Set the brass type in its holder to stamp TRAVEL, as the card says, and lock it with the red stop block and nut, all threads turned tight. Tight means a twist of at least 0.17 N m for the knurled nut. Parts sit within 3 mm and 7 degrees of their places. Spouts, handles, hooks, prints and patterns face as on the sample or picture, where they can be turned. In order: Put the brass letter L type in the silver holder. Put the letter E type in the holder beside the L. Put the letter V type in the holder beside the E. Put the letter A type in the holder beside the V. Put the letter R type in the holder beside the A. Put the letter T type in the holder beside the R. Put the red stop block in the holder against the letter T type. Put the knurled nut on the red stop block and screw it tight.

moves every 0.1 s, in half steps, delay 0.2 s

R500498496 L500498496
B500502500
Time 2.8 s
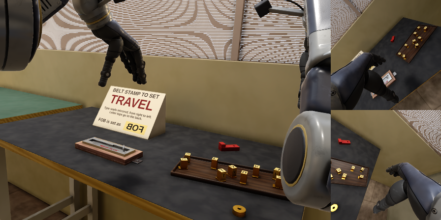C512 R579519381500600500568500574096t515488623i521606624m504606625r487607622l472604602e548523308 L481516406500600500432500426096t515512623i521394624m504394625r487393622l472396602e410516362

B501506500
B503513500
B505520500
B506526500
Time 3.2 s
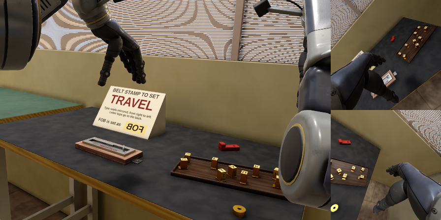C512 R578519382500600500568500574096t515488623i521606624m504606625r487607622l472604602e546523310 L480516408500600500432500426096t515512623i521394624m504394625r487393622l472396602e409516364

B506532500
B507538500
B509542500
B510546501
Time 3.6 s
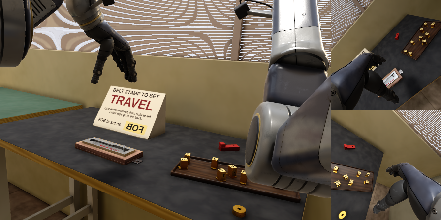C512 R569519394500600500567500574096t515488623i521606624m504606625r487607622l472604602e538523322 L471516420500600500432500426096t515512623i521394624m504394625r487393622l472396602e400516375

B510551501
B511555500
B512557500
B512559500
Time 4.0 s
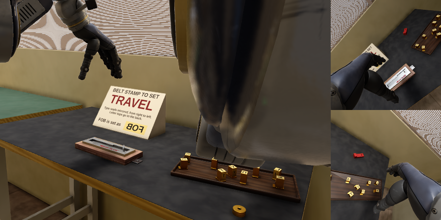C512 R556519412500600500567500574096t515488623i521606624m504606625r487607622l472604602e524523340 L458516438500600500433500426096t515512623i521394624m504394625r487393622l472396602e387516394

B513561500
B513562500
B513562501
B512562501
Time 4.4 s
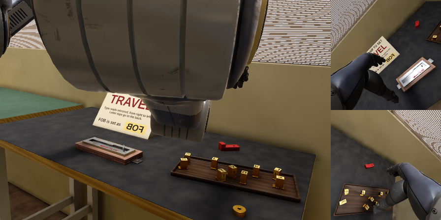C512 R540519435500600500567500574096t515488623i521606624m504606625r487607622l472604602e508523363 L442516461500600500433500426096t515512623i521394624m504394625r487393622l472396602e371516416

B512561500
B512559500
B512556500
B511553500
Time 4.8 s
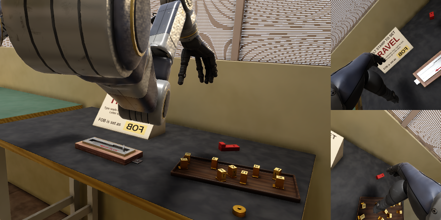C512 R523519457500600500567500574096t515488623i521606624m504606625r487607622l472604602e492523385 L425516483500600500433500426096t515512623i521394624m504394625r487393622l472396602e354516438

B511549500
B510545501
B508540501
B507535500
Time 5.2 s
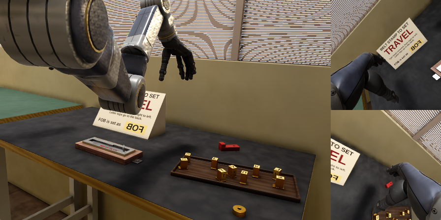C512 R510519476500600500567500574096t515488623i521606624m504606625r487607622l472604602e479523403 L412517501500600500433500426096t515512623i521394624m504394625r487393622l472396602e341516456

B506530500
B505524500
B503517500
B502511500
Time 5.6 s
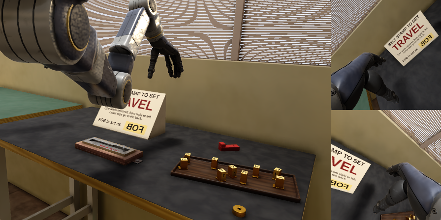C512 R501519487500600500567500574096t515488623i521606624m504606625r487607622l472604602e471523414 L403517513500600500433500426096t515512623i521394624m504394625r487393622l472396602e333516468

hold
hold
hold
hold
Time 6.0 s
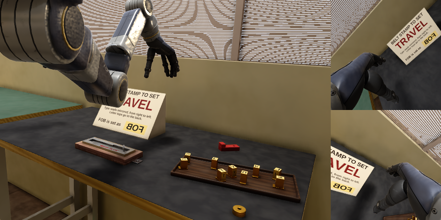C512 R500519489500600500567500574096t515488623i521606624m504606625r487607622l472604602e469523417 L402516514500600500433500426096t515512623i521394624m504394625r487393622l472396602e331516470

hold
hold
hold
hold
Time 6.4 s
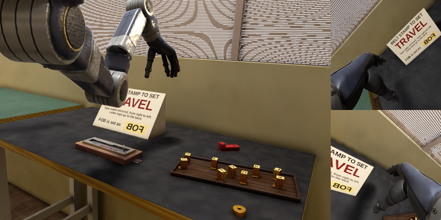C512 R500519489500600500567500574096t515488623i521606624m504606625r487607622l472604602e469523417 L402517515500600500433500426096t515512623i521394624m504394625r487393622l472396602e331516470

hold
Rm500499500
Ri498500500m500488501r500494501l500499500
Ri496500500m500457488r500467498l502482507
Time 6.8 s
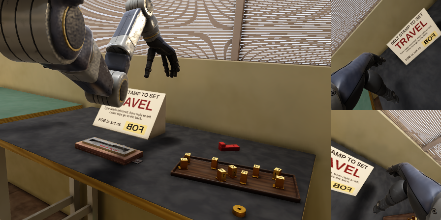C512 R500519489500600500567500574096t515488623i521606624m504606625r487607622l472604602e469523417 L402516515500600500433500426096t515512623i521394624m504394625r487393622l472396602e331516470

Ri495500500m502442464r502438474l505451500
Rm502456455r502445453l507438474
Ri498500500m502480465r503469452l505456455
Rl503484459
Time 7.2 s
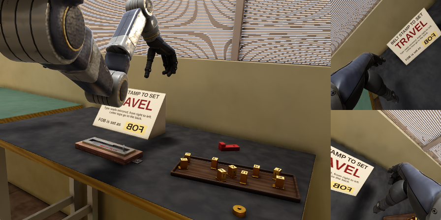C512 R500519489500600500567500574074t515488623i516605624m505548593r489546598l476555602e469523417 L402516515500600500433500426096t515512623i521394624m504394625r487393622l472396602e331516470

Rm500498493r500499491
Rm500500496r500500498
Rm500500497r501500498
R504494498502500500500l500500498
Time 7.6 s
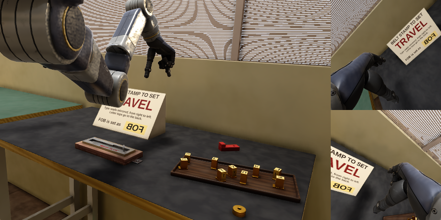C512 R500519489500600500567500574072t515488623i516605624m506543576r490539570l479539561e469523417 L402516515500600500433500426096t515512623i521394624m504394625r487393622l472396602e331516470

R514486497504500500500r500500498
R524478496508500497500r500501497e526494498
R534470498510500495500r500500498e540492495
R544462495512500495500r500500499e548488495
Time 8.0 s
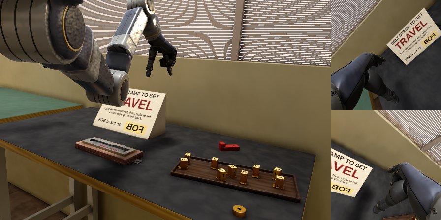C512 R502516489501600503567497574072t515488623i516605624m506543575r490540568l478539559e471522417 L402516515500600500433500426096t515512623i521394624m504394625r487393622l472396602e331516470

R552454493514500495500e554486493
R559448490516500493500e561486486
R565444486517498491500e569482482
R567442480517498489500e574482473
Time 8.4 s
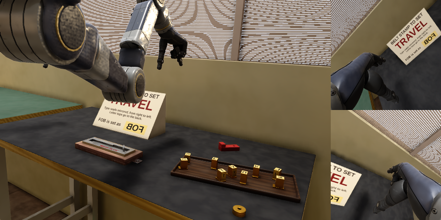C512 R514507489506599512567487573072t515488623i516605624m506543575r490540567l478539559e483519415 L402516515500600500433500426096t515512623i521394624m504394625r487393622l472396602e331516470

R570442473515498489500e580478467
R572444467513498487500e583478457
R572448461513496487500e585476448
R569456453509496487500e584476436
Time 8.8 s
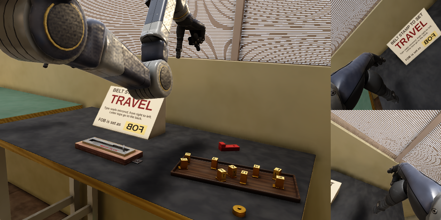C512 R530494485514596524564473572072t515488623i516605624m506543575r490540567l478539559e501515407 L402516515500600500433500426096t515512623i521394624m504394625r487393622l472396602e331516470

R567464448505496486500e583472427
R565476444501496488500e579474415
R562490438499498490500e570474409
R560500432495498492500e562472404
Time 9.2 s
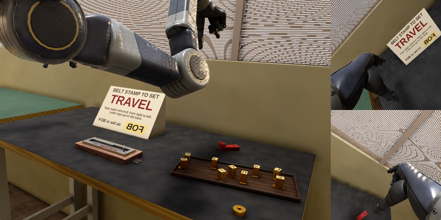C512 R545487475523593528558464573072t515488623i516605624m506543575r490540567l478539559e519509391 L402516515500600500433500426096t515512623i521394624m504394625r487393622l472396602e331516470

R558514428492498497500e553470396
R555526422490500501500e543468395
R551534419488502505500e533468392
R547544415486502507500e522472398
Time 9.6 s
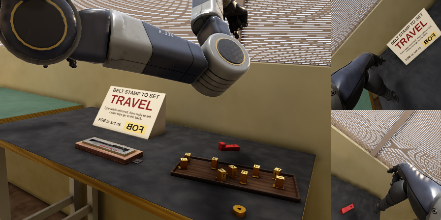C512 R558490459527594523556466575072t515488623i516605624m506543575r490540567l478539559e531502369 L402516515500600500433500426096t515512623i521394624m504394625r487393622l472396602e331516470

R542548411487504509500e512474401
R536552409487506513500e506472401
R530554410487508515500e498470410
R526552412489510517500e493474420
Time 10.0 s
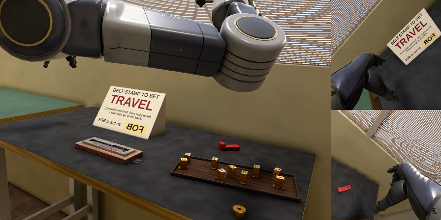C512 R567501440521597512561477576072t515488623i516605624m506543575r490540567l478539559e534496346 L402517514500600500433500426096t515512623i521394624m504394625r487393622l472396602e331516470

R519548417491510517500e489478427
R513546423493508516500e486482435 Le502502500
R510538431495508514500e484484445
R506534439495508512500e485484457
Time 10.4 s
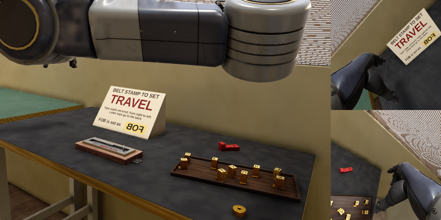C512 R572512422509599504568491573072t515488623i516605624m506543575r490540567l478539559e532491329 L402516514500600500433500426096t515512623i521394624m504394625r487393622l472396602e331516470

R503526452495508510500e488486469
R502516466497506508500e490492477
R501510480e495494488
R499504490500502502500
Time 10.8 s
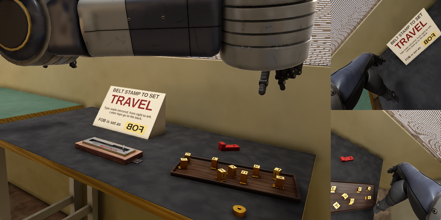C512 R573518411501600501572499569072t515488623i516605624m506543575r490540567l478539559e529489320 L402516514500600500433500426096t515512623i521394624m504394625r487393622l472396602e331516470

R498500496
hold
hold
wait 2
R498498496
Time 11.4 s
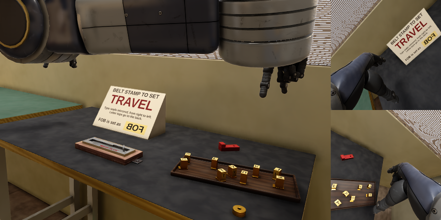C512 R573519410500600501573500568072t515488623i516605624m506543575r490540567l478539559e529488319 L402516514500600500433500426096t515512623i521394624m504394625r487393622l472396602e331516470

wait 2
R500500498t500501500i500499500
R502510500t500509501i500491501
R506526502500498500500t500512501i500488501
R512548505500496500500t500515501i500484501
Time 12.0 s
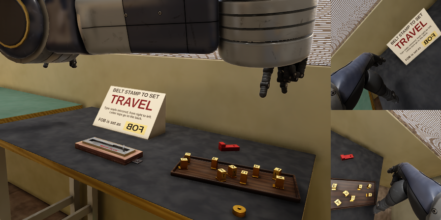C512 R573520410500600501573499568068t515490624i516602624m506543575r490540567l478539559e529489319 L402516514500600500433500426096t515512623i521394624m504394625r487393622l472396602e331516470

R517570509500494500500t500513500i500486500
R521590513500492500500t500513500i500487500e503544512
R525602514500492500500t500514500i500487500e503548518
R527606514500492498500t500513500i500487500e501554520
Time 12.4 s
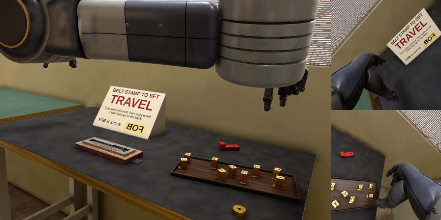C512 R576532411500600500571500571044t515506624i516585625m506543575r490540567l478539559e529497321 L402516514500600500433500426096t515512623i521394624m504394625r487393622l472396602e331516470

R525604516500492498500t500510500i500490500e500556524
R523592513500492500500t500508500i500496500e500548526
R519578511500494500500t500501500i500496500r500501499e500538526
R514554507t501515496i502482495m500500498r500500498l501501499
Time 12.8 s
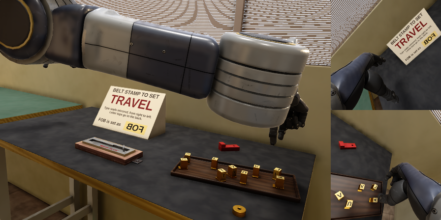C512 R582555415500600500566500575022t515520624i516571625m506543574r490540567l478539559e529508326 L402516514500600500433500426096t515512623i521394624m504394625r487393622l472396602e331516470

R508532503t500504499i500496499m501500500r500500499l501500500
R504514500t501518496i501485496m500500498r500500498l500500499
Rt499494502i498510503m500500501r500500501l500500501
R498498498
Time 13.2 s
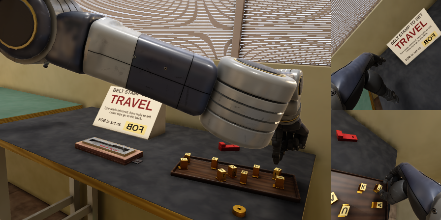C512 R585566417500600500564501576008t516530623i517561623m506543574r490540565l479539559e529513329 L402516514500600500433500426096t515512623i521394624m504394625r487393622l472396602e331516470

hold
hold
R500510498
R500522500
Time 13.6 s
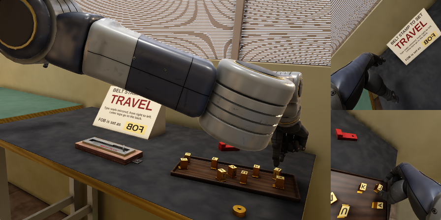C512 R585566417500600500565500576016t515525624i515569626m506543574r490540566l479539560e529513329 L402516514500600500433500426096t515512623i521394624m504394625r487393622l472396602e331516470

R498528500
R498530498t500506500i500495500
R498524498i500494500
R498516498t500506500i500494500
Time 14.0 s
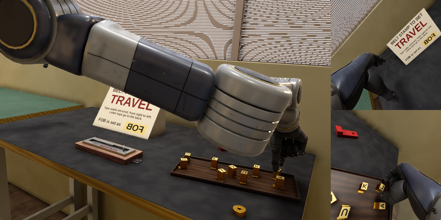C512 R585571417500600500565500576017t515524624i515569626m506543574r490540566l479539560e528516330 L402516514500600500433500426096t515512623i521394624m504394625r487393622l472396602e331516470

R500506498t500505500i500493500
Rt500504500
Rt500501499i500497499
Rt501506498i501494497m500500499r500500498l500500499
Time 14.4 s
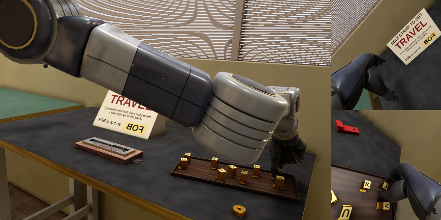C512 R585574417500600500565500576007t515531625i515562626m506543574r490540566l479539560e528517330 L402516514500600500433500426096t515512623i521394624m504394625r487393622l472396602e331516470

Rt501510497i502490496m500500497r500500497l500500497
Rt502512497i502490497l501500497
Rm500500497r500500497
Rt501511497i501490497m500500497r500500497l501501498
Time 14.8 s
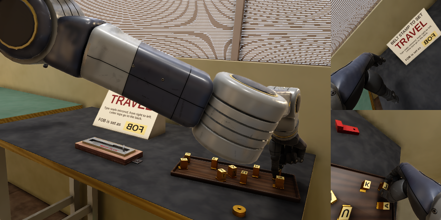C512 R585574417500600500565500576006t515531624i516561625m506543572r490540564l479539558e528517330 L402516514500600500433500426096t515512623i521394624m504394625r487393622l472396602e331516470

R498496498m500500497l500500498
R498484498m500500497r500500497l500500498
R498466500m500500497r500500497l500500498e506478498
R486442503e510466493
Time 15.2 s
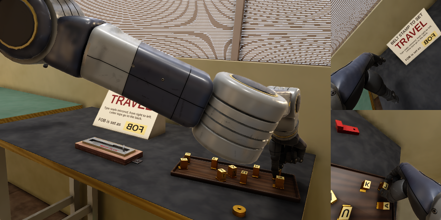C512 R585574417500600500565500576006t515532624i515561625m506544569r490540561l479540555e528517330 L402516514500600500433500426096t515512623i521394624m504394625r487393622l472396602e331516470

R466426508500498500500m500500497r500501498l500501498e507464488
R431438518498498502500e505472490
R402460528496498502500m500500497r499501498l500501498e504480496
R386482533496496502500e502490500
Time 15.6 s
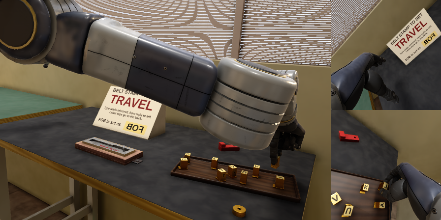C512 R580561418500600500564500577006t515532624i515561625m506544566r491540558l479540553e529510327 L402516514500600500433500426096t515512623i521394624m504394625r487393622l472396602e331516470

R382494534498496502500e503498508
R380500534498496504500m500501499r500502499l500501499e505500520
R380498534496496504500e508502532
R382498534496496504500e511502541
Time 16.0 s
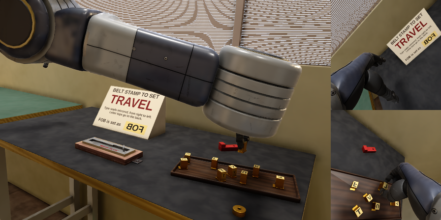C512 R555558426499600497562503578006t515532624i515561625m507544563r490541557l478541551e530509328 L402516514500600500433500426096t515512623i521394624m504394625r487393622l472396602e331516470

R382500534496496504500e511502551
R382498534496496504500e510500565
R380498534496494504500e509502572
R382500534496494502500e503504586
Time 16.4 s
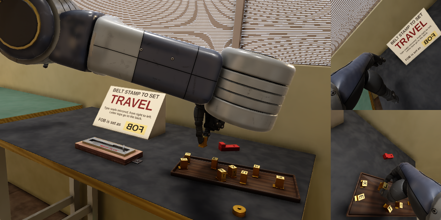C512 R529558433496600495560507580006t515532624i515561625m507545563r490542556l478542551e532509339 L402516515500600500433500426096t515512623i521394624m504394625r487393622l472396602e331516470

R382500532496496502500e498504594
R382498532496496504500e490504601
R382498534496496504500e483506605
R382500534496496502500e473506610
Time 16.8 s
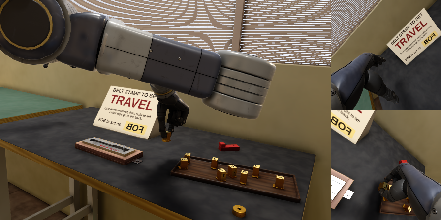C512 R502558441494599491557510582006t515532624i515561625m507545563r490542556l478542551e532510359 L402516515500600500433500426096t515512623i521394624m504394625r487393622l472396602e331516470

R386504531496496502500e463504609
R398514529e460508593
R415524521500498502500e458518571
R447530511e471516542
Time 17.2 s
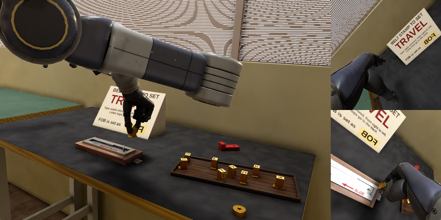C512 R477559448493599488554514583006t515532624i515561625m507545563r490542556l478542551e524511382 L402517515500600500433500426096t515512623i521394624m504394625r487393622l472396602e331516470

R478528503
R496516498
hold
hold
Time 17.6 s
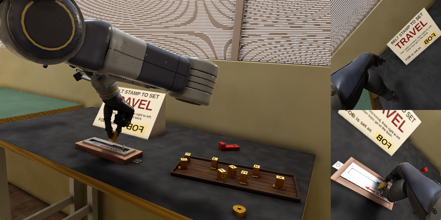C512 R467565451492599488553514583006t515532624i515561625m507545563r490542556l478542551e520514388 L402516515500600500433500426096t515512623i521394624m504394625r487393622l472396602e331516470

hold
R500508498
R502516498
R502516496500502502500
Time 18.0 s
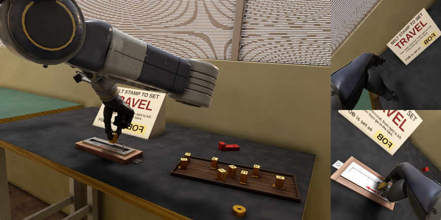C512 R467566451492599488553514583006t515532624i515561625m507545563r490542556l478542551e520515387 L402516515500600500433500426096t515512623i521394624m504394625r487393622l472396602e331516470

R502512496
R502506498
R502502500
R502502502
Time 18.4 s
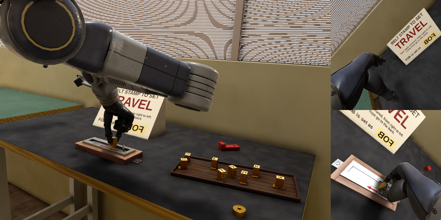C512 R467569451491599488554515583006t515532624i515561625m507545563r490542556l478542551e520516386 L402516515500600500433500426096t515512623i521394624m504394625r487393622l472396602e331516470

R502502502502500498500
R500504498506500496500
R498506494511500491500
R497508490515500489500
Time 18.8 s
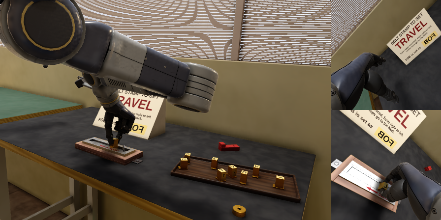C512 R468570452493599489554513583006t515532624i515561625m507545563r490542556l478542551e520517386 L402516515500600500433500426096t515512623i521394624m504394625r487393622l472396602e331516470

R495508490515500491500
R497504492510500495500
hold
hold
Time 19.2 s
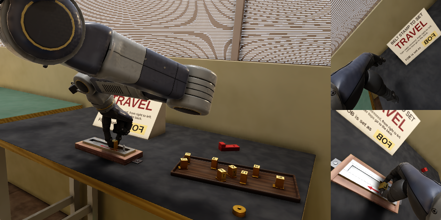C512 R467571451499600500555501584006t515532624i515561625m507545563r490542556l478542551e519518386 L402516515500600500433500426096t515512623i521394624m504394625r487393622l472396602e331516470

R500502498
R498502498
R494502500
R488500505
R477500512e484496527
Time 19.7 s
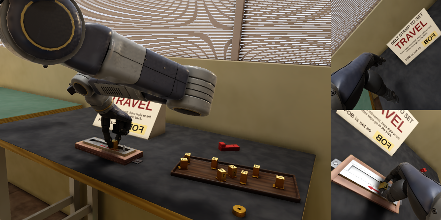C512 R467571451499600500555500584006t515532624i515561625m507545563r490542556l478542551e519519386 L402516515500600500433500426096t515512623i521394624m504394625r487393622l472396602e331516470

R467500518e474496538
R459498525e469500542
R454498527e463504542
R452498527e459502543
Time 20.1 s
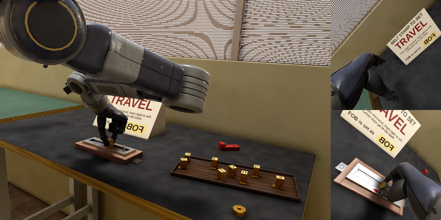C512 R461571455499600500555501584006t515532624i515561625m507545563r490542556l478542551e514518394 L402516515500600500433500426096t515512623i521394624m504394625r487393622l472396602e331516470

R454498527e459500541
R457500525e462502534
R465498520e468500528
R475498514e477498519
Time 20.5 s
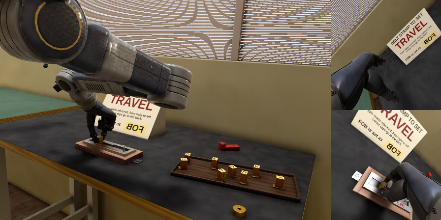C512 R451571461499600500555501584006t515532624i515561625m507545563r490542556l478542551e505519402 L402517515500600500433500426096t515512623i521394624m504394625r487393622l472396602e331516470

R484498507t502508498i501493498
R492498503t500503499i500497499
Rt500499500i500501500
Rt500498500i500502500
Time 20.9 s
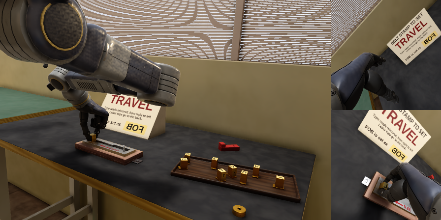C512 R446571464499600500555501584007t515532624i515561625m507545563r490542556l478542551e501518405 L402516515500600500433500426096t515512623i521394624m504394625r487393622l472396602e331516470

Rt500497500i500503500
Rt500496500i500504500
R502498496t500495500i499505500m500499505r500500503l500498504
Ri500504500m500499504r500499504l500499503
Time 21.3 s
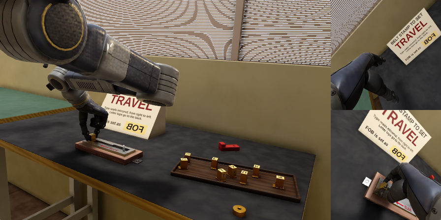C512 R446571464499600500555501584011t515529624i515564625m507545563r490542556l478542551e501518405 L402516515500600500433500426096t515512623i521394624m504394625r487393622l472396602e331516470

Rm500500506r500498507l501498506
R500496498i500501500m500500503r500499504
R500484498r500500504l500500503
R504468496m500500502r500500502l500500502
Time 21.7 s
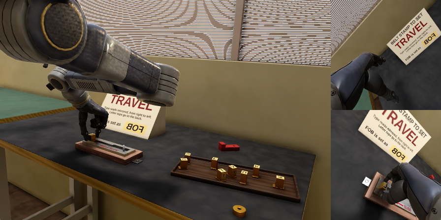C512 R446571464499600500554501584017t514525624i515569625m507544569r490541562l479540556e502518405 L402516515500600500433500426096t515512623i521394624m504394625r487393622l472396602e331516470

R521450487500504500500r500500502l500500502
R543442477500512500500t501499500m500500502r500500502e529472488
R574454461500520500500m500500502r500500502
R599474450500528500500m500500502r500499501
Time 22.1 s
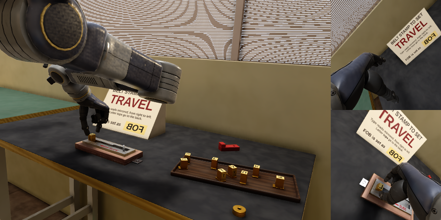C512 R449563463499600500557501583017t514525624i515569625m507544570r490541565l478540559e505514404 L402516515500600500433500426096t515512623i521394624m504394625r487393622l472396602e331516470

R609490443500534500500m500500502e558506434
R611498443500538498500m499500502e552504433
R611500445500540498500e546506429
R609500445500542500500e541506425
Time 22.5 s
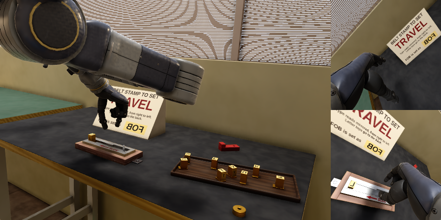C512 R470558452499600500574500568018t515524624i515569625m507543573r490540566l478540559e518515390 L402516515500600500433500426096t515512623i521394624m504394625r487393622l472396602e331516470

R609500443498542500500m500500501e537504423
R611500443498540498500e531502422
R611500443500538498500e527502418
R607506445500536500500e521502419
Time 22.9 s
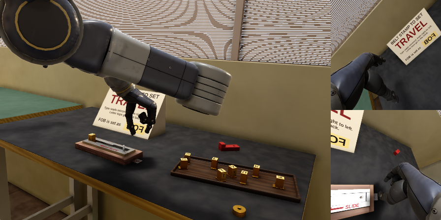C512 R495558441499600500591501541018t515524624i515569625m506543574r490540566l478540559e527516372 L402516515500600500433500426096t515512623i521394624m504394625r487393622l472396602e331516470

R595518450498530500500e513504427
R578528459498522498500e506508439
R548532475500514498500e500512464
R519528489e497512484
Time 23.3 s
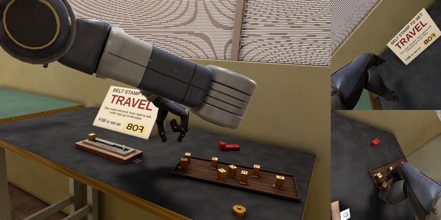C512 R519562428500600500599501516018t515524624i515569625m506543574r490540566l478540559e530517356 L402516514500600500433500426096t515512623i521394624m504394625r487393622l472396602e331516470

R504518496e498506496
hold
hold
hold
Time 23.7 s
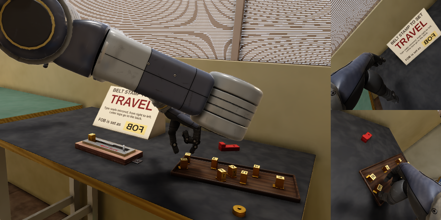C512 R522566427500600500599500513018t515524624i515569625m506543574r490540566l478540559e530519353 L402516515500600500433500426096t515512623i521394624m504394625r487393622l472396602e331516470

R500510498500502500500
R502522498500504500500
R500528498500504500500
R500530498t500504500i500496500
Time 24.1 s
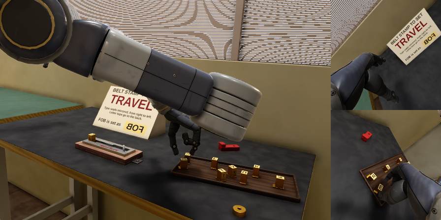C512 R522569427500600500599500512018t515524624i515569625m506543574r490540566l478540559e529520354 L402516515500600500433500426096t515512623i521394624m504394625r487393622l472396602e331516470

R500526498t500511500i501490500
R500516498t500504499i500495499
R500508498t500501500i500497500
Rt500499500i500498500
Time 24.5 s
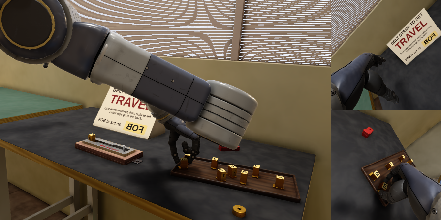C512 R522574427500600500599500511007t515531624i516563626m506543574r490540566l478540559e528523353 L402516515500600500433500426096t515512623i521394624m504394625r487393622l472396602e331516470

Rt500505499i500494499m500500499r500500499
Rt501510498i502490497m500500497r500500497l501500498
Rt501511497i502489496
Rm500500497r500500497l501500497
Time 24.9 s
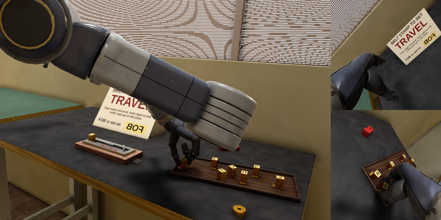C512 R522574427500600500599500511007t515531624i516561625m506543573r490540565l479540559e528523353 L402516515500600500433500426096t515512623i521394624m504394625r487393622l472396602e331516470

Rm500500497r500500497
Ri501490497m500500497r500500497l500500498
R500496498m500500497r500500497l500500498
R500484498
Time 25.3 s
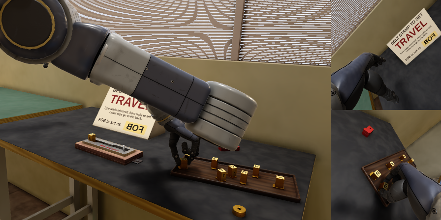C512 R522574427500600500599500511006t515531624i516560625m506544569r490540561l479540555e528523353 L402516515500600500433500426096t515512623i521394624m504394625r487393622l472396602e331516470

R498468498500498500500m500500497r500501497l500501498e508482503
R494452500500484500500e514470495
R490442503500468500500m500500497l500501498e515464483
R480450505500450502500e514464469
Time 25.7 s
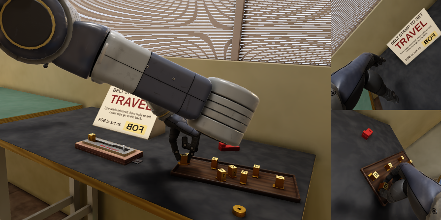C512 R521568428500600500599500516006t515531624i516560625m506544566r490541558l479541553e529519353 L402516515500600500433500426096t515512623i521394624m504394625r487393622l472396602e331516470

R471464510500434504500m500501498r499501499l500501498e511466459
R465474512498428502500e509470459
R463482512498428502500e506476462
R461490515498428502500m500501499r500502499e504480466
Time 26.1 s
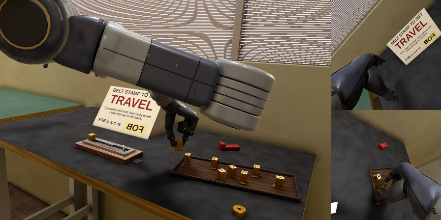C512 R515560430499600498581502558006t515531624i516560625m506545564r490541557l478542551e532512346 L402516514500600500433500426096t515512623i521394624m504394625r487393622l472396602e331516470

R463494514500426502500e502480468
R465494512498426502500e502478476
R467496512498428502500e503478486
R467498512498426502500
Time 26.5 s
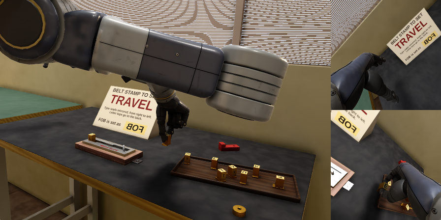C512 R507558433499600496538504592007t515531624i516560625m506546563r490543556l478542551e533507340 L402516515500600500433500426096t515512623i521394624m504394625r487393622l472396602e331516470

R467498512498426500500
R469498512498428500500
R469500510498426500500
R467500510498426500500
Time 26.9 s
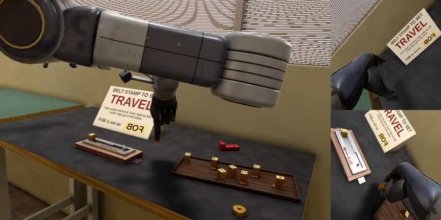C512 R500558437502600494483506598007t515531624i516560625m506546563r490543556l478542551e533503341 L402516515500600500433500426096t515512623i521394624m504394625r487393622l472396602e331516470

R467498510498426500500
R467498510500426498500e498512556
R467500510500426498500e496508562
R467498510498426498500e492506571
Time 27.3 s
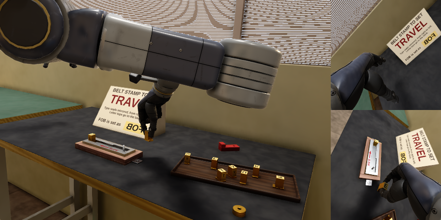C512 R493558439506600494434508574007t515531624i516560625m506546563r490543556l478542551e533506351 L402516515500600500433500426096t515512623i521394624m504394625r487393622l472396602e331516470

R467498510498426498500e489502575
R467500510500426498500e485500577
R467500510500426498500e481496577
R465498510500428498500e475494580
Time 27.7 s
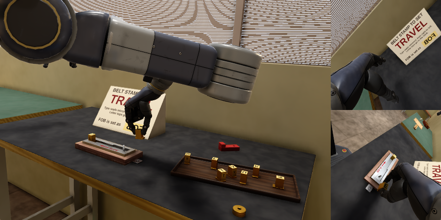C512 R486558442509600497404510527007t515531624i516560625m506546563r490543556l478542551e531506367 L402516515500600500433500426096t515512623i521394624m504394625r487393622l472396602e331516470

R465500510502428498500e471494576
R465502510502428498500e465490578
R463502512502426496500e459488579
R461506513502426496500e455488575
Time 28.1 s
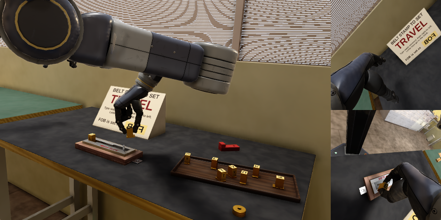C512 R478558445510599503404511473007t515531624i516560625m506546563r490543556l478542551e525505384 L402516515500600500433500426096t515512623i521394624m504394625r487393622l472396602e331516470

R461510513502428498500e450492571
R465516512502436498500e452498559
R468522508502446498500e457500547
R480524503502464500500
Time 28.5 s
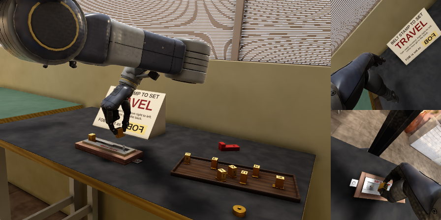C512 R469561449509599510432513428007t515531624i516560625m506546563r490543556l478542551e514503399 L402516515500600500433500426096t515512623i521394624m504394625r487393622l472396602e331516470

R492522501500480500500
R498514498
hold
hold
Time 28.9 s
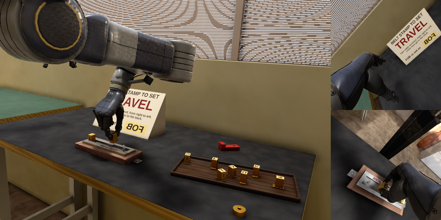C512 R467566450507599511447513416007t515531624i516560625m506546563r490543556l478542551e510504403 L402516515500600500433500426096t515512623i521394624m504394625r487393622l472396602e331516470

hold
R502506498502500502500
R502512500502502504500
R502512500
R502510498
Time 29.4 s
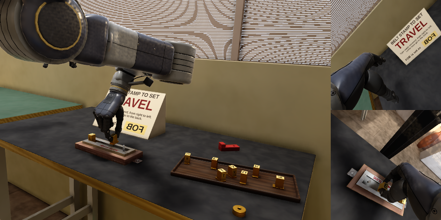C512 R467567450506599512446513417007t515531624i516560625m506546563r490543556l478542551e510506403 L402516515500600500433500426096t515512623i521394624m504394625r487393622l472396602e331516470

R500508496
R500504496
R498500494
R497500492
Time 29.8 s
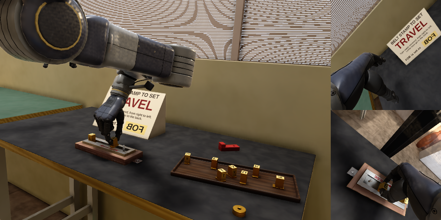C512 R467569450506599512446513417007t515531624i516560625m506546563r490543556l478542551e510507402 L402516515500600500433500426096t515512623i521394624m504394625r487393622l472396602e331516470

R500504496494500504500
R502506502489500509500
R504508504485498509500
R504508504487500509500
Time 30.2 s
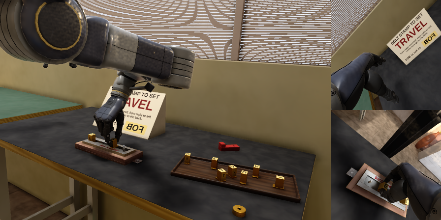C512 R467570450503600508446508416007t515531624i516560625m506546563r490543556l478542551e509508403 L402516515500600500433500426096t515512623i521394624m504394625r487393622l472396602e331516470

R502504502492500506500
hold
hold
hold
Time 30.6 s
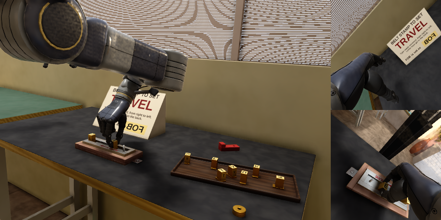C512 R467571451498600501446500416007t515532624i516561625m506546563r490543556l478542551e506510405 L402516515500600500433500426096t515512623i521394624m504394625r487393622l472396602e331516470

R494500500
R484500507
R473500516e473492524
R463500520
R455500525
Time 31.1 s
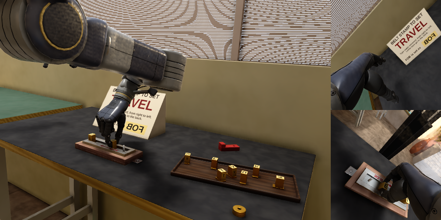C512 R465572452498600501446500416007t515532624i516560625m506546563r490543556l478542551e503509408 L402516515500600500433500426096t515512623i521394624m504394625r487393622l472396602e331516470

R452500529
R454498527
R459498523
R471500516
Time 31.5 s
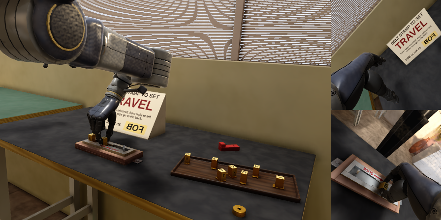C512 R455571459498600501446499416007t515532624i516561625m506546563r490543556l478542551e492509414 L402516515500600500433500426096t515512623i521394624m504394625r487393622l472396602e331516470

R481500509t501507498i501493498
R492498503t500503499i500497499
Rt500499500i500501500
Rt500498500i500502500
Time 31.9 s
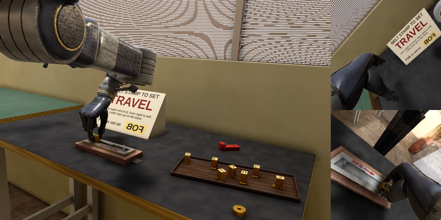C512 R449571462498600501446500416007t516531624i516561625m506546563r490543556l478542551e487508417 L402516515500600500433500426096t515512623i521394624m504394625r487393622l472396602e331516470

Rt500497500i500503500
Rt500496500i500504500
Rt500496500i500506500m500498504r500498503l500499504
Rm500499504r500497504l500499503
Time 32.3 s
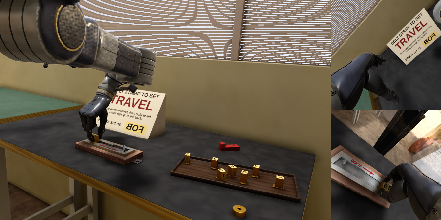C512 R449571462498600501446500416011t516529624i516563625m506546563r490543556l478542551e487508417 L402516515500600500433500426096t515512623i521394624m504394625r487393622l472396602e331516470

Ri499503500m500498507r500499505l501498506
R502498496m500499507r500499503l500500503
R502498494m500500506l500500503
Rr500500502l500500502
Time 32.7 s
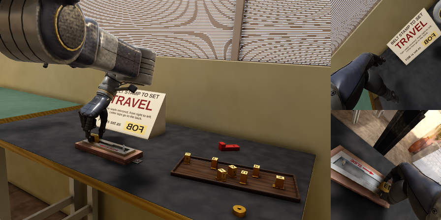C512 R449571462498600501446500416016t516525624i515569625m506543569r490541561l478540555e487508417 L402516515500600500433500426096t515512623i521394624m504394625r487393622l472396602e331516470

Rm500500502r500500502
Rr500500502
Rm500500501r500500502l501500501
R500492498r500500502
R502480498r500500502
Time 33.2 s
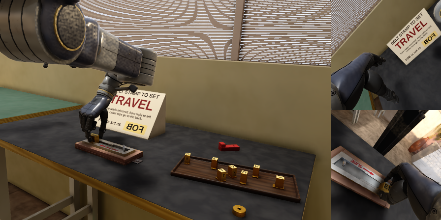C512 R449571462498600501446500416016t515525624i515569625m507543574r490540564l478540558e488509416 L402516515500600500433500426096t515512623i521394624m504394625r487393622l472396602e331516470

R510460493500504500500l500499501e516478499
R523442486500510500500e539472487
R548444475500524500500t500501500i501498500e568480470
R580462463500538500500t500505499i501494499m500500498r500500499l500500499e596494440
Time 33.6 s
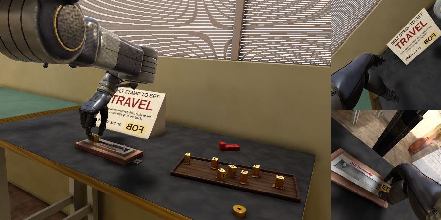C512 R451565462498600501444500417016t515525624i515569625m507543574r490540566l479539559e492505415 L402516515500600500433500426096t515512623i521394624m504394625r487393622l472396602e331516470

R601480453500550500500t499500500i500498500m499500500r500500501l501500500e605506421
R607492451498558500500t500504500i500495499m500500499r500500499l501500499e598514406
R607498453498564500500t500498501i500501500m500500501r500500501l500500501e587512394
R605500453500566500500t500504499i500496499m500501500r500500499l500500499e575512389
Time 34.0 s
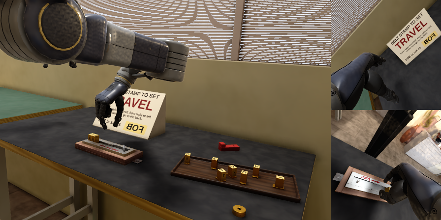C512 R469558454499600502421500439012t515527623i516566625m506543573r490540566l479539559e515505398 L402516515500600500433500426096t515512623i521394624m504394625r487393622l472396602e331516470

R603500453500568500500t500498501i500503501m500500501r500500501l500500501e561514388
R601498453498568500500e547512387
R601500455498568500500m500500501e535508390
R601500455500570500500i499501500e525506392 L500498498
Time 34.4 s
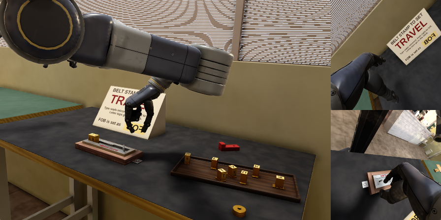C512 R492558444500600501401500485012t515528624i516566625m506543574r490540566l479539559e529508373 L402516515500600500433500426096t515512623i521394624m504394625r487393622l472396602e331516470

R601500455500570500500e515504395
R601498455500568498500
R603500453500566498500
R605500453500566500500e495502420
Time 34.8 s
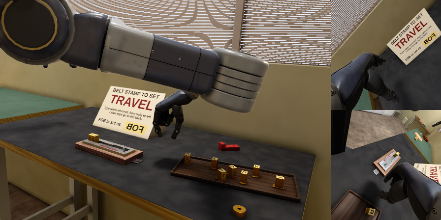C512 R515558435500600501407500538015t515526625i515567625m506543574r490540566l479539560e533509349 L402516515500600500433500426096t515512623i521394624m504394625r487393622l472396602e331516470

R605500453500564500500e494494432
R605502453498560500500e490498444
R597512458500550500500e492504462
R582526465500540500500e490510473
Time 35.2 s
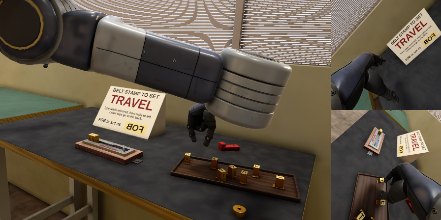C512 R538558425500600500437500578015t515526625i515567625m506544574r490540566l479539560e531509333 L402516515500600500433500426096t515512623i521394624m504394625r487393622l472396602e331516470

R554532474500528500500
R525530486500514498500
R508522495500504498500
hold
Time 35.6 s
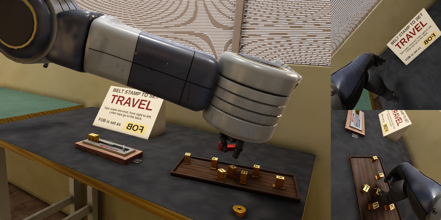C512 R554564418499600500460500592015t515526625i515567625m506544574r490540566l479539560e529512329 L402516515500600500433500426096t515512623i521394624m504394625r487393622l472396602e331516470

hold
hold
hold
hold
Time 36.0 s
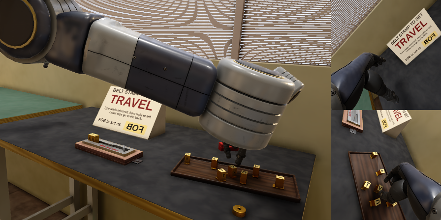C512 R554566418500600500461500592015t515526625i515567625m506544574r490540566l479539560e529513329 L402516515500600500433500426096t515512623i521394624m504394625r487393622l472396602e331516470

hold
R496498500
hold
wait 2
R500510498
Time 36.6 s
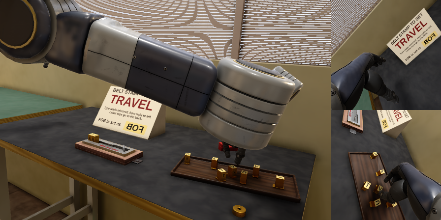C512 R554566418500600500461500592015t515526625i515567625m506544574r490540566l479539560e529513329 L402516515500600500433500426096t515512623i521394624m504394625r487393622l472396602e331516470

R500520498
R498526498
R498528498t500506500i500496500
R500522498t500507500i500495500
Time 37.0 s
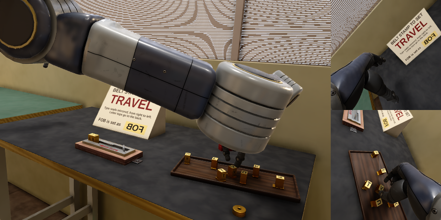C512 R554570418500600500461500592015t515526625i515567625m506544574r490540566l479539560e528515330 L402516515500600500433500426096t515512623i521394624m504394625r487393622l472396602e331516470

R500514498
R500506498t500500499i501495500
R500502496t500503499i500497499
Rt500508498i501493498m500500498r500500498l500500498
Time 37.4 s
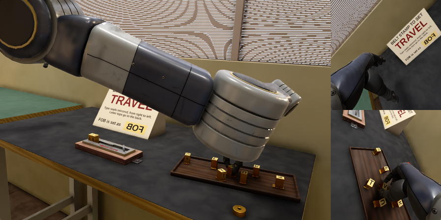C512 R554573418500600500461500592007t515531625i515563626m506544574r490540566l479539560e528517330 L402516515500600500433500426096t515512623i521394624m504394625r487393622l472396602e331516470

Rt501513497i501490497m500500497r500500497l501500497
Rm500500497
Ri502489497m500500497r500500497l501501497
Rm500500497r500500497
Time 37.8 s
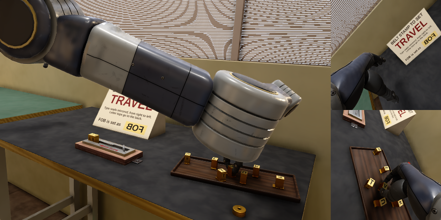C512 R554573418500600500461500592005t515533624i515562625m506544572r490540564l479539557e528517330 L402516515500600500433500426096t515512623i521394624m504394625r487393622l472396602e331516470

Rm500500497r500500497l500500498
R500498498m500500497r500500497l500500498e504492502
R500486498
R496470498m500500497r500501497l500501498
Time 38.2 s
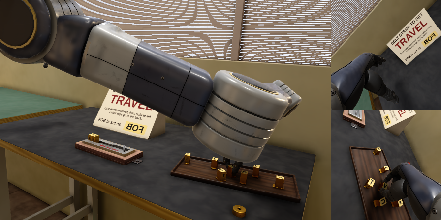C512 R554573418500600500461500592005t515533624i516562625m507544568r490540560l479540555e528516330 L402516515500600500433500426096t515512623i521394624m504394625r487393622l472396602e331516470

R484446503500504500500
R469430510498510500500m500500497l500501498
R437442524498520498500m500500497r499501498e505462484
R406462536496528498500e505462488
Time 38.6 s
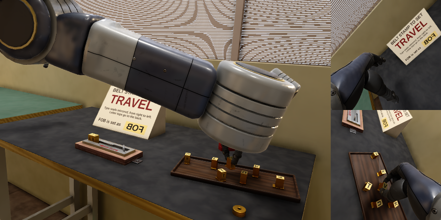C512 R551563419500600499464501593005t515533624i516562625m507544565r490541558l479541552e529511327 L402516515500600500433500426096t515512623i521394624m504394625r487393622l472396602e331516470

R390482541496532500500e508462501
R389494543496536500500m500501499r500502499l500501499e511466515
R387498543496538500500e516462535
R385498543496540500500e520464559
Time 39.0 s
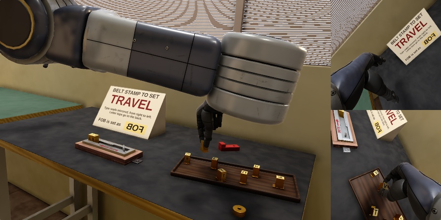C512 R529558428501600496487505599005t515533624i516562625m507544563r490542556l478541551e531503327 L402516515500600500433500426096t515512623i521394624m504394625r487393622l472396602e331516470

R387498543494542500500
R389498543494542502500
R389498543496542502500
R389498543496540502500e491510637
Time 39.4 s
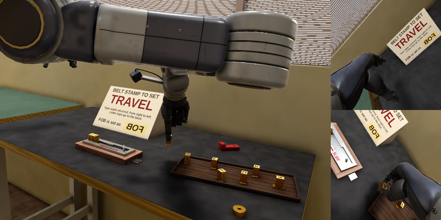C512 R504558437499600491516509598006t515533624i516562625m507545562r490543556l478542551e534498345 L402516515500600500433500426096t515512623i521394624m504394625r487393622l472396602e331516470

R388500541496538502500e475506646
R392502541496536502500e459512643
R402510536496528502500e452516623
R418518529498520502500e450516597
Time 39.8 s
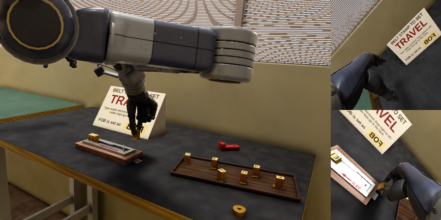C512 R477559448494599489545513588006t515533624i516562625m507545562r490543556l478542551e529500375 L402516515500600500433500426096t515512623i521394624m504394625r487393622l472396602e331516470

R449524515498512502500t502511497
R476524506500506502500
R494514500
hold
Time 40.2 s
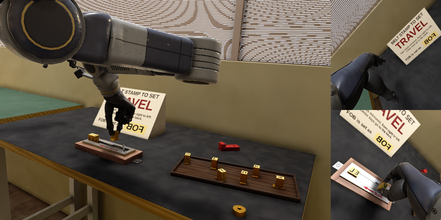C512 R467563452493599488552514584006t516533624i516562625m507545562r490543556l478542551e522504389 L402516515500600500433500426096t515512623i521394624m504394625r487393622l472396602e331516470

hold
hold
R500508496500502498500
R500518494
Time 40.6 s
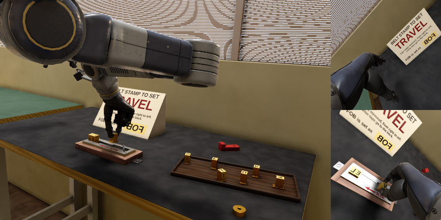C512 R467564452492599488552514584006t516533624i516562625m507545562r490543556l478542551e521504390 L402516515500600500433500426096t515512623i521394624m504394625r487393622l472396602e331516470

R500518496
R502512496
R502506498
R500502498
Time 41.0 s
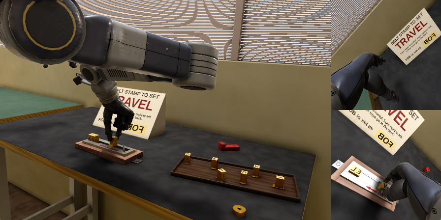C512 R467568451493599488553514583006t516533624i516562625m507545562r490543556l478542551e521506390 L402516515500600500433500426096t515512623i521394624m504394625r487393622l472396602e331516470

R502502500
R502502502502500498500
R502504498506500496500
R498506494511500491500
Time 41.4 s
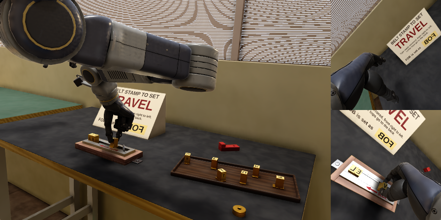C512 R467569452494599488553513584006t516533624i516562625m507545562r490543556l478542551e521507390 L402516515500600500433500426096t515512623i521394624m504394625r487393622l472396602e331516470

R497508492515500489500e498500504
R495508490515500491500e496502504
R498506494510500495500e496504502
hold
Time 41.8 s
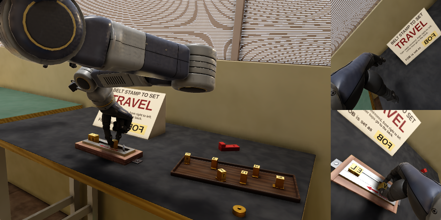C512 R467570451501600499554500584006t516533625i516562625m507545562r490543556l478542551e520507390 L402516515500600500433500426096t515512623i521394624m504394625r487393622l472396602e331516470

hold
R494502500
R488500505
R479498511
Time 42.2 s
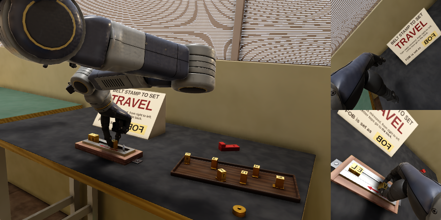C512 R466570451501600500554500584006t516533625i516562625m507545562r490543556l478542551e520508391 L402516515500600500433500426096t515512623i521394624m504394625r487393622l472396602e331516470

R469498516
R461498523
R457498525e465500540
R461498523e466498536
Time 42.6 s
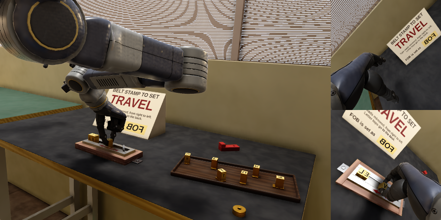C512 R460570455501600499554500584006t516533625i516562625m507545562r490543556l478542551e515509397 L402516515500600500433500426096t515512623i521394624m504394625r487393622l472396602e331516470

R467498518e472500528
R477498512
R486498507t501509498i501492498
R494498502t500503499i500497499
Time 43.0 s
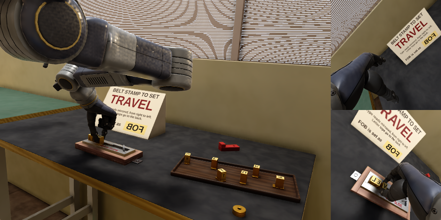C512 R453570460501600499554500584006t516533625i516562625m507545562r490543556l478542551e508509403 L402516515500600500433500426096t515512623i521394624m504394625r487393622l472396602e331516470

R500496498t500499500i500501500
Rt500498500i500502500
Rt500497500i500503500
Rt500496500i500504500
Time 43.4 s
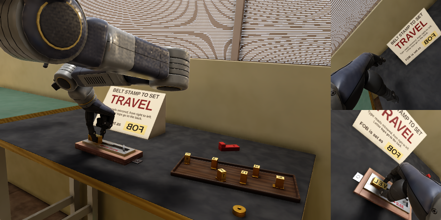C512 R452570460501600499554500584009t516531625i516563626m507545562r490543556l478542551e508509404 L402516515500600500433500426096t515512623i521394624m504394625r487393622l472396602e331516470

Rt500494500i500505500m500499505r500498504l500498504
Rm500498507r500499504l500499503
Rm500498508r500498507l501498506
R500500496m500500506r500500504l500500503
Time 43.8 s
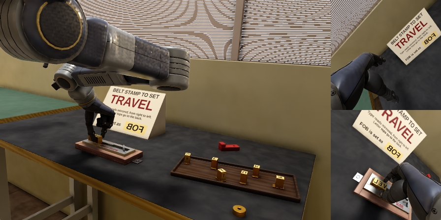C512 R452570460501600499554500584016t515525625i516569626m507543568r490542559l478541554e508509404 L402516515500600500433500426096t515512623i521394624m504394625r487393622l472396602e331516470

R502500496m499501505r500500503l500500503
Rm500500502r500500502l500500502
Rm500500502r500500502
hold
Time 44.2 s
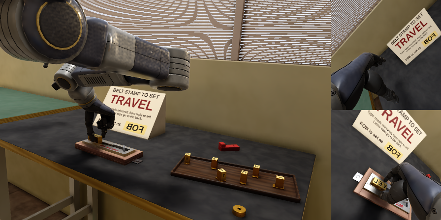C512 R452570460501600499554500584017t515524625i516569626m506543573r490541564l478540558e508509404 L402516515500600500433500426096t515512623i521394624m504394625r487393622l472396602e331516470

Rr500500502l501500501
R500490496r500499501
R500476496r500499501
R513462491502504500500l500499501
R539448481500508500500e529472480
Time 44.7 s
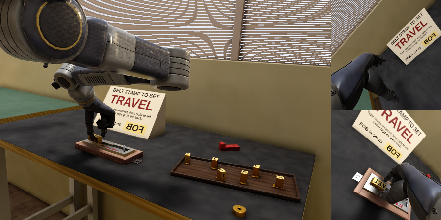C512 R452567460501600499554500584017t515524625i516569626m507543574r490540566l479540559e508508404 L402516515500600500433500426096t515512623i521394624m504394625r487393622l472396602e331516470

R566452470500514500500i499500500e546474461
R594472458500522500500e560482438
R611488451500528500500e559494424
R615496449500530500500e555498416
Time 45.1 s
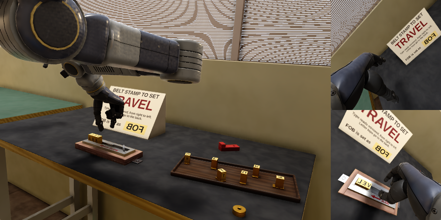C512 R466559454500600500563500578017t515524625i515569626m507543574r490540566l478539560e518503395 L402517515500600500433500426096t515512623i521394624m504394625r487393622l472396602e331516470

R613500449500534500500e549496415
R613500449500536500500e539496415
R613498449500538498500e533498416
R613498449500540498500e525498420
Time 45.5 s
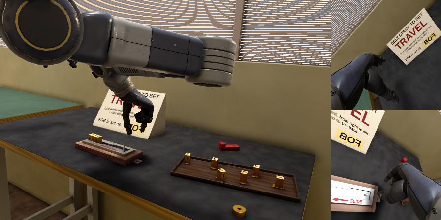C512 R491558444500600500580500560017t515524625i515569626m507543574r490540566l478539560e529503376 L402516515500600500433500426096t515512623i521394624m504394625r487393622l472396602e331516470

R613500449500540500500e519498421
R615500449500540500500e513496425
R613500449500542500500e508498433
R613498451500542500500e504496442
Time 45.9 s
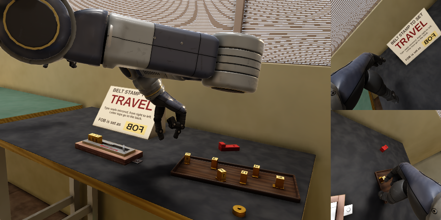C512 R517558433500600500595500533017t515524625i515569626m507543574r490540566l478539560e533502357 L402516515500600500433500426096t515512623i521394624m504394625r487393622l472396602e331516470

R613498451500540500500e501496450
R613498449500538498500e499496456
R613498449500538498500e498500464
R613498449500536500500e498496468
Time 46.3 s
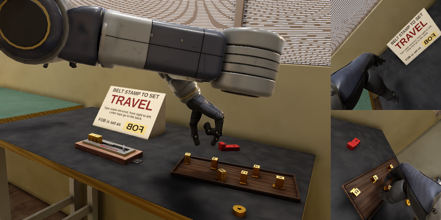C512 R542558422500600500600500502017t515524625i515570626m507543574r490540566l478539560e534501345 L402516515500600500433500426096t515512623i521394624m504394625r487393622l472396602e331516470

R613502449500534500500e499494478
R613502451500532498500e499496488
R603510453500528498500
R590522458500522498500
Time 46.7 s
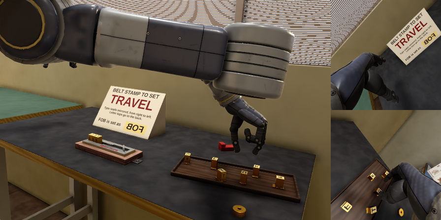C512 R567559411499600500597501476017t515524625i515570626m507543574r490540566l478539560e534501339 L402516515500600500433500426096t515512623i521394624m504394625r487393622l472396602e331516470

R564530470500516498500
R531532484500508498500
R508526495
hold
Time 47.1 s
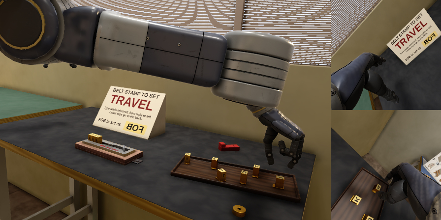C512 R582565405500600500593500464017t515524625i515570626m507543574r490540566l478539560e533504339 L402516515500600500433500426096t515512623i521394624m504394625r487393622l472396602e331516470

R498500500500500500500
hold
hold
hold
hold
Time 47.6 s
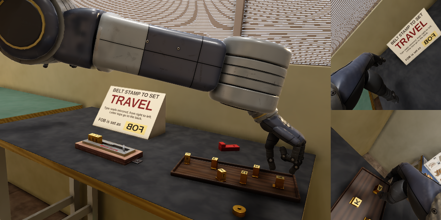C512 R582566405500600500593500464017t515524625i515570626m507543574r490540566l478539560e533505340 L402516515500600500433500426096t515512623i521394624m504394625r487393622l472396602e331516470

R498498500
hold
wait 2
R498510498e500498502
R498522498
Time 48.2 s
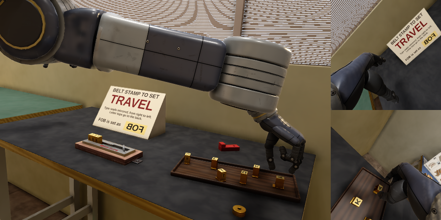C512 R582566405500600500593500464017t515524625i515570626m507543574r490540566l478539560e533505340 L402516515500600500433500426096t515512623i521394624m504394625r487393622l472396602e331516470

R500528500
R500530498t500506500i500495500
R498526498i500494500
R498516498t499506500i500494500
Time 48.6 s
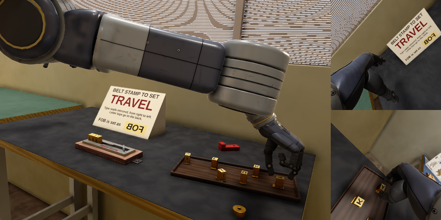C512 R582572405500600499593500464016t515525625i515569626m507543574r490540566l478539560e533507341 L402516515500600500433500426096t515512623i521394624m504394625r487393622l472396602e331516470

R498508498t500506500i501494500
Rt500503499i501497499
Rt500507498i501493498m500500499r500500499l500500499
Rt501511496i502489496m500500497r500500497l501500497
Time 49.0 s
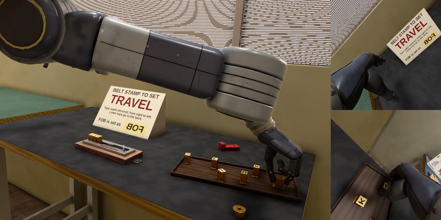C512 R582574405500600500593500464007t515531625i516563626m507543574r490540566l478539560e532509341 L402516515500600500433500426096t515512623i521394624m504394625r487393622l472396602e331516470

Rt501512496i501488496
R500498498t501511497m500500497r500500497l501501497
Rm500500497r500500497l501501497
Ri502489497m500500497
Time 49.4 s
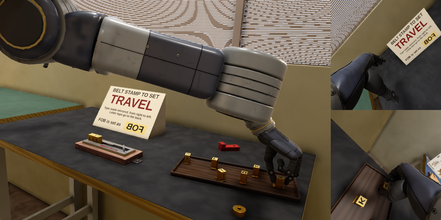C512 R582575405500600500593500464005t515533624i515561625m507543571r490540563l479539557e532509341 L402516515500600500433500426096t515512623i521394624m504394625r487393622l472396602e331516470

R500496498m500500497r500500497l500500498
R500484498
R498466498500498500500m500500497r500501497l500500498
R488444503500486500500e505466486
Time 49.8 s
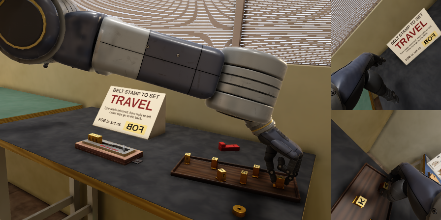C512 R582573405500600500593500464005t515532624i516561625m507544568r490540560l479540554e532508341 L402516515500600500433500426096t515512623i521394624m504394625r487393622l472396602e331516470

R474432508502470500500m500500497r500501498l500501498
R453440517502450502500
R431460524500436504500m500501498r499501499e493480454
R424478529500430502500e491484456
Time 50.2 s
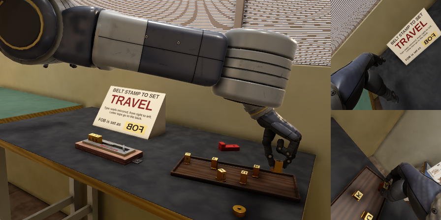C512 R576561407499600500599501485005t515532624i516561625m507544564r491541557l479541552e533502334 L402516515500600500433500426096t515512623i521394624m504394625r487393622l472396602e331516470

R426492529500428502500r499501499l500501499e489494461
R432496526500428502500e490494467
R433498524500428504500
R435498524498428504500
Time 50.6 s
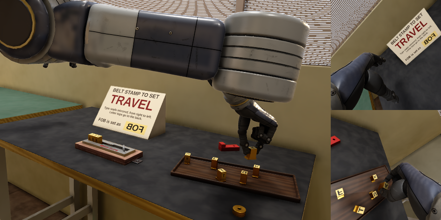C512 R560558414498600499592502539006t515532624i516561625m507545563r490542556l478542551e530499325 L402516515500600500433500426096t515512623i521394624m504394625r487393622l472396602e331516470

R437500524498428502500e495494486
R439500524500428502500e497492490
R439498522500428502500
R443498522498428502500
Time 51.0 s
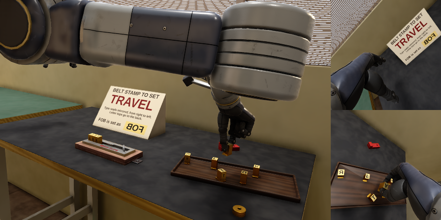C512 R546558419498600496558504581006t515532624i516561625m507545563r490542556l478542551e529498321 L402516515500600500433500426096t515512623i521394624m504394625r487393622l472396602e331516470

R443498522498426500500
R443498522498426500500e508512526
R443500520498428500500e508516530
R443500520498428500500e511518541
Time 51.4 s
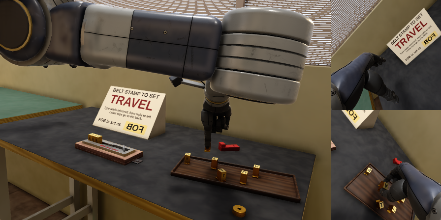C512 R534558424500600494507506600006t515532624i516561625m507545563r490542556l478542551e530500324 L402516515500600500433500426096t515512623i521394624m504394625r487393622l472396602e331516470

R443500520498426500500e511522549
R443498522498426500500t502511497r500501500e512518557
R443498520498428498500e510512563
R443498520500428498500e508508568
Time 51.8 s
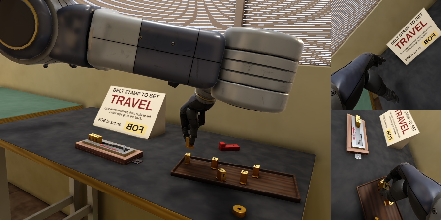C512 R522558429504600493453508588006t515532624i516561625m507545563r490542556l478542551e532504334 L402516515500600500433500426096t515512623i521394624m504394625r487393622l472396602e331516470

R443498520500428498500e507502572
R441500520498428498500e503502580
R441498520498428498500e498502586
R441498520500428498500e493496585
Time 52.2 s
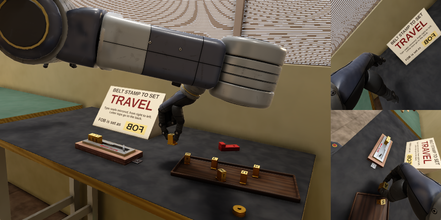C512 R509558434509600495414510550006t516532624i516561625m507545563r490543556l478542551e534505350 L402516515500600500433500426096t515512623i521394624m504394625r487393622l472396602e331516470

R439500520500428498500e488494589
R437500522500428498500e482494589
R437498522500428498500e474494592
R435498522500428498500e468490590
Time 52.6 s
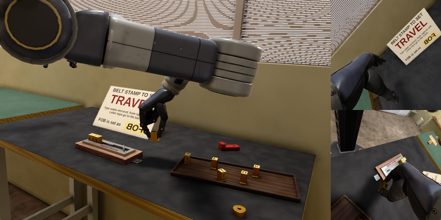C512 R496558439511599501401511497006t516532624i516561625m507545563r490543556l478542551e531504369 L402516515500600500433500426096t515512623i521394624m504394625r487393622l472396602e331516470

R431498524502428498500e460492591
R427502525502430498500e452490591
R425506525502430498500
R429516525502436500500
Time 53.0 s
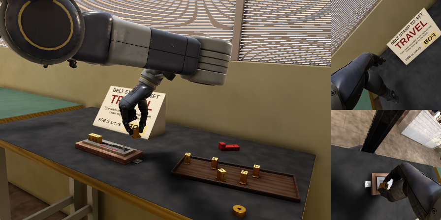C512 R481558446510599507417513446006t516532624i516561625m507545563r490543556l478542551e522501389 L402516515500600500433500426096t515512623i521394624m504394625r487393622l472396602e331516470

R437524522502446500500
R461528513502466500500
R484528503502484500500e479506519
R498516498502494500500
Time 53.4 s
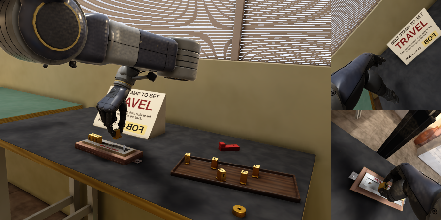C512 R467564451507599512446514417006t516533624i516561625m507545563r490543556l478542551e511503403 L401517515500600500433500426096t515512623i521394624m504394625r487393622l472396602e331516470

hold
R500500496
hold
hold
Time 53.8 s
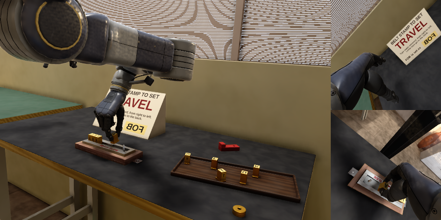C512 R467566451507599512447514416006t516533624i516561625m507545563r490543556l478542551e510503403 L402516515500600500433500426096t515512623i521394624m504394625r487393622l472396602e331516470

hold
R502498496
hold
hold
hold
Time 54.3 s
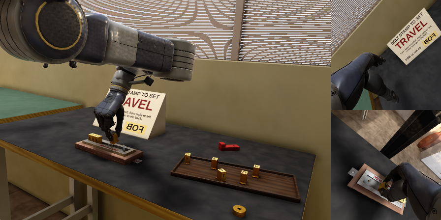C512 R467566451507599512447514416006t516533624i516561625m507545563r490543556l478542551e510503403 L402516515500600500433500426096t515512623i521394624m504394625r487393622l472396602e331516470

R500506496500500502500
R500512496500500504500
R502514498
R502510498
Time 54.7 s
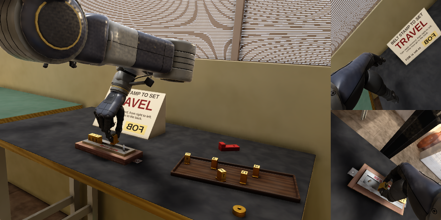C512 R467567451505599512447513416006t516533624i516561625m507545563r490543556l478542551e510505403 L402516515500600500433500426096t515512623i521394624m504394625r487393622l472396602e331516470

R500506496
R498502496
R498502494
R495502492
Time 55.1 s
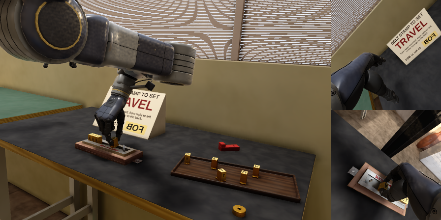C512 R467569451505599512447513416006t516533624i516561625m507545563r490543556l478542551e510506403 L402516515500600500433500426096t515512623i521394624m504394625r487393622l472396602e331516470

R500504496494500504500
R504506500487500509500
R504508504485500509500
R502506506487500509500
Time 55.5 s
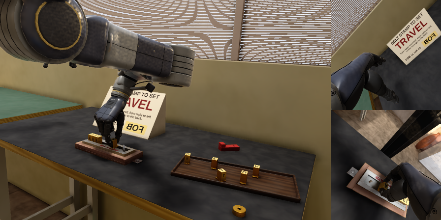C512 R467571450502600507446507416006t516532624i516561625m507545563r490543556l478542551e509507403 L402516515500600500433500426096t515512623i521394624m504394625r487393622l472396602e331516470

R500504502492500506500
hold
R502500496
hold
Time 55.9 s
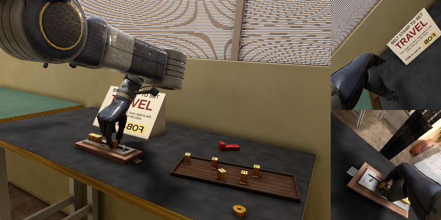C512 R467572451497600501446499416006t516533624i516561625m507545563r490543556l478542551e506509406 L402516515500600500433500426096t515512623i521394624m504394625r487393622l472396602e331516470

R500500498
R494500502
R486500507
R475500514
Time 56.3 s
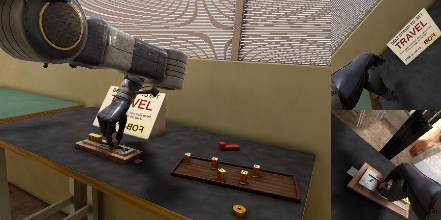C512 R467571451497600501446499416006t516533624i516561625m507545563r490543556l478542551e505509406 L402516515500600500433500426096t515512623i521394624m504394625r487393622l472396602e331516470

R467500518e468494528
R463500522
R463498520
R471498516
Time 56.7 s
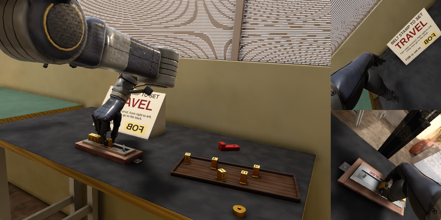C512 R460572455498600501446499416006t516533624i516562625m507545563r490543556l478542551e499508411 L402516515500600500433500426096t515512623i521394624m504394625r487393622l472396602e331516470

R483500509t501508498i501492498
R494498500500500500500t500503499i500497499
Rt500499500i500501500
Rt500498500i500502500
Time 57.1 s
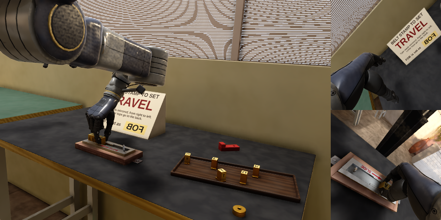C512 R456571458498600501446499416006t516532624i516562626m507545563r490543556l478542551e495508413 L402516515500600500433500426096t515512623i521394624m504394625r487393622l472396602e331516470

Rt500497500i500503500
Rt500496500i500504500
Rt500494500i500505500m500500502r500499502l500498504
Rm500500506r500498506l500499503
Rt499497500i499502500r500499504l501498506
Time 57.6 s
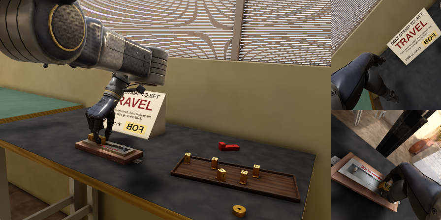C512 R456571458498600501446499416014t516527624i516567626m507545564r490543557l478541551e495508413 L402516515500600500433500426096t515512623i521394624m504394625r487393622l472396602e331516470

R500498498m499500506l501499504
R500488498m499500502r500500502l500500503
R500474496500502500500m500500502l500500502
R512456493500512500500m500500502r500500502
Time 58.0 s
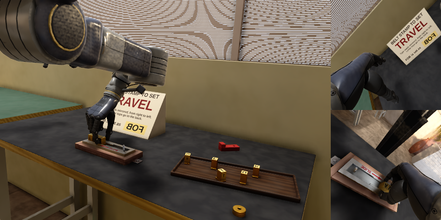C512 R456571458498600501446499416017t515525624i515569626m506544570r490541561l478539557e495508413 L402516515500600500433500426096t515512623i521394624m504394625r487393622l472396602e331516470

R527444488502524502500r500500502e548476475
R547452481504542504500m500500502r500500502l501500501e575482451
R565468478504558504500m500500502r500500502l501500501
R569484476504568504500
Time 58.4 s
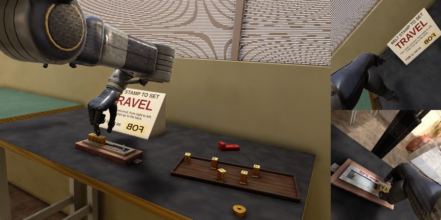C512 R460561457497600502435500424018t515524624i515569626m506544572r490541564l478539558e506504407 L402516515500600500433500426096t515512623i521394624m504394625r487393622l472396602e331516470

R565492476504570504500r500499501e576516405
R559496478506570504500m500500501r500499501e564514406
R555498478506570502500e554516400
R555500478506570502500e544514401
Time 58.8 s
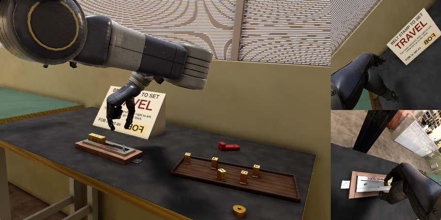C512 R476558452497600508404500472017t515524624i515569626m506544574r490540566l479539559e523507386 L402516515500600500433500426096t515512623i521394624m504394625r487393622l472396602e331516470

R555500480506570500500e534510404
R553500481506570500500e526506406
R551500481506568498500e518502411
R551498481506568498500e513496415
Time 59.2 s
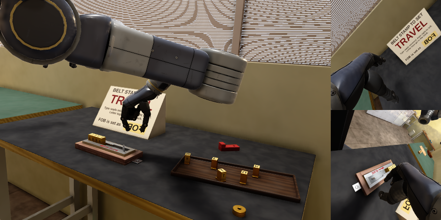C512 R488558449503599513403500525017t515524624i515569626m506544574r490540566l479539559e531509365 L402516515500600500433500426096t515512623i521394624m504394625r487393622l472396602e331516470

R551498481506570498500e509488421
R551500481506570496500e506480433
R551500483504570496500e504474444
R553500483504570496500
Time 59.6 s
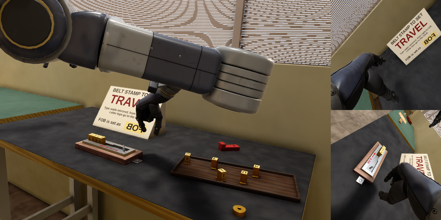C512 R499558445511599513425500566017t515524624i515569626m506544574r490540566l479539559e533506347 L402516515500600500433500426096t515512623i521394624m504394625r487393622l472396602e331516470

R557500482502570494500
R561502480502570494500
R563508480502570494500
R561516482502564494500
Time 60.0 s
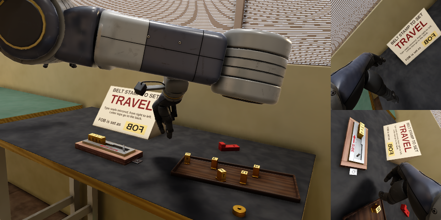C512 R511558442521598506468500595017t515524624i515569626m506544574r490540566l479539559e533502339 L402516515500600500433500426096t515512623i521394624m504394625r487393622l472396602e331516470

R555524484500556494500
R535530488500538496500e497524508
R516530493500520498500
R506518498
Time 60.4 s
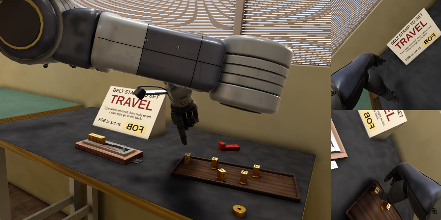C512 R524563438525597497513500599017t515524624i515569626m506544574r490540566l479539559e532507339 L402516515500600500433500426096t515512623i521394624m504394625r487393622l472396602e331516470

hold
R500500498
hold
hold
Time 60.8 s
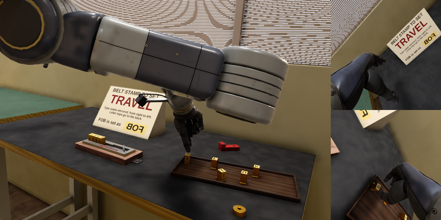C512 R525566438526597495518500598017t515524624i515569626m506544574r490540566l479539559e532509339 L402516515500600500433500426096t515512623i521394624m504394625r487393622l472396602e331516470

R500508498
R500518496500498500500
R500526496
R500532498500498500500t500503500i500496500
R498528498t500510500i500494500
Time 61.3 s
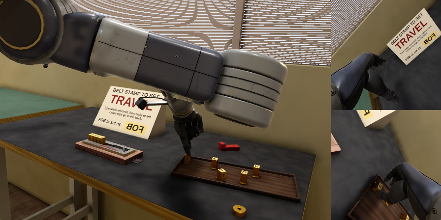C512 R525570437526597495517500599017t515524624i515569626m506544574r490540566l479539559e532511339 L402516515500600500433500426096t515512623i521394624m504394625r487393622l472396602e331516470

R498518498t500505500i500494500
R500508498t500505500i501494500
R500502498t500501500i500497500
Rt501505498i501494498m500500499r500500499
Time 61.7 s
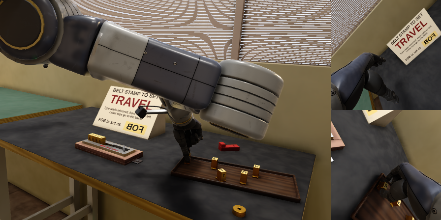C512 R525574437526597495516500599008t515531625i515563626m506544574r490540566l479539559e531514339 L402516515500600500433500426096t515512623i521394624m504394625r487393622l472396602e331516470

Rt501510497i501491497m500500497r500500497l500500497
Rt501512496i502489496
Rt501511497m500500497r500500497l501500497
Rm500500497r500500497l501501498
Rm500500497l501501498
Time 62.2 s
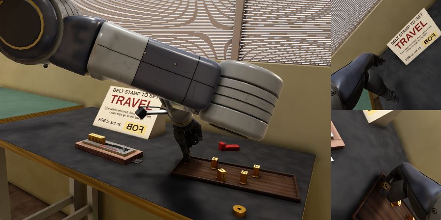C512 R525575437526597495516500599006t515532624i516561625m507544571r490540563l479539556e531514339 L402516515500600500433500426096t515512623i521394624m504394625r487393622l472396602e331516470

Rt501511497m500500497r500500497l500500498
R500488498m500500497l500500498
R500474498m500500497r500501497l500500498e506480502
R494454498500502500500e508470507
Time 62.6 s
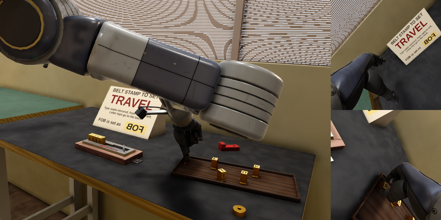C512 R525574437525597495517500599006t515532624i516561625m507544568r490540560l479540554e531514339 L402516515500600500433500426096t515512623i521394624m504394625r487393622l472396602e331516470

R482434503500504500500m500500497r500501498l500501498e511464515
R453436511496510500500e511472545
R419452519494516502500e507486580
R399472526494520502500m500501498r500501499l500501499e499494608
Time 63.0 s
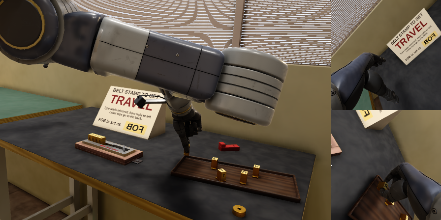C512 R523563438525597494519501598006t515532624i516561625m507544565r490541557l478541552e533507343 L402516515500600500433500426096t515512623i521394624m504394625r487393622l472396602e331516470

R392486529492522501500
R390494527492522503500
R390500527492522503500r499502499e458510631
R392502527492522503500e444510628
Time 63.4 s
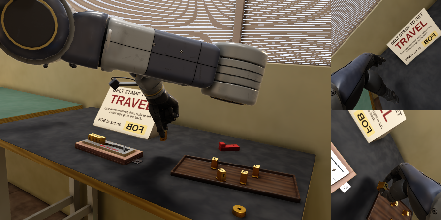C512 R500558444522596486534506594006t515532624i516561625m507545562r490542556l478542551e530508369 L402516515500600500433500426096t515512623i521394624m504394625r487393622l472396602e331516470

R391504525492522505500e435510616
R405514520494518504500e436512592
R423524517496512502500
R450528509498508502500
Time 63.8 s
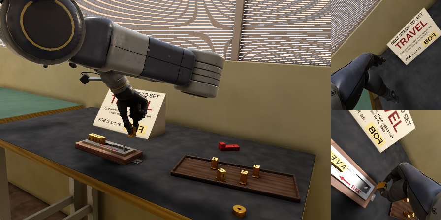C512 R476559449517596477548513587006t515532624i516561625m507545562r490543556l478542551e517510394 L402517515500600500433500426096t515512623i521394624m504394625r487393622l472396602e331516470

R478528503
R496518498
hold
R500498498
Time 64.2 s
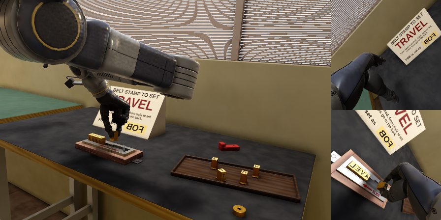C512 R467565452514596474553514584006t515532624i516561625m507545562r490543556l478542551e512513399 L402516515500600500433500426096t515512623i521394624m504394625r487393622l472396602e331516470

hold
hold
hold
R500508496500502500500
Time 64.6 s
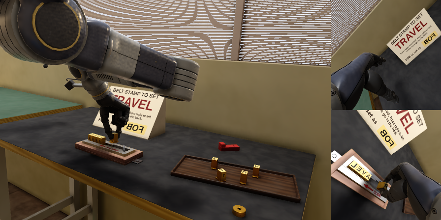C512 R467565452514596475553514584006t515532624i516561625m507545562r490543556l478542551e512513399 L402516515500600500433500426096t515512623i521394624m504394625r487393622l472396602e331516470

R500516494
R500516494
R502510496
R502508498
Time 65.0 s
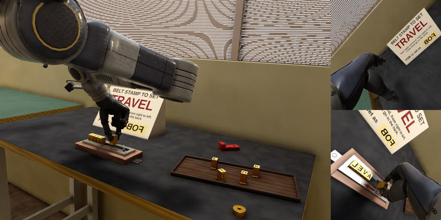C512 R467568451514596474553515583006t515532624i516561625m507545562r490543556l478542551e511515398 L402516515500600500433500426096t515512623i521394624m504394625r487393622l472396602e331516470

hold
R502502500
R502500502
R500504498506500496500
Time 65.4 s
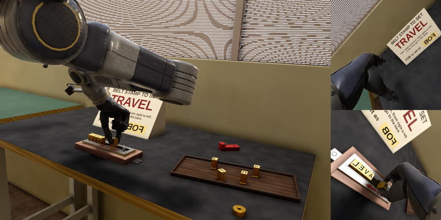C512 R467569451514596474553515583006t515532624i516561625m507545562r490543556l478542551e511516398 L402516515500600500433500426096t515512623i521394624m504394625r487393622l472396602e331516470

R498506494513500491500
R497508492515502491500e498500502
R497508492515502491500
R498504494
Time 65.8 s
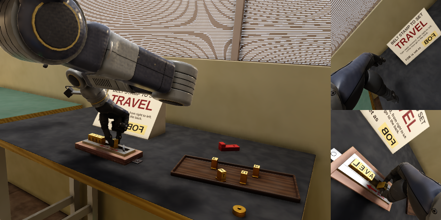C512 R467571451518596480554507584006t515532624i516561625m507545562r490543556l478542551e511516398 L402516515500600500433500426096t515512623i521394624m504394625r487393622l472396602e331516470

hold
hold
R496502500500500500500
R490500505
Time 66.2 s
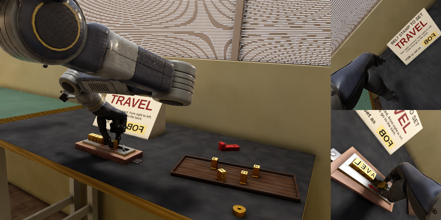C512 R467572451521597485555501584006t515532624i516561625m507545562r490543556l478542551e511516398 L402516515500600500433500426096t515512623i521394624m504394625r487393622l472396602e331516470

R483500509
R477498512
R473498514
R473498514t502512497i501491498
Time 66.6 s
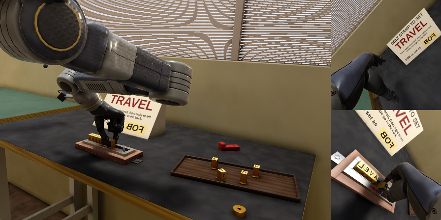C512 R464571453521597485555501584006t515532624i516561625m507545562r490543556l478542551e507517401 L402516515500600500433500426096t515512623i521394624m504394625r487393622l472396602e331516470

R481498509
R488498505t502508498i501493498
Rt501502499i501497499
Rt499499500i500500499
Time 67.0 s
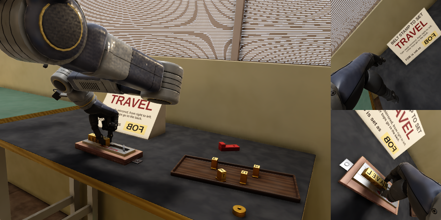C512 R459571456521597485555501584006t515533624i515562626m507545562r490543556l478542551e503517405 L402516515500600500433500426096t515512623i521394624m504394625r487393622l472396602e331516470

Rt499497500i500501500
R500498498t500497500i500503500
Rt500496500i500504500
Rt500495500i500505500m500499505r500498504l500498504
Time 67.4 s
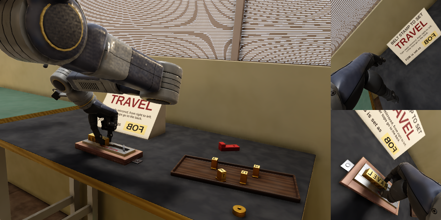C512 R459571456521597485555501584011t515529624i516564625m507545562r490543556l478542551e503517405 L402516515500600500433500426096t515512623i521394624m504394625r487393622l472396602e331516470

Rm500499506r500499503l500499503
R502496498m500500506r500498507l501498506
R502484498m499500506r500499504l501500503
R504468496500498500500i499501500m500500502r500500504l500500503e506480504
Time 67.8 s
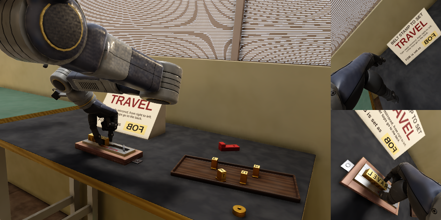C512 R459571456521597485555501584017t515525624i516568625m507544568r490542560l478540554e503517405 L402516515500600500433500426096t515512623i521394624m504394625r487393622l472396602e331516470

R519450487502494500500m500500502r500500502l500500502e527468490
R542442473502490502500t500499500m500500502r500500502
R573456457502480506500r500500502
R599474446502472506500m500500502r500500502l501500501e602482379
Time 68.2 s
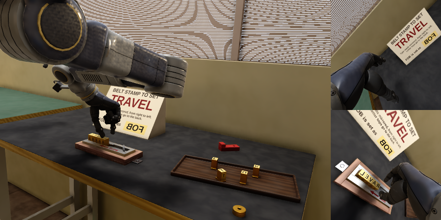C512 R464561454521597487551501586017t515525624i515569625m507544571r490541564l478540558e509512401 L401516515500600500433500426096t515512623i521394624m504394625r487393622l472396602e331516470

R610488439503468508500m500500502r500499501e600482343
R610496439503464510500r500499501e580486316
R610500439503462510500l500499501e553482302
R610500439503460510500e525472302
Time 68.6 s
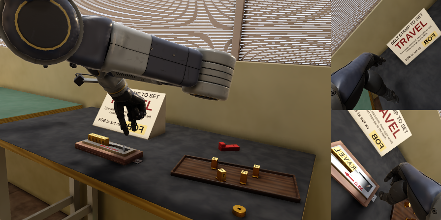C512 R486558442517598494528501596018t515524624i515570625m507544574r490540566l479540559e530508368 L402516515500600500433500426096t515512623i521394624m504394625r487393622l472396602e331516470

R606500441503460510500e501462326
R605500445501462510500e485462361
R603498449501464510500
R601498449501466510500
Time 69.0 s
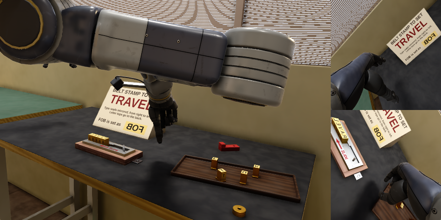C512 R509559430511599499499502600018t515524624i515570625m507544574r490540566l478539560e532501331 L402516514500600500433500426096t515512623i521394624m504394625r487393622l472396602e331516470

R601498447501466510500
R603500445501464508500
R597510448499468508500
R585524454498474506500
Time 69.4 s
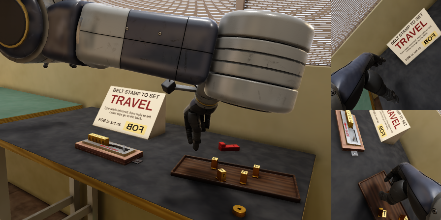C512 R532559419504600501474500597018t515524624i515570625m507544574r490540566l478539560e527503318 L402516515500600500433500426096t515512623i521394624m504394625r487393622l472396602e331516470

R560530468498480504500e503522516
R529532482e503512512
R510524493498496498500
R500510498500498498500
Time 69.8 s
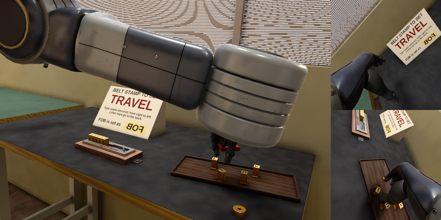C512 R546565411500600500461500592018t515524624i515570625m507544574r490540566l478539560e527509319 L402516515500600500433500426096t515512623i521394624m504394625r487393622l472396602e331516470

hold
hold
hold
hold
hold
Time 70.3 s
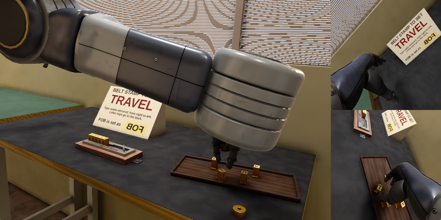C512 R546566411500600500460500592018t515524624i515570625m507544574r490540566l478539560e526510320 L402516515500600500433500426096t515512623i521394624m504394625r487393622l472396602e331516470

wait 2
R498510500
R498522500
R498530498
R498532498t500504500i500496500
R500524498t500511500i501489500
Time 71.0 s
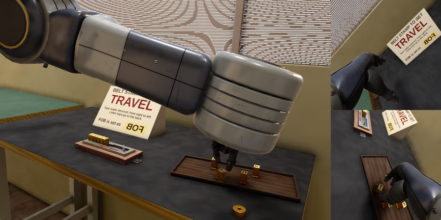C512 R546569412500600500460500592018t515524624i515570625m507544574r490540566l478539560e526512320 L402516515500600500433500426096t515512623i521394624m504394625r487393622l472396602e331516470

R500516498t501504499i501496499r500500499l501500499
Rt500501500i500497500r501500500l501500500
R498502498t501500500i500498500
Rt501505499i501493499m500499499r500500499l500500499
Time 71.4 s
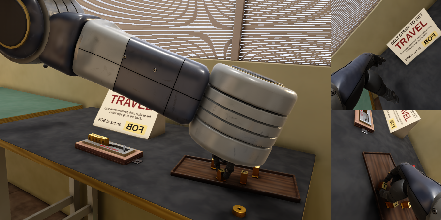C512 R546574412500600500460500592008t515530624i516563625m506544574r490540566l479539559e525514321 L402516515500600500433500426096t515512623i521394624m504394625r487393622l472396602e331516470

Rt501510498i502489497m500500497r499500497l500500498
Rt501511497i502489496l501500497
Rm500500497r500500497
Ri501490497m500500497r500500497l501501497
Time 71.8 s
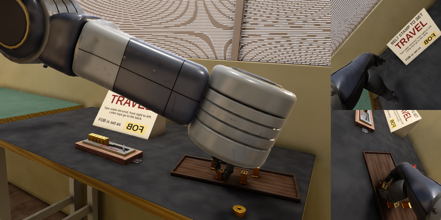C512 R546575411500600500460500592006t515531624i516560625m507544572r490540564l479539558e525515321 L402516515500600500433500426096t515512623i521394624m504394625r487393622l472396602e331516470

Rm500500497
R500496500m500500497r500500497l500500498
R500484500m500500497r500501497l500500498
R498470500e506478498
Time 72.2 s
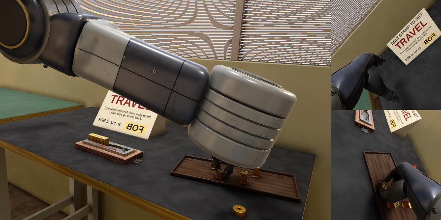C512 R546575411500600500460500592006t515531624i516560625m507544569r490540561l479540555e525515321 L402516515500600500433500426096t515512623i521394624m504394625r487393622l472396602e331516470

R490448503500504500500m500500497r500501498l500501498e508466494
R476430508498508500500e507458492
R446436526498518500500m500500497r500501498e508456495
R416458541496528498500
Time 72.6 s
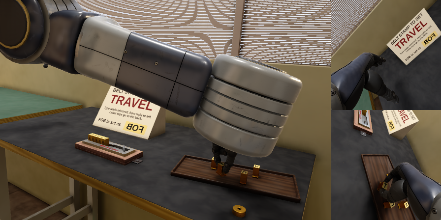C512 R545566412500600500462500592006t515531624i516560625m507544565r490541558l479540552e527508319 L402516515500600500433500426096t515512623i521394624m504394625r487393622l472396602e331516470

R399478549496534498500m500501498l500501499
R395490553496536500500r499501499
R399498551496538500500
R403500548494538500500e523490573
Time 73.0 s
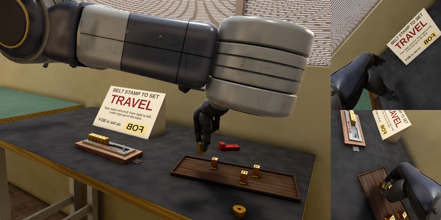C512 R527558421501600496482504598007t515531624i516560625m507545563r490542557l478541551e530498322 L402516515500600500433500426096t515512623i521394624m504394625r487393622l472396602e331516470

R401498550494540502500
R399498553496544500500
R397498553496544500500
R397496553496542502500e493512647
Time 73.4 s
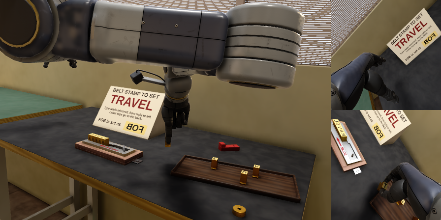C512 R505558433499600491511509599007t515531624i516560625m507545562r490542556l478541551e534497343 L402516515500600500433500426096t515512623i521394624m504394625r487393622l472396602e331516470

R397500553496540502500e478512652
R399504551496536502500e459514649
R409514544496530502500e448518630
R424524535498524500500e450520599
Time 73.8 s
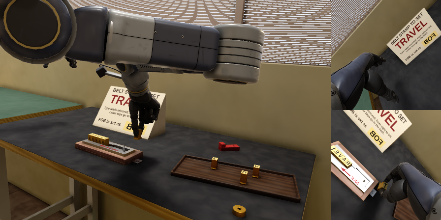C512 R482559444496599489540512591007t515531624i516560625m507545562r490542556l478541551e529500375 L402516515500600500433500426096t515512623i521394624m504394625r487393622l472396602e331516470

R451530521498514500500e464520560
R478528507500506502500e480518525
R494518498
hold
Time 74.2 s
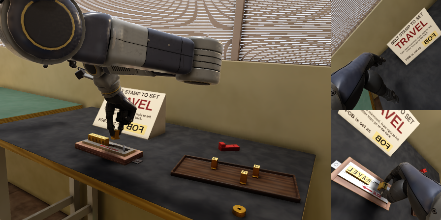C512 R467565452493599487553514583007t515531624i516560625m507545562r490542556l478541551e521505390 L401517515500600500433500426096t515512623i521394624m504394625r487393622l472396602e331516470

hold
R500498498
hold
R502506496
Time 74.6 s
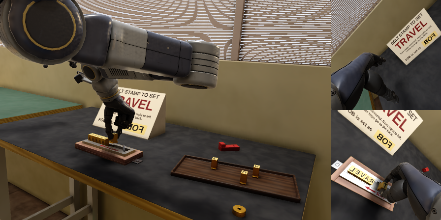C512 R467566451493599488553514583007t515531624i516560625m507545562r490542556l478541551e521505390 L402516515500600500433500426096t515512623i521394624m504394625r487393622l472396602e331516470

R504514494502502502500
R502516494
R500512498502500500500
R500508498
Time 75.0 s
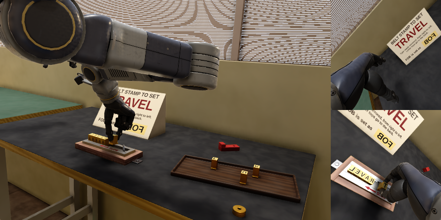C512 R468568451492599489554514583007t515531624i516560625m507545562r490542556l478541551e522507388 L402516515500600500433500426096t515512623i521394624m504394625r487393622l472396602e331516470

R500504498
R502502500
R504502502
R502504500506500498500
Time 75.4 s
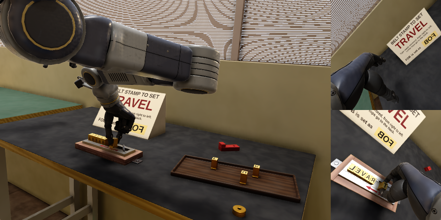C512 R468570452492599489554513583007t515531624i516560625m507545562r490542556l478541551e521508388 L402516515500600500433500426096t515512623i521394624m504394625r487393622l472396602e331516470

R500506496512500493500
R497508492515500489500
R497508492515500489500e496502504
R498506494512500493500e498498504
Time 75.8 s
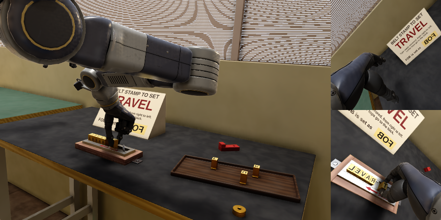C512 R468571451495600494554507584007t515531624i516560625m507545562r490542556l478541551e521509388 L402516515500600500433500426096t515512623i521394624m504394625r487393622l472396602e331516470

hold
hold
hold
R496502500
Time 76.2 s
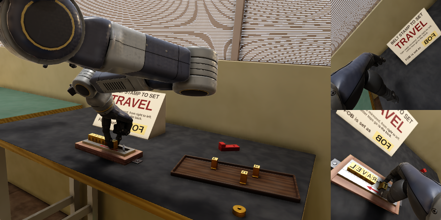C512 R468572451500600501554499584007t515531624i516559625m507545562r490542556l478541551e521509389 L402516515500600500433500426096t515512623i521394624m504394625r487393622l472396602e332516470

R490500503
R484500507
R481498511
R481498509
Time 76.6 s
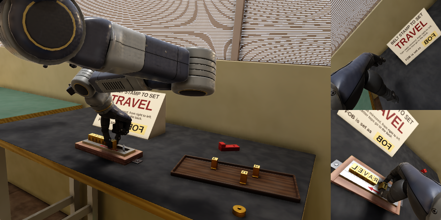C512 R465572453500600501554499584007t515531624i516559625m507545562r490542556l478541551e519509391 L402516515500600500433500426096t515512623i521394624m504394625r487393622l472396602e332516470

R486498507t501509498i501494498r500501500
Rt500503499i500498499r500501500
Rt500499500i500501500r500499500
Rt500498500i500502500r500499500
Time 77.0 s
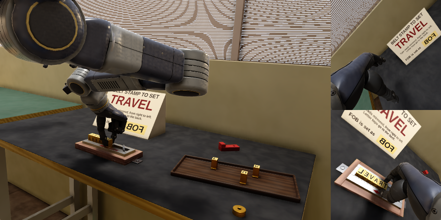C512 R463571454500600501554500584008t515530624i516560625m507545562r490543556l478541551e517510394 L402516515500600500433500426096t515512623i521394624m504394625r487393622l472396602e331516470

Rt500497500i500503500
Rt500496500i499504500
R502498496t500495500i499506500m500499505r500500503l500500503
Rt500498500m500499504r500499504l500499503
R500496496i500504500m500499508r500499507l501498506
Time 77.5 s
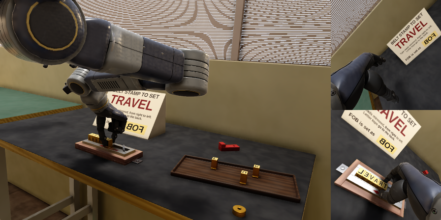C512 R463571454500600501554499584015t515525624i515565625m507545563r490542557l478541552e517510393 L402516515500600500433500426096t515512623i521394624m504394625r487393622l472396602e331516470

R500486498m499500505
R502470498r500499504l500500503
R518452501500498500500m500500502r500500502l500500502e513470491
R538442506498494498500t500495500i500505500m500500502r500500502e527454478
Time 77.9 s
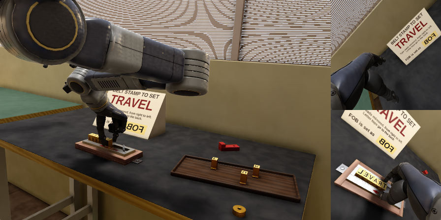C512 R463569454500600501554499584017t515525624i515569625m506544570r490541563l479539557e518509393 L402516515500600500433500426096t515512623i521394624m504394625r487393622l472396602e331516470

R571454509498486496500m500500502e539460451
R599472516498482494500m500500502l501500501e546470431
R613486519498478494500m500500502e541472425
R615496519495476492500e535476428
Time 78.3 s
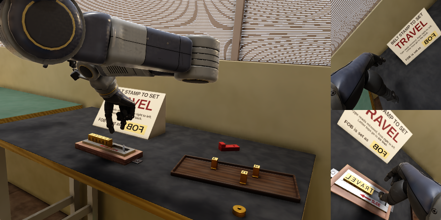C512 R478559457503600499546499589024t515520624i515574625m506544573r490540566l478539559e526500384 L402516515500600500433500426096t515512623i521394624m504394625r487393622l472396602e331516470

R615500519497474492500e524484438
R613498519497472490500e519486447
R613498517497472490500e513486457
R613500517499470490500e508492469
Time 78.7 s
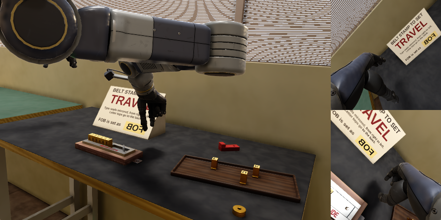C512 R500558461508600497531500595024t515520624i515574625m506544574r490540566l479539559e532496370 L402517515500600500433500426096t515512623i521394624m504394625r487393622l472396602e331516470

R613500517499470490500e505498480
R613498517499472488500e503502486
R613498517501472488500
R613498519501472490500
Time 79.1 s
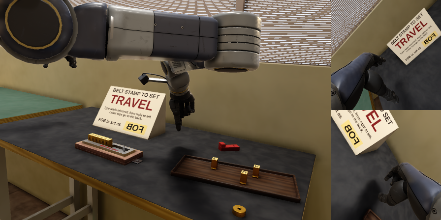C512 R526558466515599498509500600024t515520624i515574625m506544574r490540566l479539559e533494364 L402516515500600500433500426096t515512623i521394624m504394625r487393622l472396602e331516470

R613502519501474490500
R609512517499476490500
R593524514501480492500
R573538509502486494500
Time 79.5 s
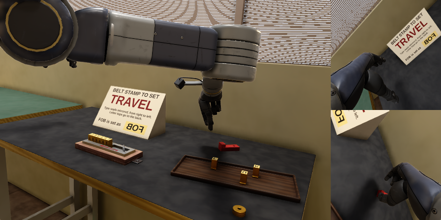C512 R554559471523597503488500599024t515520624i515574625m506544574r490540566l479539559e531502369 L402516515500600500433500426096t515512623i521394624m504394625r487393622l472396602e331516470

R542540501500492494500e484522533
R514530497500496496500e491512517
R502516496e494510506
Re496506502
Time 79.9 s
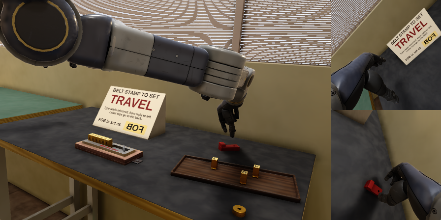C512 R564566473525597504481501598024t515520624i515574625m506544574r490540566l479539559e528507375 L402516515500600500433500426096t515512623i521394624m504394625r487393622l472396602e331516470

hold
R500498498
hold
R500500498
R500510496
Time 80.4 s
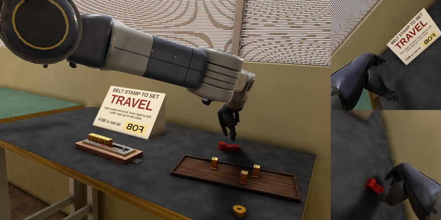C512 R565568473526597505480500598024t515520624i515574625m506544574r490540566l479539559e528508375 L402516515500600500433500426096t515512623i521394624m504394625r487393622l472396602e331516470

R500524496500498500500
R500532496
R498536498t500504500i500496500
R498528498t500511500i500489500
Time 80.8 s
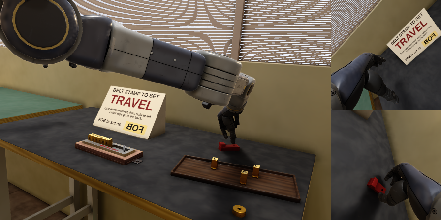C512 R565573473526597505480501598024t515520624i515574625m506544574r490540566l479539559e527511376 L402516515500600500433500426096t515512623i521394624m504394625r487393622l472396602e331516470

R498518498t500511500i500489500
R500508496t500502500i500496500
Rt501502499i501498499m500500499r500500499l500500499
Rt501506498i501493498m500500497r500500497l500500497
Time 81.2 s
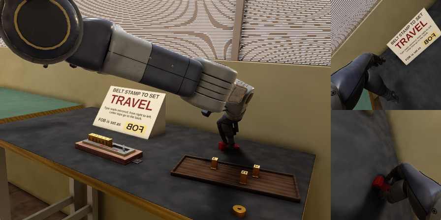C512 R565577473526597505480500598012t514528624i515566626m506544574r490540566l479539559e526513377 L402516515500600500433500426096t515512623i521394624m504394625r487393622l472396602e331516470

Rt501509498i501491498
Rt501508498i501492498m500500497r500500497
Rt501510498i501491498m500500497r500500497l501501498
Rm500500497l501501498
Rm500500497r500500497l501501498
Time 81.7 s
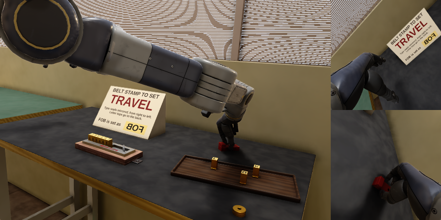C512 R565577473526597505480501598011t515528624i515565625m506544570r490540562l479539556e526513377 L402516515500600500433500426096t515512623i521394624m504394625r487393622l472396602e331516470

R500498498m500500497l500500498
R500484498m500500497r500501497l500500498
R498466498
R492436497502504500500i501490497m500500497r500501498l500501498e517464481
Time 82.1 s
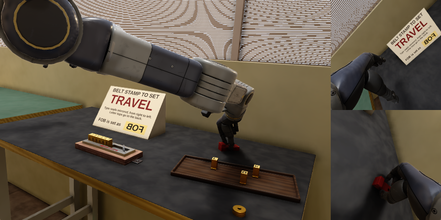C512 R565577473526597505479501598011t515529624i515565625m507544567r490540559l479540554e526513377 L402516515500600500433500426096t515512623i521394624m504394625r487393622l472396602e331516470

R477414491502510500500e526444470
R447424483500514500500
R416448477500518500500m500501499r500501499l500501499
R394470473500524500500
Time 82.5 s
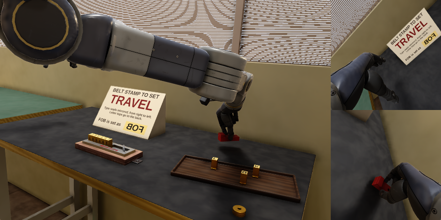C512 R561563472526596504484500599011t515529624i515565625m507544563r490541557l478541552e531503369 L402516515500600500433500426096t515512623i521394624m504394625r487393622l472396602e331516470

R382486471500528502500
R376496470500530502500
R376498470500532502500e497472516
R376498470500532502500e492488535
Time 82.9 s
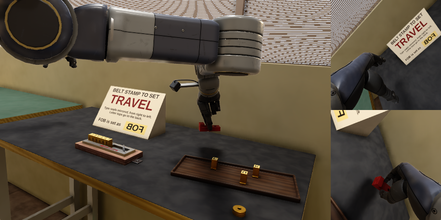C512 R535558465527596498505500600012t515528624i515565625m507545563r490542556l478542551e533493363 L402516515500600500433500426096t515512623i521394624m504394625r487393622l472396602e331516470

R376498470500532502500e489498545
R376498470500532502500e484504559
R378498470498532500500e475508576
R378498470498530500500e463514587
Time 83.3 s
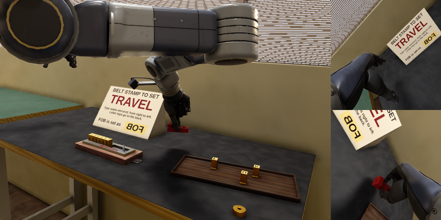C512 R511558459525596493526500597012t515528624i515565625m507545563r490542556l478542551e531491372 L402517515500600500433500426096t515512623i521394624m504394625r487393622l472396602e331516470

R378502470500528502500e454516591
R388506471500524502500e449520585
R402516472498520500500e443526580
R433522480498514500500
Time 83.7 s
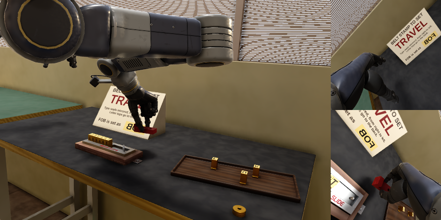C512 R484559453523597488546500589012t515528624i515565625m507545563r490542556l478542551e522495391 L402517515500600500433500426096t515512623i521394624m504394625r487393622l472396602e331516470

R465526488
R488518493
hold
R500500498
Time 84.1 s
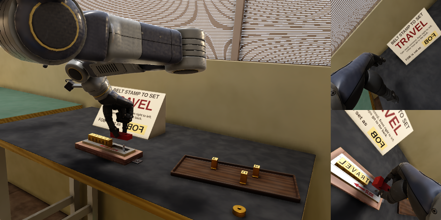C512 R472564449522596485553501585012t515528624i515565625m507545563r490542556l478542551e515500399 L402516515500600500433500426096t515512623i521394624m504394625r487393622l472396602e331516470

hold
hold
R500502496500502504500
R500508496499502508500
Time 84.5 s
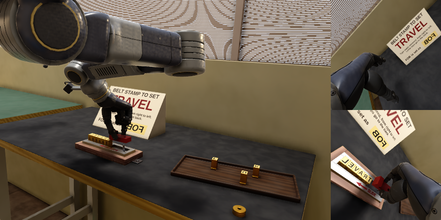C512 R471564449522596485553501585012t515528624i515565625m507545563r490542556l478542551e515500399 L402516515500600500433500426096t515512623i521394624m504394625r487393622l472396602e331516470

R500510496
R498508498500500502500
R498508498
R498510498
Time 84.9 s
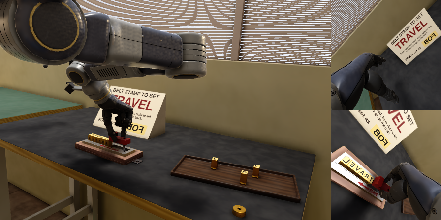C512 R471566449518597484554504584012t515528624i515565625m507545563r490542556l478542551e516502398 L402516515500600500433500426096t515512623i521394624m504394625r487393622l472396602e331516470

R500510498496500502500
R502510498492500506500
R502510498492500506500
R500508498494500504500
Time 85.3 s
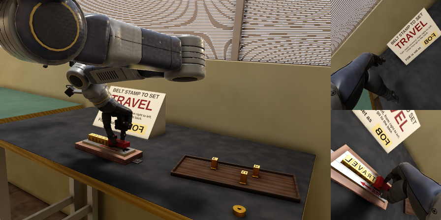C512 R471569449517597482554506584012t515528624i515565625m507545563r490542556l478542551e516503397 L402516515500600500433500426096t515512623i521394624m504394625r487393622l472396602e331516470

R500504500496500502500e498498502
R502502502500500500500e496494504
R500500500504500498500
R500500496508500495500
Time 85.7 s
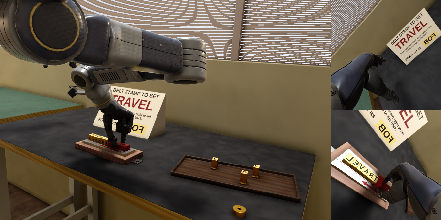C512 R471571449514597478553511584012t515528624i515565625m507545563r490542556l478542551e516503397 L402516515500600500433500426096t515512623i521394624m504394625r487393622l472396602e331516470

R500504494510500495500
R498506494508500495500
hold
hold
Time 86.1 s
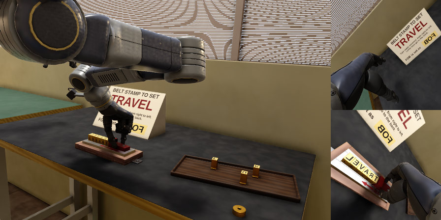C512 R471571449517597484554505584012t515528624i515564625m507545563r490542556l478542551e515504398 L402516515500600500433500426096t515512623i521394624m504394625r487393622l472396602e331516470

R498496496500494500500
R498492496500488500500
R500490498496490504500
R500490498490496507500t499511497i502491498r499501499
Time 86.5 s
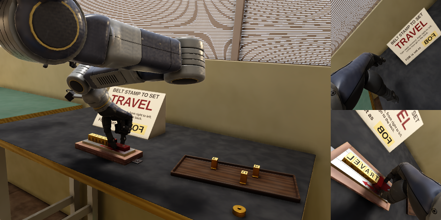C512 R471571449519597485550504586012t515528624i515565625m507545563r490542556l478542551e516503397 L402517515500600500433500426096t515512623i521394624m504394625r487393622l472396602e331516470

R500496498490500507500
R500500498494500504500
R500500502
R502500504502500500500
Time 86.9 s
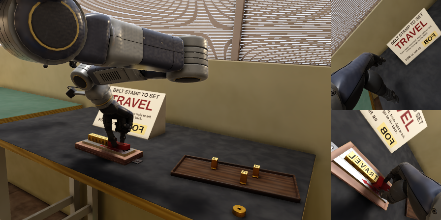C512 R471570449515597480549511587011t515529624i516565625m507545563r490543556l478542551e517503396 L402516515500600500433500426096t515512623i521394624m504394625r487393622l472396602e331516470

R500502500506500498500
R500504498508500495500
R498504496508500495500
R500506496508500495500e496498504
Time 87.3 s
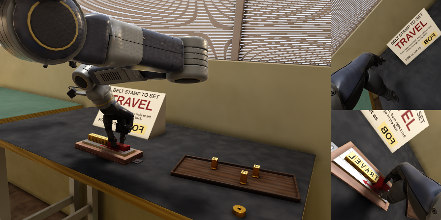C512 R471571449516597482549509587012t514528624i516564625m507545563r490543556l478542551e517503396 L402516515500600500433500426096t515512623i521394624m504394625r487393622l472396602e331516470

hold
R500504498t502510498
hold
hold
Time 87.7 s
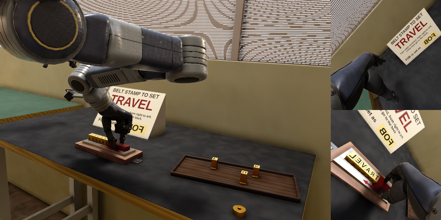C512 R471571449518597485549504587012t514528624i516564625m507545563r490543556l478542551e516503397 L402516515500600500433500426096t515512623i521394624m504394625r487393622l472396602e331516470

R502500498502504500500
R502494498500510500500
R502494498496508502500
R502494500492502505500
R502496500492500505500
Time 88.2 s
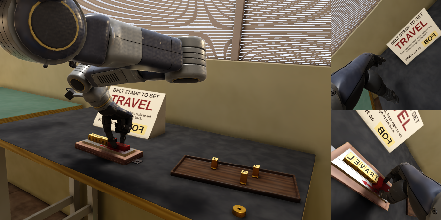C512 R471571449516597483553506585012t514528624i516564625m507545563r490543556l478542551e516503397 L402517515500600500433500426096t515512623i521394624m504394625r487393622l472396602e331516470

R500498498494500504500
R500500500
R500502502502500498500
R500502498506500496500
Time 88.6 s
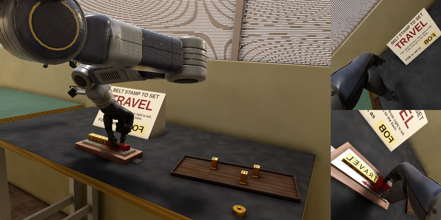C512 R471571449514597478553511584012t515528624i516565625m507545563r490543556l478542551e516503397 L402516515500600500433500426096t515512623i521394624m504394625r487393622l472396602e331516470

R500502496508500495500
R500502496508500495500
R498504494508500495500
hold
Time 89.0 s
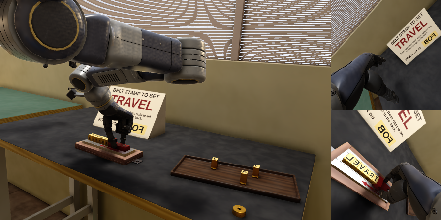C512 R471571449517597484553505585012t515528624i516564625m507545563r490543556l478542551e516504397 L402516515500600500433500426096t515512623i521394624m504394625r487393622l472396602e331516470

hold
hold
R500498496498496500500
R500494498498492500500
R500490498
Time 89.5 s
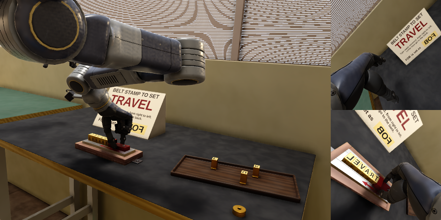C512 R471571449518597485553503585012t515528624i516565625m507545563r490543556l478542551e516504397 L402516515500600500433500426096t515512623i521394624m504394625r487393622l472396602e331516470

R498488498e502486502
R498486498
R500484498
R500480498
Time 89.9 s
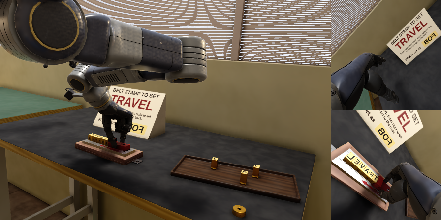C512 R471570449519597485550504586012t515528624i516565625m507545563r490543556l478542551e516502397 L402516515500600500433500426096t515512623i521394624m504394625r487393622l472396602e331516470

R500476498
R500476498
R500480496
R502488496
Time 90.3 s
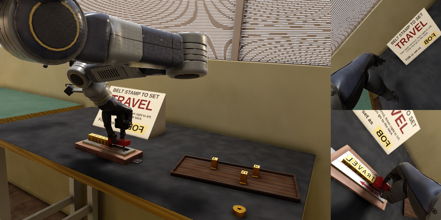C512 R471566449519597485550504586012t515528624i516565625m507545563r490543556l478542551e516500397 L402516515500600500433500426096t515512623i521394624m504394625r487393622l472396602e331516470

R504494496
hold
Rt502511497
hold
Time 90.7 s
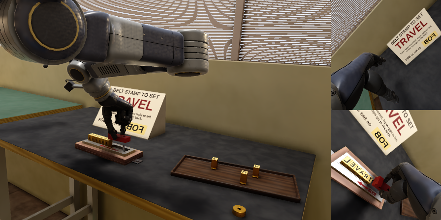C512 R471564449519597485550504586012t515528624i516565625m507545563r490543556l478542551e517499397 L402516515500600500433500426096t515512623i521394624m504394625r487393622l472396602e331516470

hold
hold
hold
R502498496
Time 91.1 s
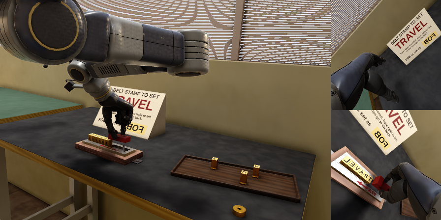C512 R471564449519597485550504586012t516529624i516565625m507545563r490543556l478542551e517499397 L402516515500600500433500426096t515512623i521394624m504394625r487393622l472396602e331516470

hold
R500498496
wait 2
R500506496502504500500
R502512496504506500500
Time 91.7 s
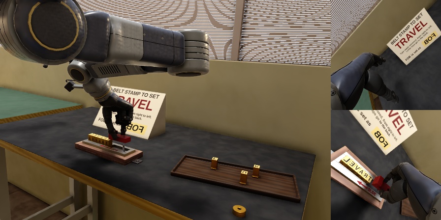C512 R471564449519597485550504586012t516529624i516565625m507545563r490543556l478542551e517500396 L402516515500600500433500426096t515512623i521394624m504394625r487393622l472396602e331516470

R500512496504504500500
R498508498t500510497
R498508498
R498508498
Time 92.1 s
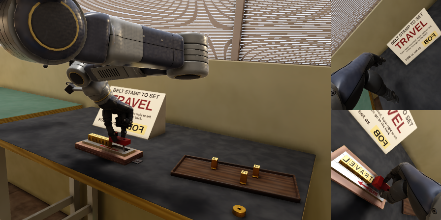C512 R471566448518597487553502585012t516529624i516565625m507545563r490543556l478542551e517502397 L402516515500600500433500426096t515512623i521394624m504394625r487393622l472396602e331516470

R500510498496500504500e498502500
R500512498490500507500e500498500
R502510498490500507500
R500506498494500504500
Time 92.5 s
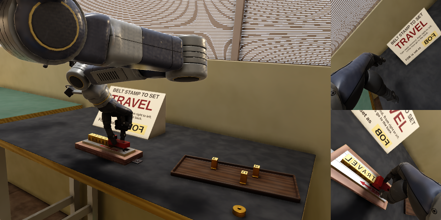C512 R471569449517597484553505585011t516529624i516565625m507545563r490543556l478542551e516502397 L402516515500600500433500426096t515512623i521394624m504394625r487393622l472396602e331516470

R502502500
R500500502502500500500
R500502498506500496500
R500504496508500495500
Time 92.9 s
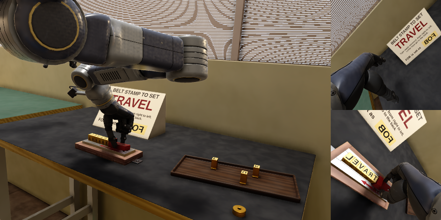C512 R471571449514597480553509585012t516529624i516565625m507545563r490543556l478542551e517503397 L402516515500600500433500426096t515512623i521394624m504394625r487393622l472396602e331516470

R500504494508500495500
R500502494508500495500
R500502496
R500502496
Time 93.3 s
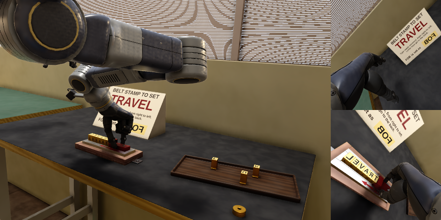C512 R471571449518597486553503585012t516529624i516565625m507545563r490543556l478542551e516504397 L402516515500600500433500426096t515512623i521394624m504394625r487393622l472396602e331516470

hold
hold
R500496496500496500500
R498492496498492500500
R500490498494494502500
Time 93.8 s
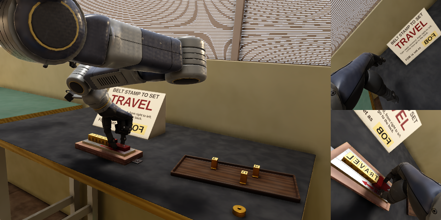C512 R471571449518597487553501585012t516529624i516565625m507545563r490543556l478542551e516503397 L402516515500600500433500426096t515512623i521394624m504394625r487393622l472396602e331516470

R500490500490498507500
R500494498492500506500
R500500498494500504500
R502502500
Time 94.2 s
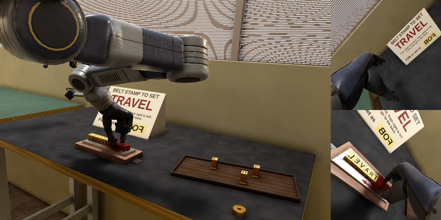C512 R471570449516597482549508587011t516529624i516565625m507545563r490543556l478542551e517503396 L402516515500600500433500426096t515512623i521394624m504394625r487393622l472396602e331516470

R502500502502500500500
R500500500506500498500
R500502496508500495500
R500504494508500495500
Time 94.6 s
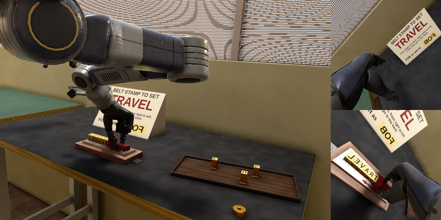C512 R471571449515597482549508587012t516529624i516565625m507545563r490543556l478542551e517503396 L402516515500600500433500426096t515512623i521394624m504394625r487393622l472396602e331516470

R498504494508500495500e496500504
hold
R500502496
hold
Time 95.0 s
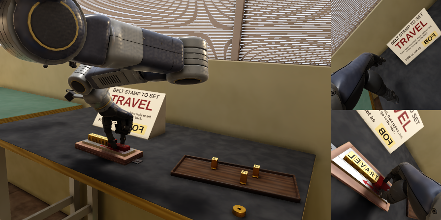C512 R471571449519597488550502587012t516529624i516565625m507545563r490543556l478542551e517503396 L402516515500600500433500426096t515512623i521394624m504394625r487393622l472396602e331516470

hold
R500496498500494500500
R498492498498490500500t499510498i501490497
R500490498494494502500
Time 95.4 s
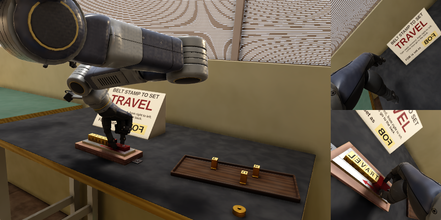C512 R471571449519597488548501588012t516529624i516565625m507545563r490543556l478542551e517503396 L402516515500600500433500426096t515512623i521394624m504394625r487393622l472396602e331516470

R500490498490498507500
R500494498492500506500
R500500498494500504500
R502502500
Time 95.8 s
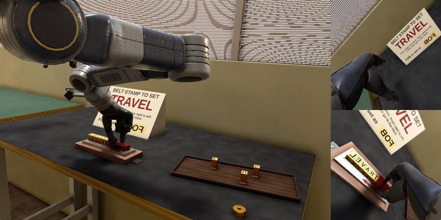C512 R471570449517597484545507589011t516529624i515565625m507545563r490543556l478542551e518502395 L402516515500600500433500426096t515512623i521394624m504394625r487393622l472396602e331516470

R502500502502500500500
R500502500506500498500
R500504496508500495500e496498504
R498504496508498494500
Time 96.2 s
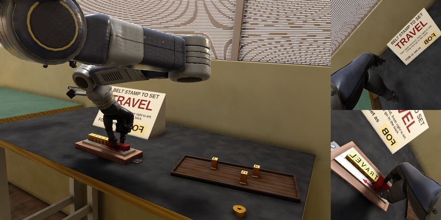C512 R471571449516597483546508589012t516528624i515565625m507545563r490543556l478542551e518503395 L402516515500600500433500426096t515512623i521394624m504394625r487393622l472396602e331516470

R498502496508498495500
hold
hold
R500502496500500500500t498508498i501493498
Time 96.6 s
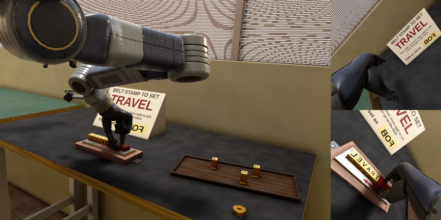C512 R471572449519597488545502589012t516528624i515565625m507545563r490543556l478542551e517503396 L402516515500600500433500426096t515512623i521394624m504394625r487393622l472396602e331516470

Rt499503499i500498499
Rt500499500i500501500
Rt500498500i500502500
Rt500497500i500503500
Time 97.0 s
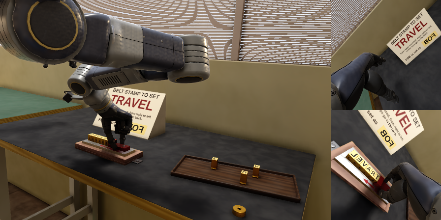C512 R471572449519597489545502589013t516528624i515566625m507545563r490543556l478542551e517503396 L402516515500600500433500426096t515512623i521394624m504394625r487393622l472396602e331516470

Rt500495500i500505500
Rt500493500i500507501m500499505r500498504l500498503
Rt499493500i500508501m500499506r500499504l500499503
Ri500508501m500500506r500498507l501498506
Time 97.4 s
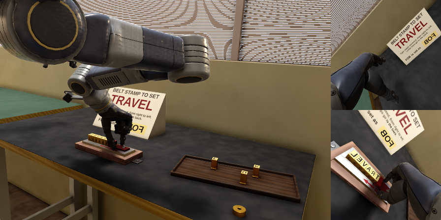C512 R471572449519597488545502589019t516523624i515569625m507545564r490542556l478542551e517503396 L402516515500600500433500426096t515512623i521394624m504394625r487393622l472396602e331516470

R502502498t499499500i500507501m500500506l501499502
Rt500501500i500501500m500500505r500500504l501498503
Rt500502500i500497500m500499504r500500502l501499503
Rr500500502
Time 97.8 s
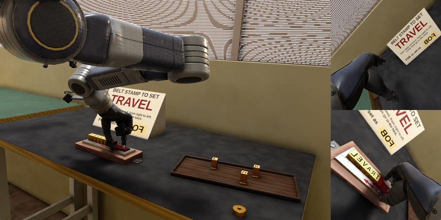C512 R471572449519597488545502589026t515519624i515576626m507544572r490540563l478539556e517503396 L402517515500600500433500426096t515512623i521394624m504394625r487393622l472396602e331516470

Rr500500502
Rl500500501
R500496498r500500501
R500484498
R502470494500502500500
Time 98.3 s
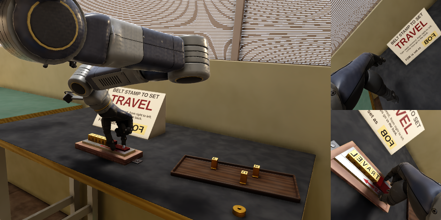C512 R471572449519597488545502589023t515521624i515573626m507543574r490541566l479539559e517503396 L402516515500600500433500426096t515512623i521394624m504394625r487393622l472396602e331516470

R515450483500506500500e511472489
R530438470502514502500t500498500i500502500e524468472
R555450448502524504500e541474445
R577472427502534504500e547490423
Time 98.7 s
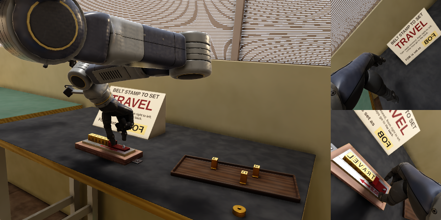C512 R473564447519597488548502588023t515521624i515573626m507543574r490541566l479539559e520498392 L402517515500600500433500426096t515512623i521394624m504394625r487393622l472396602e331516470

R589488416504544504500e550498407
R591496414506548504500e542500401
R591500416506550504500e533502396
R589500416506552504500e525508390
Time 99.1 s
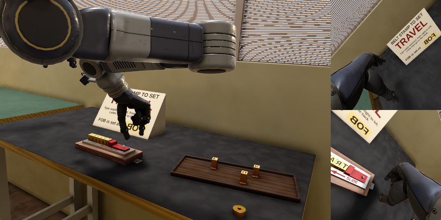C512 R490558431511598487571501571025t515519624i515575626m507543574r490541566l479539559e531496373 L402516515500600500433500426096t515512623i521394624m504394625r487393622l472396602e331516470

R587500414506554504500e515508389
R589498414506556502500e507502389
R589498416506556502500e499500388
R589500414508554501500e485502391
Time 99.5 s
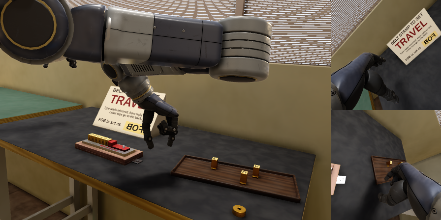C512 R512558411503599490595501532025t515519624i515575626m507543574r490541566l479539559e534497347 L402516515500600500433500426096t515512623i521394624m504394625r487393622l472396602e331516470

R589500414508552499500e479496393
R587500414506550498500e474496405
R587504416506548498500e468502414
R585510418506544498500e465506424
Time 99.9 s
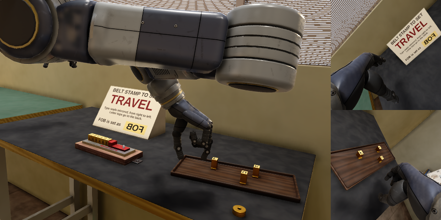C512 R529558395499600495600501497025t515519624i515575626m507543574r490541566l479539559e530497323 L402516515500600500433500426096t515512623i521394624m504394625r487393622l472396602e331516470

R572526431504536498500e472508444
R553542447504526498500e478518467
R528542470502516498500e489522485
R509532489500508498500e500514500
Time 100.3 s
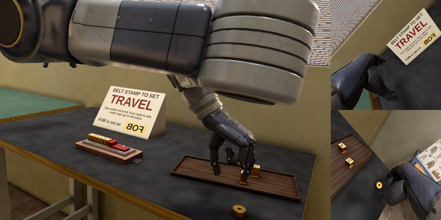C512 R546563379499600499594501467025t515519624i515575626m507543574r490541566l479539559e523499310 L402516514500600500433500426096t515512623i521394624m504394625r487393622l472396602e332516470

R500518498e502510504
hold
hold
hold
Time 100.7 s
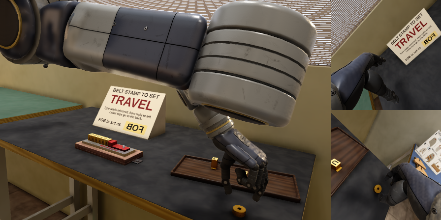C512 R549569376500600500592500462025t515519624i515575626m507543574r490541566l479539559e523502310 L402516515500600500433500426096t515512623i521394624m504394625r487393622l472396602e332516470

hold
hold
R498498502
hold
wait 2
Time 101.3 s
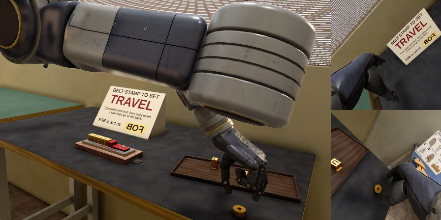C512 R548569377500600499592500462025t515519624i515575626m507543574r490541566l479539559e523502310 L402516515500600500433500426096t515512623i521394624m504394625r487393622l472396602e332516470

R500512498
R498526498
R498534500
R498534498t500504500i500495500
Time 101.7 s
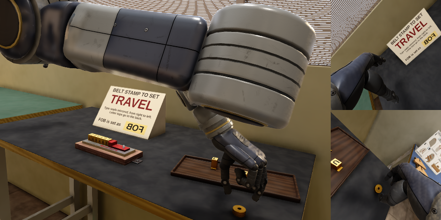C512 R549570377500600499592500462025t515519624i515575626m507543574r490541566l479539559e523504311 L402516515500600500433500426096t515512623i521394624m504394625r487393622l472396602e331516470

R500528498t500512500i500487500
R500518498i500487500
R498510498t500509500i500493499e502498502
Rt501500500i500496499
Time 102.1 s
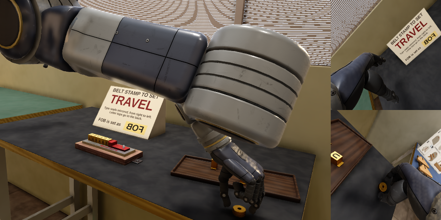C512 R549577377500600499592500462015t515526624i515567626m507543574r490541566l479539559e523507311 L402516515500600500433500426096t515512623i521394624m504394625r487393622l472396602e331516470

Rt500504499i501492498m500500499r500500499l500501499
Rt501508498i502488497m500500497r500500497l501500498
Rt501510497i502487496l501500497
Rt500512497i502487496m500500497r500500497l501501497
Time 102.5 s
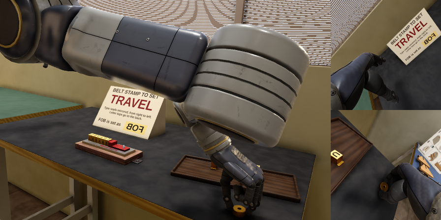C512 R549578377500600499592500462012t515527624i515565626m507543573r490541565l479539558e523506311 L402516515500600500433500426096t515512623i521394624m504394625r487393622l472396602e331516470

Rm500500497r500500497l501501497
Rt501512497i502488497m500500497
R498498500m500500497r500500497l500500498
R498486500
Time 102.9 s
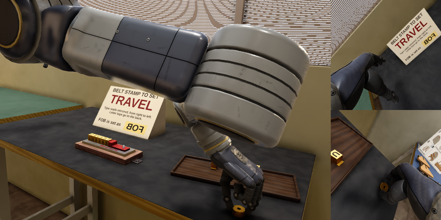C512 R548578377500600499592500462011t514527624i515564625m507543569r490541561l479540555e523506311 L402516515500600500433500426096t515512623i521394624m504394625r487393622l472396602e332516470

R498470500m500500497r500501497l500500498
R496444500500494500500
R490424507502488500500m500500497r500501498l500501498e499460490
R464426530500478500500e511462509
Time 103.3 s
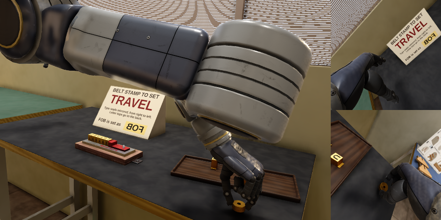C512 R548571377500600499593500463011t515527624i515564626m507543566r490541558l479540553e523503311 L402516515500600500433500426096t515512623i521394624m504394625r487393622l472396602e332516470

R439440556500468500500m500501498r500501498e522472535
R425464573500460500500e529486552
R417486579500456500500e532498564
R415496582500452500500e529506578
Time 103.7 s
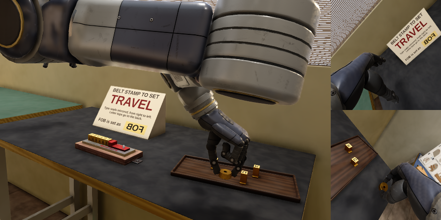C512 R537559388500600500599500485012t515527624i515564626m507544563r490542556l478541551e527497316 L402516514500600500433500426096t515512623i521394624m504394625r487393622l472396602e332516470

R415498580500450500500e525508583
R415500580502448500500e521506581
R413500580502448502500e516502587
R413500580500448502500e512504589
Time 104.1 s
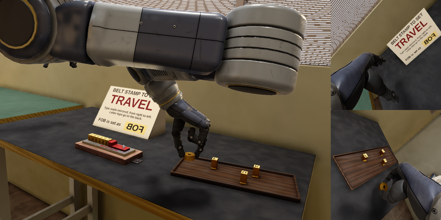C512 R516558409501600500596499528012t515527624i515564626m507544563r490542556l478541551e533498334 L402516515500600500433500426096t515512623i521394624m504394625r487393622l472396602e332516470

R415500580500450500500e506506592
R417498579502452500500e498502592
R415498580502452502500e492498591
R417500577500454502500e486500589
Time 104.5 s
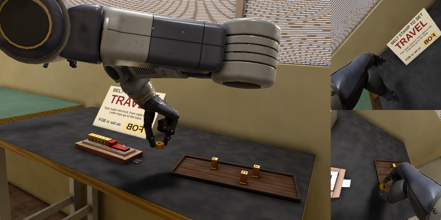C512 R499558424501600500581500558012t515527624i515564626m507544563r490542556l478541551e534499355 L402516515500600500433500426096t515512623i521394624m504394625r487393622l472396602e331516470

R419502575500460500500e478508590
R426510569502468500500e475510580
R439520556502474502500e476510562
R464524532502484500500e482514537
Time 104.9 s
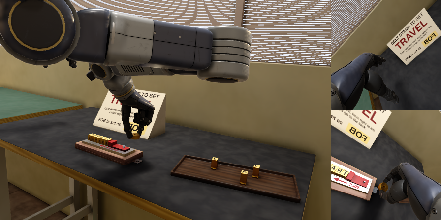C512 R481559441500600499560500580012t515527624i515564626m507544563r490542556l478541551e529500375 L402516515500600500433500426096t515512623i521394624m504394625r487393622l472396602e331516470

R485524513502494500500t503512497m500501500r500501499l500501500
R496514502
hold
hold
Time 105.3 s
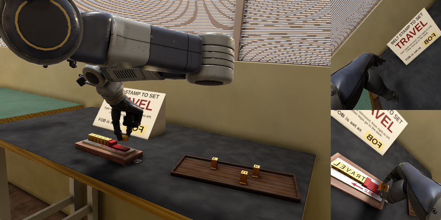C512 R476564447501600500554500584012t516527624i515564626m507545563r490543556l478542551e527502381 L402516515500600500433500426096t515512623i521394624m504394625r487393622l472396602e331516470

hold
hold
hold
R502500494
hold
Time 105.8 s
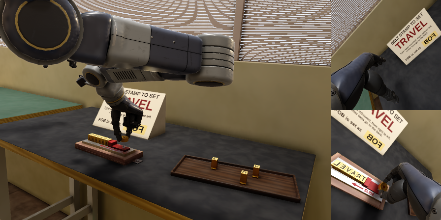C512 R476564447500600500554500584012t516527624i515564626m507545563r490543556l478542551e527502381 L402516515500600500433500426096t515512623i521394624m504394625r487393622l472396602e331516470

hold
R500498498
Rt500512497
R500500498
R500508498498500498500
R498516496496498496500
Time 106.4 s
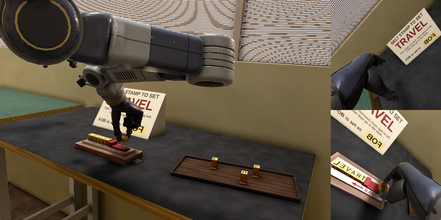C512 R476564446500600500554500584012t516527624i515564626m507545563r490543556l478542551e527503380 L402516515500600500433500426096t515512623i521394624m504394625r487393622l472396602e331516470

R498516496
R500510498
R500508498
R500506496
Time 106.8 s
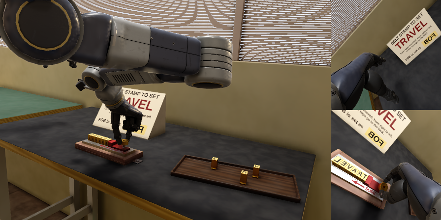C512 R476567446502600498553501585012t515528624i515564626m507545563r490543556l478542551e526504382 L402516515500600500433500426096t515512623i521394624m504394625r487393622l472396602e331516470

R502506496
R502504498
hold
hold
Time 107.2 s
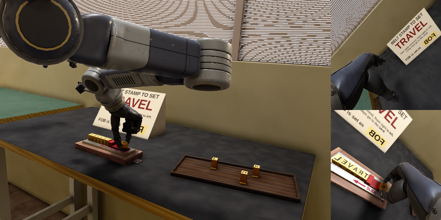C512 R476569446502600498553500585012t515527624i515563626m507545563r490543556l478542551e526505381 L402516515500600500433500426096t515512623i521394624m504394625r487393622l472396602e331516470

R502502498t501506499i501494499
Rt500501500i500499500
Rt500499500i500502500
Rt500498500i500503500
Rt500497500i500504500
Rt500493500i500509500m500499503r500499502l500499501
Rt500488500i500512500m500498506r500497503l500500503
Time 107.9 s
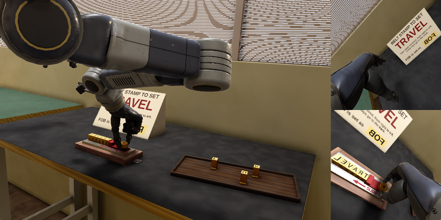C512 R476569446502600498553501585016t516525625i516566626m507545563r490543556l478542551e526505381 L402516515500600500433500426096t515512623i521394624m504394625r487393622l472396602e331516470

Rt500492500m499498507r500498506l500499503
Rt500496500m499499507r500499504l501498506
Rm499500505r500500503
Rt500501500r500500502l500500503
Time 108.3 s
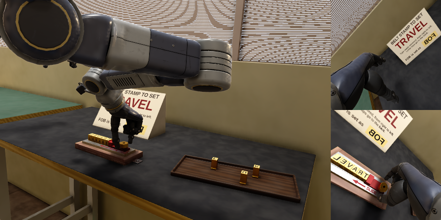C512 R476569446502600498553500585031t515515625i516578626m506543569r490540560l478541554e526505381 L402516515500600500433500426096t515512623i521394624m504394625r487393622l472396602e331516470

Rm500501502r500500502l500500502
Rr500500502
Rr500500502
Rr500500502l501500501
Rr500500502
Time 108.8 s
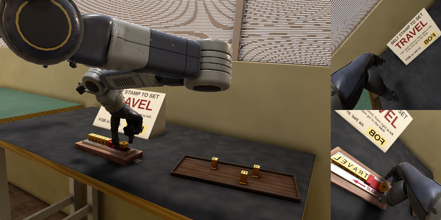C512 R476569446502600498553500585031t515515625i516578626m506544574r490540565l479539559e526505381 L402516515500600500433500426096t515512623i521394624m504394625r487393622l472396602e331516470

hold
R495498490
R488496475502500504500e503498492
R490496467504500504500
R502498472
R508500475
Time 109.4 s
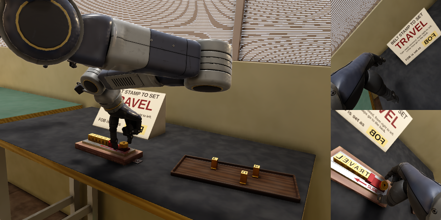C512 R474569443501600499553500585031t515515625i516578626m506544574r490540566l479539560e527505380 L402516515500600500433500426096t515512623i521394624m504394625r487393622l472396602e331516470

R504500474i499497499
R496500472i499496499
R488500475i500494499
R479500481i501493500
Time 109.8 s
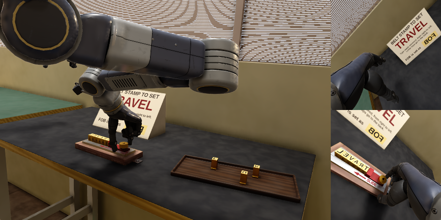C512 R475569437501600500553500585033t515515625i514583625m506544574r490540566l479539560e528505376 L402516515500600500433500426096t515512623i521394624m504394625r487393622l472396602e331516470

R473500490i501494500
R472498498i502495500
R470498508e486502529
R475500518e486502529
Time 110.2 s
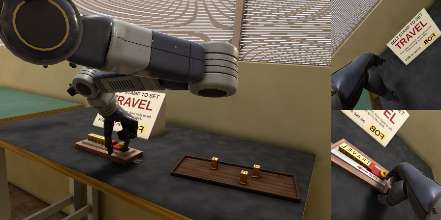C512 R472569434501600500554500584030t515515625i514577625m506544574r490540566l479539560e527507378 L402516514500600500433500426096t515512623i521394624m504394625r487393622l472396602e332516470

R485500523i501502501e487502523
R495500522i500504501e493500514
R505500522i500506501e498496506
R515500519i499506501
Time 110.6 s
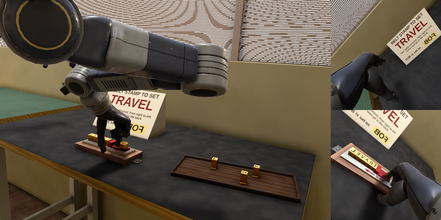C512 R467569439501600500553500585028t515516625i516572625m506544574r490540566l479539560e524508384 L401517515500600500433500426096t515512623i521394624m504394625r487393622l472396602e331516470

R523500513i499507501
R526500506i499506500
R528500496500502500500
R523500486i498502499
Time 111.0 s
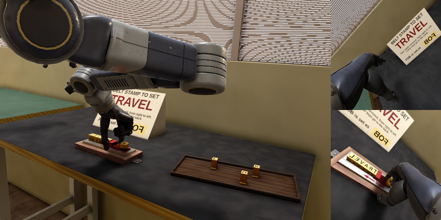C512 R470569443500600500553500585031t515516625i516578626m506544574r490540566l479539560e525507382 L402516515500600500433500426096t515512623i521394624m504394625r487393622l472396602e331516470

R519498481
R513498477i499498500
R504500474e507494486
R494500474i500496500
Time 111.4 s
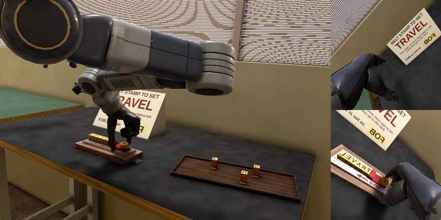C512 R475569441500600500553500584033t515516625i514583625m506544574r490540566l479539560e528506377 L402516515500600500433500426096t515512623i521394624m504394625r487393622l472396602e331516470

R488500477i500495500
R481500481i501493500
R475498488
R470498496i502493500
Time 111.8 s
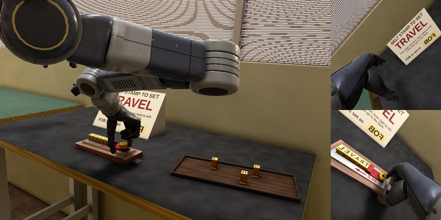C512 R474569436501600500554500584033t515515625i513583625m506544574r490540566l479539560e528506376 L402516515500600500433500426096t515512623i521394624m504394625r487393622l472396602e331516470

R468500508
R473500520i502499500
R485500523
R497500522i501503500e493496514
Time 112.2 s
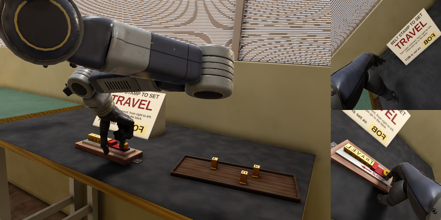C512 R469569436500600500554500584028t515515625i515574625m506544574r490540566l479539560e525509382 L402516514500600500433500426096t515512623i521394624m504394625r487393622l472396602e331516470

R505500522i500505500e499490508
R513498519i500507500
R521498513i499508500
R526500506
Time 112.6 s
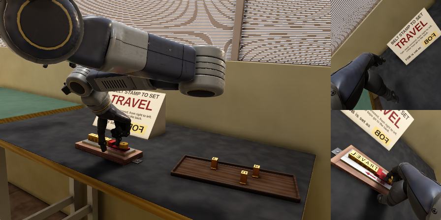C512 R468569441500600500553500585028t515516625i516573625m506544574r490540566l479539560e524508384 L402516515500600500433500426096t515512623i521394624m504394625r487393622l472396602e331516470

R528500498i499505501
R521500491i498503501
Ri498501500
Ri499499500
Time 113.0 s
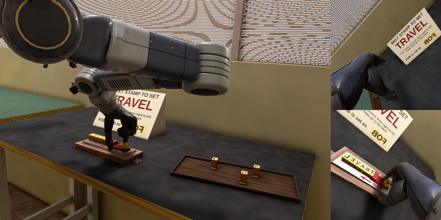C512 R473569443500600500554500584032t515516625i516581625m506544574r490540566l479539560e526507380 L402517515500600500433500426096t515512623i521394624m504394625r487393622l472396602e331516470

Ri499498500
Ri500497500
R506498494i500496500
R513500483
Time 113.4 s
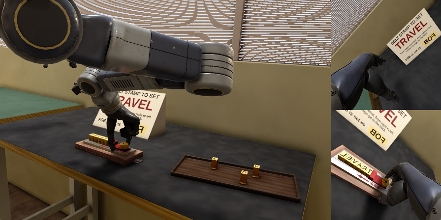C512 R474569442500600500554500584033t515515625i514582626m506544574r490540566l479539560e526507380 L402516515500600500433500426096t515512623i521394624m504394625r487393622l472396602e331516470

R512500475i500496500
R506500474i500496500
R498500476e505494492
R490500477i501495499
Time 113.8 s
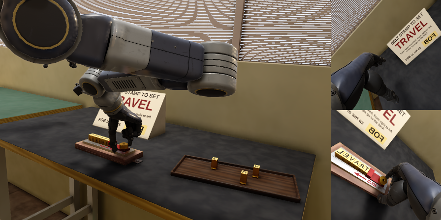C512 R476569439500600500554500584032t515515625i515580626m506544574r490540566l479539560e528507375 L402516515500600500433500426096t515512623i521394624m504394625r487393622l472396602e331516470

R483498481
R477498487
R476498494
R474498502
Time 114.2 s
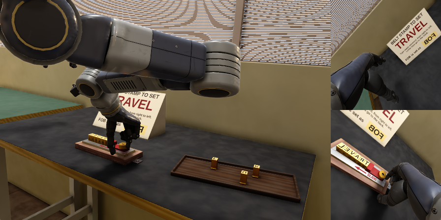C512 R473570435500600500554500584030t515515625i514577625m506544574r490540566l479539560e528507376 L402516515500600500433500426096t515512623i521394624m504394625r487393622l472396602e331516470

R475500512
R483500519i501502501
R491500521
R499500522i500505501
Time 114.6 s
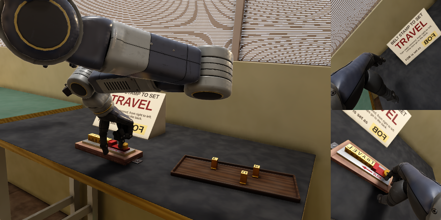C512 R469569436500600500554500584028t515515625i515573624m506544574r490540566l479539560e525509381 L402516515500600500433500426096t515512623i521394624m504394625r487393622l472396602e331516470

R507500522i499508501e498494506
R517500519i499510501e504490498
R523500513i498509501e507492490
R526500504i498507500e511492483
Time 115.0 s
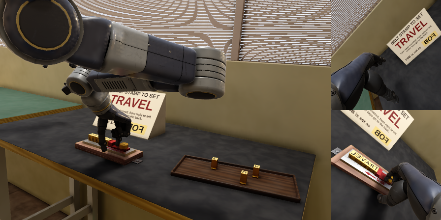C512 R468569441500600500553500585029t515516625i516575625m506544574r490540566l479539560e524508383 L401516515500600500433500426096t515512623i521394624m504394625r487393622l472396602e331516470

R528500496
R525500488
R519500483i499499500
R513498479i500497500
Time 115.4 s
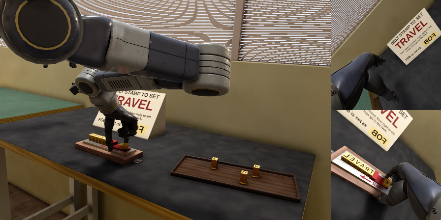C512 R474570442500600500553500585033t515516625i514583626m506544574r490540566l479539560e527507379 L402516515500600500433500426096t515512623i521394624m504394625r487393622l472396602e331516470

R511498481i501496500
R515500489i501496500
R511500509
R496500536e490496529
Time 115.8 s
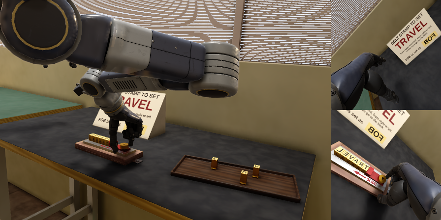C512 R477570439500600500554500584032t515515625i515580626m506544574r490540566l479539560e529506374 L402516515500600500433500426096t515512623i521394624m504394625r487393622l472396602e331516470

R488500539
R493498520
hold
hold
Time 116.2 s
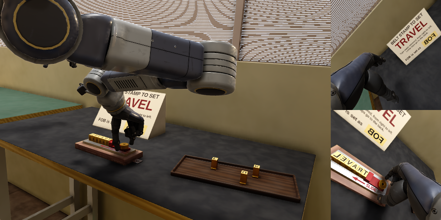C512 R476570445500600500553500584031t515515625i515579626m506544574r490540566l479539560e527506379 L402517515500600500433500426096t515512623i521394624m504394625r487393622l472396602e331516470

hold
R500500498
R498500496
R491500485
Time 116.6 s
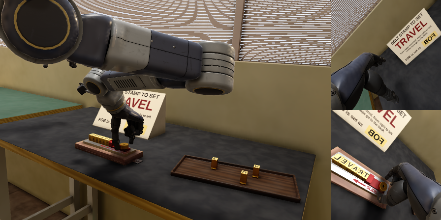C512 R476570445500600500554500584031t515515625i515579626m506544574r490540566l479539560e527506379 L402516515500600500433500426096t515512623i521394624m504394625r487393622l472396602e331516470

R486498473
R496498470
R506500476
R508500475
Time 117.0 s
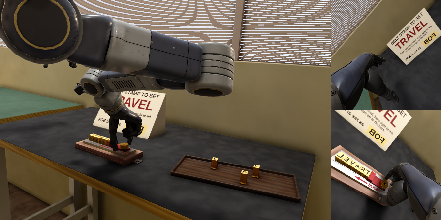C512 R475570442500600500553500584032t515515625i515580626m506544574r490540566l479539560e527507378 L402516515500600500433500426096t515512623i521394624m504394625r487393622l472396602e331516470

R502500474i500497500e507496486
R492500474e504496496
R486498477i500495500
R493498478
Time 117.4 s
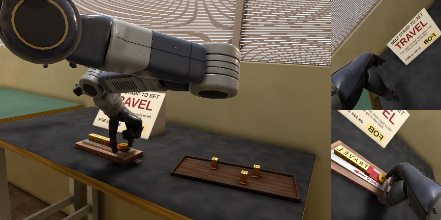C512 R476570437500600500554500584032t515515625i515581626m506544574r490540566l479539560e528507375 L402516515500600500433500426096t515512623i521394624m504394625r487393622l472396602e331516470

R505500484i501496499
R523500509
R528500534i500501500e504486498
R511500551
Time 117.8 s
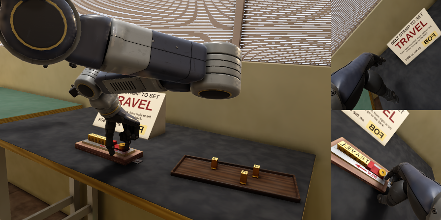C512 R476570434500600500553500585030t515515625i515576625m506544574r490540566l479539560e529507373 L402516515500600500433500426096t515512623i521394624m504394625r487393622l472396602e331516470

R487498555
R484498535i500501500
hold
hold
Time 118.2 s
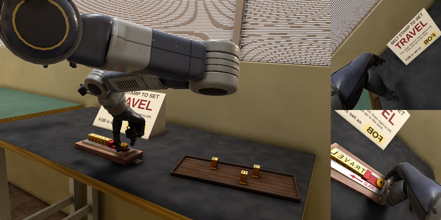C512 R477570445500600500553500585031t515516625i515578625m506544574r490540566l479539560e527506379 L402517515500600500433500426096t515512623i521394624m504394625r487393622l472396602e331516470

hold
hold
hold
R496500498500490500500t500502500i500499500
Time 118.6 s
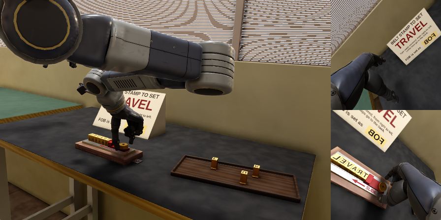C512 R476570445500600500554500584031t515516625i515578625m506544574r490540566l479539560e527506379 L402516515500600500433500426096t515512623i521394624m504394625r487393622l472396602e331516470

R496500496500480500500t500506499i500494499m500500499r500500499l500500499
R498500494500468500500t500503500i500497500m500499500r499500500l500499500e514478475
R500500496500458500500t500504500i500496500
R500500498502464500500t500503500i500497500m500500501r500500501
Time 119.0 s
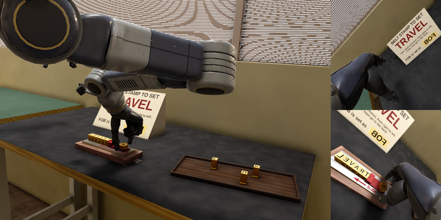C512 R476570445500600500544500590026t516519624i515575625m506544574r490540565l479539559e528504376 L402517515500600500433500426096t515512623i521394624m504394625r487393622l472396602e331516470

R500500498502476502500t500504500i500496500
R500498498500486502500m500501500l500501500
Rt500507499i501493499m500500497r500500498l500501498
Rt500501500i500499500m501500500r499500500l500501500
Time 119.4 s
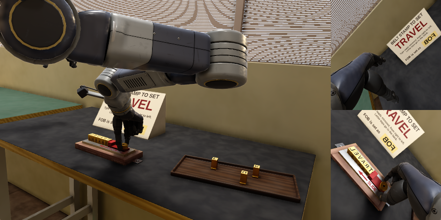C512 R476570445500600500522500598020t516522624i515572625m506543574r490540566l479538560e531501371 L402516515500600500433500426096t515512623i521394624m504394625r487393622l472396602e331516470

Rt500505499i500496499m500500499r500500499l500500499
R500500496t499499501i499501501m500500502r500500501l500500501
Rt500502500i500498500m500500501
Rt500508499i501493499m500500498r500500498l501500498
R500500498t500504500i500497500m500500501r500500501l501500500
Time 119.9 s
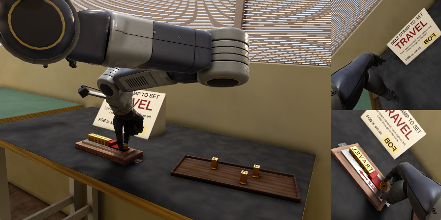C512 R476570445500600500521500598015t515526624i515569625m506543574r490540565l478539559e531501371 L402516515500600500433500426096t515512623i521394624m504394625r487393622l472396602e331516470

Rt499499500i499500500r500500501
R500500498t500504499i500497500m500500501r500500501
Rt501511497i501491498m500500497r500500497l500500498
Rt501516496i502486496
Rm500500497r500500497l501500497
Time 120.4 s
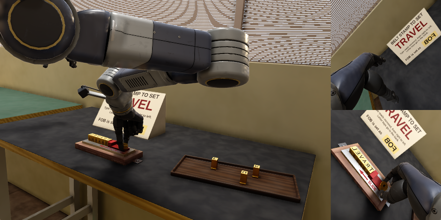C512 R476570445500600500521500598012t515528624i515566625m507543573r490540565l479539559e531501371 L402516515500600500433500426096t515512623i521394624m504394625r487393622l472396602e331516470

Rt501516496i502487496m500500497r500500497l501501498
Rm500500497l501501498
Rm500500497r500500497l500500498
R500500498500504500500m500500497r500500497l500500498
R500500498500518500500e493508516
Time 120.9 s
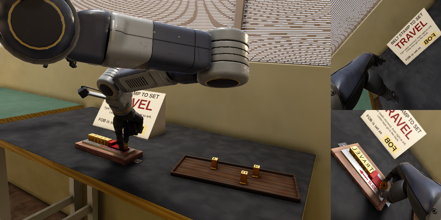C512 R476570445500600500521500598010t515529624i516565625m507543568r490540561l479540555e531501371 L402516515500600500433500426096t515512623i521394624m504394625r487393622l472396602e331516470

R500500498500536500500m500500497r500501497l500501498
R500500498500554500500
R500500498500566498500e468536560
R500500498500570498500t503515495m500501498r499501499l500501499
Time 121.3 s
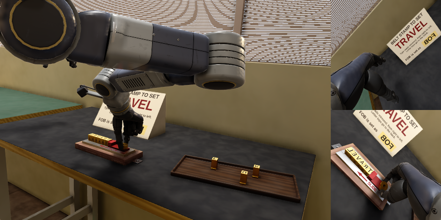C512 R476570445500600500540500592010t514529624i516565625m507543565r490541558l479541553e528506377 L402516515500600500433500426096t515512623i521394624m504394625r487393622l472396602e331516470

R500500498500570500500
R500500498500560500500e463528546
R500500498500546498500m500501499r500502499l500500499
R500498498500526498500
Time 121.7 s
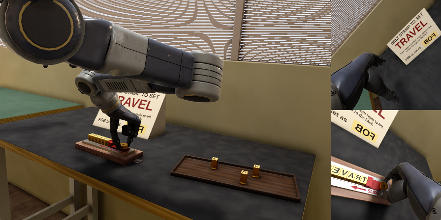C512 R476570445500600500583500556011t514529624i516565625m507544563r490542557l478542552e520513389 L402516515500600500433500426096t515512623i521394624m504394625r487393622l472396602e331516470

hold
hold
R502500498500496500500t504512497i501490497
R502500498500490500500t501504499i500497499
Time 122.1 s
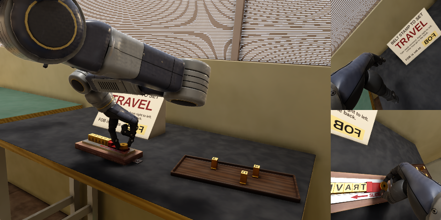C512 R476570445500600500589500546011t513529624i516565625m507545562r490543556l478542551e517515391 L402516515500600500433500426096t515512623i521394624m504394625r487393622l472396602e331516470

R500498498500480500500t500499500i500501500
R500498496500472500500t500498500i500502500
R500500496500480500500t499497500i500503500
R500500498500492500500t499496500i500504500
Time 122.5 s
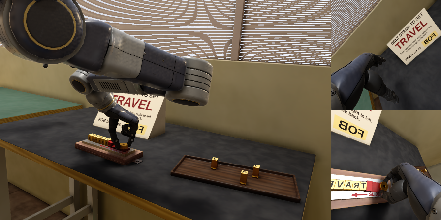C512 R476570445501600500583500556014t514527624i516566625m507545562r490543556l478542551e520513388 L402516515500600500433500426096t515512623i521394624m504394625r487393622l472396602e331516470

R500498498i500503500
Rt501497500m500499505r500498503l500499504
R500498498502498502500t502496500i500503500m500498507r500499503l500499503
R500496498502488502500m500499508r500498506l501498506e509488491
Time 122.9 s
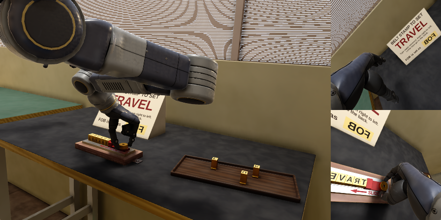C512 R476570445501600499579500561019t513524624i516570625m507545562r490543556l478542551e520513388 L402516515500600500433500426096t515512623i521394624m504394625r487393622l472396602e331516470

R502496498500474500500i499503500m500500506r500499504l500500503
R502496498500452500500m500500505l500501503
R502498498500432500500r500500502l500500502e538462441
R500500498500416500500r500500502
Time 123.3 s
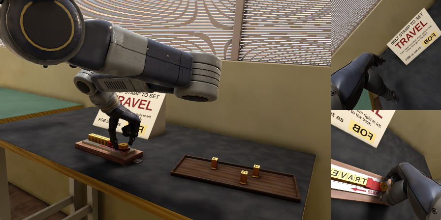C512 R476570445500600500569500572023t515520624i515573625m507544572r490541562l478540556e524509383 L402516515500600500433500426096t515512623i521394624m504394625r487393622l472396602e331516470

R500500496500404500500r500500502e537436425
R500500496500404502500r500500502l501500501
R500500496500410502500t500501500r500499502l501499502e510406471
R500498498500426502500t500502500i500498500l501499501
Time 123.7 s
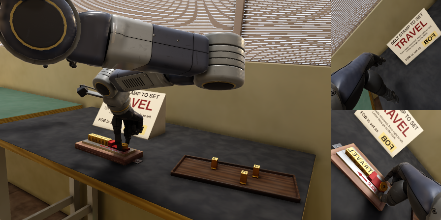C512 R476570445501600499510501599024t515520624i515574625m507543574r490541564l478540558e532496369 L402516515500600500433500426096t515512623i521394624m504394625r487393622l472396602e331516470

R500496500502448502500t500500501i500500501r500500501
R500498500502460502500t500502500i500498500
R502500500500462500500t500500501i500499500e493474510
R502498500500466500500t500503499i500496499
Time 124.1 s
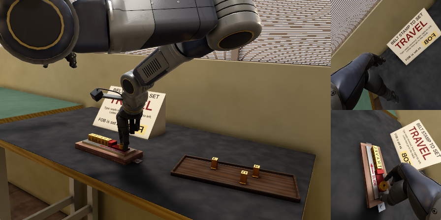C512 R475570445500600500461500592023t515521624i515573625m507543574r490540566l479539559e530478370 L402517515500600500433500426096t515512623i521394624m504394625r487393622l472396602e331516470

R498500496500468502500t500501500i500499500
R498500496502478502500t500504499i500497500
Rt501509499i501492499m500500498r500500498l500501498
Rt500500501i500500501m499500500r500499500l500501500
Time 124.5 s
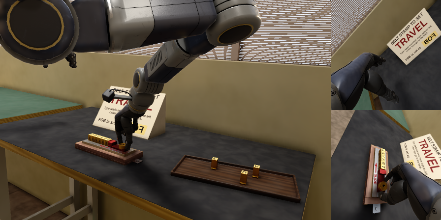C512 R476570445500600500440500580019t515523624i515571625m507543574r490540566l479539559e532485368 L402516515500600500433500426096t515512623i521394624m504394625r487393622l472396602e331516470

R500498498t500497501i500502501r500500501l500500501
Rr500500501
Rt500499500i500499500m500500501
R500500496t500501500
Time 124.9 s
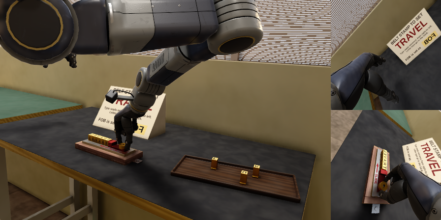C512 R476570445500600500439500579018t515524625i515570626m506543574r490540566l479539560e532485367 L402516515500600500433500426096t515512623i521394624m504394625r487393622l472396602e331516470

Rt500503500i500497500
Rt500506500i500493500
R500500498t500506500
Rt500506500i500493500
Rt500505498i500494498l500500499
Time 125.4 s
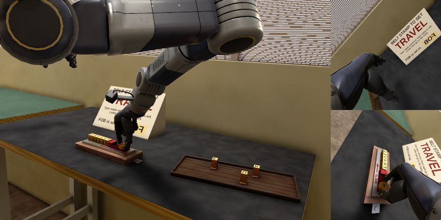C512 R476570445500600500439499579012t515528625i515566627m506543574r490540566l479539560e532485367 L402516515500600500433500426096t515512623i521394624m504394625r487393622l472396602e331516470

Rt501511497i502488496m500500498r500500498l500500498
Rt501516495i502483494m500500497r500500497l501500497
Rt501517495r500500497
Ri502483495m500500497r500500497l501501497
Rm500500497r500500497
Rm500500497r500500497l500500498
Rt501517495i503482494m500500497r500500497l500500498
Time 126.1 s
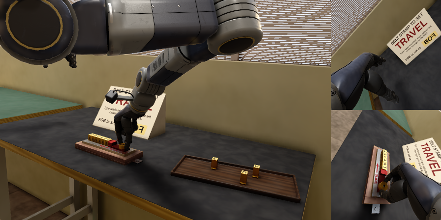C512 R476570445500600500439499579010t515529624i515564626m506543571r490540562l479540556e532485367 L402516515500600500433500426096t515512623i521394624m504394625r487393622l472396602e331516470

R500500496500510498500t502523492i504476491m500500497l500500498
R502500498500524498500t502524491i504475490m500500497r500501497l500501498e484442527
R502500496498532500500m500500497l500501498e482442527
R498500496498538500500t504525491m500500497e497488508
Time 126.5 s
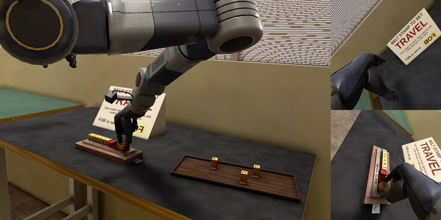C512 R476570445500600500444500583010t514529624i515564626m506544567r490540559l479540553e530479370 L402516515500600500433500426096t515512623i521394624m504394625r487393622l472396602e331516470

R498500496500540500500m500501498r499501499l500501499
R502500496500544500500
R502500498500548500500
R502500498500552500500t507525491m500501499r500502499l500500499
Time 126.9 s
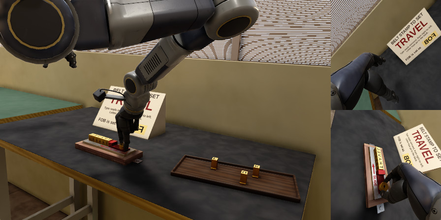C512 R476570445500600500468500595010t512529624i515563625m506544563r490541557l478541552e531484369 L402516515500600500433500426096t515512623i521394624m504394625r487393622l472396602e331516470

R502500498500552498500e499556510
R502500498500552498500
R500498498500552500500
R502498498500552500500t508525491i504477491e484536535
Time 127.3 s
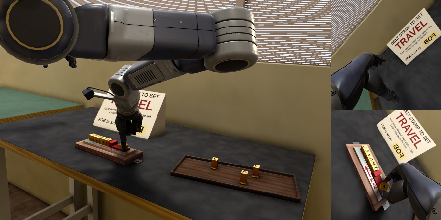C512 R476570445500600500511500599011t512529624i515563625m506545562r490543556l478541551e531497370 L402517515500600500433500426096t515512623i521394624m504394625r487393622l472396602e331516470

R502498498500552498500
R500500498500552498500
R500498496500552500500t511526491e475526546
R500498496500550500500
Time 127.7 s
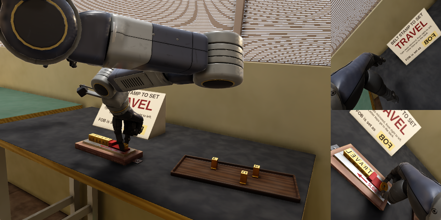C512 R476570445500600500543500590011t510528624i515563625m506545562r490543556l478541551e527505378 L402516515500600500433500426096t515512623i521394624m504394625r487393622l472396602e331516470

R500498496500550500500e471518546
R500498496500552500500t515526492i504478492e469510548
R500498496500552500500
R500498496500552500500t517526492
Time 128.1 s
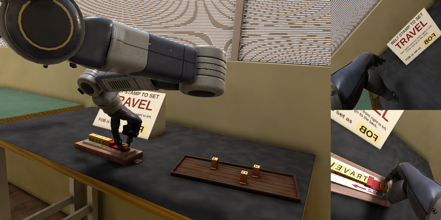C512 R476570445500600500574500568010t507529623i515563625m506545562r490543556l478541551e522509388 L402517515500600500433500426096t515512623i521394624m504394625r487393622l472396602e331516470

R500500496498552500500t519526491e466516538
R500498496498542498500e474500534
R500498496500522498500t521526491i501478491
hold
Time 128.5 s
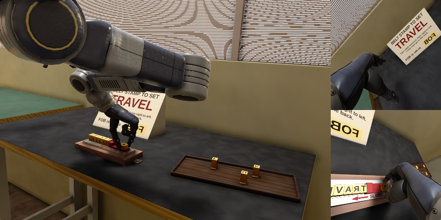C512 R476570445500600500593500536009t506530623i518562625m506545562r490543556l478541551e515512395 L402516515500600500433500426096t515512623i521394624m504394625r487393622l472396602e331516470

hold
R500498496500500500500
hold
hold
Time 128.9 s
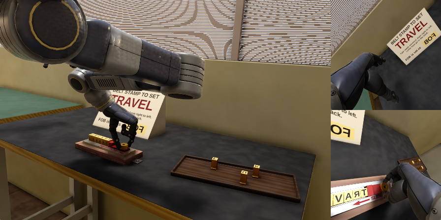C512 R476570446501600500595499531010t506530624i517562625m506545562r490543556l478541551e515512395 L402517515500600500433500426096t515512623i521394624m504394625r487393622l472396602e331516470

hold
R500498496500484500500t516524492i502481493
R500498496498464502500t509511498i500491497
R500498494498452502500t500499500i500501500e530474470
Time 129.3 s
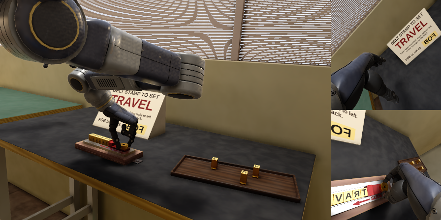C512 R476570446500600500592500540010t506529624i517563625m506545562r490543556l478541551e516511395 L402517515500600500433500426096t515512623i521394624m504394625r487393622l472396602e331516470

R500498496500446500500t500498500i500501500
R500500496502440500500t499497500i500502500
R500500496500436500500t500497500i500502500e537466450
R502498496500438500500t503493500i500507500m500499504r500499502l500499501
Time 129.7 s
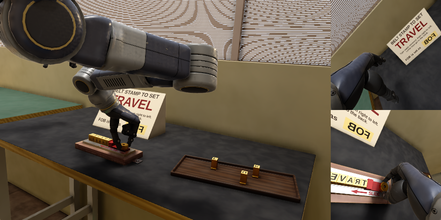C512 R476570445500600500572500570014t506527624i516566626m506545562r490543556l478541551e523506387 L402516515500600500433500426096t515512623i521394624m504394625r487393622l472396602e331516470

R500498498502448500500t506495501i499507500m500499506r500500504l501498505e527470454
R500498498502470500500t507497501i499504500r500499504l501499504
Rm500500506r500498506l501499506
Rt503500500m500500505r500498505
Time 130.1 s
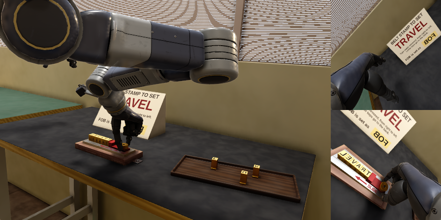C512 R476570445501600500542499591022t511521624i516573626m506544568r490542560l478540554e528500378 L402516515500600500433500426096t515512623i521394624m504394625r487393622l472396602e331516470

Rt502500500m500499505r500500503l500499504
R500500496t502503500i500496500r500500503
Rt501507499i500494499
Rt501503500i500497500
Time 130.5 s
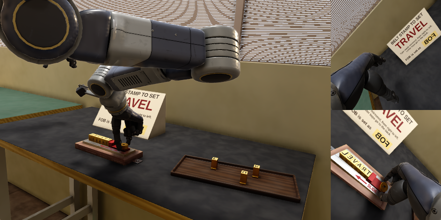C512 R476570445501600500541499591021t514522625i515572626m506543573r490541564l478539559e528500378 L402516515500600500433500426096t515512623i521394624m504394625r487393622l472396602e331516470

Rt500501500
Rt500503500i500497500
Rt500504500i500495500
Rt500505500i500495500
Rt500499500i500495500
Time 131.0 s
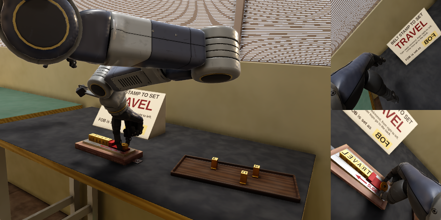C512 R476570445501600500542500591013t515527625i516566625m506543574r490541566l478539559e528500378 L402516515500600500433500426096t515512623i521394624m504394625r487393622l472396602e331516470

Rt501508498i501493498r500500499
Rt501516495i502485495m500500497r500500497l501501498
Rt502523492i503480492
R500498496t502522493m500500497r500500497l501501497
Rt502522493i503480493m500500497r500500497
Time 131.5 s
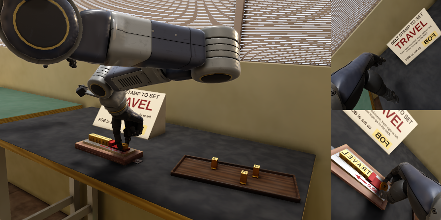C512 R476570445501600500542500591011t515528624i516564625m507543572r490541564l479539558e528500378 L402516515500600500433500426096t515512623i521394624m504394625r487393622l472396602e331516470

Rm500500497l500500498
Rm500500497r500500497l500500498
R500498498500502500500t502525492i504477491m500500497l500500498
R502498498500518500500t503526491i505475490m500500497r500501497l500501498
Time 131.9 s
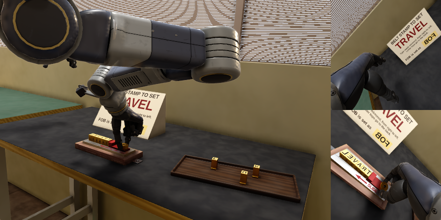C512 R476570445501600500542500591010t515529624i515564625m507543568r490541561l479540555e528500378 L402516515500600500433500426096t515512623i521394624m504394625r487393622l472396602e331516470

R502498498500534500500t503527491m500500497l500501498
R498498498500542500500t503526490i501474489m500500497r500501497l500501498e478518539
R496498498500542502500t502527490m500501498l500501498
R496498498500542500500t504527490i491476489r499501498
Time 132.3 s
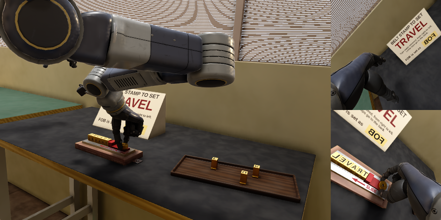C512 R476570445500600500564500577008t514530624i530561625m507543564r490542557l478541552e525503383 L402516515500600500433500426096t515512623i521394624m504394625r487393622l472396602e331516470

R496498498500542500500t507526490i490476488m500501499
R498498498500542500500e472520534
R502500494500494500500t517527490i503476490r500501500
hold
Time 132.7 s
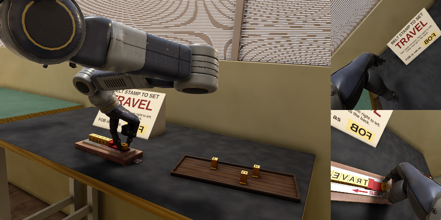C512 R475571446500600500581500558009t506529623i516562625m507545563r490542556l478542551e520508390 L401517515500600500433500426096t515512623i521394624m504394625r487393622l472396602e331516470

R503498492t518528489
hold
Rt514527490i499474489
hold
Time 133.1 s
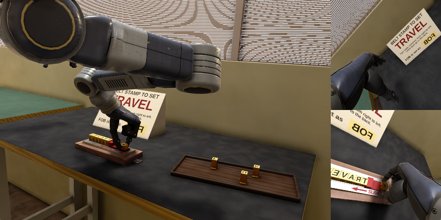C512 R476571445500600500575500566010t513530624i521563625m507545563r490543556l478542551e522507388 L402516514500600500433500426096t515512623i521394624m504394625r487393622l472396602e331516470

R500498498500504500500
R502498496500522500500t514527489
R504500496500542500500
R504500496500552500500t515528489e470524532
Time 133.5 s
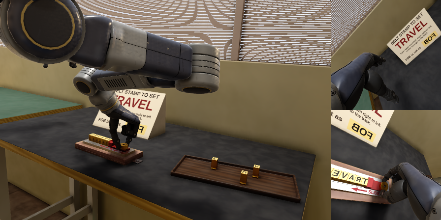C512 R476570445500600500579500561010t512530624i521563625m507545563r490543556l478542551e521508389 L402516515500600500433500426096t515512623i521394624m504394625r487393622l472396602e331516470

R502500496500552500500e470510536
R502500494500534498500
R504498494500514498500
hold
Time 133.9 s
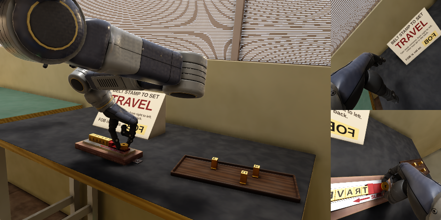C512 R475571446500600501594500533008t507531623i522562625m507545563r490543556l478542551e515511395 L401517515500600500433500426096t515512623i521394624m504394625r487393622l472396602e331516470

hold
R500498496500500500500
hold
hold
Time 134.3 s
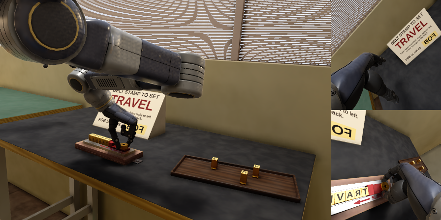C512 R475571446500600501595500532008t507531623i522562625m507545563r490543556l478542551e515511395 L402516515500600500433500426096t515512623i521394624m504394625r487393622l472396602e331516470

hold
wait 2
R504498494500482500500t513517496i497482493
R505500492500462500500t502503499i499497499
R505500492500452500500t500499500i501501500e530472468
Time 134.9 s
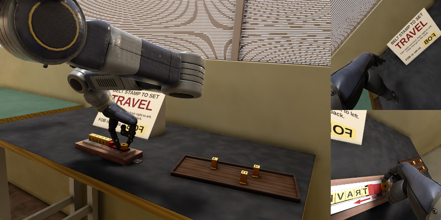C512 R475571446500600501594500535008t507531623i522562625m507545563r490543556l478542551e516511394 L402517515500600500433500426096t515512623i521394624m504394625r487393622l472396602e331516470

R503500492500452500500t500499499i501502500e528470468
R504498494500470500500t500498500i501503500
R502498496500488500500t501493500i500506500m500500502r500499501l500499501
Rt504493501i497509500m500499506r500500503l500500503
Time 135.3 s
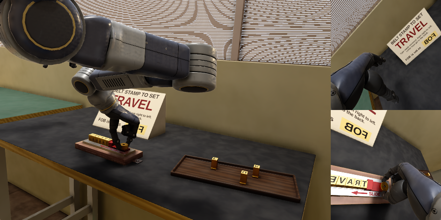C512 R476571445499600501577500563012t507528623i522564625m507545563r490543556l478542551e522506388 L402516515500600500433500426096t515512623i521394624m504394625r487393622l472396602e331516470

Rt506495501i495507500r500499504l500499504
Rt505499501i496502500m500500506r500497505l501497504
R500500496t503500500i496499500m500500506r500498506l501498504
R500494496t502501500l501499504
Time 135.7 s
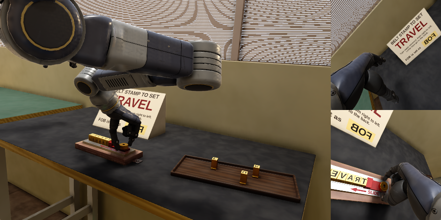C512 R476570445499600501576500565022t512521624i518573626m507544568r490542560l478541554e522506388 L402516515500600500433500426096t515512623i521394624m504394625r487393622l472396602e332516470

R500482498r500501503
R500460498t501491500i499509500r500500502
R500438498t501490500i500510500l500500501
R505420488e511458491
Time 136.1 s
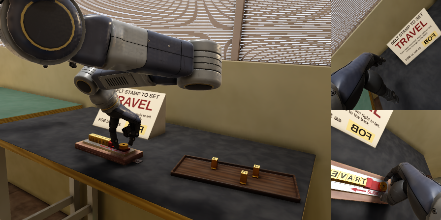C512 R476568445499600501576500565021t514522624i515572626m507544573r490541565l479539559e523504388 L402516515500600500433500426096t515512623i521394624m504394625r487393622l472396602e331516470

R514408471i500503500m500500501e519448477
R527414450e529454452
R542434429e537466423
R547454419e536478409
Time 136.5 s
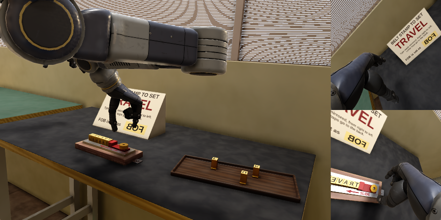C512 R478550441500600501576499565036t515512624i515581626m507544574r490540566l478539560e527494382 L402517515500600500433500426096t515512623i521394624m504394625r487393622l472396602e331516470

R543472423e528488408 Le502500502
R532484440e517496423
R522490461e509494445
R513494477e504498468
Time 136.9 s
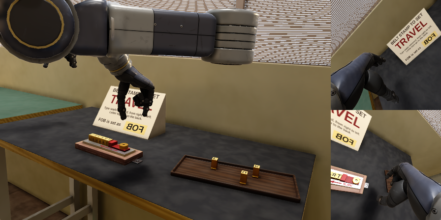C512 R488541425500600501576499565036t515512624i515582626m507544574r490540566l478539560e533491362 L402516514500600500433500426096t515512623i521394624m504394625r487393622l472396602e332516470

Re499502488
hold
R500498498
hold
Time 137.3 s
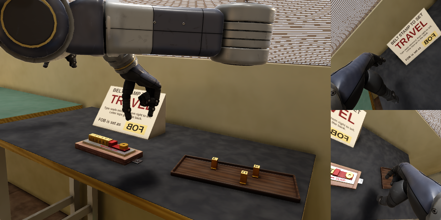C512 R490540421499600501576500565036t515512624i515582626m507544574r490540566l478539560e534491358 L402517515500600500433500426096t515512623i521394624m504394625r487393622l472396602e332516470

hold
hold
hold
hold
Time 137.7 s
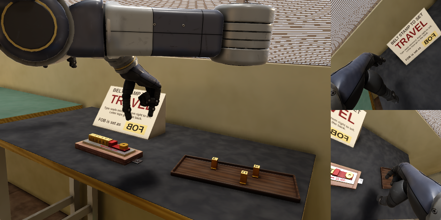C512 R490540421500600501576500565036t515512624i515582626m507544574r490540566l478539560e534491358 L402516515500600500433500426096t515512623i521394624m504394625r487393622l472396602e332516470

hold
hold
hold
hold
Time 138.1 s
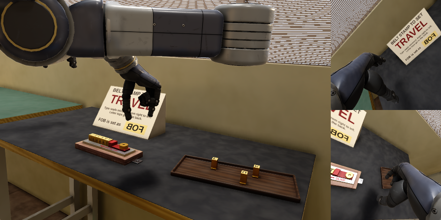C512 R490540421499600501576500565036t515512624i515582626m507544574r490540566l478539560e534491358 L402516515500600500433500426096t515512623i521394624m504394625r487393622l472396602e332516470

hold
hold
hold
hold
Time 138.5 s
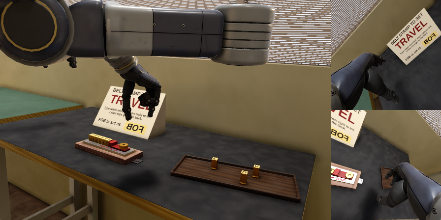C512 R490540421499600501576500565036t515512624i515582626m507544574r490540566l478539560e534491358 L402516515500600500433500426096t515512623i521394624m504394625r487393622l472396602e332516470

done
